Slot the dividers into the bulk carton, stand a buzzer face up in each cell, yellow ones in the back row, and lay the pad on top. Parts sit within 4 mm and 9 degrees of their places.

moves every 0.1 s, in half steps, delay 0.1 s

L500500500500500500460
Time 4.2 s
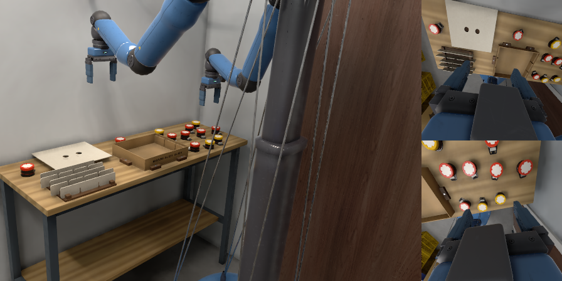C519 R508610699500600500566500575094e545564630 L397577622500600500566500575094e447544565

L503510490500494500460
L508526477500484500460
L515550449500466500460
L522570419500446500460
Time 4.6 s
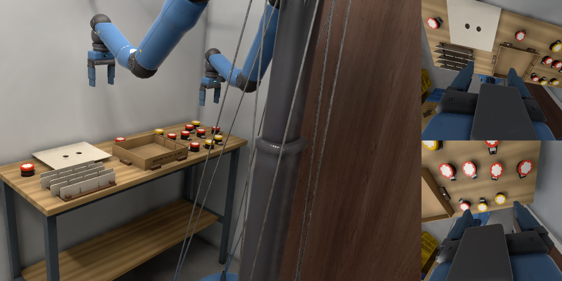C519 R508610699500600500566500575094e545564630 L398581619500600500559500581070e449546563

L530582393500434500460
L534586378500428500500
L536578371500426500500
L538564370500424500500
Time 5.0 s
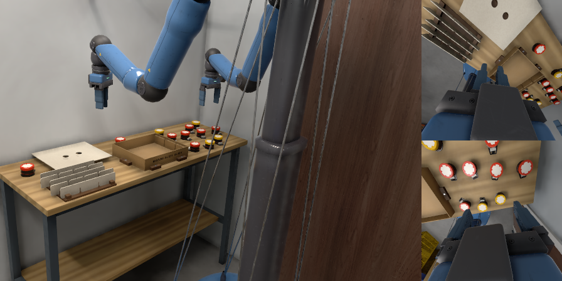C519 R507610699500600500566500575094e545564630 L405600594500600500512500599023e460561546

L536546371500424500500
L536530371499424498500
L536516371499426498500
L536504371497432500500
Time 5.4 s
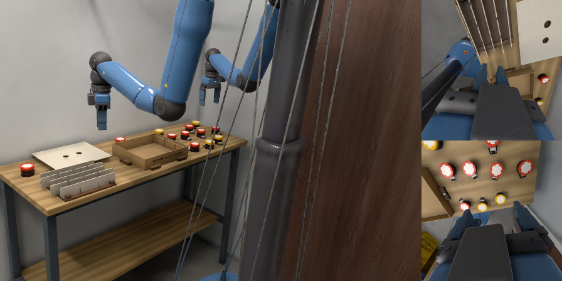C519 R508610699500600500566500575094e545564630 L413609566500600501455499589023e476570526

L535500379497446500500
L531500390500464500500
L523500416500480500500
L514500445
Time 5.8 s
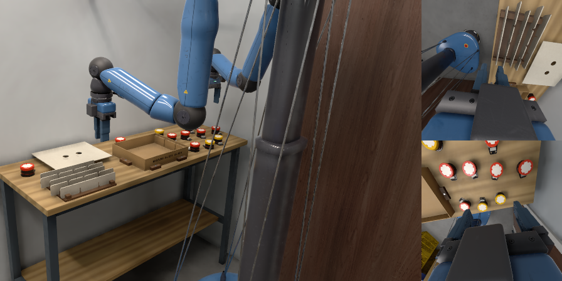C519 R508610699500600500566500575094e545564630 L420609540500600501426499567023e492572516

L507500472497500500500
L501500492
L499500498
hold
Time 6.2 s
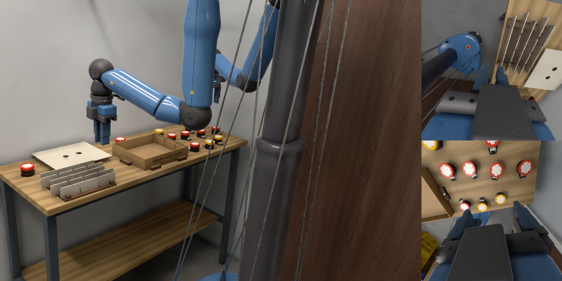C519 R508610699500600500566500575094e545564630 L422609535500600501425499566023e496572515

hold
R502498499 B502499500
B508497501
B516495502
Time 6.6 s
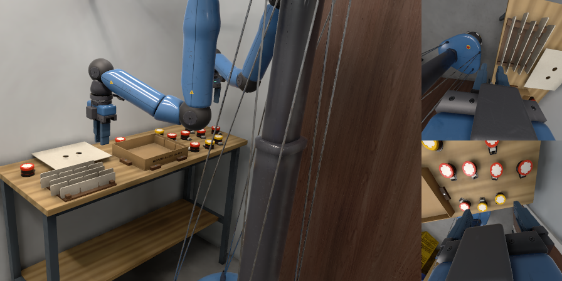C519 R507609699500600500566500575094e545564630 L421609535500600501425500566023e496572515

B523493503
B528491504
B531490505
B532490504
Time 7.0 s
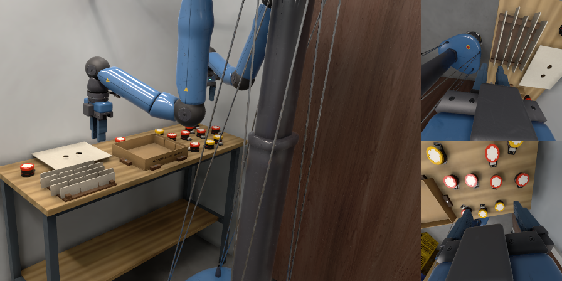C519 R499610711500600500565500576094e537564642 L415609545500600500424500565023e489572526

B529491504
B525492503
B519494503
B511497502
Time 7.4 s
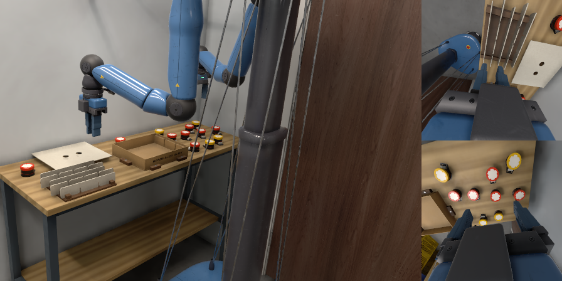C519 R491610720500600500565500576094e531564650 L409609554500600500424500565023e484572534

hold
hold
hold
R502504499 L502504499
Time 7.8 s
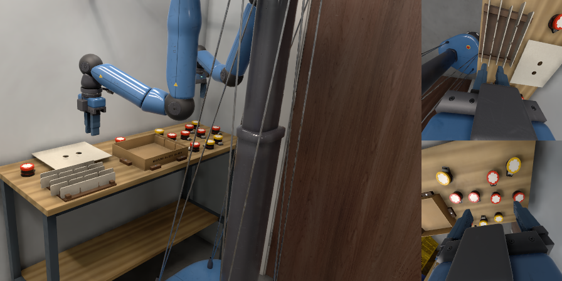C519 R490609721500600500565500576094e529564652 L408609555500600500424500565023e483572536

R500518503e500518500 L500518503e500518500
R500534503e500536500 L498534504e500536500
R498546501e500544500 L498544501e500544500
R500552500e500542500 L499552498e503542500
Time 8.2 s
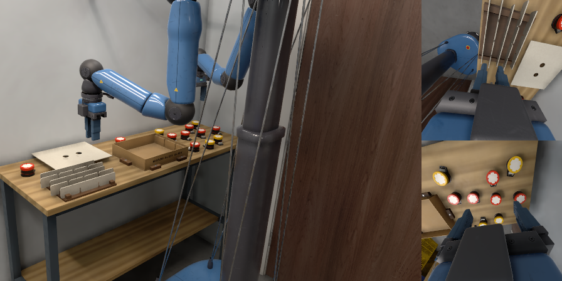C519 R490615721500600500565500576094e529568652 L408614555500600500424500565023e483576536

R500546497e500542500 L500548497e502540499
R500540497e500540500 L502540499e500540500
R500540500e500540500 L502538499e500540500
R500540500e500540500 L500540500e500540500
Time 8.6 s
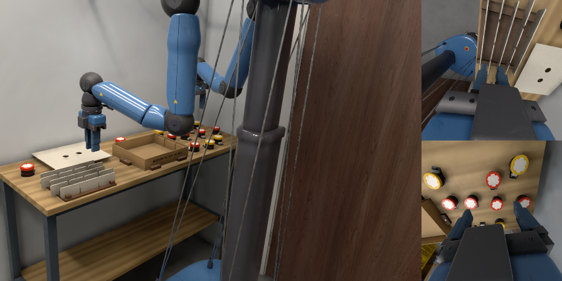C519 R490625721500600500565500576094e529577652 L408625554500600500424500565023e483585536

R500538500e500540500 L500538500e500540500
R500536500e500540500 L500536500e500540500
R500528500e500540503 L500528500e497540500
R500514500e500528503 L500516500e496528501
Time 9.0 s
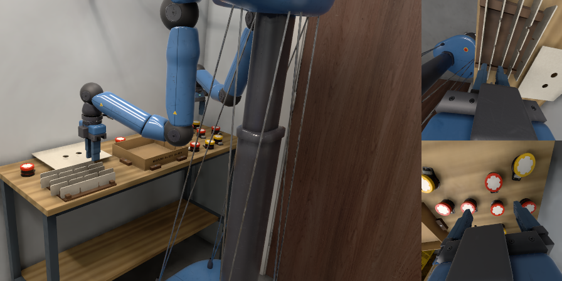C519 R490634721500600500565500576094e529586652 L408633554500600500424500565023e483594536

hold
hold
hold
hold
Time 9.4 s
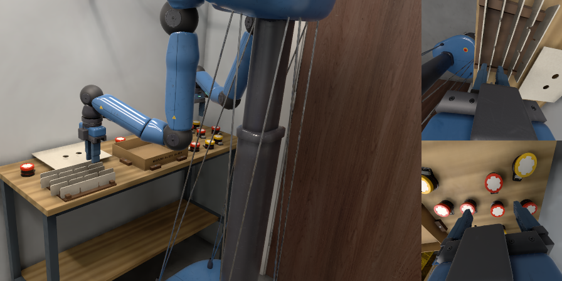C519 R490635721500600500565500576094e529589652 L408634555500600500424500565023e483597536

L490522490500502500500
L479546478
L474564470500502500500
L471570466
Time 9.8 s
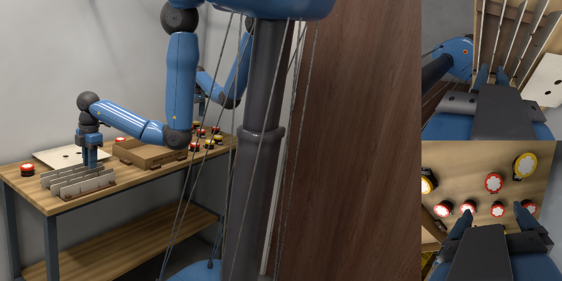C519 R490635721500600500565500576094e529589652 L404643550500600500425500566023e482597537

L481554479
L493532493498500501477
L500516500
hold
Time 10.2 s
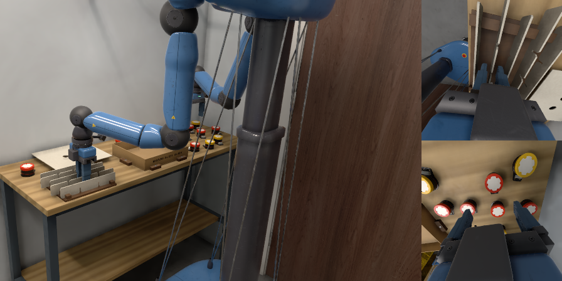C519 R490635721500600500565500576094e529589652 L402651548500600500425500566023e481597537

hold
hold
hold
L500496500
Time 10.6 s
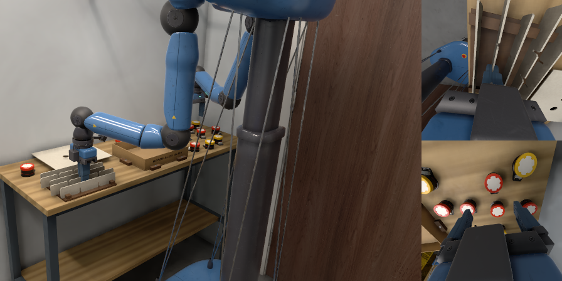C519 R490635721500600500565500576094e529589652 L402652548500600500425500566002e481597537

L502478499
L500458500
L501436502
L505428507
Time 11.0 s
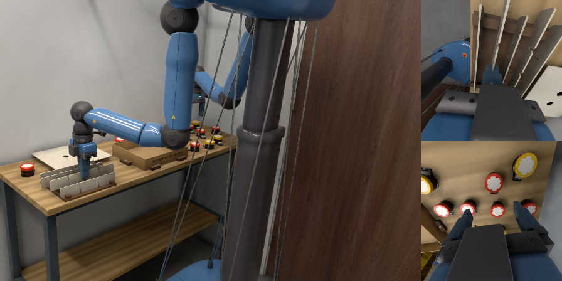C519 R490635721500600500565500576094e529589652 L402645548500600500425500566002e481597537

L516450526
L529478548
L548494579
L564500602
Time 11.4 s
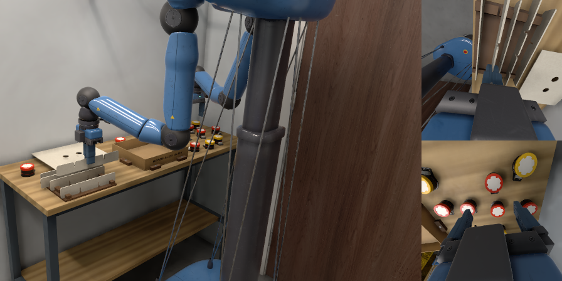C519 R490635721500600500565500576094e529589652 L407636556500600499425500566002e481597537

L571500614
L573500617502498499500
L574500619
L574502619
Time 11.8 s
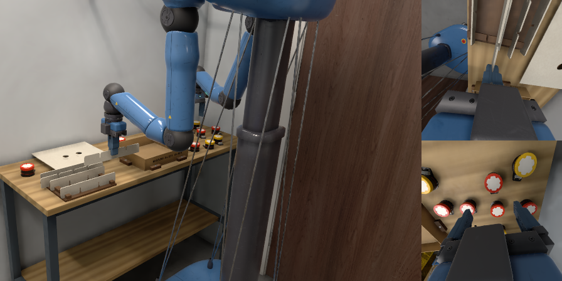C519 R490635721500600500565500576094e529589652 L422636581500600498424501565002e484597534

L572500620
L572500620
L568500611
L561500597
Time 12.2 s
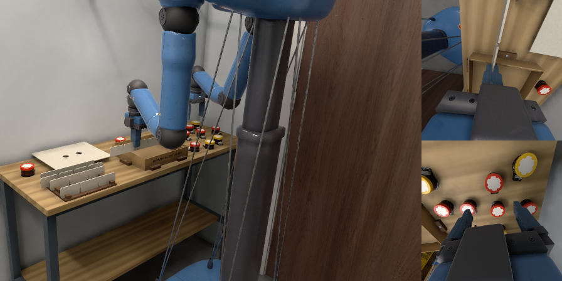C519 R490635721500600500565500576094e529589652 L440636609500600499424501565002e476597541

L543500572
L525500543
L511500519
hold
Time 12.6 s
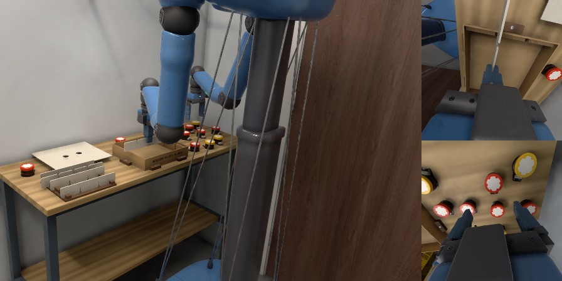C519 R490635721500600500565500576094e529589652 L446636620500600499424501565002e474597547

hold
hold
L507500510
L515502518501498502500
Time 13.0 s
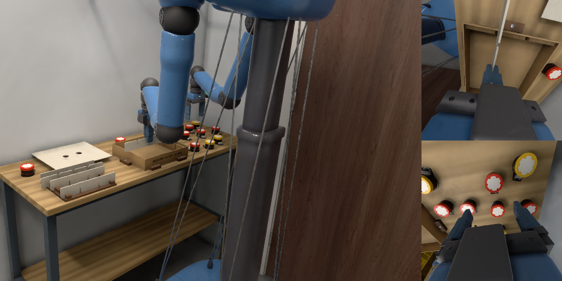C519 R490635721500600500565500576094e529589652 L447636620500600500424500565002e474597548

L523504530
L531506537
L527506532
L518506522
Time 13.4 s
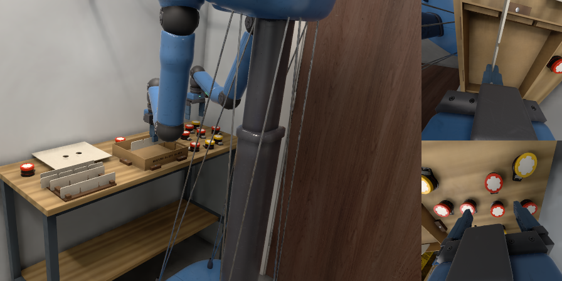C519 R490635721500600500565500576094e529589652 L452637627499600500424500565002e474596551

L510524510
L502544503
L499554498
L499552498
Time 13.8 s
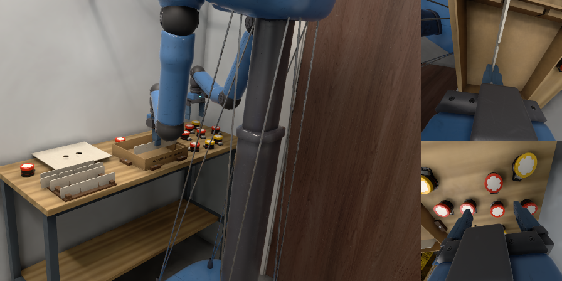C519 R490635721500600500565500576094e529589652 L454644629500600500424500564002e474596553

L502542499
L502530499502500499510
L500516500
hold
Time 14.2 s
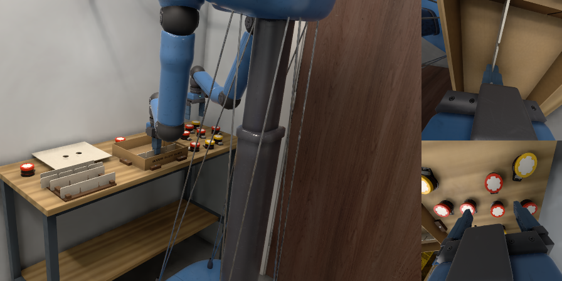C519 R490635721500600500565500576094e529589652 L454653629500600500424500564002e475596552

hold
hold
hold
L500496500
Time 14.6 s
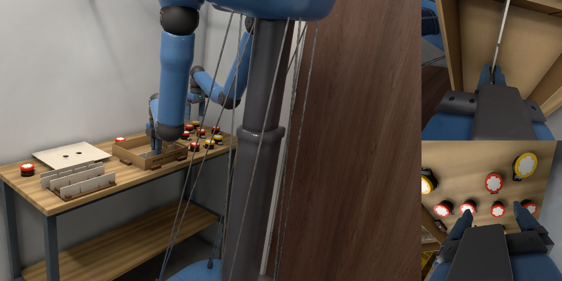C519 R490635721500600500565500576094e529589652 L454653629500600500424500564012e475596552

L502480499
L499458498
L494438495
L484428484498500501510
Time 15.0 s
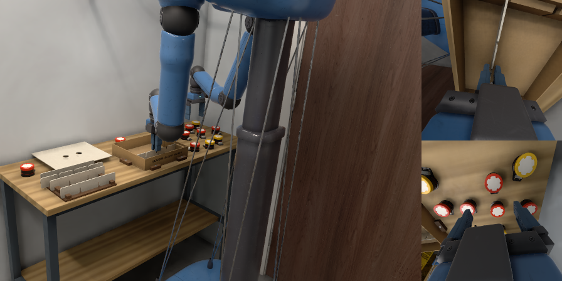C519 R490635721500600500565500576094e529589652 L454647629500600501424500564012e474596552

L466450463
L446478440
L425494421
L413498407
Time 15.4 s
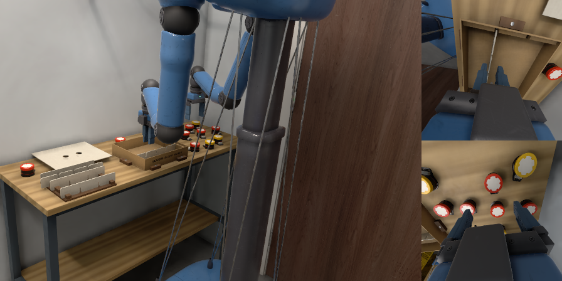C519 R490635721500600500565500576094e529589652 L444638619500600500424500564022e474597548

L408500401500502500500
L408500401
L407500402
L405502400
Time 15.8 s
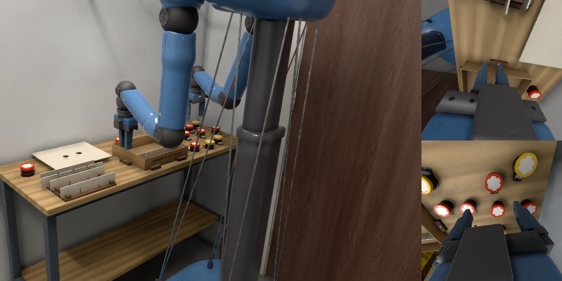C519 R490635721500600500565500576094e529589652 L424637598501600501424500565022e476597540

L405502400
L407500402
L414500409498502501500
L425500421
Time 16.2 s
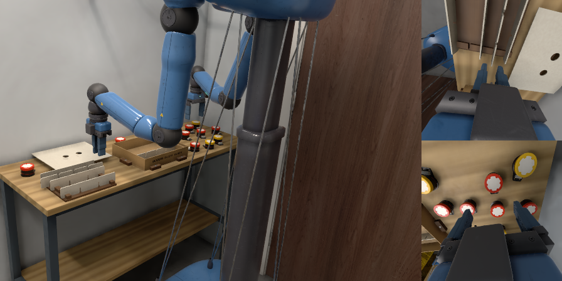C519 R490635721500600500565500576094e529589652 L404637576501600501424500565022e474597540

L446500445
L467500467
L484500484
hold
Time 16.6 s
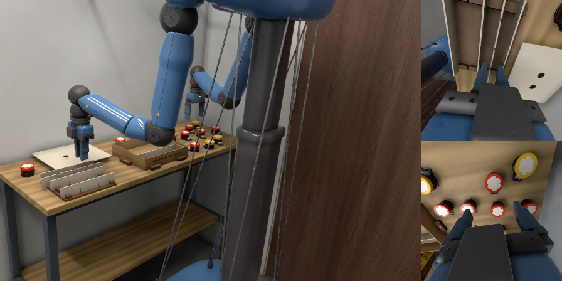C519 R490635721500600500565500576094e529589652 L394638565501600501425500566022e468597541

hold
hold
hold
L493518490
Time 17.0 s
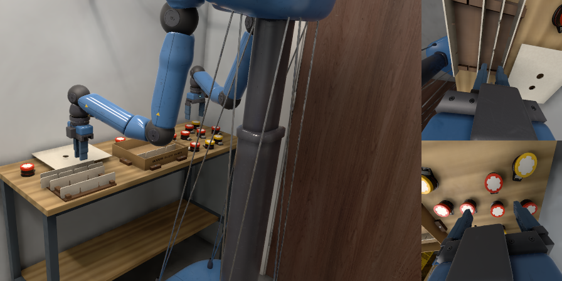C519 R490635721500600500565500576094e529589652 L394638565500600500425500566022e468597541

L483538480
L478552472
L475554471
L485542482
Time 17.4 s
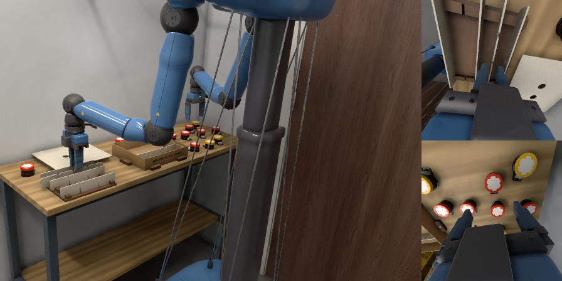C519 R490635721500600500565500576094e529589652 L389648560501600500425500566022e466597541

L495526493498500501477
L502512499
hold
hold
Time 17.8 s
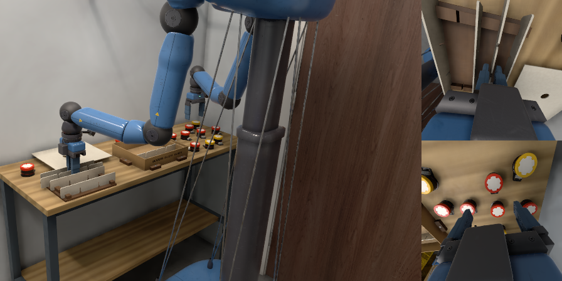C519 R490635721500600500565500576094e529589652 L389652559500600500425500566008e466597540

hold
hold
L499496498
L500480500
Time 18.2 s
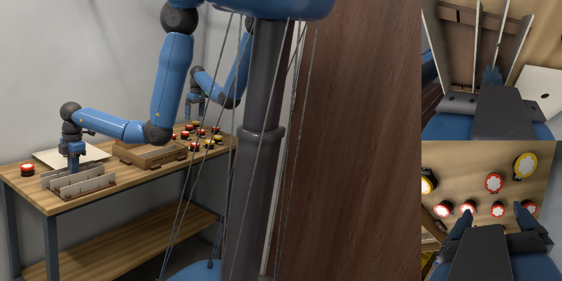C519 R490635721500600500565500576094e529589652 L389651559500600500425500566002e466597540

L500460500
L500442500
L502436503
L512456521
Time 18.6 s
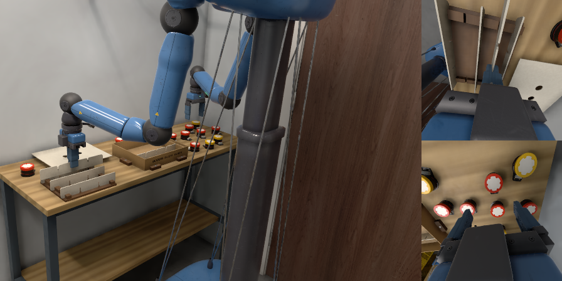C519 R490635721500600500565500576094e529589652 L389640559500600500425500566002e465596541

L526484540
L543498568
L557498592500498500500
L569500608
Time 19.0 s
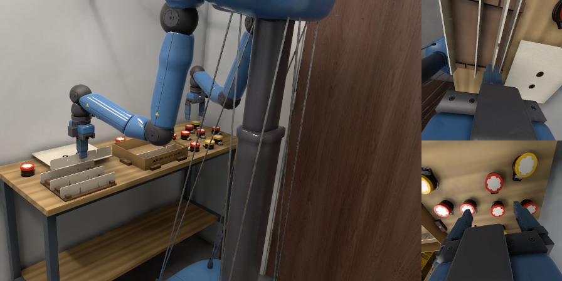C519 R490635721500600500565500576094e529589652 L396638571500600499424500566002e467597542

L573500615
L574500616
L574500616
L574500616503498498500
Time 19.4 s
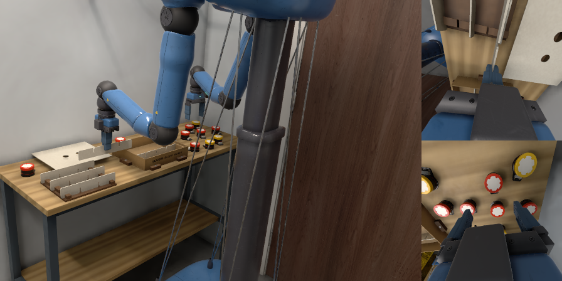C519 R490635721500600500565500576094e529589652 L412638596499600499424501565002e470597544

L573500617
L574500619
L574500616
L568498607
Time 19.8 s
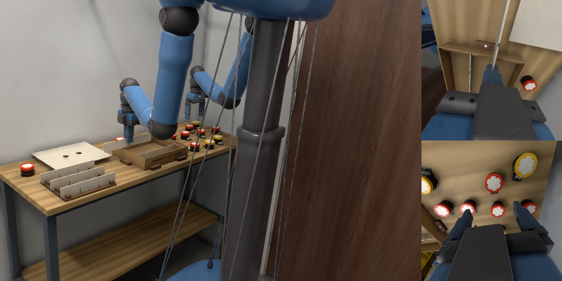C519 R490635721500600500565500576094e529589652 L428638621500600499423500564002e468596553

L558498593
L543500568
L526500540
L511498519
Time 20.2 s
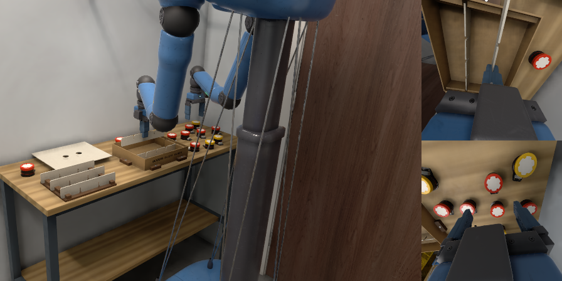C519 R490635721500600500565500576094e529589652 L439638639500600499423500564002e468593565

L502498506
hold
hold
L500508500
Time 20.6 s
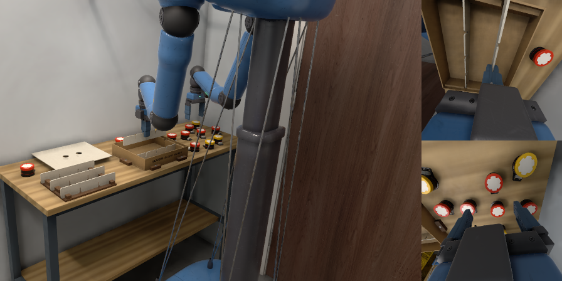C519 R490635721500600500565500576094e529589652 L440638640500600500423500564002e467592567

L500518500
L500530500
L500540500501500502500
L500546500
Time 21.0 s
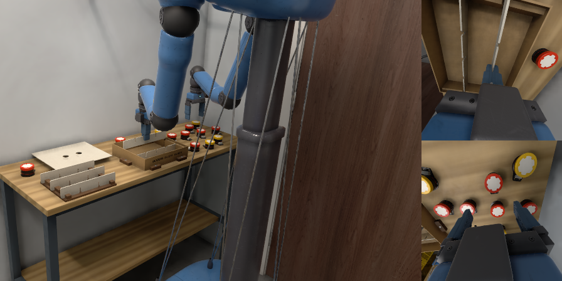C519 R490635721500600500565500576094e529589652 L440643640500600500423500564002e468592566

L500546500
L500536500
L500524500500500500511
L500512500
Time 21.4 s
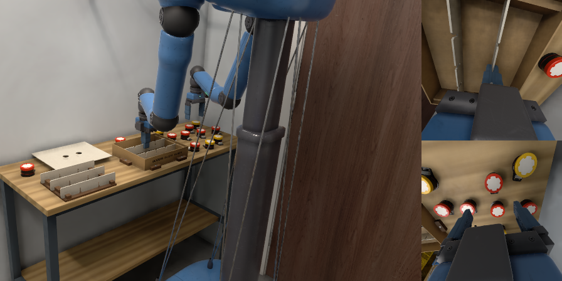C519 R490635721500600500565500576094e529589652 L440652641500600500423500564002e468592565

L500504500
hold
L500498500
L500480500
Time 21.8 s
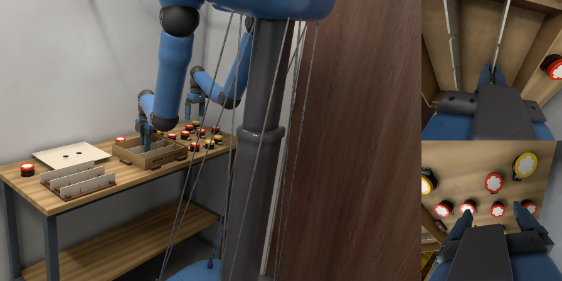C519 R490635721500600500565500576094e529589652 L440653641500600500423500564013e468592566

L500462497
L499440491
L495428482500500500510
L487448458
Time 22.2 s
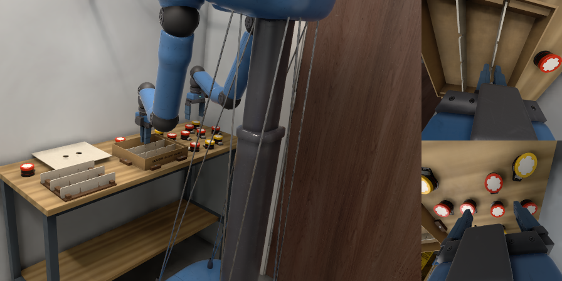C519 R490635721500600500565500576094e529589652 L440643639500600501423499564013e468593565

L481474431
L474492404
L468498385
L464500376
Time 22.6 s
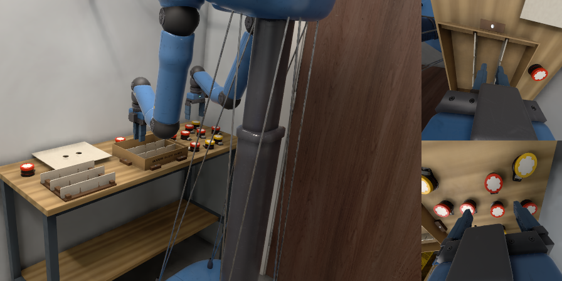C519 R490635721500600500565500576094e529589652 L435638623500600501423499564023e470595555

L465500373
L466502375
L466502375498502501500
L465502373
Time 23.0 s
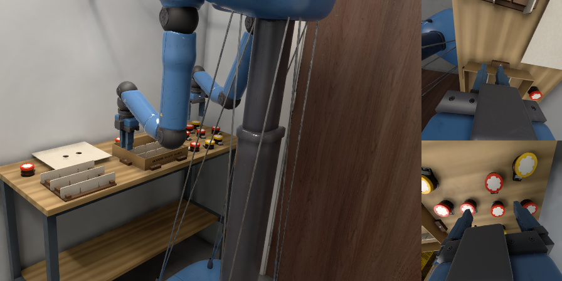C519 R490635721500600500565500576094e529589652 L427637595500600501424499565023e478597538

L463502374
L463500374
L464500376
L469502387
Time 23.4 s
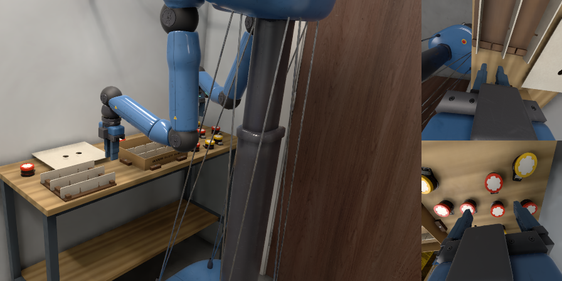C519 R490635721500600500565500576094e529589652 L419637568500600501424499565023e488597532

L474500404
L481500431
L487502458
L493502480
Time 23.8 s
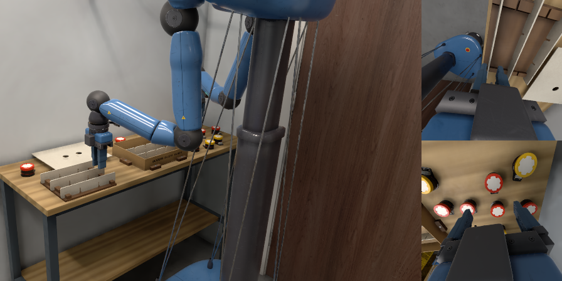C519 R490635721500600500565500576094e529589652 L414637550500600501424499565023e491597535

L498500494
hold
hold
L490518490
L482538478499502498500
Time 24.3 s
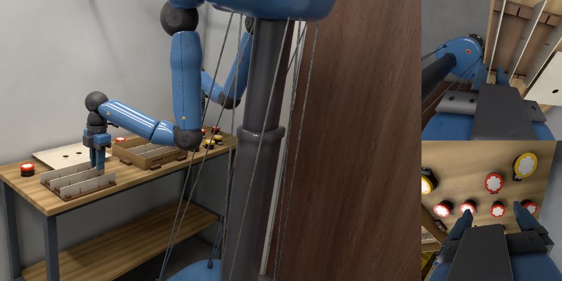C519 R490635721500600500565500576094e529589652 L414638548500600500424499565023e491597535

L476550473
L475554471
L483544480
L495526493500500503477
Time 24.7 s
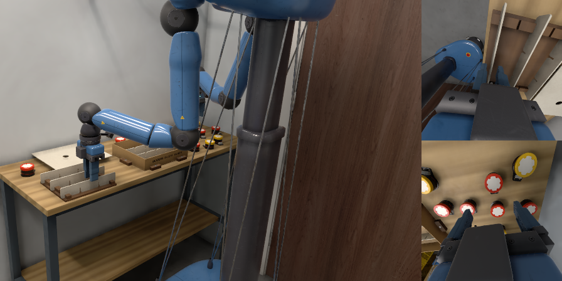C519 R490635721500600500565500576094e529589652 L409648543501600500425500566023e488597537

L500512500
hold
hold
hold
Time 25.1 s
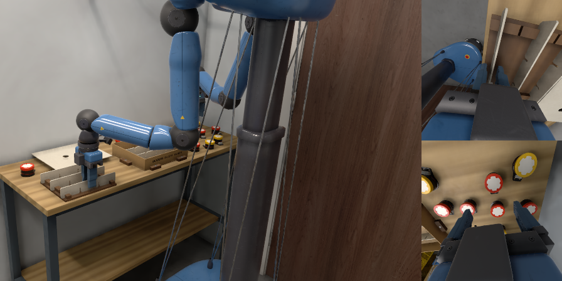C519 R490635721500600500565500576094e529589652 L408652542500600500425500566019e488597537

hold
L500496500
L500482500
L500462500
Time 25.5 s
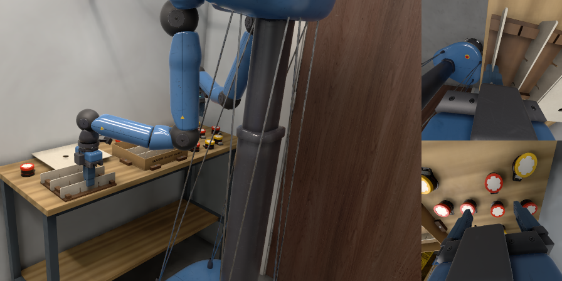C519 R490635721500600500565500576094e529589652 L408651542499600500425500566002e488597537

L500444500
L501436502
L508454514499508498500
L515480531499518498500
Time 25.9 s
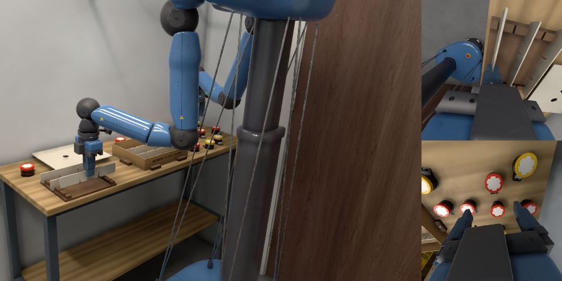C519 R490635721500600500565500576094e529589652 L408640542499600500425499566002e487597537

L527496556502532499500
L538500581502542499500
L547500601500550500500
L552500612502554499500
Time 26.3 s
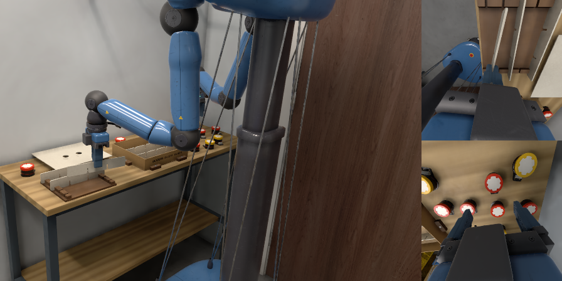C519 R490635721500600500565500576094e529589652 L415638557500600499445501584002e490597533

L553500617502556499500
L554500619502556499500
L554500619503556498500
L556500617503556498500
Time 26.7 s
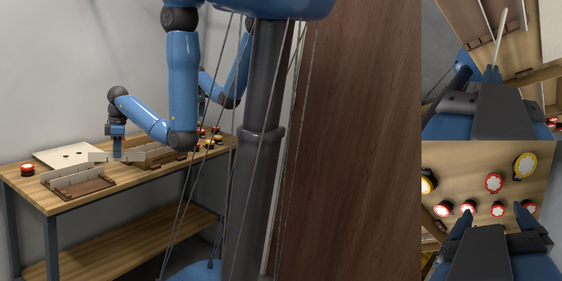C519 R490635721500600500565500576094e529589652 L425638579499600499479501598002e486597531

L554500619502556499500
L554500619502556499500
L554500619502554499500
L554500619502554499500
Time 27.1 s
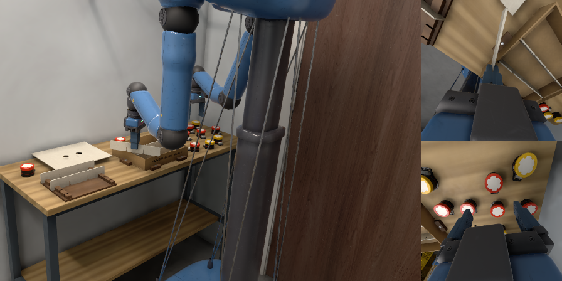C519 R490635721500600500565500576094e529589652 L437638605499600499522501598002e478597539

L554498619502552499500
L553498617502546499500
L548500606502532499500
L542500591502520499500
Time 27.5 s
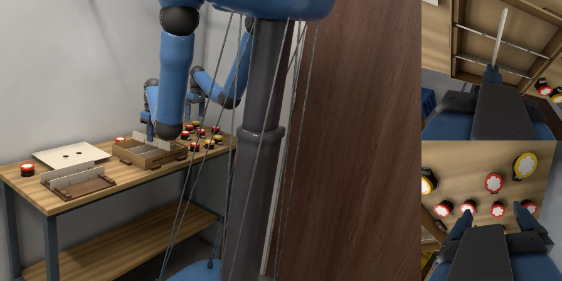C519 R490635721500600500565500576094e529589652 L449638630499600499557501582002e473595556

L529498565502510499500
L518498539
L507498517
L501498504
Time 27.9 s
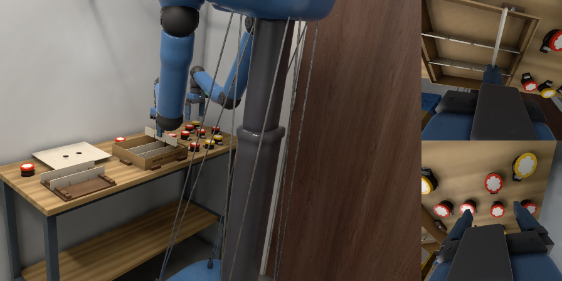C519 R490635721500600500565500576094e529589652 L456638646499600500564501577002e472592569

hold
hold
L500508500
L500518500
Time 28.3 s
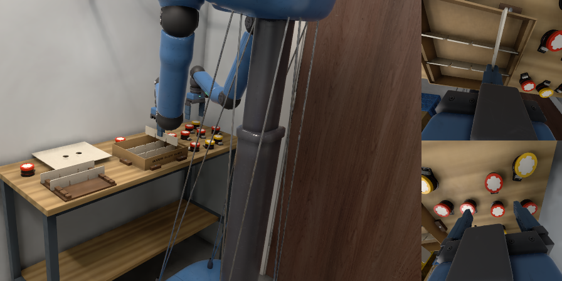C519 R490635721500600500565500576094e529589652 L456638646500600500564500577002e472592568

L499530498
L500540500
L502546499
L502546499
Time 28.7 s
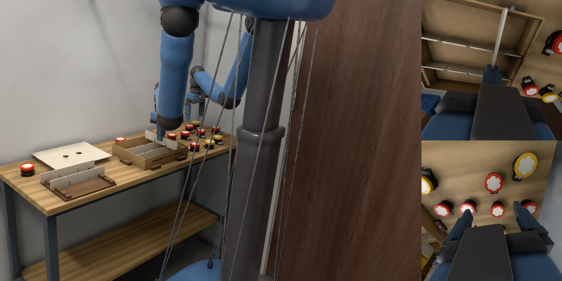C519 R490635721500600500565500576094e529589652 L456644646500600500564500577002e472592568

L500538500
L500524500502500499511
L500512500
hold
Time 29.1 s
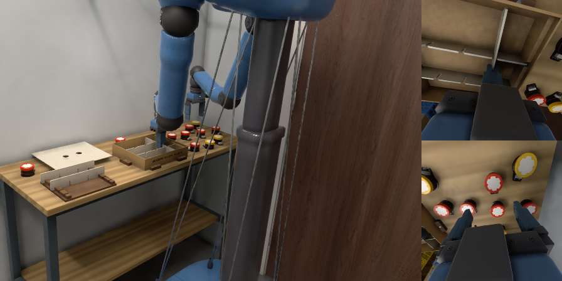C519 R490635721500600500565500576094e529589652 L456653646500600500564500577002e472592567

hold
hold
hold
L500494500
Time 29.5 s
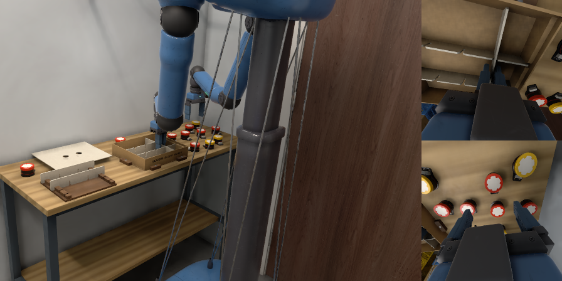C519 R490635721500600500565500576094e529589652 L456653646500600500564500577013e472592567

L500478500
L499460498
L494438492500494500500
L488428479500486500510
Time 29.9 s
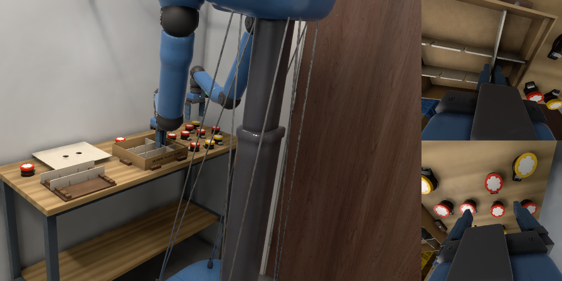C519 R490635721500600500565500576094e529589652 L456649646500600501564499577013e472592567

L472450456498472501500
L456478431497456500500
L442494407499442498500
L431500392500436500500
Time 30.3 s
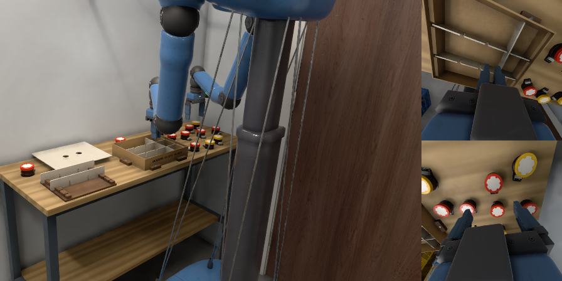C519 R490635721500600500565500576094e529589652 L450638637500600500547500588013e472594561

L427500385498434501500
L426500384498434501500
L428502387498436501500
L428502387498434501500
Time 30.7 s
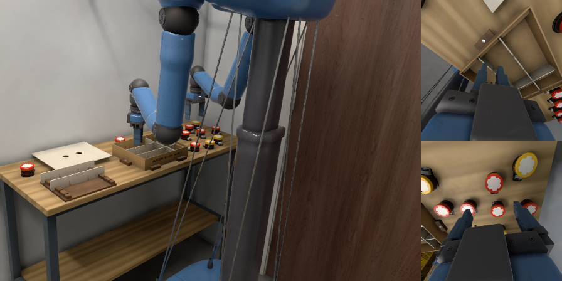C519 R490635721500600500565500576094e529589652 L432638609500600501493499600023e475597542

L425500386498434501500
L424500385498436501500
L426502384498438501500
L428502387498442501500
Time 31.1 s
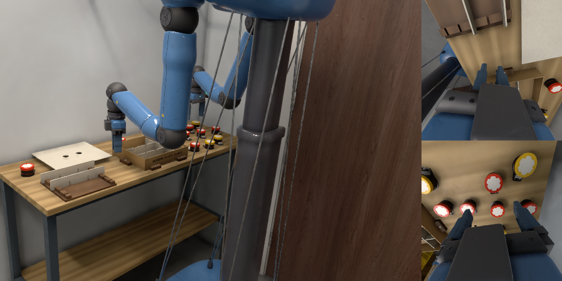C519 R490635721500600500565500576094e529589652 L418637587500600501452500587023e478597538

L432500396498456501500
L440500411498474501500
L456500433497488502500
L473500458
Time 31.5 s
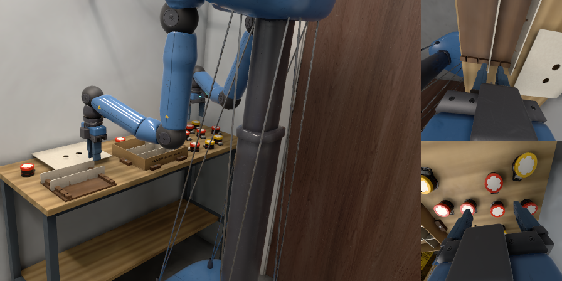C519 R490635721500600500565500576094e529589652 L403638563500600501425500566023e476597538

L487500482
hold
hold
L500500500500500500500
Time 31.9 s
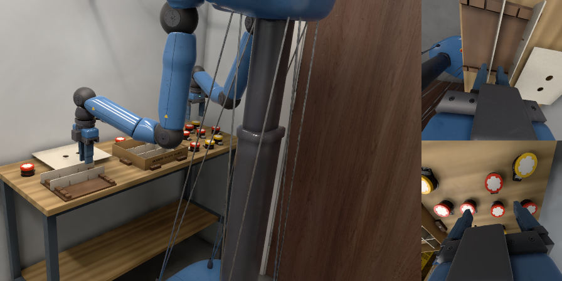C519 R490635721500600500565500576094e529589652 L400638559500600500425500566023e475597538

hold
L494508495
L488526486
L481544477
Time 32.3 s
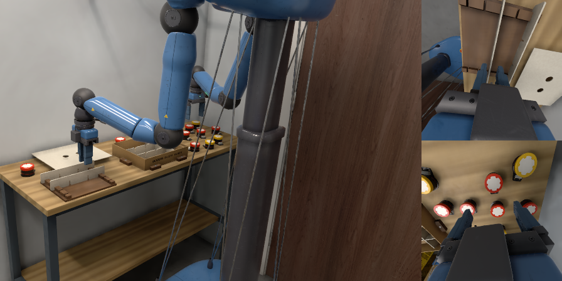C519 R490635721500600500565500576094e529589652 L399639559500600500425500566023e475597538

L475556471
L478550476
L490534490
L499518498500500500477
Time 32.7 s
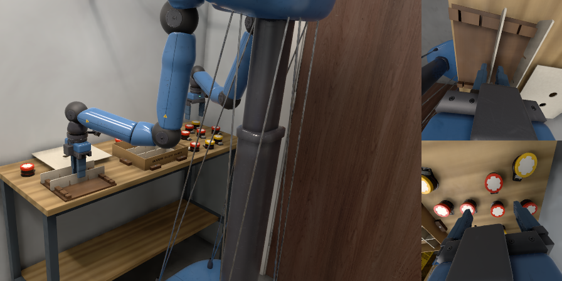C519 R490635721500600500565500576094e529589652 L395650553500600500424500566023e473597538

hold
hold
hold
hold
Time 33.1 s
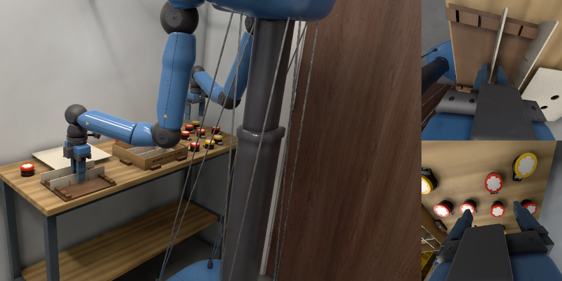C519 R490635721500600500565500576094e529589652 L395652554500600500424500566015e473597538

hold
hold
hold
L500488500
L500468500
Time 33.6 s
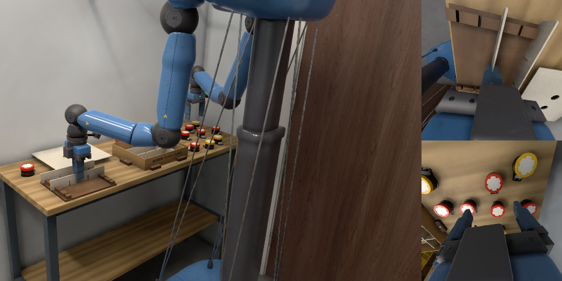C519 R490635721500600500565500576094e529589652 L395651554500600500425500566002e473597538

L500450500
L500436500
L507444510500508500500
L518472529500522500500
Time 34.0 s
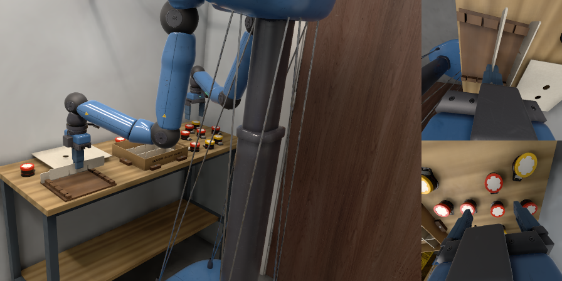C519 R490635721500600500565500576094e529589652 L395640554500600500425500566002e472597539

L535494554499538498500
L552498581500554500500
L564500602500566500500
L573500610502570499500
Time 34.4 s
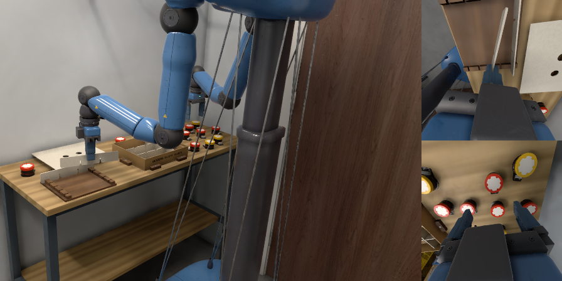C519 R490635721500600500565500576094e529589652 L404638568500600499451500587002e475597539

L573500615502572499500
L574500616502572499500
L574500616502572499500
L574502616502572499500
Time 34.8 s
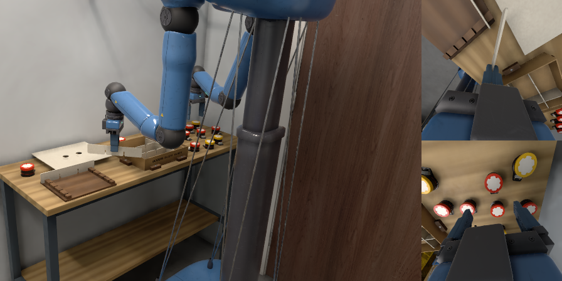C519 R490635721500600500565500576094e529589652 L420638593499600499504501600002e477597539

L574500616503570498500
L576500618502568496500
L572500613500556497500
L565500603502538499500
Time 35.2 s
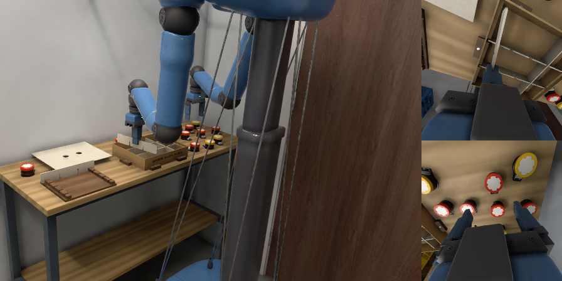C519 R490635721500600500565500576094e529589652 L437638618500600499553501585002e473597547

L550498582502522499500
L534498555
L518498529
L505500511
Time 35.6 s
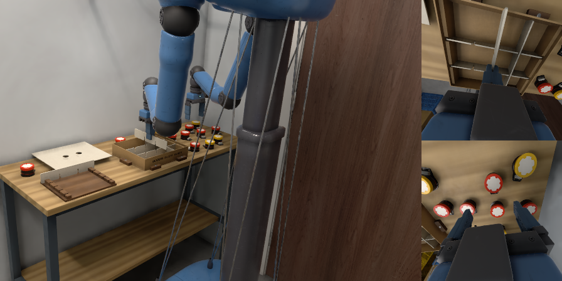C519 R490635721500600500565500576094e529589652 L447638634500600499564500577002e471595559

hold
hold
hold
L500506500
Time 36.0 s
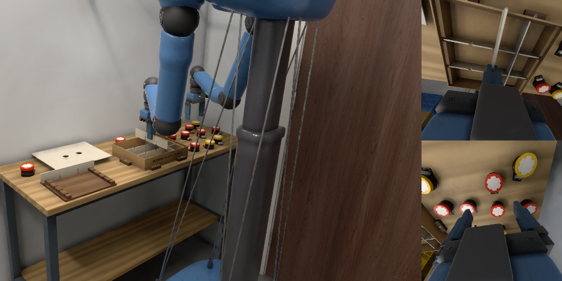C519 R490635721500600500565500576094e529589652 L447638635500600500564500577002e471594560

L502516499
L502530499
L500542500
L500546500
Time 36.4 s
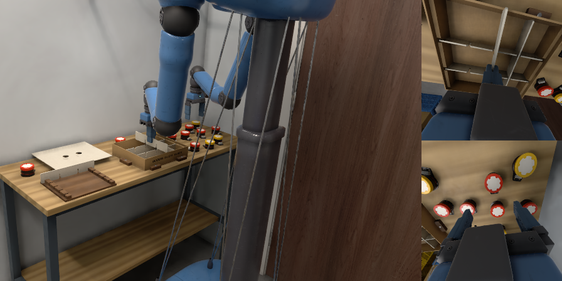C519 R490635721500600500565500576094e529589652 L447643635500600500564500577002e471595559

L500544500
L500536500
L500526500501500502511
L500512500
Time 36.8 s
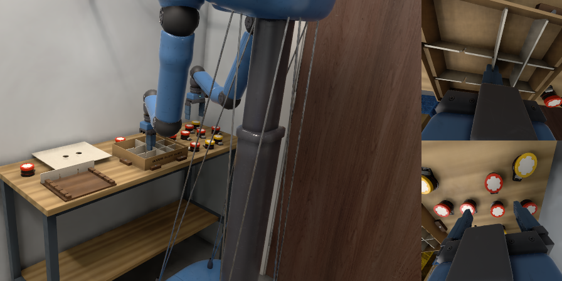C519 R490635721500600500565500576094e529589652 L447652635500600500564500577002e471595559

hold
hold
hold
hold
hold
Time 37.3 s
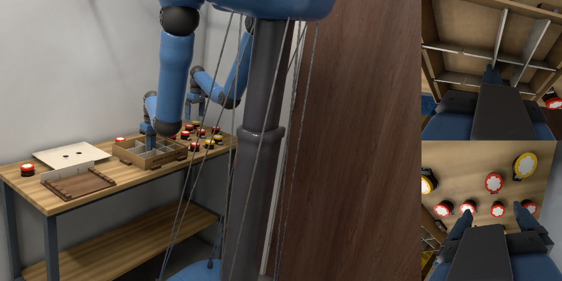C519 R490635721500600500565500576094e529589652 L447653635500600500564500577009e472595559

hold
L500496500
L500480500
L499458498
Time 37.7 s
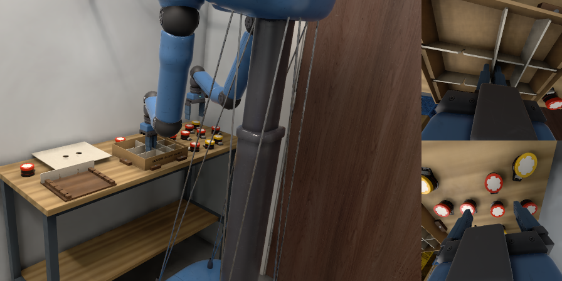C519 R490635721500600500565500576094e529589652 L447653635500600500564500577013e472595558

L495438493500494500500
L486430483499484498510
L466450463499466498500
L444476441500446500500
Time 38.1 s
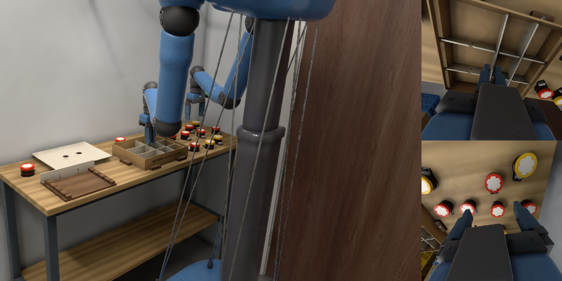C519 R490635721500600500565500576094e529589652 L445641633500600500560500580013e471595558

L424494419500432500500
L412500406500424500500
L408500401498422501500
L408500401497422500500
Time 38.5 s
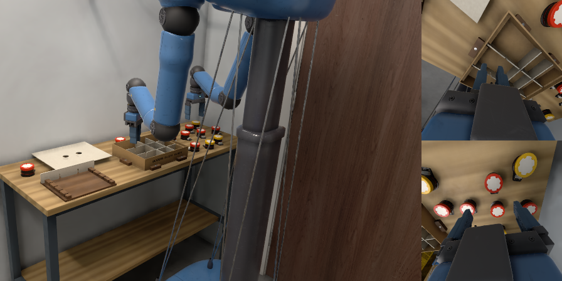C519 R490635721500600500565500576094e529589652 L430638617500600501515499599023e471596550

L408500401498422501500
L408500401498422501500
L407500402498426501500
L408500404498432501500
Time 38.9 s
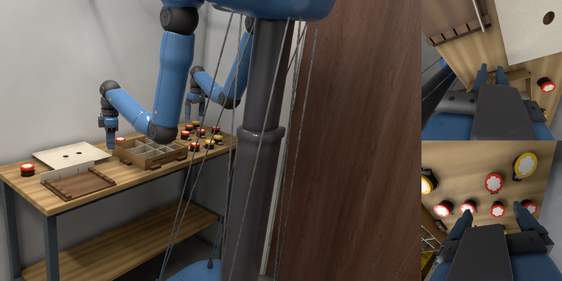C519 R490635721500600500565500576094e529589652 L410637595500600501457500590023e469597545

L414502409498450501500
L426500423498470501500
L448500444498484501500
L467498467
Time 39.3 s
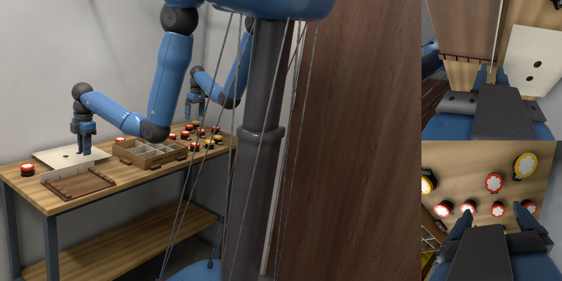C519 R490635721500600500565500576094e529589652 L391638576501600501426500567023e463596544

L485500486
L497500495
hold
hold
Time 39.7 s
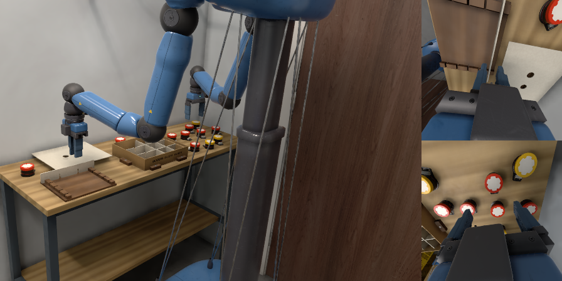C519 R490635721500600500565500576094e529589652 L387638571500600500424500565023e460595544

L491518491
L483536480
L477550474
L475556471
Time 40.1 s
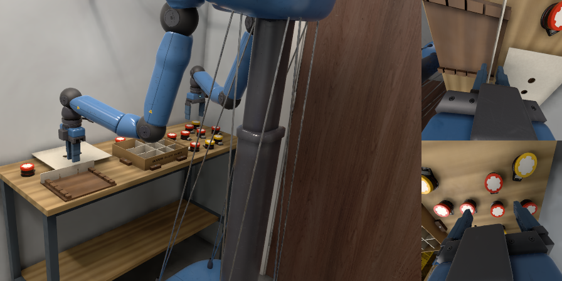C519 R490635721500600500565500576094e529589652 L385643568500600500424500566023e460595544

L485544482
L495526493500500500477
hold
hold
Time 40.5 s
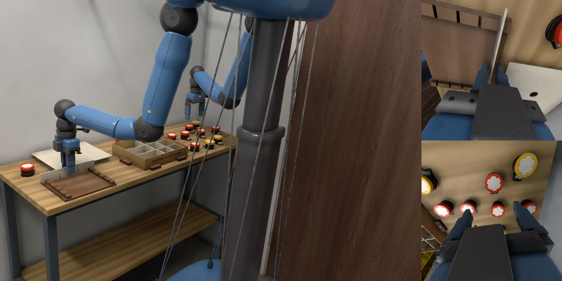C519 R490635721500600500565500576094e529589652 L382652565501600500424501566023e458595543

L503500500
hold
L500500500
R500500497500502500500 L500496500
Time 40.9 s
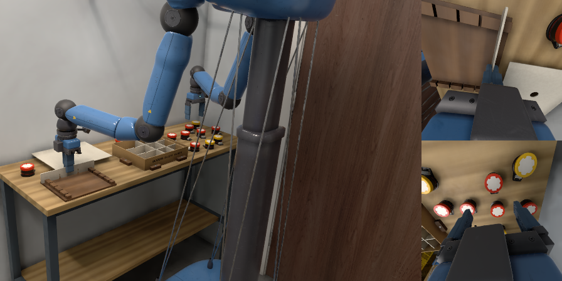C519 R490635721500600500565500576094e529589652 L382652565500600500424500566002e459595543

R496508491500510500500 L500480500
R489518478500524500469 L500458500
R481526459500546500500 L500440500
R474528442500566500500 L504436502500504500500
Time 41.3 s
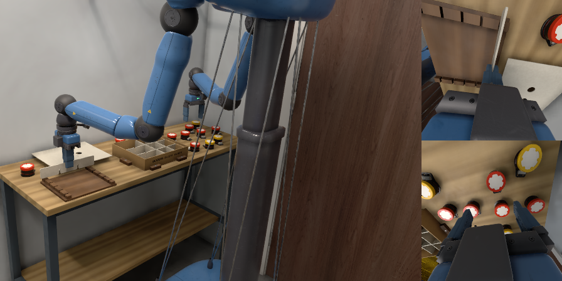C519 R488638717500600500575500567094e529590651 L382645565500600500424500566002e459595543

R468520434500574500500 L516458516500518500500
R470508436500570500500 L531484534500534500500
R478502452500554500500 L555498557500556500500
R488502472498534501500 L575500579500576500500
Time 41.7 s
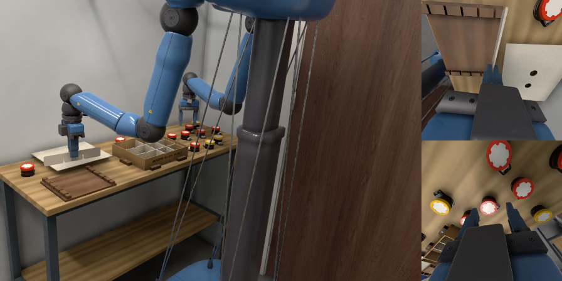C519 R482641704501600500598499521063e531593642 L387638570500600500438500579002e460595544

R495500489498516501500 L589500592500584500500
L593500598502586499500
L596500601500588497500
L595500600500586497500
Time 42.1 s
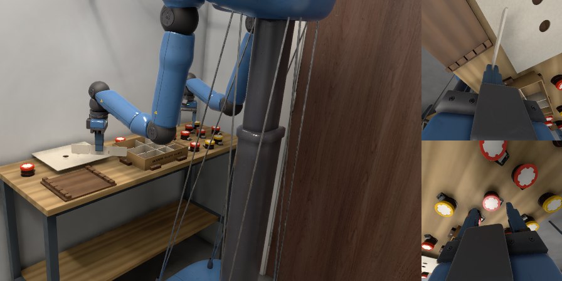C519 R481641701500600500600500510063e531594640 L407638591499600500498500600002e469597544

L595500600502584499500
L593500598502578499500
L587500593502558499500
L576500581502536499500
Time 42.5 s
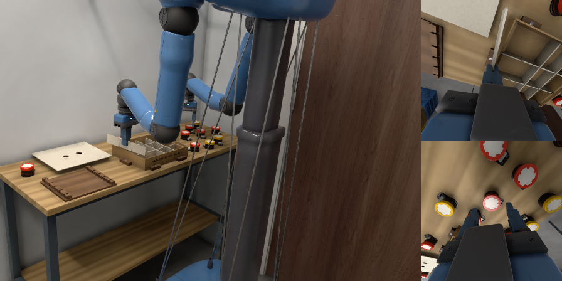C519 R481641701500600500600500510063e531594640 L427638612499600500555501583002e471597547

L553498558502516499500
L533498536
L514500517
hold
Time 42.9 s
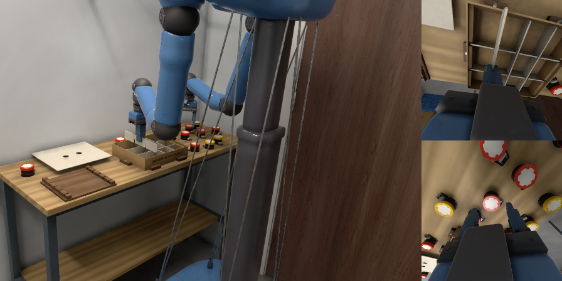C519 R481641701500600500600500510063e531594640 L438638624500600500564500577002e471596553

hold
hold
L500508500
R500502500 L501518502
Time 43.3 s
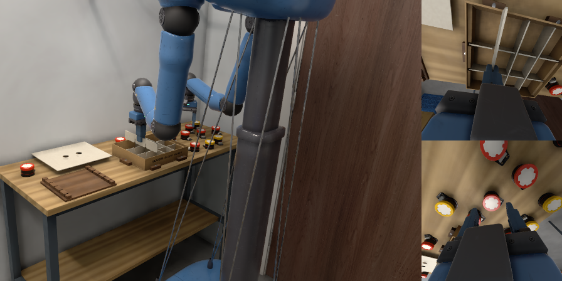C519 R481641701500600500600500510063e531594640 L438638624500600500564500577002e471596553

R499510498 L500530500
R499522498 L500540500
R500532497 L500546500
R500536500501500502500 L500544500
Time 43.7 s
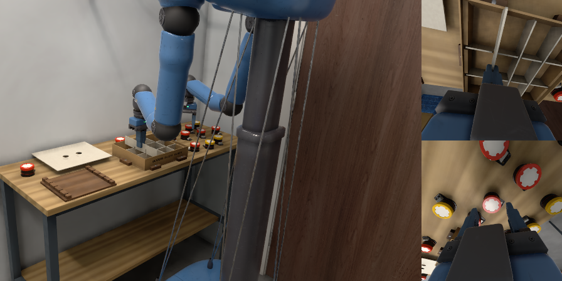C519 R481646701500600500600500510063e531594640 L438647624500600500564500577002e472596552

R500528500 L502536499
R502516499500500500478 L502526499500500500511
R500506500 L500512500
hold
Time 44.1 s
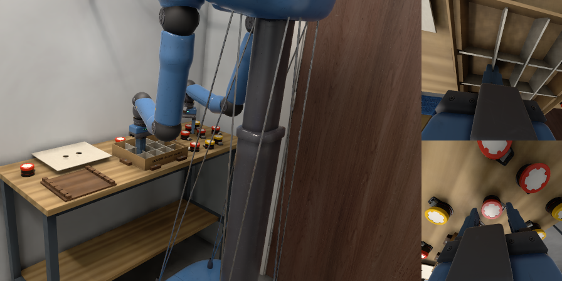C519 R481650701500600500600500510063e532594640 L438653624500600500564500577002e472596551

hold
L500502500
hold
R502496499 L500496500
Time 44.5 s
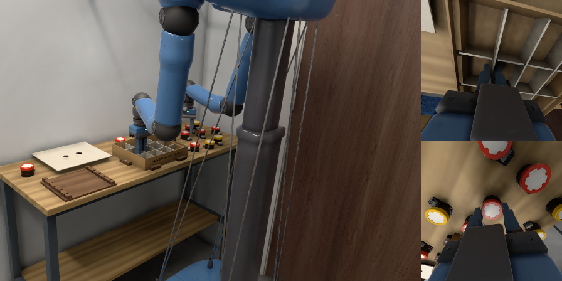C519 R480650701500600500600500510047e532594640 L438653624500600500564500577013e472596551

R500478497500500500492 L500478500
R498458494 L500460500
R488438476500504500500 L495450506
R479428453500506500500 L484448516500498500540
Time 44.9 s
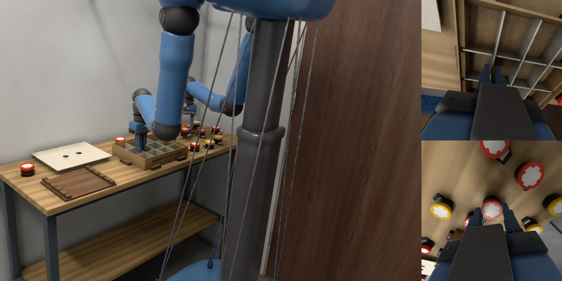C519 R480644700500600500600500509047e532594639 L438647624500600500564500577013e472596552

R465450419500508500500 L463466538500496500540
R452480394500512500500 L443488562500492500540
R446496379499512498500 L424498583500490500540
R444500375497512500500 L415500594500490500527
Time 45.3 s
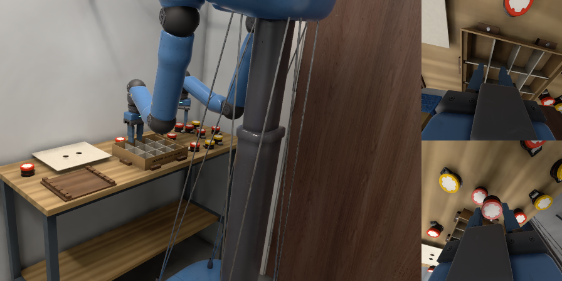C519 R472635681500600501600500502047e532595633 L428641634500600500560500580043e466593561

R448502380498510501500 L416498593
R454500393498506501500 L427498581500496500500
R469500421 L448498558
R481500452 L468498535
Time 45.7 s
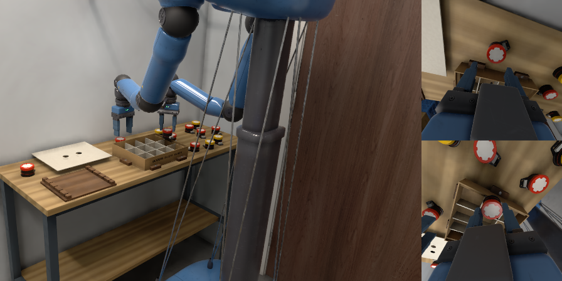C519 R461635657500600501600500496047e533596627 L411641653501600499557500582063e452581583

R491500477 L487498516
hold
L502500499
hold
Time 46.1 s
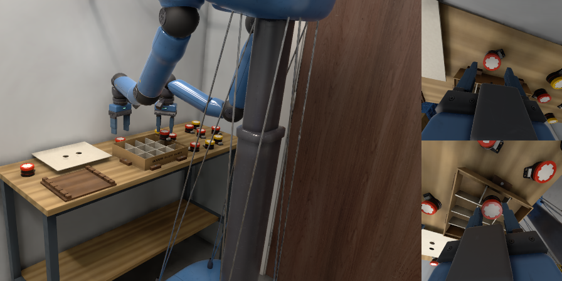C519 R460635653500600500600500496047e532596626 L408641656500600500557500582063e448576588

R499502498 L500502500
R499512498 L501512502
R499524498 L503522500
R500542500 L503532500
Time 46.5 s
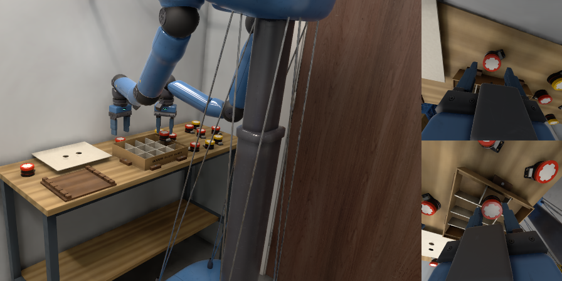C519 R459637652500600500600500496047e532596626 L408643656500600500557500582063e448576588

R500552500 L503534500501500502500
R502544499 L502528499
R502526499500500500510 L500518500500500500479
R502510499500500500504
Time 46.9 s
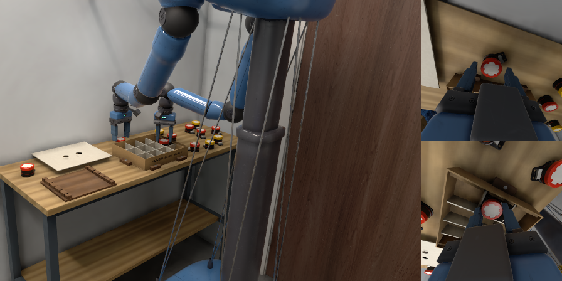C519 R459647652500600500600500496047e534596625 L409650656500600500557500582063e448575589

R500502500
hold
hold
hold
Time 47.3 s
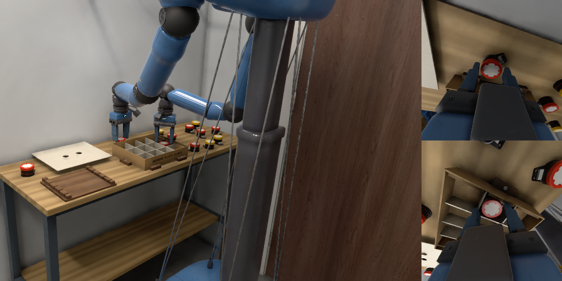C519 R459647652500600500600500496051e534596625 L409650657500600500557500582047e448575589

L500500500500500500491
hold
R500496500 L500498500
R500480500 L500482500
R501466504 L500462497
R504470519 L504440492500508500500
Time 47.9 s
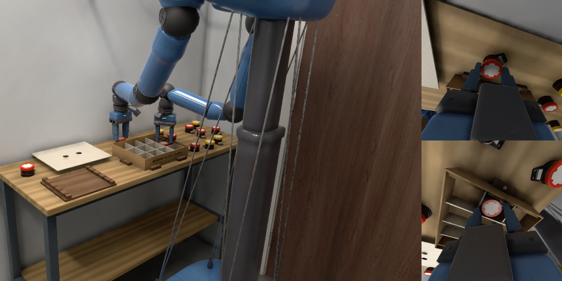C519 R459646652500600500600500496051e534596625 L409649657500600500557500582046e448575589

R507482541500500500512 L511430485500520500500
R512492577 L524448471500544500500
R516498606 L535476456499568498500
R517500615 L546492441499586498500
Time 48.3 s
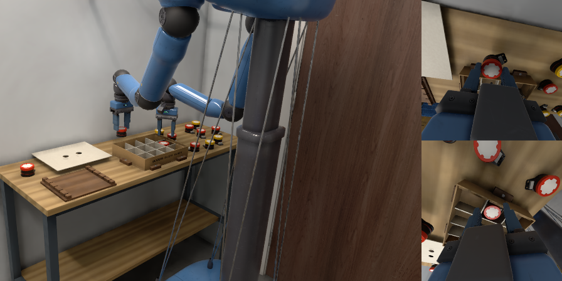C519 R461641662500600500600500496051e532596628 L411636653499600501570500571046e451580584

R517500608 L555498429500596500500
R514498578 L559502424498598501500
R509498547 L558502423497600500500
R505498521 L558500423499600498500
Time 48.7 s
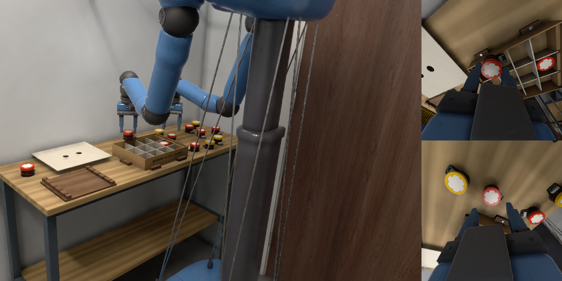C519 R464641684500600499600500496063e527594636 L422635639500600501599500510046e461590569

L560500421499600498500
L560502421498600501500
R498500501 L558502425500598500500
L552500432499592498500
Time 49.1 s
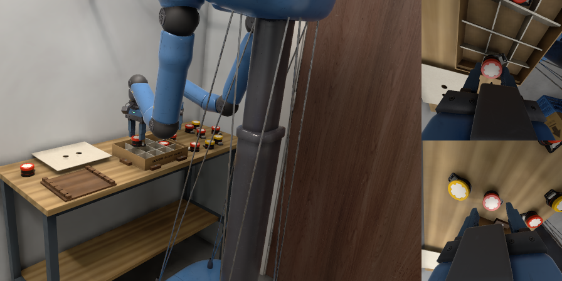C519 R465641687500600500600500496063e526593637 L435635622500600500579501439046e471596553

L545500442499584498500
L531502461500562500500
L518502477500538500500
L508500490498518501500
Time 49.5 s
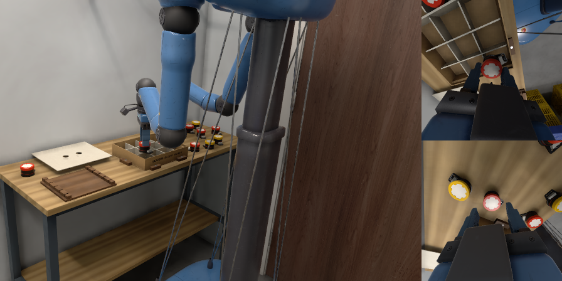C519 R465641687500600500600500496063e526593637 L445635609500600500530500404046e477597539

hold
hold
hold
hold
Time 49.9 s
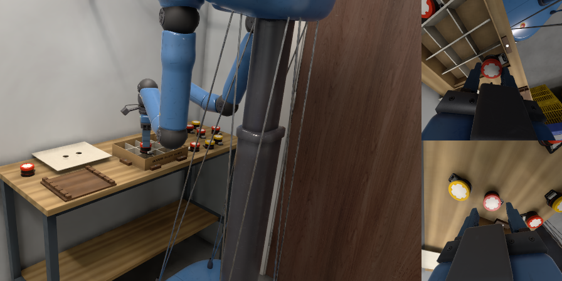C519 R465641687500600500600500496063e526593637 L446635608500600500522500402046e478597538

R502510499500498500500 L499512498
R502524499 L499526498502500499500
R502532499 L500542500
R500534500 L500552500
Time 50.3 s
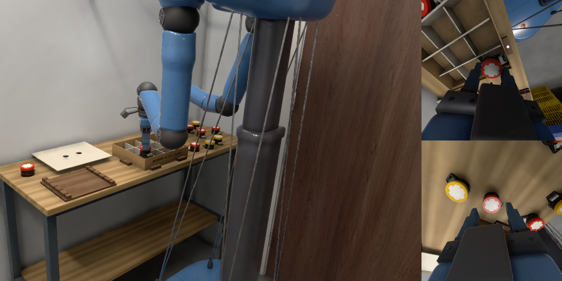C519 R465645687500600500600500497063e527593637 L445639608500600500522500402046e478597537

R500528500 L500544500
R500518500500500500479 L500526500500500500510
L500510500500500500505
L500502500
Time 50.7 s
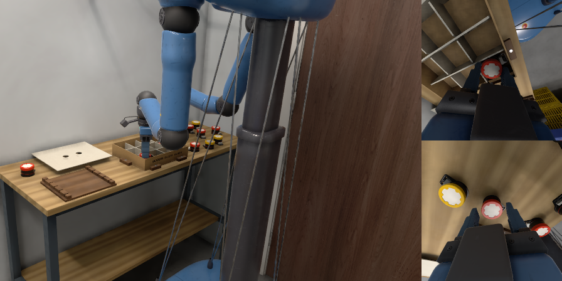C519 R465650687500600500600500497063e527593637 L445647608501600500522500402046e479597536

hold
hold
hold
R502496499 L500496500
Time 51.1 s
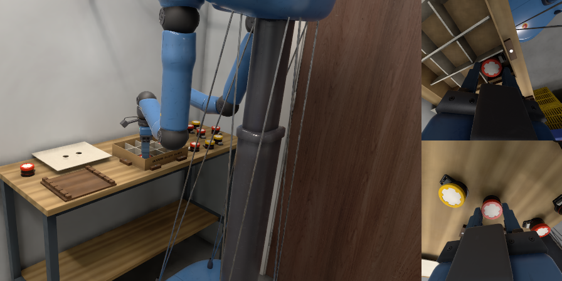C519 R465650687500600500600500497047e527593637 L445647608500600500522500402051e479597536

R502480499 L500482500
R499458498500500500492 L497466500500498500500
R495436489 L483470493500484500500
R488428472500498500500 L463482482500468500511
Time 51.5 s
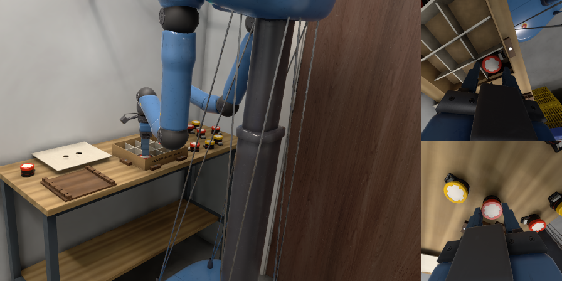C519 R465644687500600500600500497047e527593637 L445643608500600500524500403051e479597536

R476450441500494500500 L432492470500444500500
R463480413500492500500 L402498459500424500500
R453496391500492500500 L384500450500412500500
R448500378499492498500 L376500445498408501500
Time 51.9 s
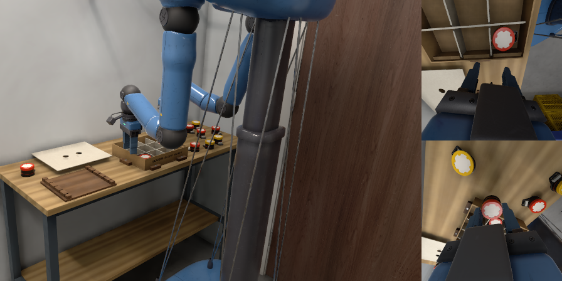C519 R459635672500600501600500501046e526594633 L428641600501600501565500424060e478597539

R445500373497490500500 L372500446498408501500
R446500374498490501500 L372500446498408501500
R450500384498494501500 L370500444498406501500
R456500396498496501500 L372498443498406501500
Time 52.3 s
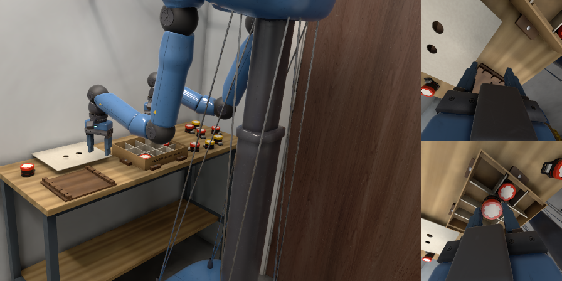C519 R446635642500600501600500508046e522594625 L396641587501600501600499494062e464596546

R469500424 L370498444498408501500
R481500455 L372500446498408501500
R492500481 L372498446498412501500
R498500494 L374498447498418501500
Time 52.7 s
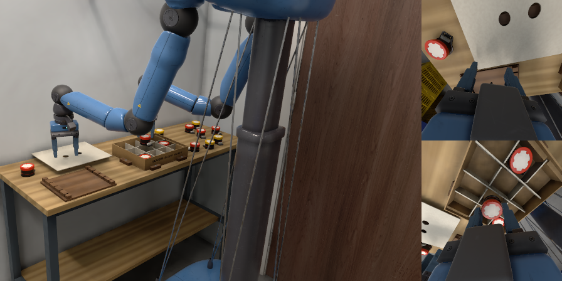C519 R441635630500600500600500509046e519593623 L372642576501600501585499552062e449592549

R500500500 L384498450500438503500
L398498456500462503500
L427498469500482503500
L456498482
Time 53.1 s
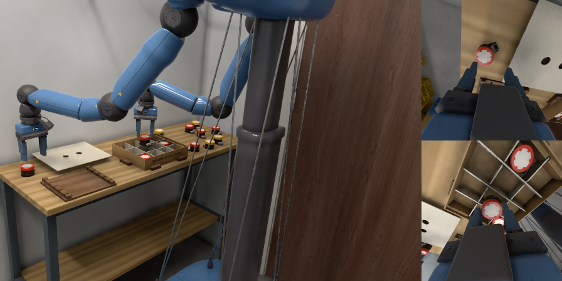C519 R441635630500600500600500509046e519593623 L348641566500600501558499582062e428581549

L480498492
hold
hold
hold
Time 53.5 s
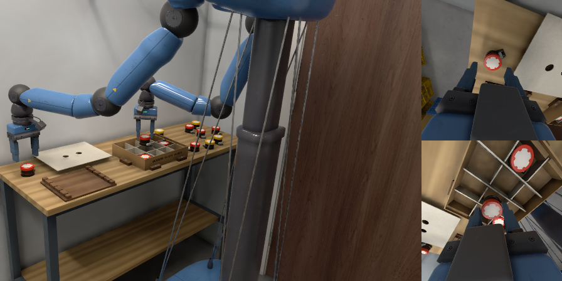C519 R441635630500600500600500509046e519593623 L344641564500600500557500582062e422577548

hold
hold
L500500503
hold
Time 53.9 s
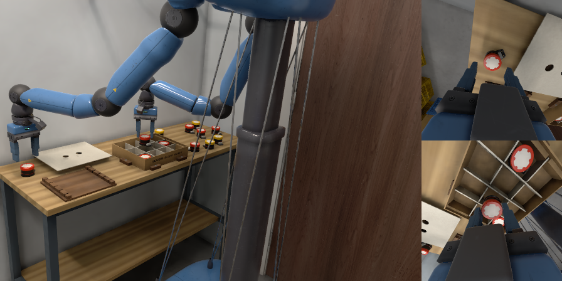C519 R441635630500600500600500509046e519593623 L344641564499600500557500582062e423578548

hold
hold
R500512500 L500510500
R500526500 L503522500499500498500
R500542500 L503532500
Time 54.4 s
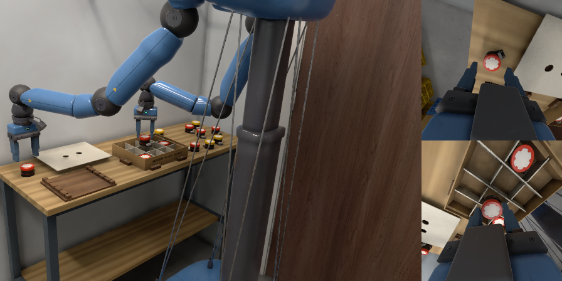C519 R441636630500600500600500509046e519593623 L344642565499600500557500582062e422577549

R500552500 L501534502
R503544500 L498526501
R503526500500500500510 L500516500501500502479
R500510500500500500505
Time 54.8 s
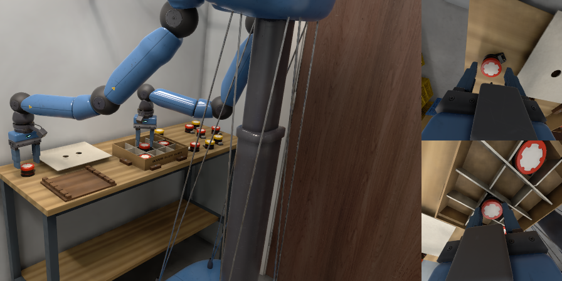C519 R441646630500600500600500509046e520593623 L344649565500600500557500582062e421576549

L502502499
hold
R500500500
hold
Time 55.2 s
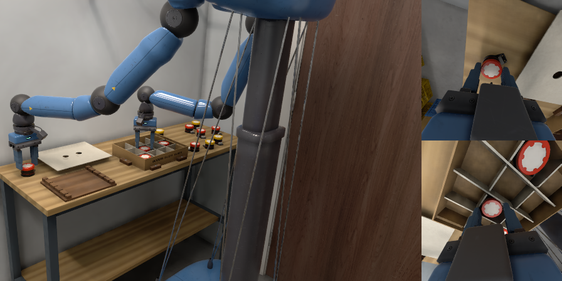C519 R441647630500600500600500509051e520593623 L344650565500600500557500582047e421576549

R500496500 L500496500
R502482499 L501482502500500500492
R504468502 L504462502500504500500
R516470508 L517440510500518500500
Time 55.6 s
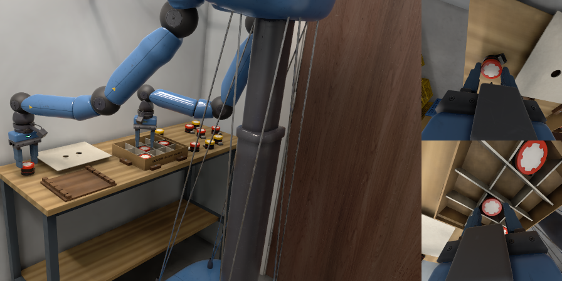C519 R441645630500600500600500509051e520593623 L344648565500600500558500582046e422577549

R535480519500502500511 L537428521500534500500
R564492536500506500500 L564448538499558498500
R588498553500506500500 L587474554499578498500
R605500563500506500500 L601490564499588498500
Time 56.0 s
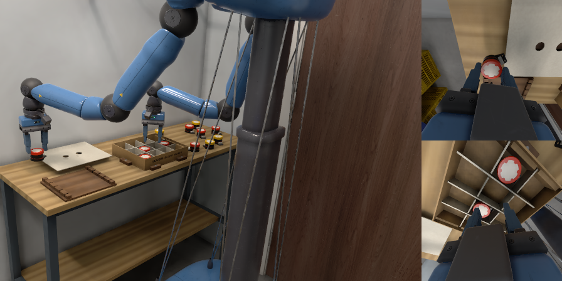C519 R451641636500600500600500506051e527595623 L354636571500600500582500558046e429582550

R613500567500508500500 L609498568500592500500
R616500568502508499500 L613502570500594500500
R616500568502508499500 L612502568500594497500
R607502562 L612500568500596497500
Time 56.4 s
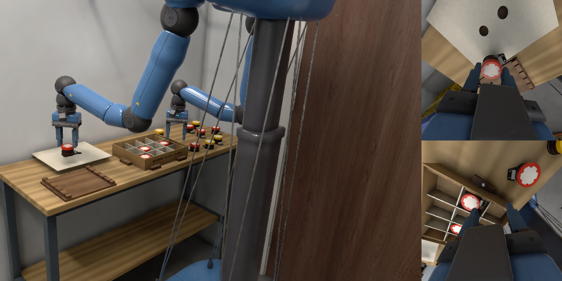C519 R476641651499600500600501501062e546597621 L378635586499600500600501492046e447591552

R592502555 L612502568499596498500
R566500539502502499500 L612502568499594498500
R539500524 L611502571502592499500
R516500513 L611502571502588499500
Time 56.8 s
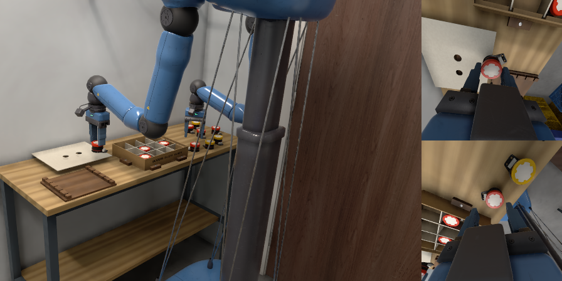C519 R494641661499600500600501499062e556597614 L402635601499600499570500428046e460595551

L609500568500578497500
R500500500 L599500560500556497500
R500500500 L586502552502534499500
L562502540502516499500
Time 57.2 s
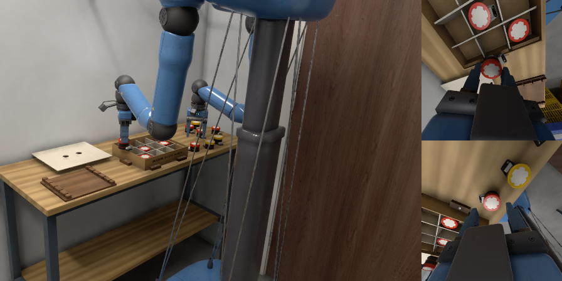C519 R495641662500600500600500499062e557597613 L427635616500600500524500403046e469596551

L536500524
L515500511
L505500504
hold
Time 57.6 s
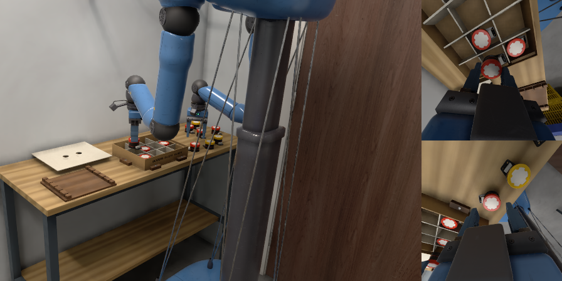C519 R495641662500600500600500499062e556597613 L432635619500600500522500403046e470596552

hold
R502512499 L500512500
R502524499499498498500 L501526502
R500532500 L501542502
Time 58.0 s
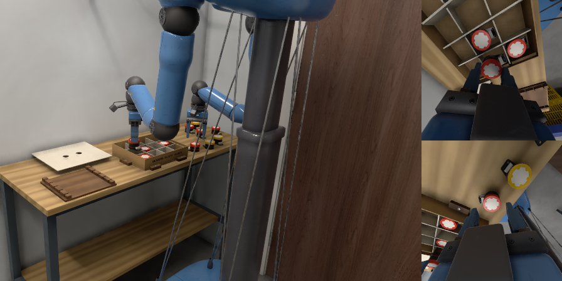C519 R495644662500600500600500499062e557597613 L432638619500600500522500403046e470596552

R498534501500500500500 L500552500
R500528500 L499544498
R500516500501500502479 L502526499500500500510
R502508499 L502512499500500500504
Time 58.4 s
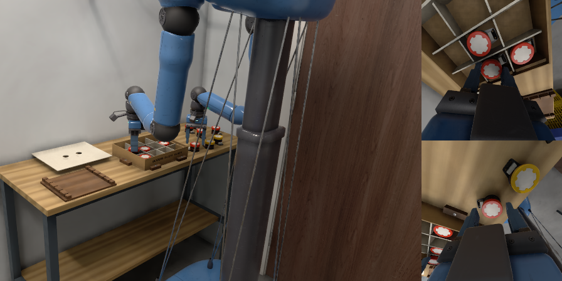C519 R495650662500600500600500499062e557597613 L432646620500600500522500403046e471596551

R500502500500500500500
hold
R500498500
hold
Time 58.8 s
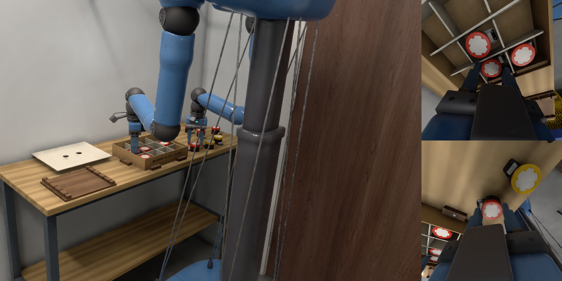C519 R495650662500600500600500499047e557597612 L432647619500600500522500403050e471596550

R500496500 L500496500
R500480500500500500492 L500480500
R498460497500496500500 L497462500500496500500
R490440490500480500500 L485462496500482500500
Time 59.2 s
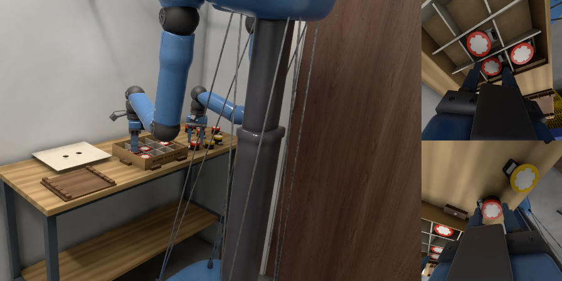C519 R495647662500600500600500500047e557597612 L432644620500600500523500403050e471596551

R481430479500460500500 L468470493500464497497
R466448463500434500500 L443484489503438493500
R453476450499412498500 L419494486506414491500
R445492443499402498500 L402500483509402491500
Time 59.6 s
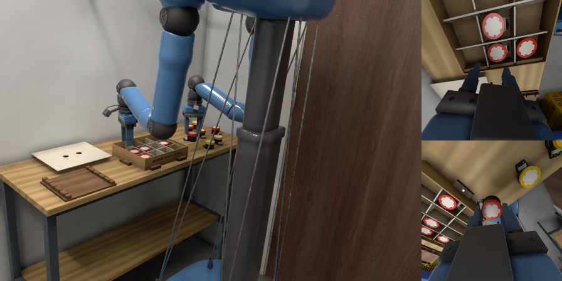C519 R489635656500600501593500538046e556597615 L422639618504600502556500417048e468596553

R443500440498400501500 L393500480508398494500
R442500438498398501500 L390500479509396496500
R443500437500398500500 L393498480510396498500
R443500437500398500500 L390498479513396501500
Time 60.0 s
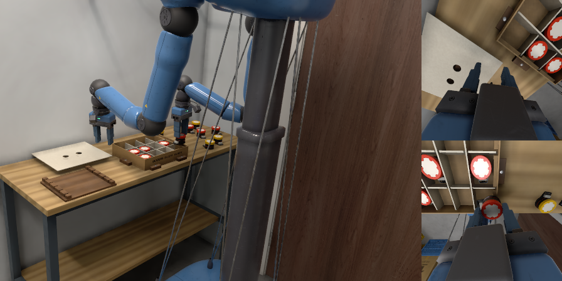C519 R477635643500600501540499592046e551597619 L399639613503599513598500482047e459594555

R442500438498398501500 L389498478512396504500
R441500437497398500500 L397498479511400505500
R442500438498398501500 L410498483509410506500
R448500444498404501500 L435498487505434507500
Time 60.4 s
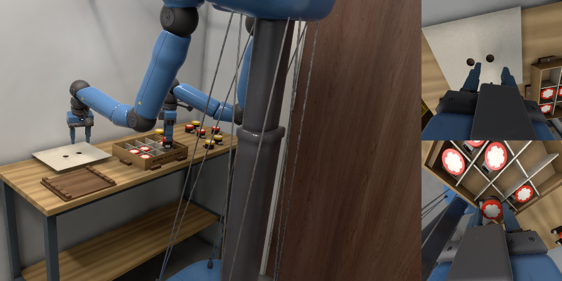C519 R464635629500600500463500593046e542597621 L376639609489598518583499556047e450591556

R457500452500412500500 L460498492502458506500
R469498466500434500500 L483498497502480503500
R481498479498460501500 L497498500
R491500491498482501500
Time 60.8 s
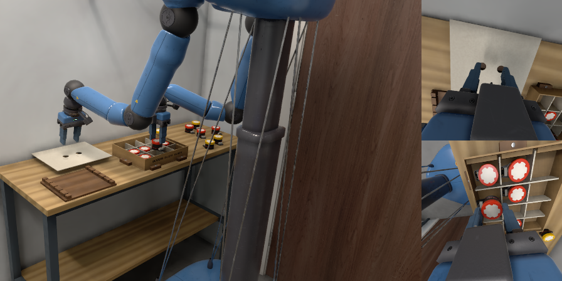C519 R455635620500600500418500558046e533596620 L368639607482597517565499576047e447590556

hold
hold
R500498500
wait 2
R502512499
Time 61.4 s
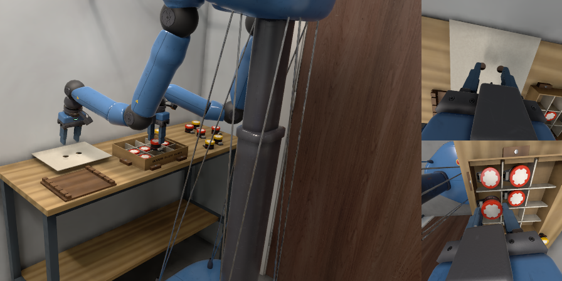C519 R455635619500600500416500554046e532596620 L368639607481597517565500576047e447590556

R502526499500498500500
R502542499
R500552500
R500544500
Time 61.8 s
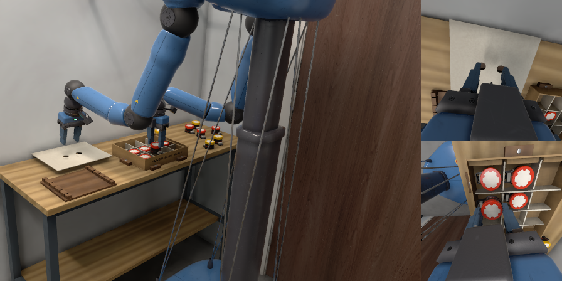C519 R455640619500600500415500553046e533596620 L368639607481597517565500576047e447590556

R501526502500500500510
R502512499500500500505
hold
R500498500
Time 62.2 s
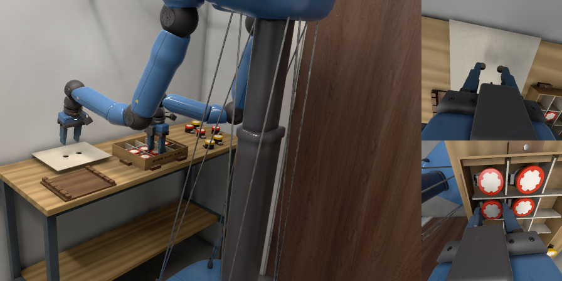C519 R455647619500600500415500553046e534596620 L368639607481597517565500576047e447590556

R500494500
R500480500
R500468503
R498472521500494500500
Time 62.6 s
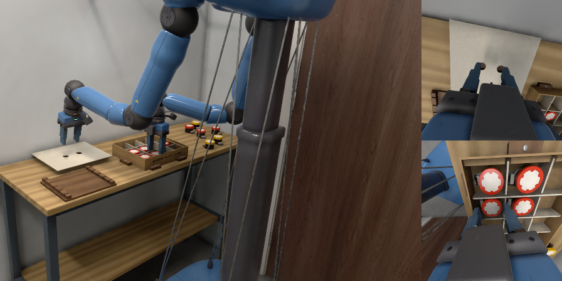C519 R455646619500600500415500553051e534596620 L368639607481597517565500576047e447590556

R497482544500486500511
R495492577500476500500 L500500500
R492498606500466500500
R488500626500462500500
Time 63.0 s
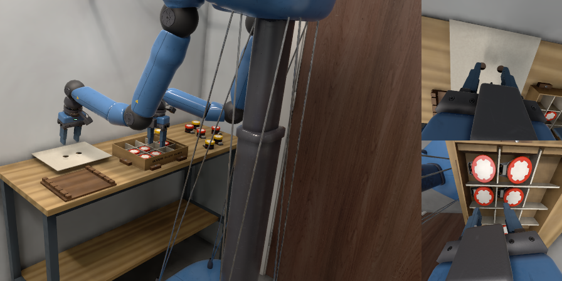C519 R454641628500600500410500544057e532596621 L368639607481597517565500576047e447590556

R486500637503462500500
R487500638503462500500
R489498640502460499500
R489498640500462500500
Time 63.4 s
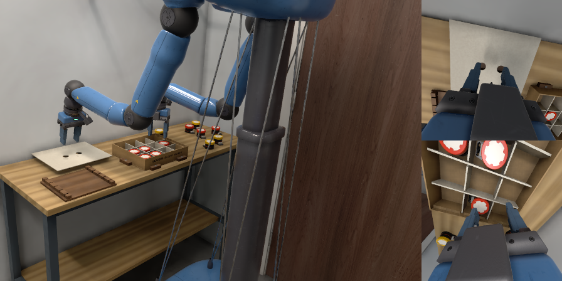C519 R451641657500600500401500516062e525594629 L368639607481597517565500576047e447590556

R489500637501466502500
R489500627503474500500
R489498613503484500500
R491498582503492500500
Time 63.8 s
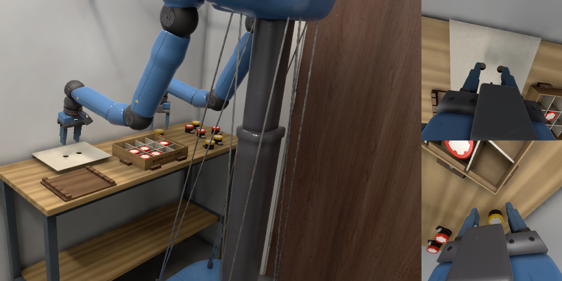C519 R449641687500600499400500491062e515588642 L368639607481597517565500576047e447590556

R496498549
R498498521
hold
hold
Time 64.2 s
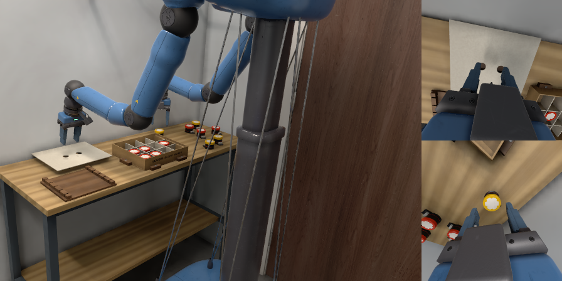C519 R448641700500600500401500487062e510584650 L368639607481597516565500576047e447590556

hold
R500512500
R500524500
R500532500
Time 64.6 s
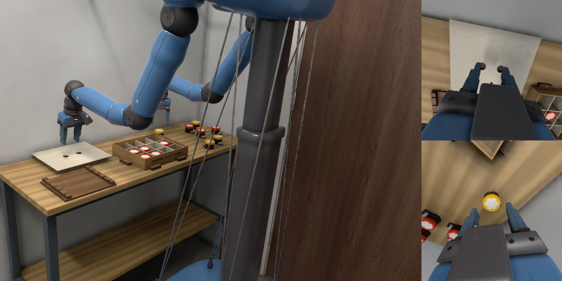C519 R448643699500600500401500487062e510584650 L368639607481597517565500576047e447590556

R500534500
R500528500
R500516500500502500479
R500506500
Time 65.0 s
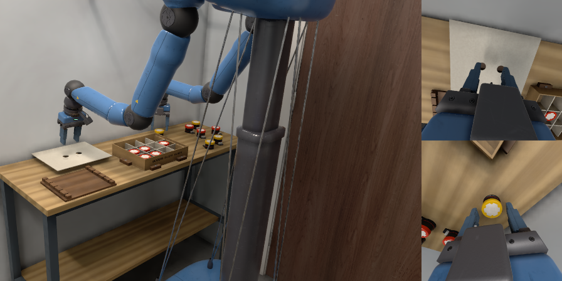C519 R448649699500600500401500487062e510584650 L368639607481597517565500576047e447590556

hold
hold
hold
hold
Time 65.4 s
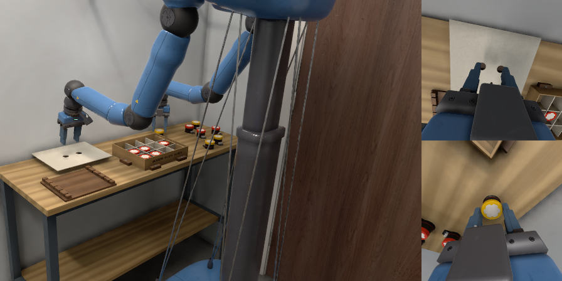C519 R448650700500600500401500488047e510584650 L368639607481597517565500576047e447590556

R500496500
R500482500500500500492
R500464497500502500500
R496442488500516500500
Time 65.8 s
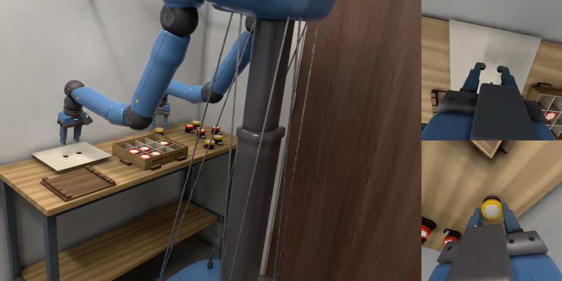C519 R448647700500600500401500489047e510584650 L368639607481597517565500576047e447590556

R491430477500534500500
R487446460500560500500
R484472445499580498500
R478490435497590500500
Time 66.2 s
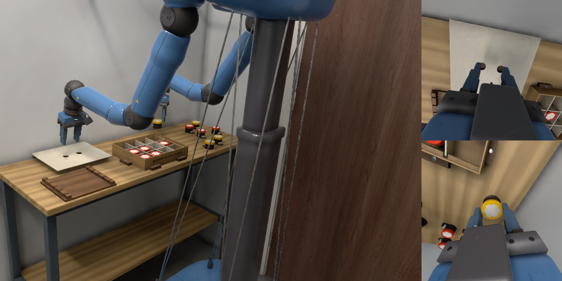C519 R445635691500600501405500531047e510585646 L368639607481597517565500576047e447590556

R475498430498596501500
R474500428500598500500
R474500425500598500500
R474500425500598500500
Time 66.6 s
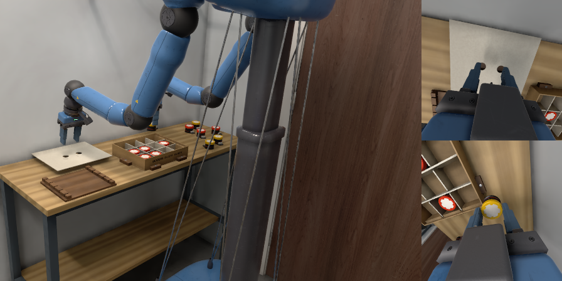C519 R440635677500600501443500582047e510587641 L368639607481597516565500576047e447590556

R475500427498598501500
R474500428498598501500
R474500428500598500500
R475498427500598500500
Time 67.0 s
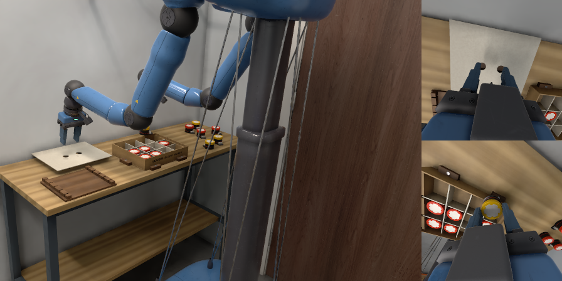C519 R434635661500600501513499599047e509587635 L368639607481597516565500576047e447590556

R477498428498596501500
R477500436498592501500
R481500445498582501500
R488498462500560500500
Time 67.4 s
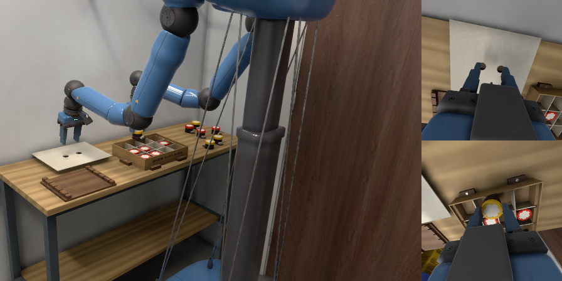C519 R429635646500600500575500567047e506587630 L368639607481597517565500576047e447590556

R492498479500538500500
R496500491498518501500
hold
R500498500
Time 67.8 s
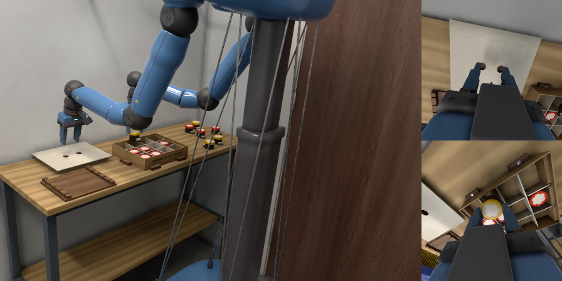C519 R427635642500600500589500546047e505587628 L368639607481597517565500576047e447590556

hold
hold
hold
R502512499502502499500
R502528499
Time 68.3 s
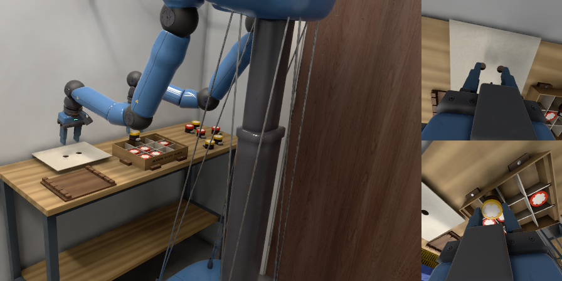C519 R427635642500600500589500546047e505587628 L368639607481597517565500576047e447590556

R502544499
R500552500
R500542500
R500526500498500501510
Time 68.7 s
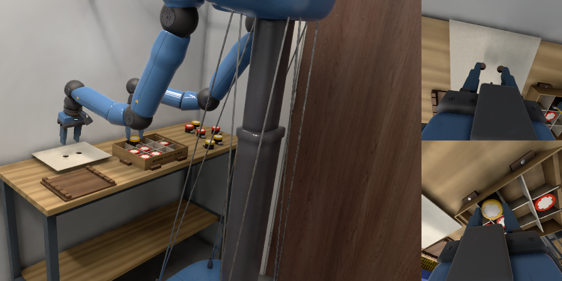C519 R427644642501600500589499546047e506587627 L368639607481597517565500576047e447590556

R500512500500500500504
hold
hold
hold
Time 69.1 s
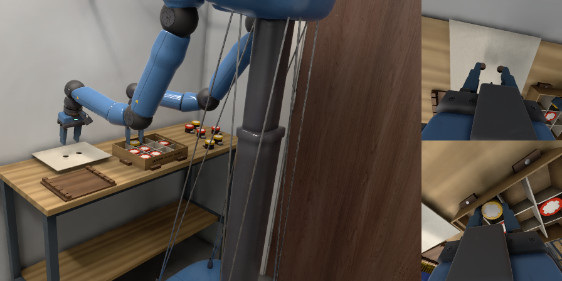C519 R427647642501600500589499546050e506587627 L368639607481597517565500576047e447590556

hold
R502496499
R502482499
R502468503
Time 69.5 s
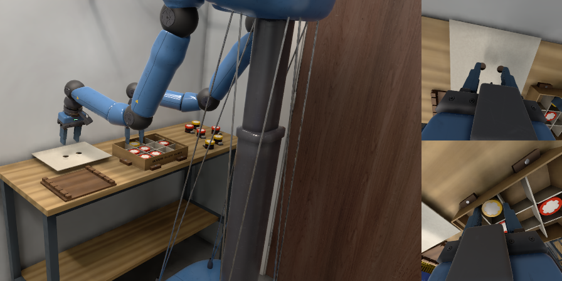C519 R427647642501600500589499546051e506587627 L368639607481597517565500576047e447590556

R512470514
R527482525500498500512
R549492546
R567498568
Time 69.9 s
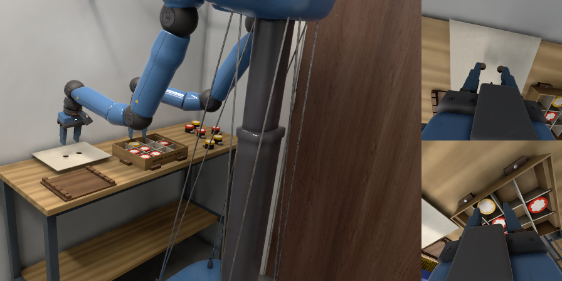C519 R431641646500600500589500546051e508588628 L368639607481597517565500576047e447590556

R583500583500498500500
R590500590
R593500594500498500500
R594500593
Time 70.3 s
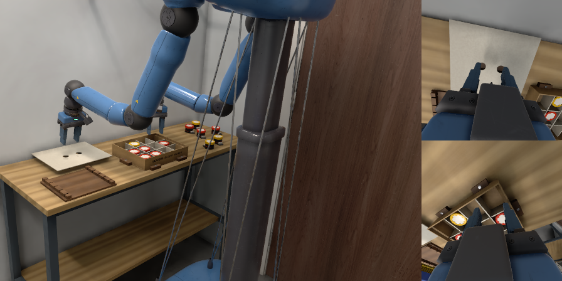C519 R452641667500600500588500548051e523593632 L368639607481597517565500576047e447590556

R594500593502498499500
R593500594
R593500594502498499500
R594502595
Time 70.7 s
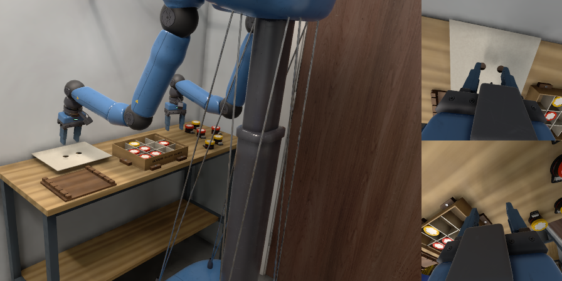C519 R470641685499600500587500549063e530595634 L368639607481597517565500576047e447590556

R594500595500498497500
R592500592
R584498585502498499500
R572500574
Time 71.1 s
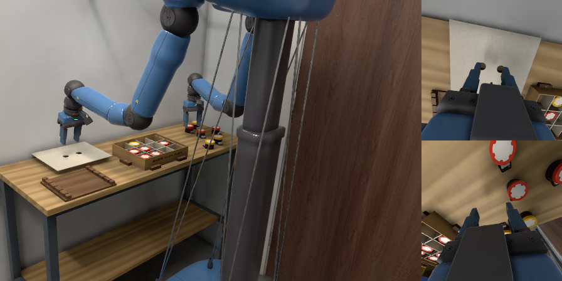C519 R491641705500600500587500550063e534594639 L368639607481597517565500576047e447590556

R552500554
R530498533
R513498515
hold
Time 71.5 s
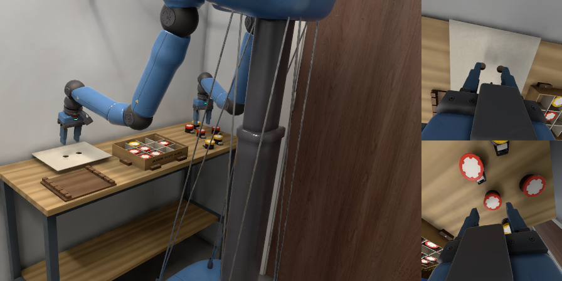C519 R501641715500600500586500550063e536593644 L368639607481597517565500576047e447590556

hold
hold
hold
R500512500
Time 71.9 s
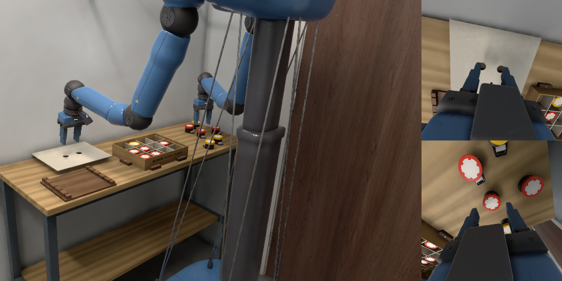C519 R501641715500600500586500550063e536593644 L368639607481597517565500576047e447590556

R498524501
R500532500
R500534500
R500528500
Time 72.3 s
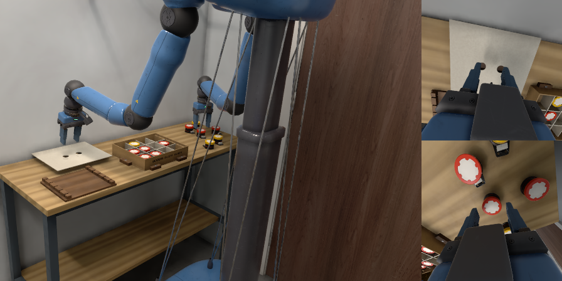C519 R501647715500600500586499550063e536593644 L368639607481597517565500576047e447590556

R500516500500500500479
R500506500
hold
hold
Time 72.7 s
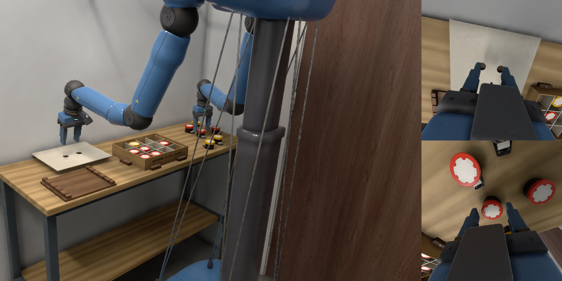C519 R501650716500600500587499550063e536593644 L368639607481597517565500576047e447590556

hold
hold
R502496499
R500480497
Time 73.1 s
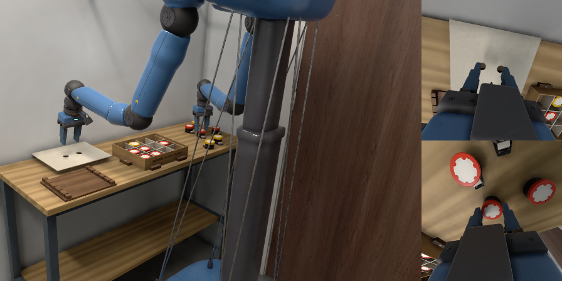C519 R501650716500600500586499550047e536593644 L368639607481597517565500576047e447590556

R498462494500498500492
R491440480500496500500
R483428458498494501500
R469448429498490501500
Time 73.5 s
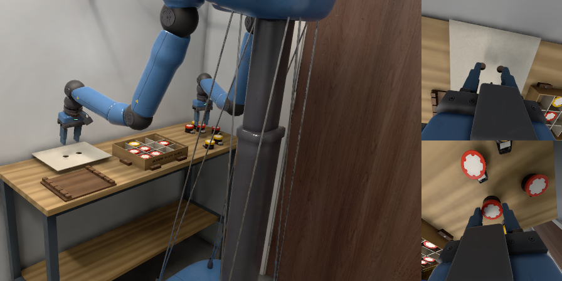C519 R499640712500600501585500552047e536594643 L368639607481597516565500576047e447590556

R458476402500486500500
R453494384499484498500
R448500378497484500500
R447500376498484501500
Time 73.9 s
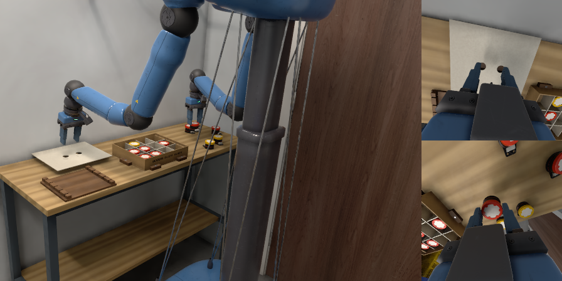C519 R490635691501600501580499561047e538596632 L368639607481597516565500576047e447590556

R447500376498484501500
R447502376498484501500
R447502376498484501500
R447500376498484501500
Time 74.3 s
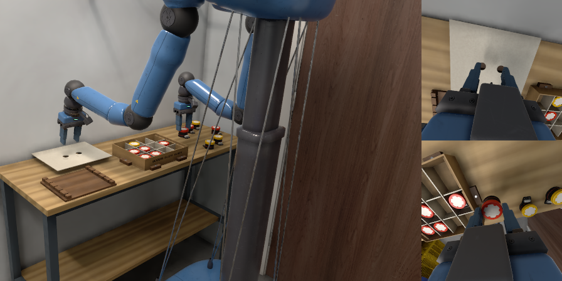C519 R478635663500600501572499570047e543597623 L368639607481597516565500576047e447590556

R447500376498486501500
R452500387497490500500
R458500402497494500500
R469500429
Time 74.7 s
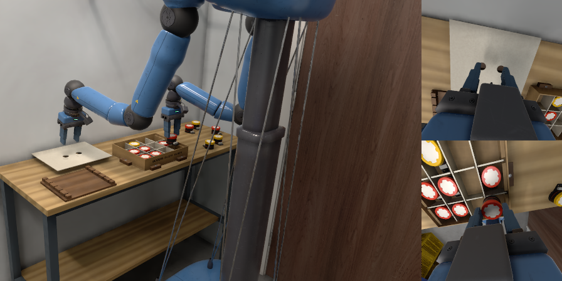C519 R467635636501600501565499576047e542597621 L368639607481597516565500576047e447590556

R482502457
R491500480498500501500
hold
hold
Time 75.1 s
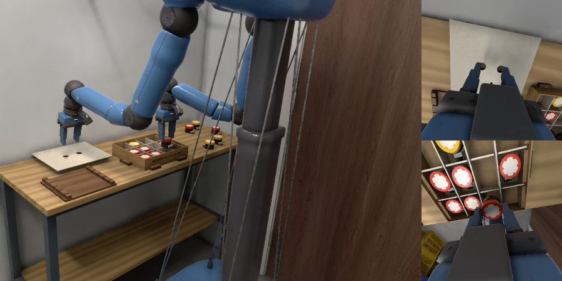C519 R464635630500600500565500576047e540597621 L368639607481597517565500576047e447590556

R500500500
R500502500
R500512500
R500526500
R500544500
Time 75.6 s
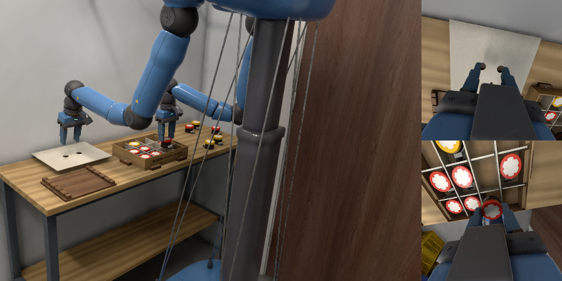C519 R464636630500600500565500576047e541597621 L368639607481597517565500576047e447590556

R500552500
R500544500
R500526500501500502510
R500510500501500502504
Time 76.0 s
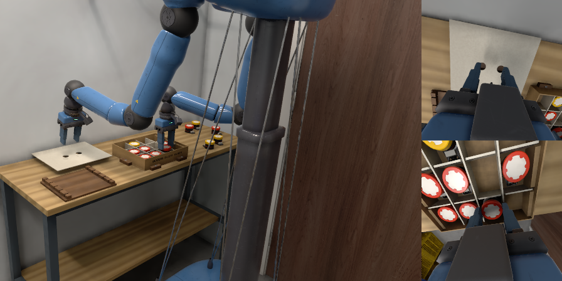C519 R464646630501600500565500576047e542597621 L368639607481597517565500576047e447590556

R502502499
hold
R500500500
hold
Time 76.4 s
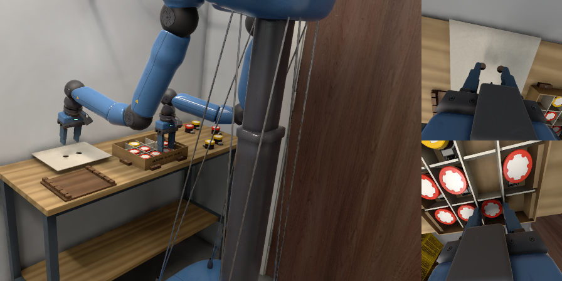C519 R464647630500600500565500576051e543597620 L368639607481597517565500576047e447590556

R500496500
R500482500
R501468502
R511470512
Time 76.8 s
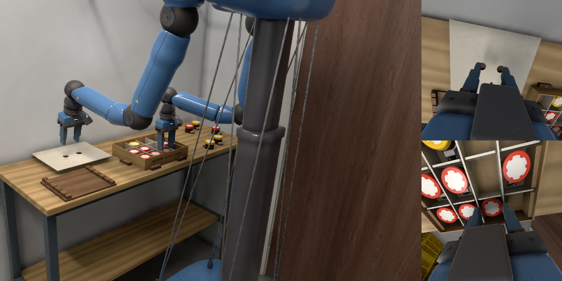C519 R464645630500600500565500576051e543597620 L368639607481597517565500576047e447590556

R524482527500502500512
R545492549499504498500
R564496570499504498500
R577500585500504500500
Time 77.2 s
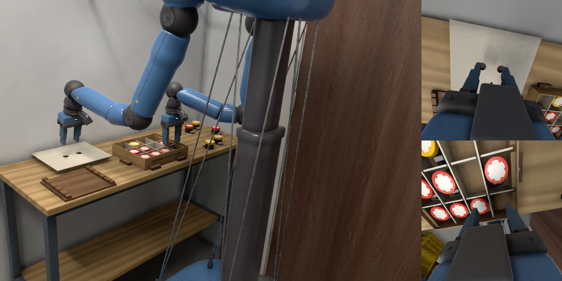C519 R471641638500600500566500575063e546597620 L368639607481597517565500576047e447590556

R586500594500506500500
R588500597502506499500
R589500599502506499500
R588500597502506499500
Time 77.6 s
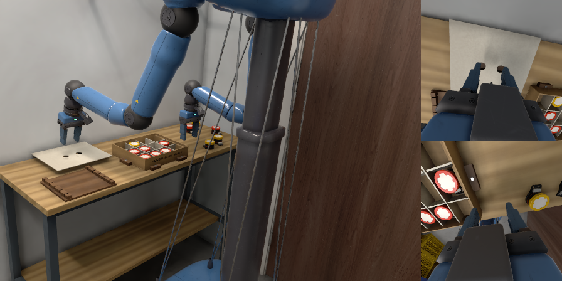C519 R489641659500600499569501572063e554597616 L368639607481597517565500576047e447590556

R589502599502506499500
R589500599503504498500
R588500597503504498500
R580500590
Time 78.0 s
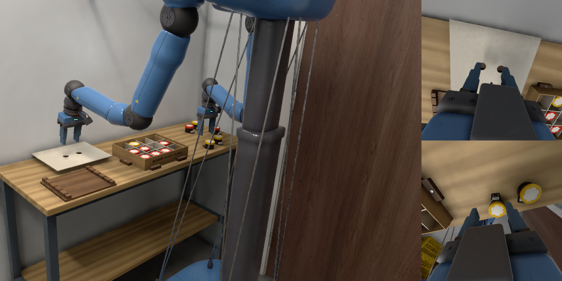C519 R511641683499600499572501569063e551597615 L368639607481597517565500576047e447590556

R570500578502502499500
R549500556
R529500534
R513498515
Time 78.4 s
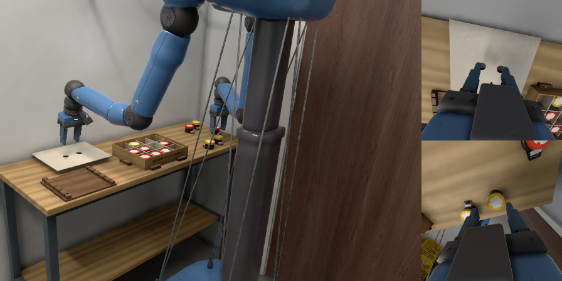C519 R522641695499600500573501569063e548597620 L368639607481597517565500576047e447590556

R505500504
hold
hold
R500510500
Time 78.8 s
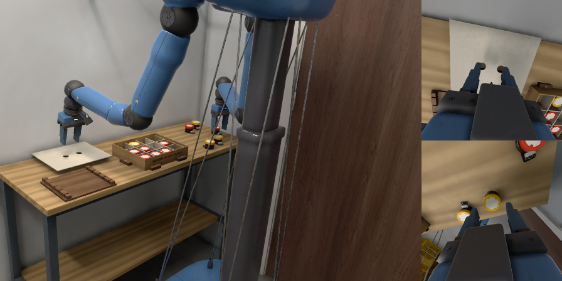C519 R523641696500600500573500569063e547597621 L368639607481597517565500576047e447590556

R501522502
R501532502
R500536500
R499528498
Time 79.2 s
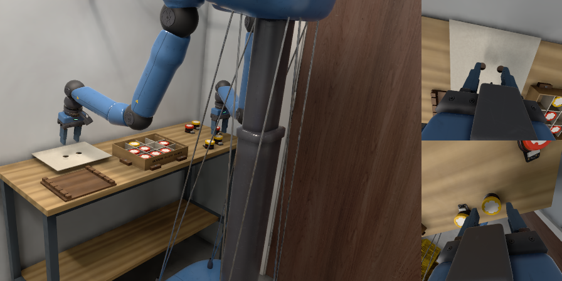C519 R523647696500600500573500569063e548597621 L368639607481597517565500576047e447590556

R500516500500498500479
R502506499
hold
R500500500
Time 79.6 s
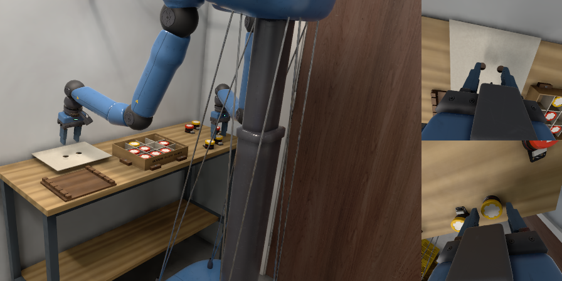C519 R523650696500600500572500569059e548597620 L368639607481597517565500576047e447590556

hold
hold
R500496500
R500480500502500499492
R496460498
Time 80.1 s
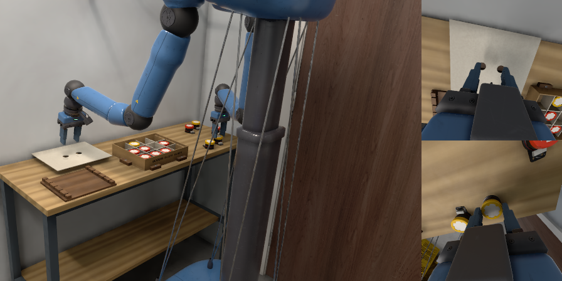C519 R523649696500600500572500569047e548597620 L368639607481597517565500576047e447590556

R478438489500498500500
R455428478498494501500
R425450462497488500500
R401478450499484498500
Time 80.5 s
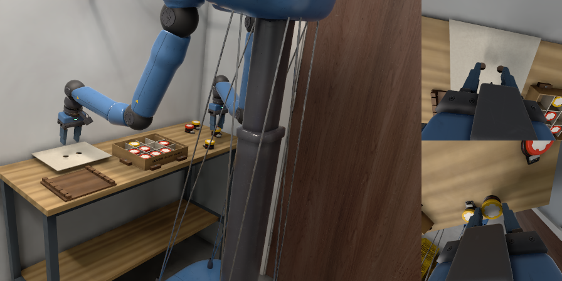C519 R518638694500600501571500571047e547597621 L368639607481597517565500576047e447590556

R385494444500482500500
R377498440500482503500
R376500438500484503500
R376500438498484501500
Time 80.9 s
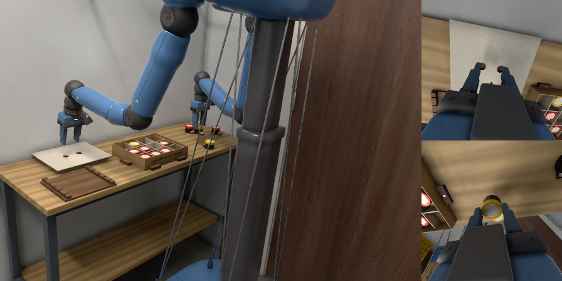C519 R494635682501600501561499579047e545597624 L368639607481597516565500576047e447590556

R375500437498482501500
R375500437498482501500
R375500437498484501500
R376498438500486503500
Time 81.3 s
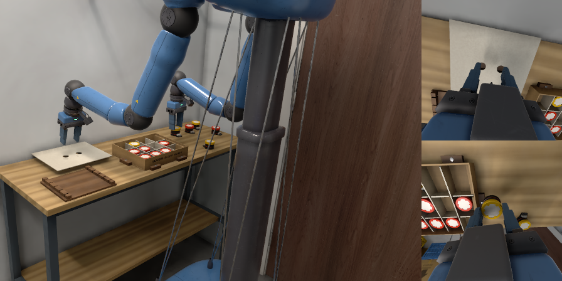C519 R467635668501600501550499586047e533596629 L368639607481597516565500576047e447590556

R385498444500488503500
R399500451498492501500
R429500465
R458498478
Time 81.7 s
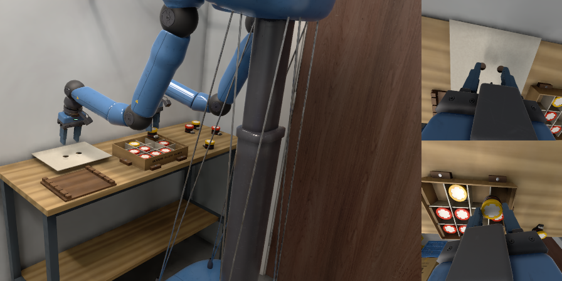C519 R440635655501600500543499590047e514590631 L368639607481597516565500576047e447590556

R480498489500500503500
hold
hold
R500500500
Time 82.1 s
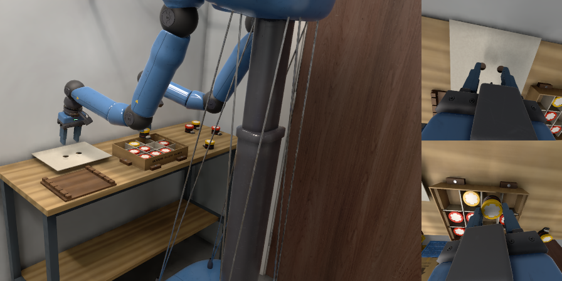C519 R437635653500600500543500590047e512589630 L368639607481597517565500576047e447590556

hold
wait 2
R498498501
hold
hold
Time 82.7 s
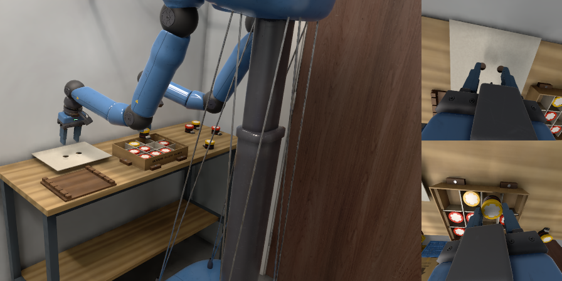C519 R436635653500600500543500590047e512589631 L368639607481597517565500576047e447590556

hold
R502512499500498500500
R502528499
R503544500500498500500
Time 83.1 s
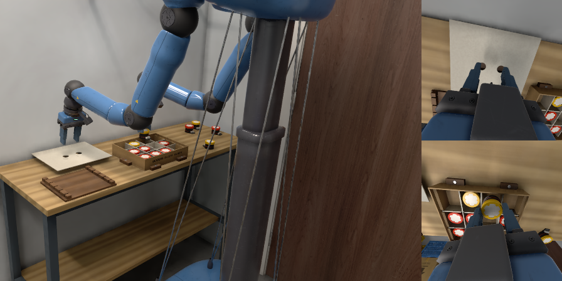C519 R436637653500600500542500591047e512589631 L368639607481597517565500576047e447590556

R502552499
R500542500
R500526500500500500510
R500512500500500500505
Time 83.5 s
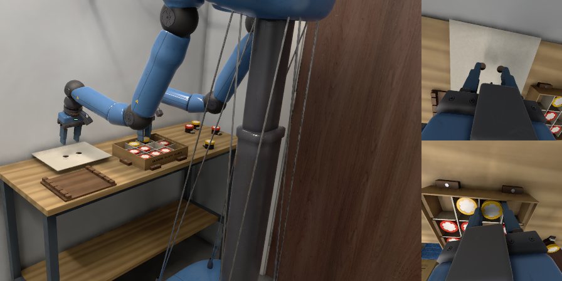C519 R436646653500600500541500591047e513590630 L368639607481597517565500576047e447590556

hold
hold
hold
hold
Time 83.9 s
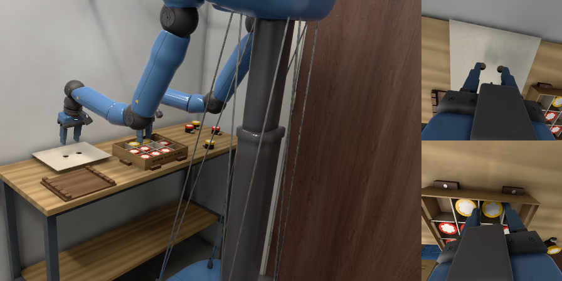C519 R436647653500600500541500591053e513590630 L368639607481597517565500576047e447590556

R500496500
R500482500
R502468503
R510470515
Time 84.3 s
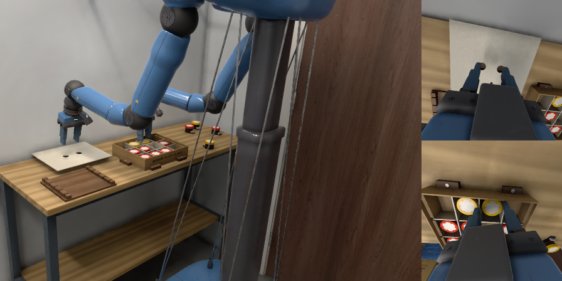C519 R436645653500600500541500591052e513590630 L368639607481597517565500576047e447590556

R522482531500502500511
R536492558
R551496584500504500500
R563500600500504500500
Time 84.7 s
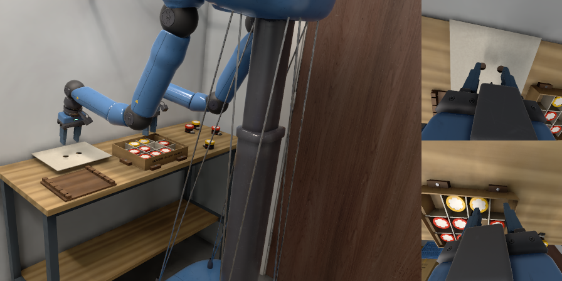C519 R442641663500600500542500591052e515591632 L368639607481597517565500576047e447590556

R569500608500504500500
R569500613
R571500614502504499500
R569500615502504499500
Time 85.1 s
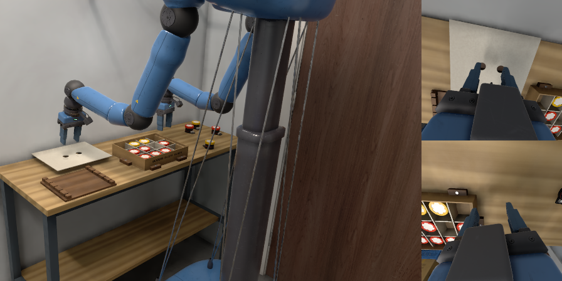C519 R457641687500600499545501589063e521591639 L368639607481597517565500576047e447590556

R569498615502504499500
R571498614502504499500
R569498613502504499500
R562500603
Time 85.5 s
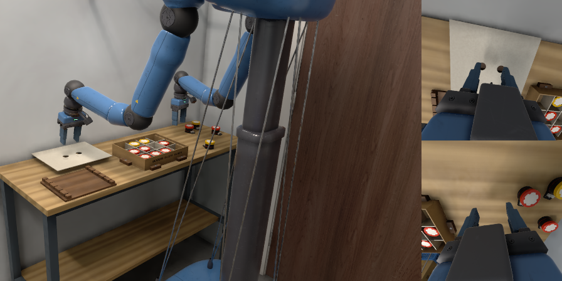C519 R473641712500600499548500588063e523589649 L368639607481597517565500576047e447590556

R553500590
R539498563
R522498538
R510498518
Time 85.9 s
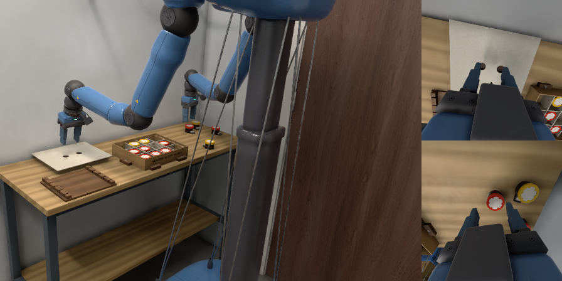C519 R484641730500600500548500588063e524584661 L368639607481597517565500576047e447590556

hold
hold
hold
R499510498
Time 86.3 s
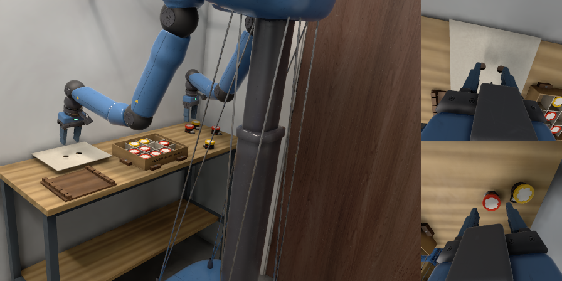C519 R484641730500600500548500588063e524584661 L368639607481597517565500576047e447590556

R499524498
R499532498
R500534500
R500528500
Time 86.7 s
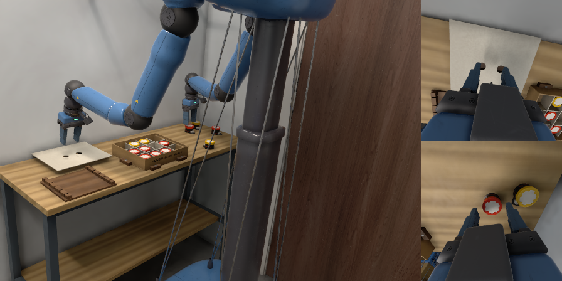C519 R484647730501600500548500588063e524584661 L368639607481597517565500576047e447590556

R500516500501502502479
R500506500
R502502499500500500500
hold
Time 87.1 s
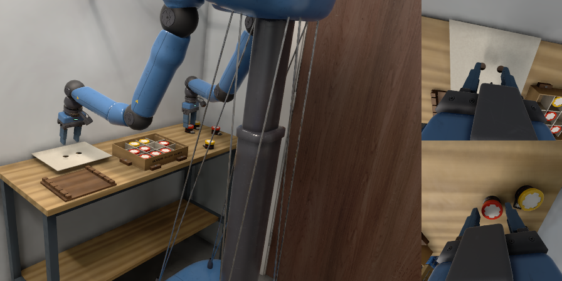C519 R484650730500600500549500587052e524584661 L368639607481597517565500576047e447590556

hold
hold
R500496500500500500492
R499480498
R498460494
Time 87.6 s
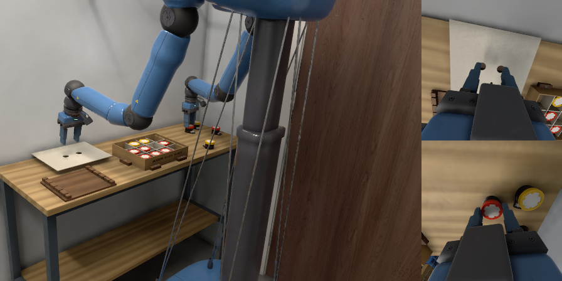C519 R484650730500600500549500587047e524584661 L368639607481597517565500576047e447590556

R492438479
R483428455500498500500
R471448425
R462476397497498500500
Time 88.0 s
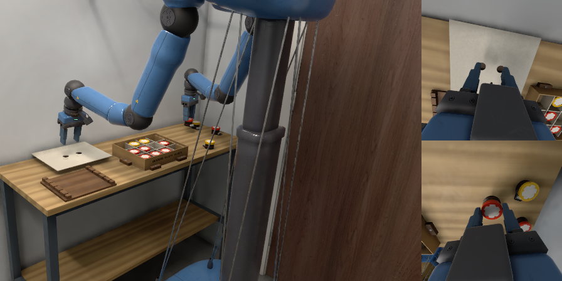C519 R482638725500600501548499588047e524586657 L368639607481597516565500576047e447590556

R456494382497496500500
R453500374
R451502371500496500500
R451500371
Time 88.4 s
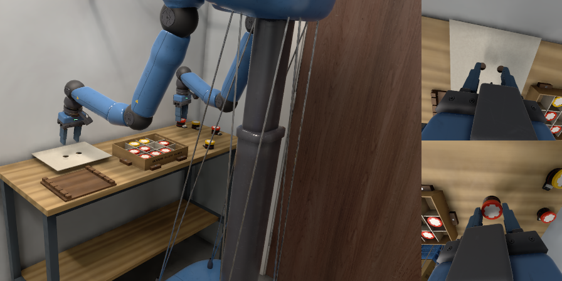C519 R473635701500600501547499589047e526592643 L368639607481597516565500576047e447590556

R451500371498496501500
R452500370
R452502372497498500500
R453502374497498500500
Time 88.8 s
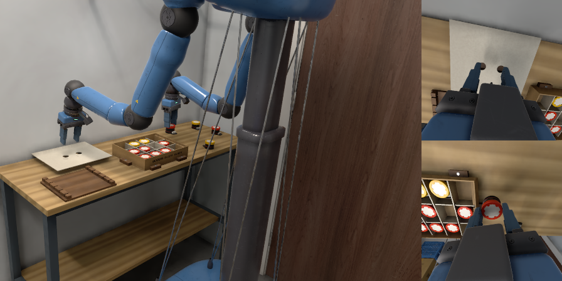C519 R462635673500600501544499590047e528595632 L368639607481597516565500576047e447590556

R454500383498498501500
R461500396
R473500426
R483500455
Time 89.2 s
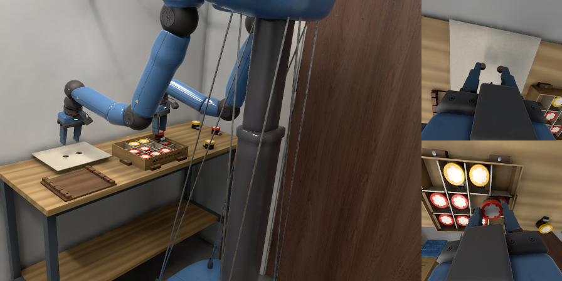C519 R453635647500600501543499590047e527595626 L368639607481597516565500576047e447590556

R491500480
hold
hold
hold
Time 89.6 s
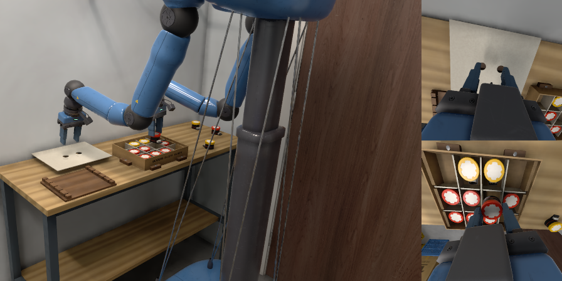C519 R450635642500600500543500590047e526595625 L368639607481597517565500576047e447590556

R500512500
R500526500
R500542500
R500552500
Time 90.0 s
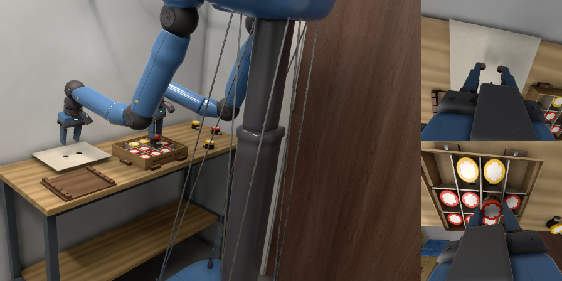C519 R450638642500600500543500590047e527595625 L368639607481597517565500576047e447590556

R502544499
R502526499500498500510
R500512500500498500505
hold
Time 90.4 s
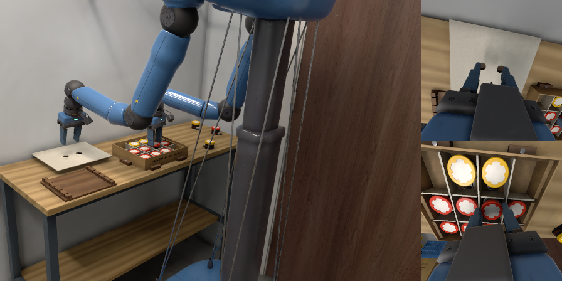C519 R450647642500600500543500591047e528595624 L368639607481597517565500576047e447590556

hold
hold
hold
hold
hold
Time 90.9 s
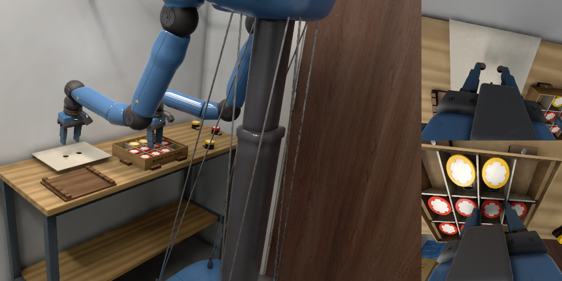C519 R450647642500600500542500591057e528595624 L368639607481597517565500576047e447590556

hold
hold
R500496500
R500482500
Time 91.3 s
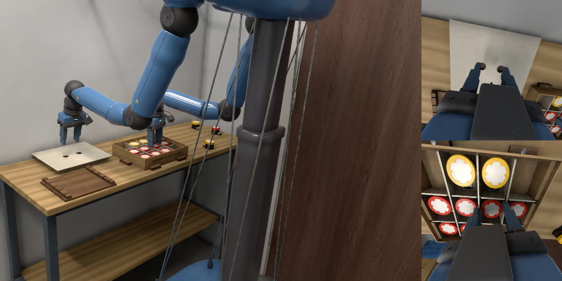C519 R450647642500600500542500591052e528595624 L368639607481597517565500576047e447590556

R501470502500502500500
R510472510500506500500
R521480527500512500511
R540490550500522500500
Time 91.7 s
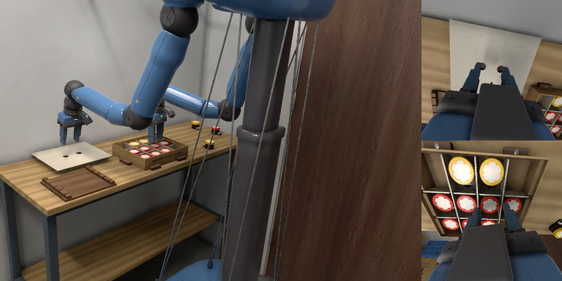C519 R451642643500600500545500589052e528595625 L368639607481597517565500576047e447590556

R556496573500530500500
R568500589500534500500
R576500598500538500500
R579500601502538499500
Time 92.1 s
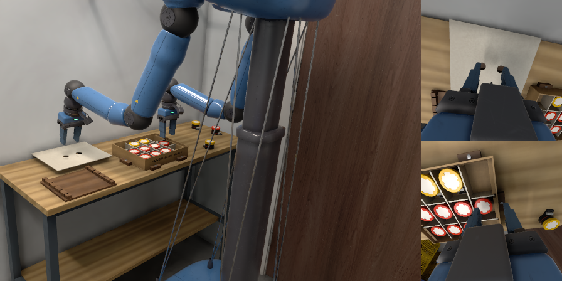C519 R464641660500600499565501576055e534596626 L368639607481597517565500576047e447590556

R577500602502538499500
R577500602502538499500
R580500603502538499500
R581500605502538499500
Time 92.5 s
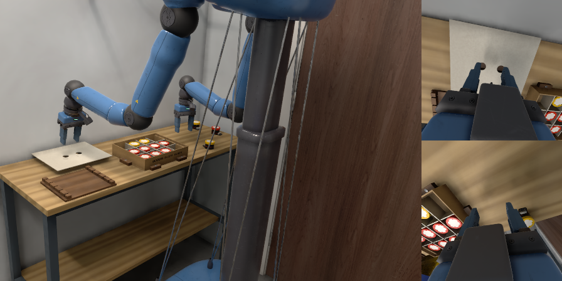C519 R482641683499600499584501554063e539597628 L368639607481597517565500576047e447590556

R578500604502538499500
R578500604502538499500
R579498606502538499500
R579498606502536499500
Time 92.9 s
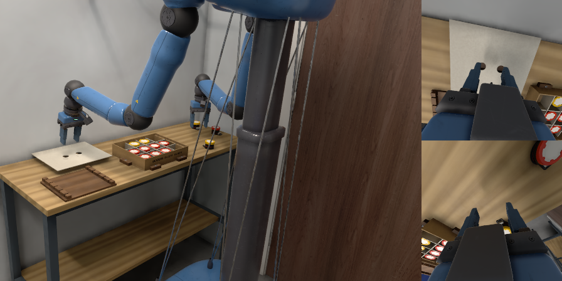C519 R499641705499600499596501528063e538596635 L368639607481597517565500576047e447590556

R577500602500532497500
R570500593500524497500
R559498581502514499500
R543498558
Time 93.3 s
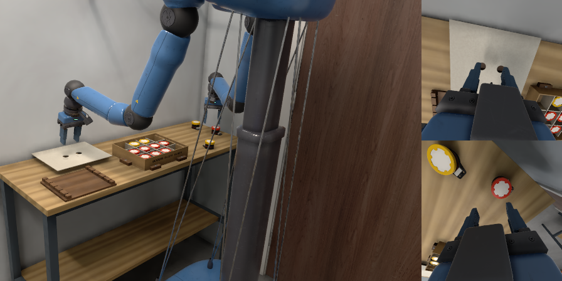C519 R515642726500600499600500507063e538592649 L368639607481597517565500576047e447590556

R527498535
R512498516502500499500
hold
hold
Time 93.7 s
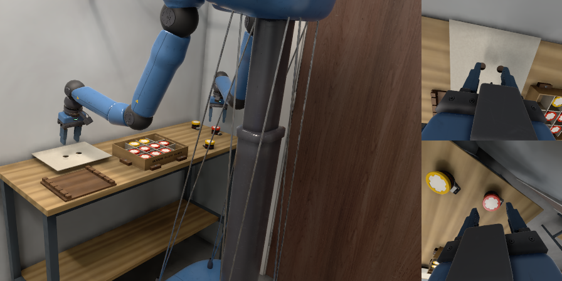C519 R520641733500600500600500506063e539590656 L368639607481597517565500576047e447590556

hold
R499512498
R499524498
R499532498
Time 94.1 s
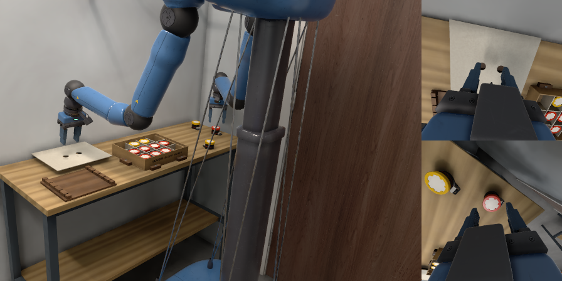C519 R520643733500600500600500506063e539590656 L368639607481597517565500576047e447590556

R500534500
R500528500
R500516500502500499479
hold
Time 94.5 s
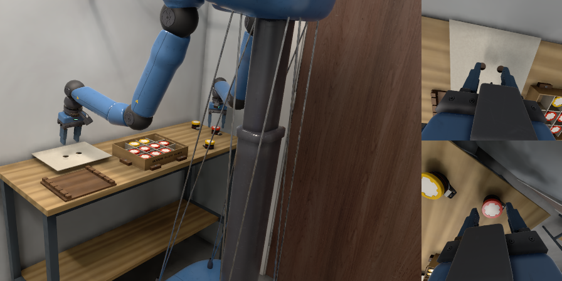C519 R520650733500600500600500506063e539590655 L368639607481597517565500576047e447590556

hold
R500500500
R500500500
hold
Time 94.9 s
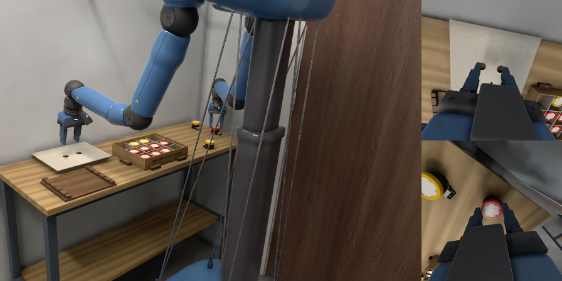C519 R520650733501600500600499506047e539590655 L368639607481597517565500576047e447590556

R500498500
R500482500500500500492
R498462497
R492440481
R482428461498502501500
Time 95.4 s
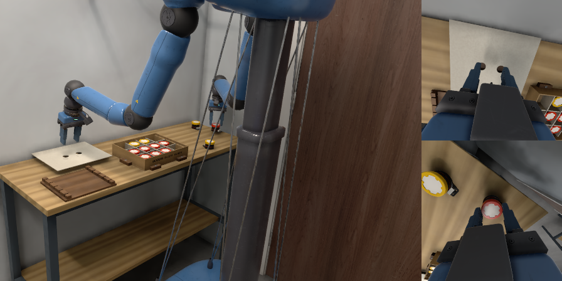C519 R519642731501600500600499506047e539590654 L368639607481597516565500576047e447590556

R467446435
R454474410500504500500
R447492393500504500500
R442498387498504501500
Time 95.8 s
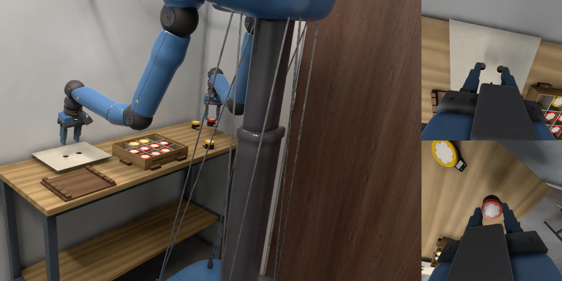C519 R511635716500600501600500503047e539593645 L368639607481597516565500576047e447590556

R443500384498504501500
R442502382498504501500
R442502382498504501500
R442500382498504501500
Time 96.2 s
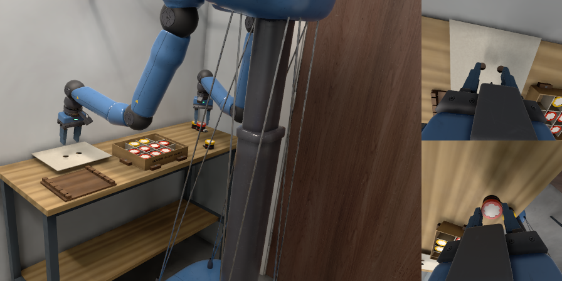C519 R499635691500600501600500500047e542597629 L368639607481597516565500576047e447590556

R440500383498504501500
R440502383498504501500
R440502381497504500500
R443500384498504501500
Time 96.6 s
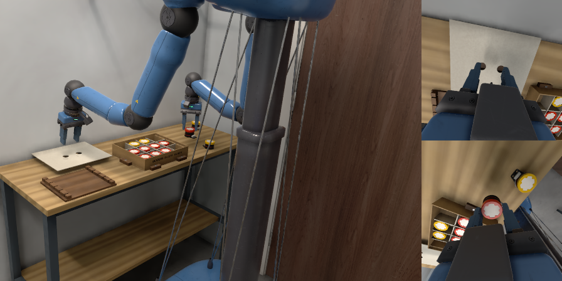C519 R486635666500600501600500497047e547597620 L368639607481597516565500576047e447590556

R448500395
R454500410498502501500
R467500435
R480500461
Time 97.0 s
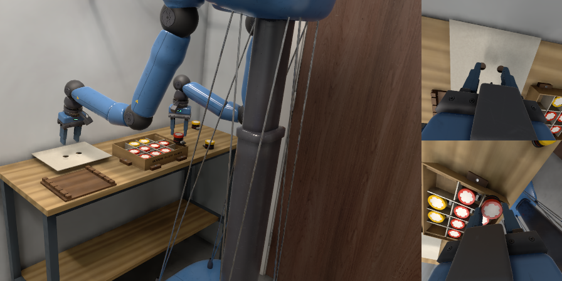C519 R475635644500600501600500496047e548597620 L368639607481597516565500576047e447590556

R490502482
R497500495
R499500498498500501500
hold
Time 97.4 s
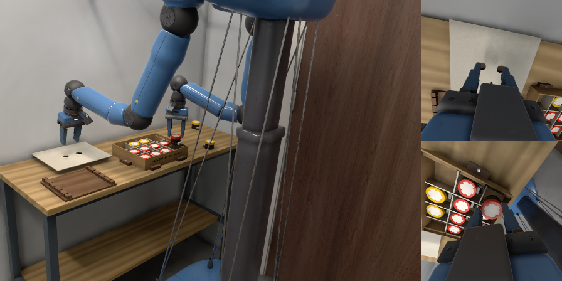C519 R473635641500600500600500495047e547597620 L368639607481597517565500576047e447590556

hold
R502512499
R502526499
R500542500
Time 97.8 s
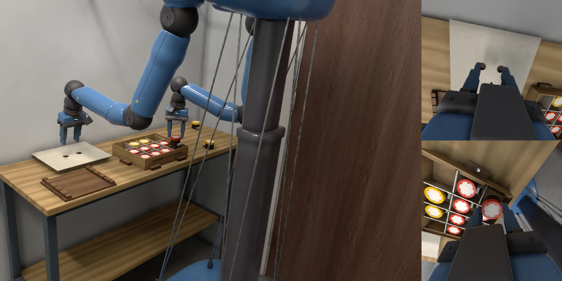C519 R473637641500600500600500495047e548597620 L368639607481597517565500576047e447590556

R500552500
R500544500
R500526500500500500510
R502510499500500500504
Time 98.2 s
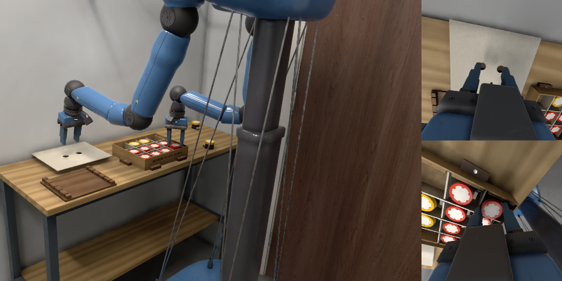C519 R473647641500600500600500495047e550597619 L368639607481597517565500576047e447590556

hold
R500500500
R500498500
R500484500
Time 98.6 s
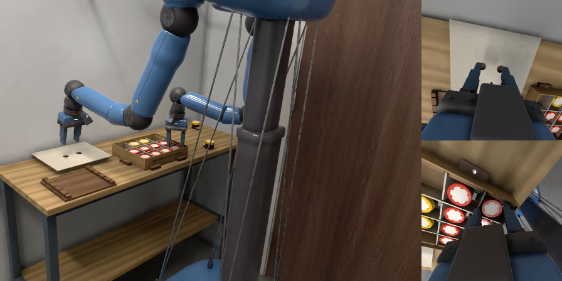C519 R473647641500600500600500495051e550597619 L368639607481597517565500576047e447590556

R501470502500498500500
R509472509500492500500
R520478518500484500512
R541488534500468500500
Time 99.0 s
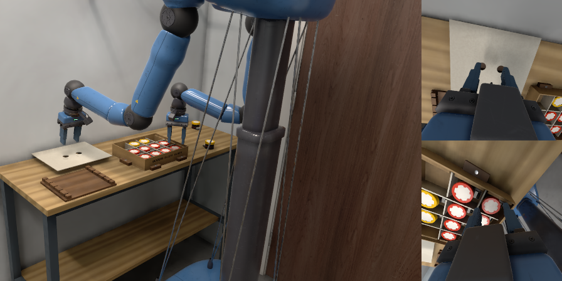C519 R475642642500600500600500500051e550597619 L368639607481597517565500576047e447590556

R560496551500454500500
R576500566502444499500
R587500575502438499500
R591500580502442499500
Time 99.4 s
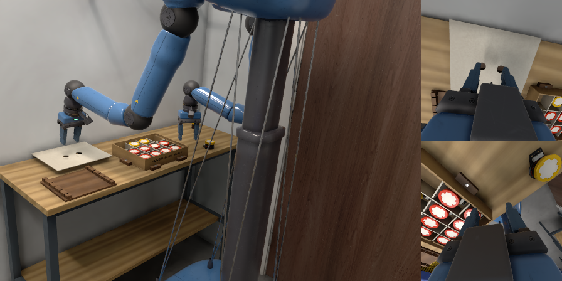C519 R489641654500600500593500536063e556597616 L368639607481597517565500576047e447590556

R590500579502450499500
R579500571502466499500
R569500559502480499500
R549500542
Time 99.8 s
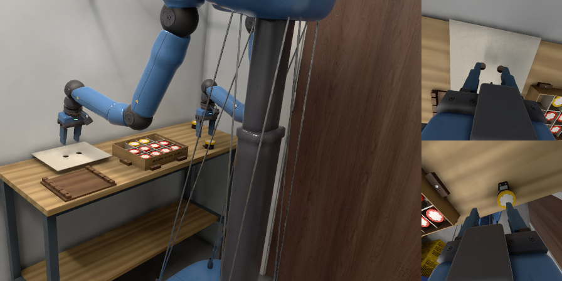C519 R507641670499600500577501563063e557596609 L368639607481597517565500576047e447590556

R528500526
R514500512
hold
R500500500
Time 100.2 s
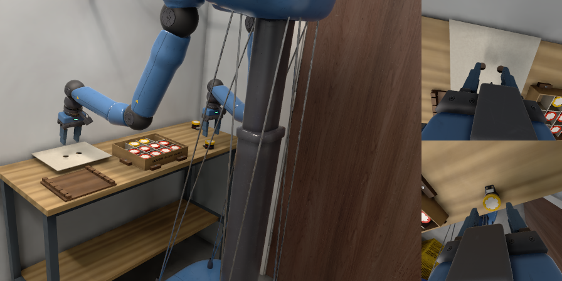C519 R513641675500600500576500565063e555596609 L368639607481597517565500576047e447590556

hold
R500502500
R500512500
R500522500
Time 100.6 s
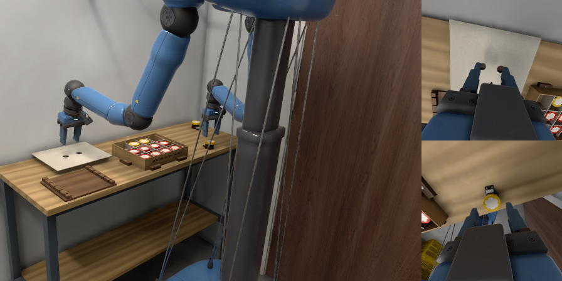C519 R512642675500600500576500565063e555596608 L368639607481597517565500576047e447590556

R500532500
R500536500
R499528498
R500516500500500500479
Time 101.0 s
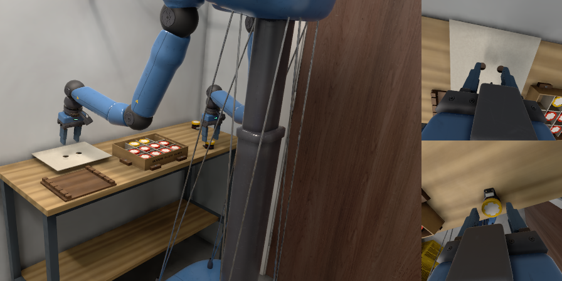C519 R512649675500600500576500565063e555596608 L368639607481597517565500576047e447590556

R500506500
hold
hold
hold
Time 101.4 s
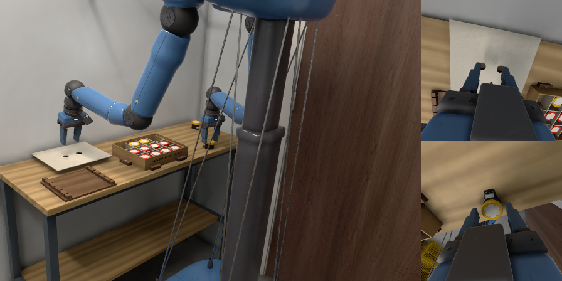C519 R512650675500600500576500565059e556596608 L368639607481597517565500576047e447590556

hold
hold
hold
R500496500500500500492
R500482500500498500500
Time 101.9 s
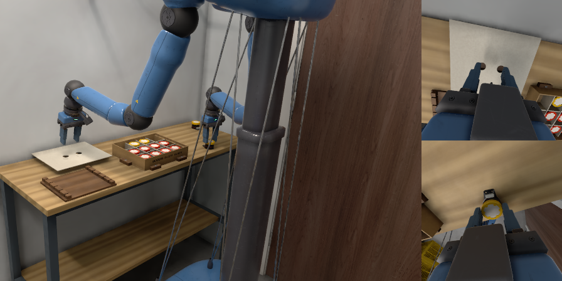C519 R512650675500600500576500565047e556596608 L368639607481597517565500576047e447590556

R497462500500496500500
R483440493500482500500
R466430483500462500500
R442448473499436498500
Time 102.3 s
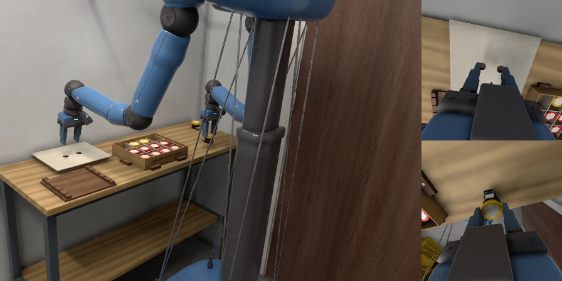C519 R510640674500600501569500573047e555597609 L368639607481597517565500576047e447590556

R420474463499414498500
R406492456498404501500
R397500455498400501500
R396500453498398501500
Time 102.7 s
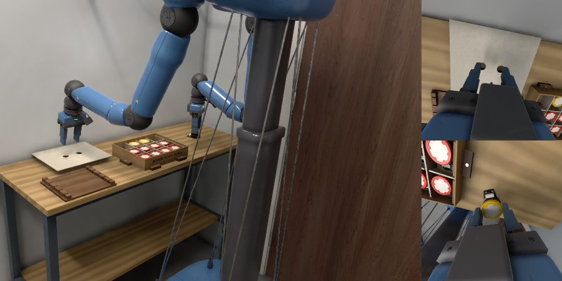C519 R492635665501600501511499599047e552597616 L368639607481597516565500576047e447590556

R395500452498398501500
R395500452498400501500
R395500452498400501500
R394500450498398501500
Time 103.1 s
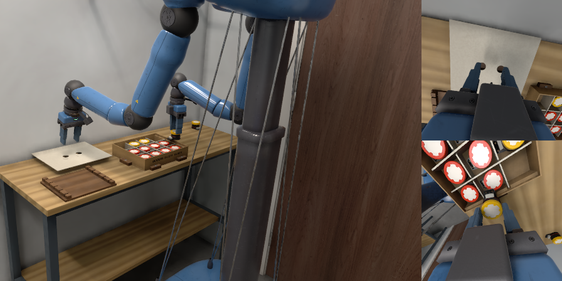C519 R469635655501600500439500579047e541597623 L368639607481597516565500576047e447590556

R394500450500398503500
R395500452500398503500
R395500452498398501500
R395500452498398501500
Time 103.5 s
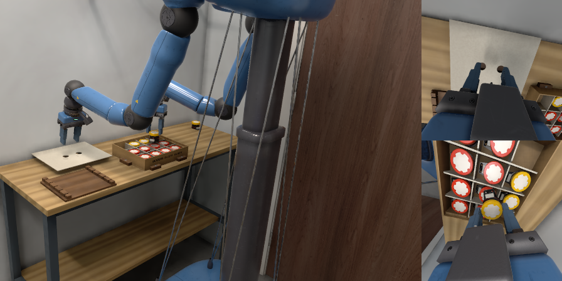C519 R446635644500600500401500513047e524594626 L368639607481597516565500576047e447590556

R398498452498400501500
R406498456500404503500
R417500463500414503500
R443500474500436503500
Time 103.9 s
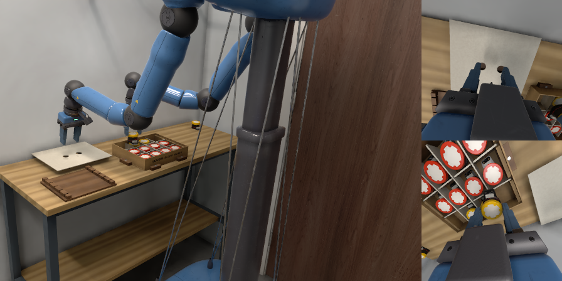C519 R425635634500600500418500443047e505587625 L368639607481597516565500576047e447590556

R465498485501460502500
R484500494500480500500
R496500498
hold
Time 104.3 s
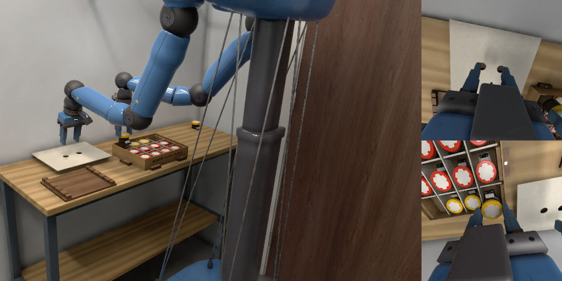C519 R418635631500600500436500423047e497582624 L368639607481597517565500576047e447590556

hold
R500512500
R502526499
R503542500501502502500
R503552500
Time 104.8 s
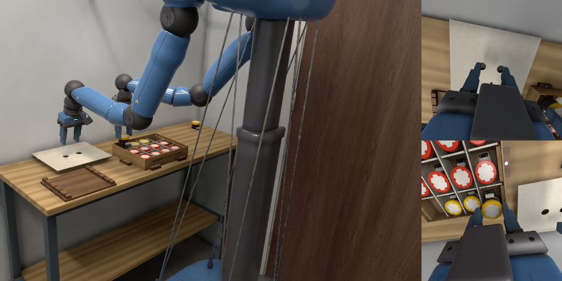C519 R418638631500600500436500423047e497582624 L368639607481597517565500576047e447590556

R500544500
R500526500500500500510
R500510500500500500504
R500502500
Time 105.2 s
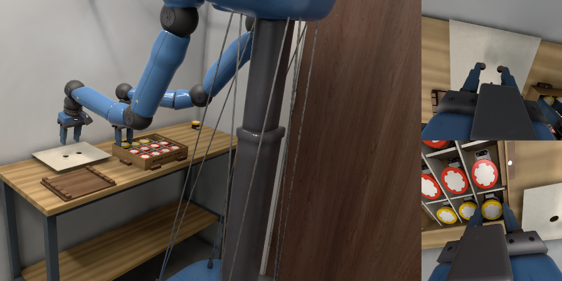C519 R418647631500600500435500424047e498582624 L368639607481597517565500576047e447590556

hold
hold
hold
R500496500
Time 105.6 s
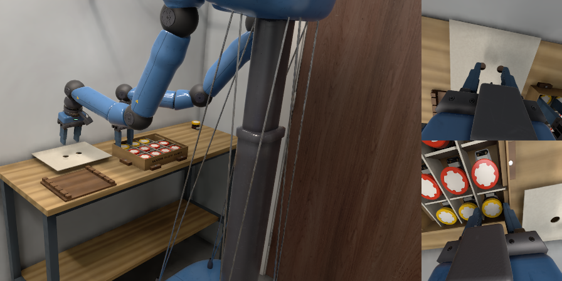C519 R418647631500600500435500424051e498582624 L368639607481597517565500576047e447590556

R500482500
R502468503500502500500
R510470515500516500500
R523482533500536500512
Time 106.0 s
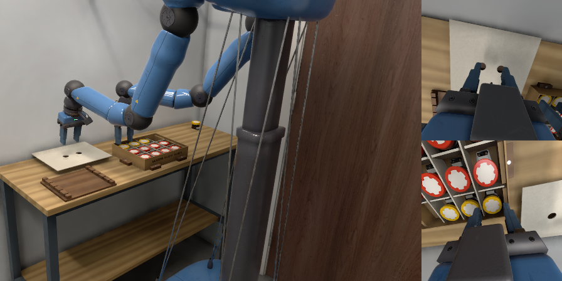C519 R418643632500600500433500425051e498583624 L368639607481597517565500576047e447590556

R539492563500564500500
R555498589500588500500
R566500605500600500500
R572500613500602500500
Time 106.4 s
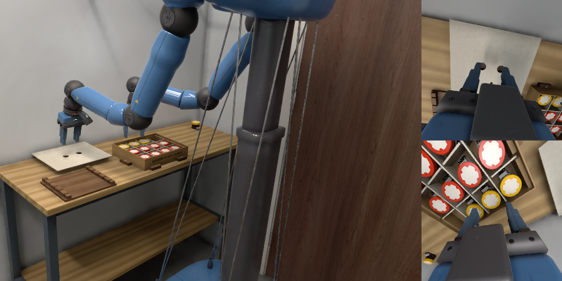C519 R430641650499600500402499480063e508588630 L368639607481597517565500576047e447590556

R573500615500604500500
R572500616500604500500
R572500616499604498500
R573500615500604497500
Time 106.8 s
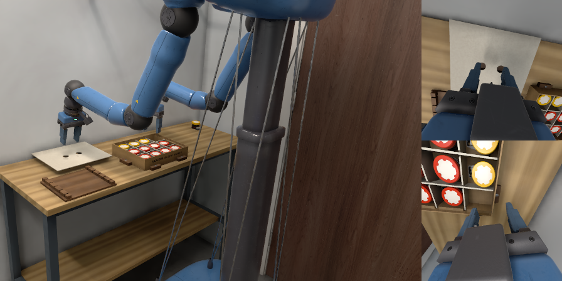C519 R444641673499600500412499548063e515590636 L368639607481597517565500576047e447590556

R572500616502604499500
R573500617502606499500
R572500616502604499500
R572500616502604499500
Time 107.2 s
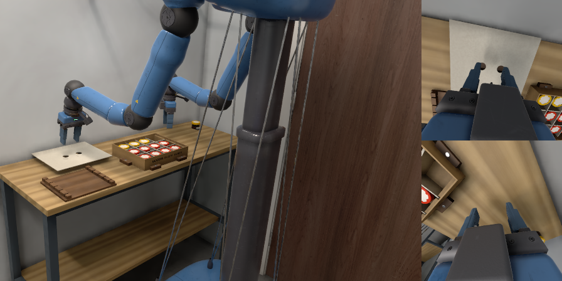C519 R460641698500600500474500597063e519589644 L368639607481597517565500576047e447590556

R572498616500604500500
R572498616500604500500
R572498616502600499500
R571498614502592499500
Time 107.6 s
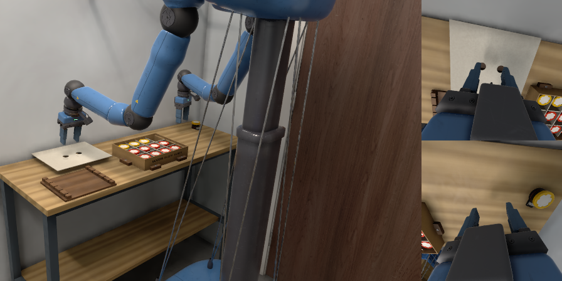C519 R476641724500600500551501586063e521585656 L368639607481597517565500576047e447590556

R566500605502570499500
R557498592502544499500
R540498564502520499500
R525498539
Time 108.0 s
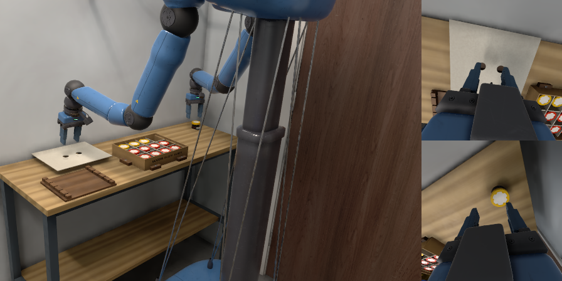C519 R490641746500600500584500554063e523577672 L368639607481597517565500576047e447590556

R510498518500500500500
hold
hold
hold
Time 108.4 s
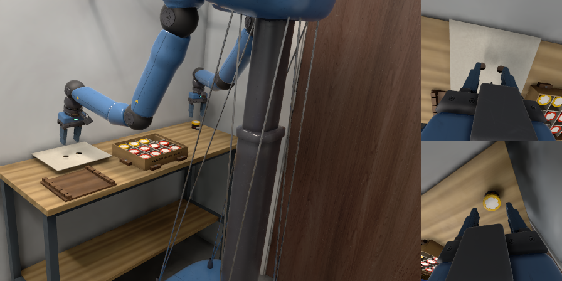C519 R492641749500600499585500553063e523573677 L368639607481597517565500576047e447590556

R500512500
R500524500
R500530500
R500534500
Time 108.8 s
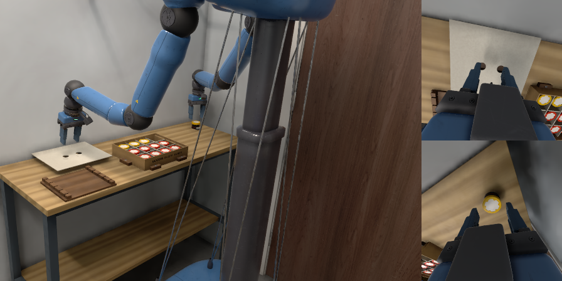C519 R492645749500600500584500554063e523573677 L368639607481597517565500576047e447590556

R502528499
R502516499503498500479
R500506500
R499502498500500500500
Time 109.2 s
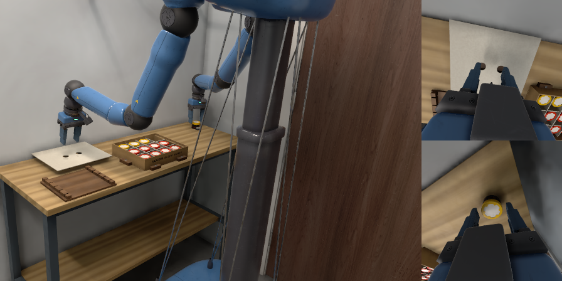C519 R492650749500600500584500554063e523572678 L368639607481597517565500576047e447590556

hold
hold
hold
R500496500
R500480500500500500492
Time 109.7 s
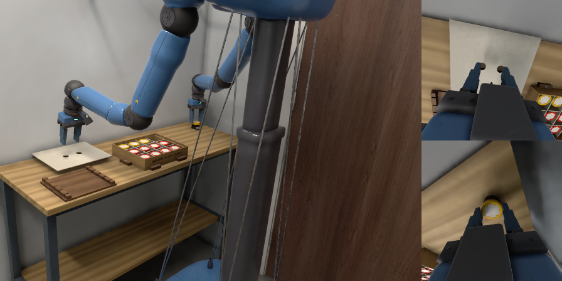C519 R492650749500600500584500554047e523572678 L368639607481597517565500576047e447590556

R498458494
R488438476500498500500
R476428456500494500500
R460448426500490500500
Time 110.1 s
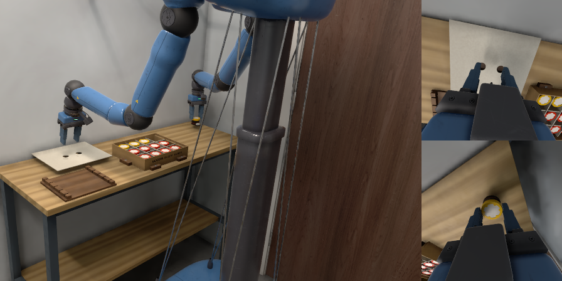C519 R491642747500600501584500555047e523575674 L368639607481597516565500576047e447590556

R447478400497488500500
R438496384497486500500
R435500380500486500500
R433500376500486500500
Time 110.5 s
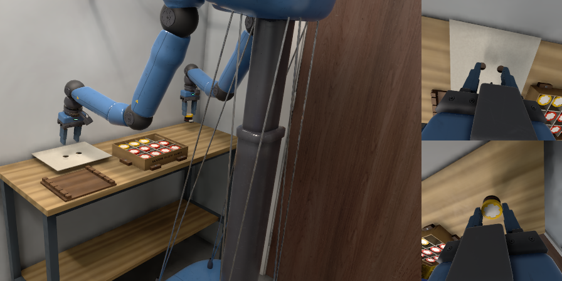C519 R480635727500600501579499562047e523584660 L368639607481597516565500576047e447590556

R433500376498486501500
R433500376497486500500
R434502375497486500500
R434502378498486501500
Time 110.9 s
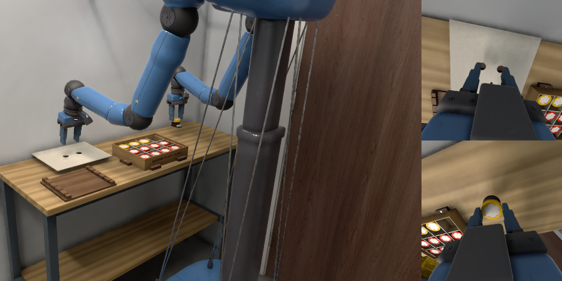C519 R466635701500600501572499570047e522590645 L368639607481597516565500576047e447590556

R434500378498488501500
R439500386498490501500
R445500401
R459500428
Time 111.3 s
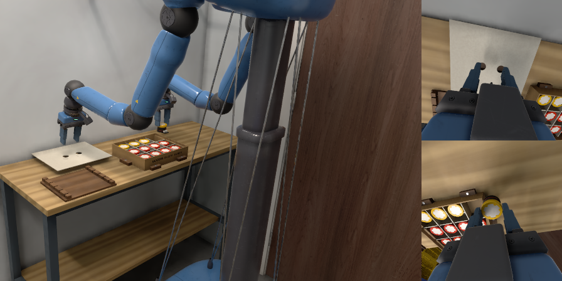C519 R452635675500600501565499576047e520592636 L368639607481597516565500576047e447590556

R476500456500498500500
R491500480
R497500495
hold
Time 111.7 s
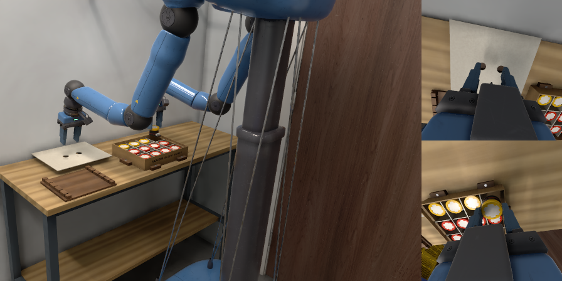C519 R446635664500600501564499577047e518591633 L368639607481597517565500576047e447590556

hold
L500504500505498507500
L503510500509498513500
L506518501518498522500
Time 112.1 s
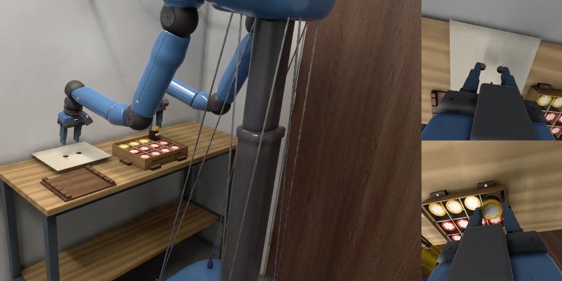C519 R446635664500600501564500577047e518591633 L368639607479596518565500576047e448590556

L504520502524498527500
L506516501520498525500
R502500499 L504512502514500517500
R499512498 L503518500509500509500
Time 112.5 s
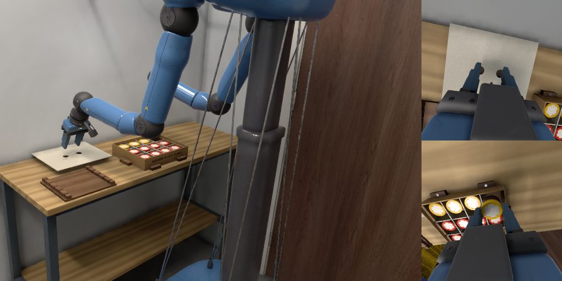C519 R446635664500600501564500577047e518591633 L369643608463588530564500577047e459595549

R497526500 L499522498
R498542501 L500526500
R500554500498498501500 L500524500
R502544499 L500520500
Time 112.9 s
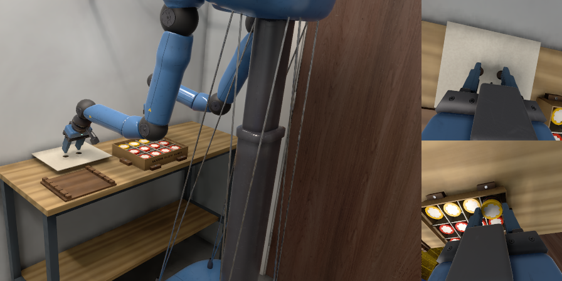C519 R445640664500600501564499577047e518592632 L369648608460585533564500577047e461595547

R502526499500500500510 L500516500498500501479
R502510499500500500504
R500502500 L502504499500500500500
hold
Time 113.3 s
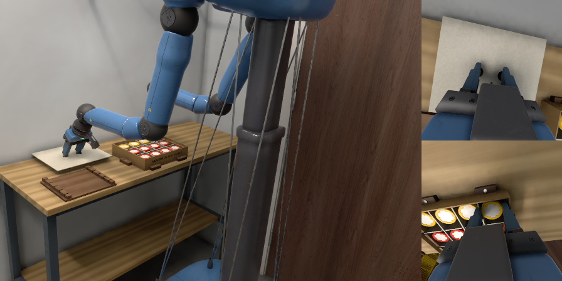C519 R445647664500600500564500577047e519592632 L369652608460585533564500577042e461595548

hold
hold
R500496500 L500498500
R500482500 L500484500500500500490
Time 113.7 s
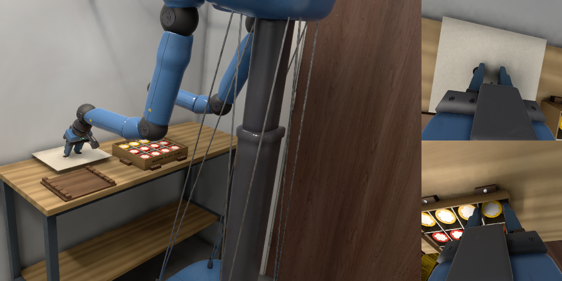C519 R445647664500600500564500577051e519592632 L369652608460585533564500577033e461595548

R503468500 L500464500
R514454502500502500500 L500450500
R529450506500504500540 L503450500
R552466515500504500540 L510466503
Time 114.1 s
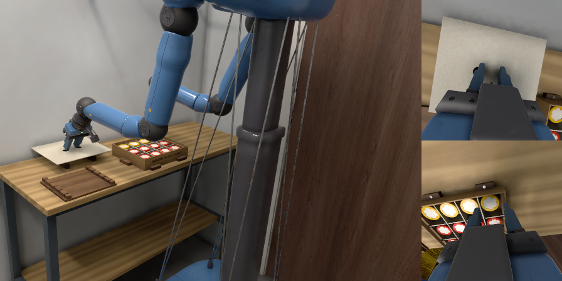C519 R447639664500600500564500576051e520592632 L369644608460585533564500577033e462595547

R577486522500506500540 L520488508
R600498527500508497540 L543498516
R614500530500508497540 L569498525
R620500531500508500527 L596500535
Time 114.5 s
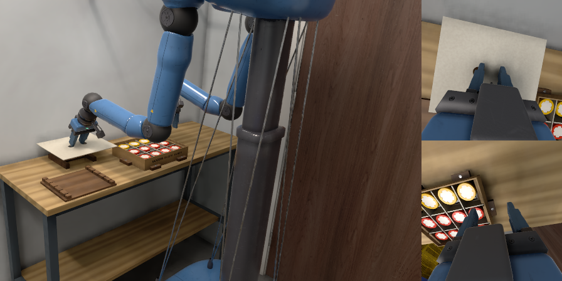C519 R469636670500600500569500573082e535596628 L378641611459585533564501577033e467596546

R618500532500506500500 L612500541
R603502528502504499500 L618500542
R587502522 L619500544
R560500516500502497500 L619500544
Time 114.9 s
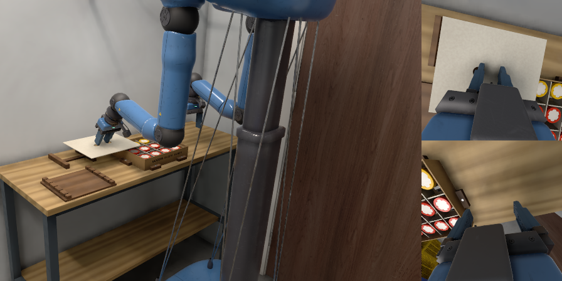C519 R490636676499600500571500570094e545597623 L401641619459585533563501577033e475597541

R535500512 L619500544
R516502506 L619502544
L617502545
R500500500500500500500 L606500540
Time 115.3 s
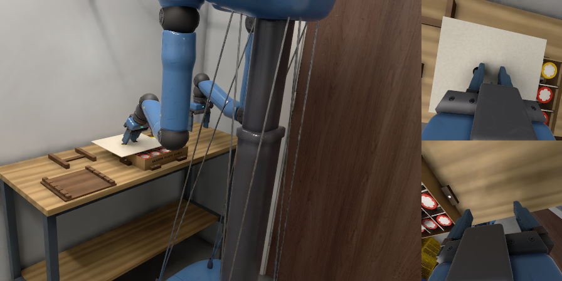C519 R497637678500600500571500570094e548597620 L427641629459585533563501577033e479597535

L590500534
L563500524
L538500515
L517500507
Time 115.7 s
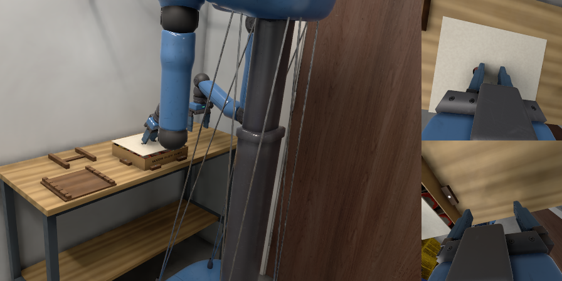C519 R497637678500600500571500570094e548597620 L445641635459585533564501577033e478597537

hold
hold
L498506501493500497500
L498510501486500498500
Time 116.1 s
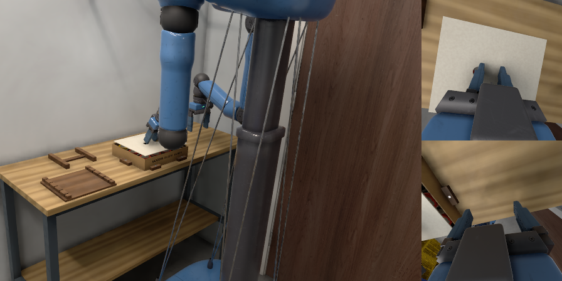C519 R496637678500600500571500570094e548597620 L445641635460586532564501577033e478597537

L500510503
L500510503497500500500
L501506504
L501502504
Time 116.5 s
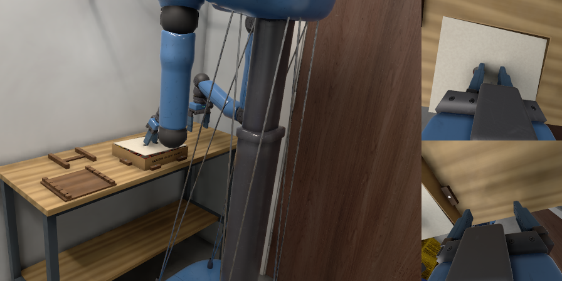C519 R496637678500600500571500570094e548597620 L445643636461588527564505577033e478597541

L500506503503500500500
L501510502508500501500
L500512500510500500500
L500510500508500501510
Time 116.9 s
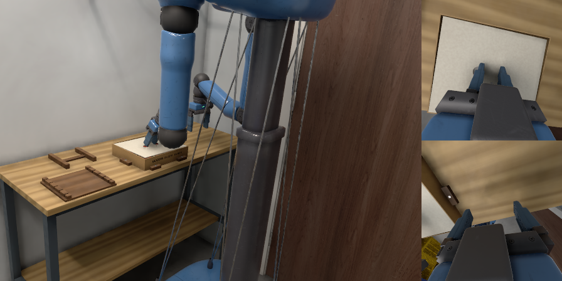C519 R496637678500600500571500570094e548597620 L445645637460586531564502577033e478597540

L502504499504500502507
hold
L500500500
L498498501
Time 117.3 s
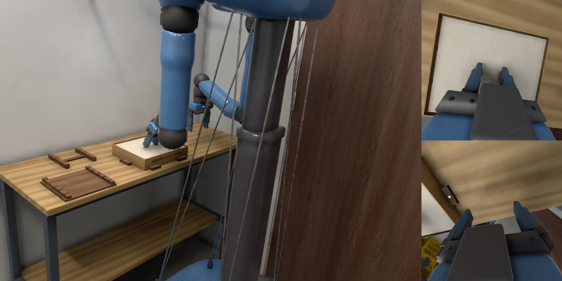C519 R496637678500600500571500570094e548597620 L445646637460585533564500577040e478597538

L500482500
L500462497499500498500
L504434485493500490500
L508412470486500483540
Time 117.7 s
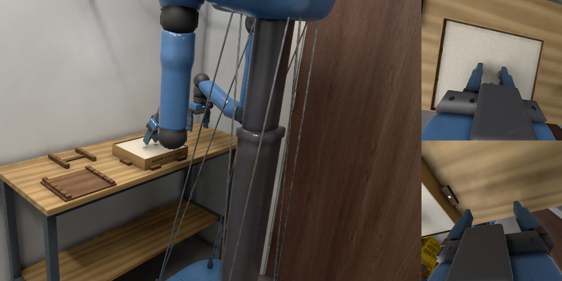C519 R496637678500600500571500570094e548597620 L445640636461586532564500577040e478597538

L515420445481500477540
L520442427477498474540
L517468437483498483540
R500498500 L510490459493500493540
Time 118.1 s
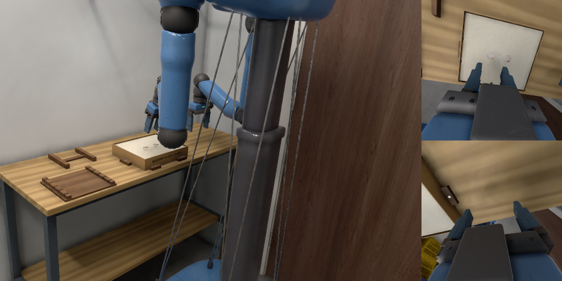C519 R496637678500600500571500570094e548597620 L449625624476595520563500577051e478597539

L504500478499500498536
hold
hold
hold
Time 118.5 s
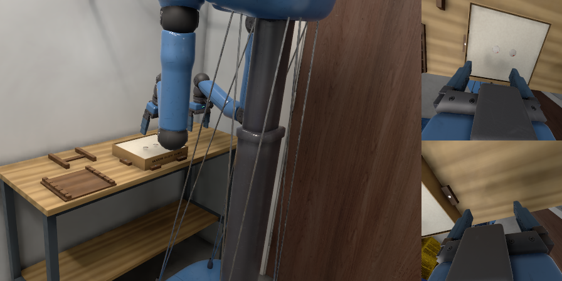C519 R496636678500600500571500570094e548597620 L450624620477595519563500577093e479597536

hold
hold
hold
hold
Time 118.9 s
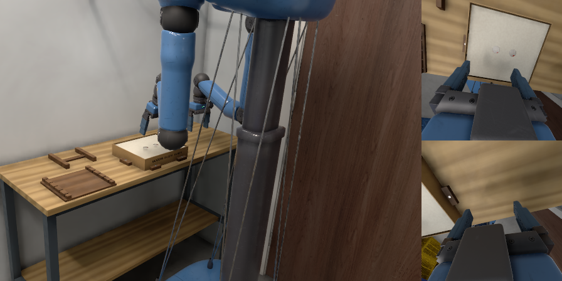C519 R496636678500600500571500570094e548597620 L450624620477595519563500577094e479597536

hold
hold
hold
hold
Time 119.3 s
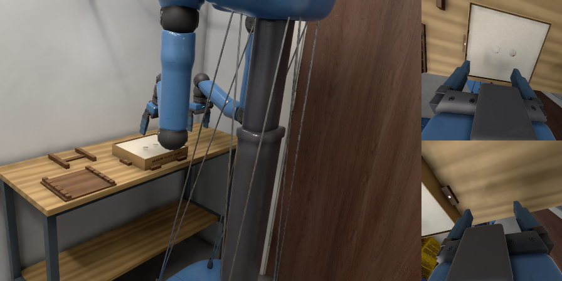C519 R496636678500600500571500570094e548597620 L450624620477595519563500577094e479597536

done
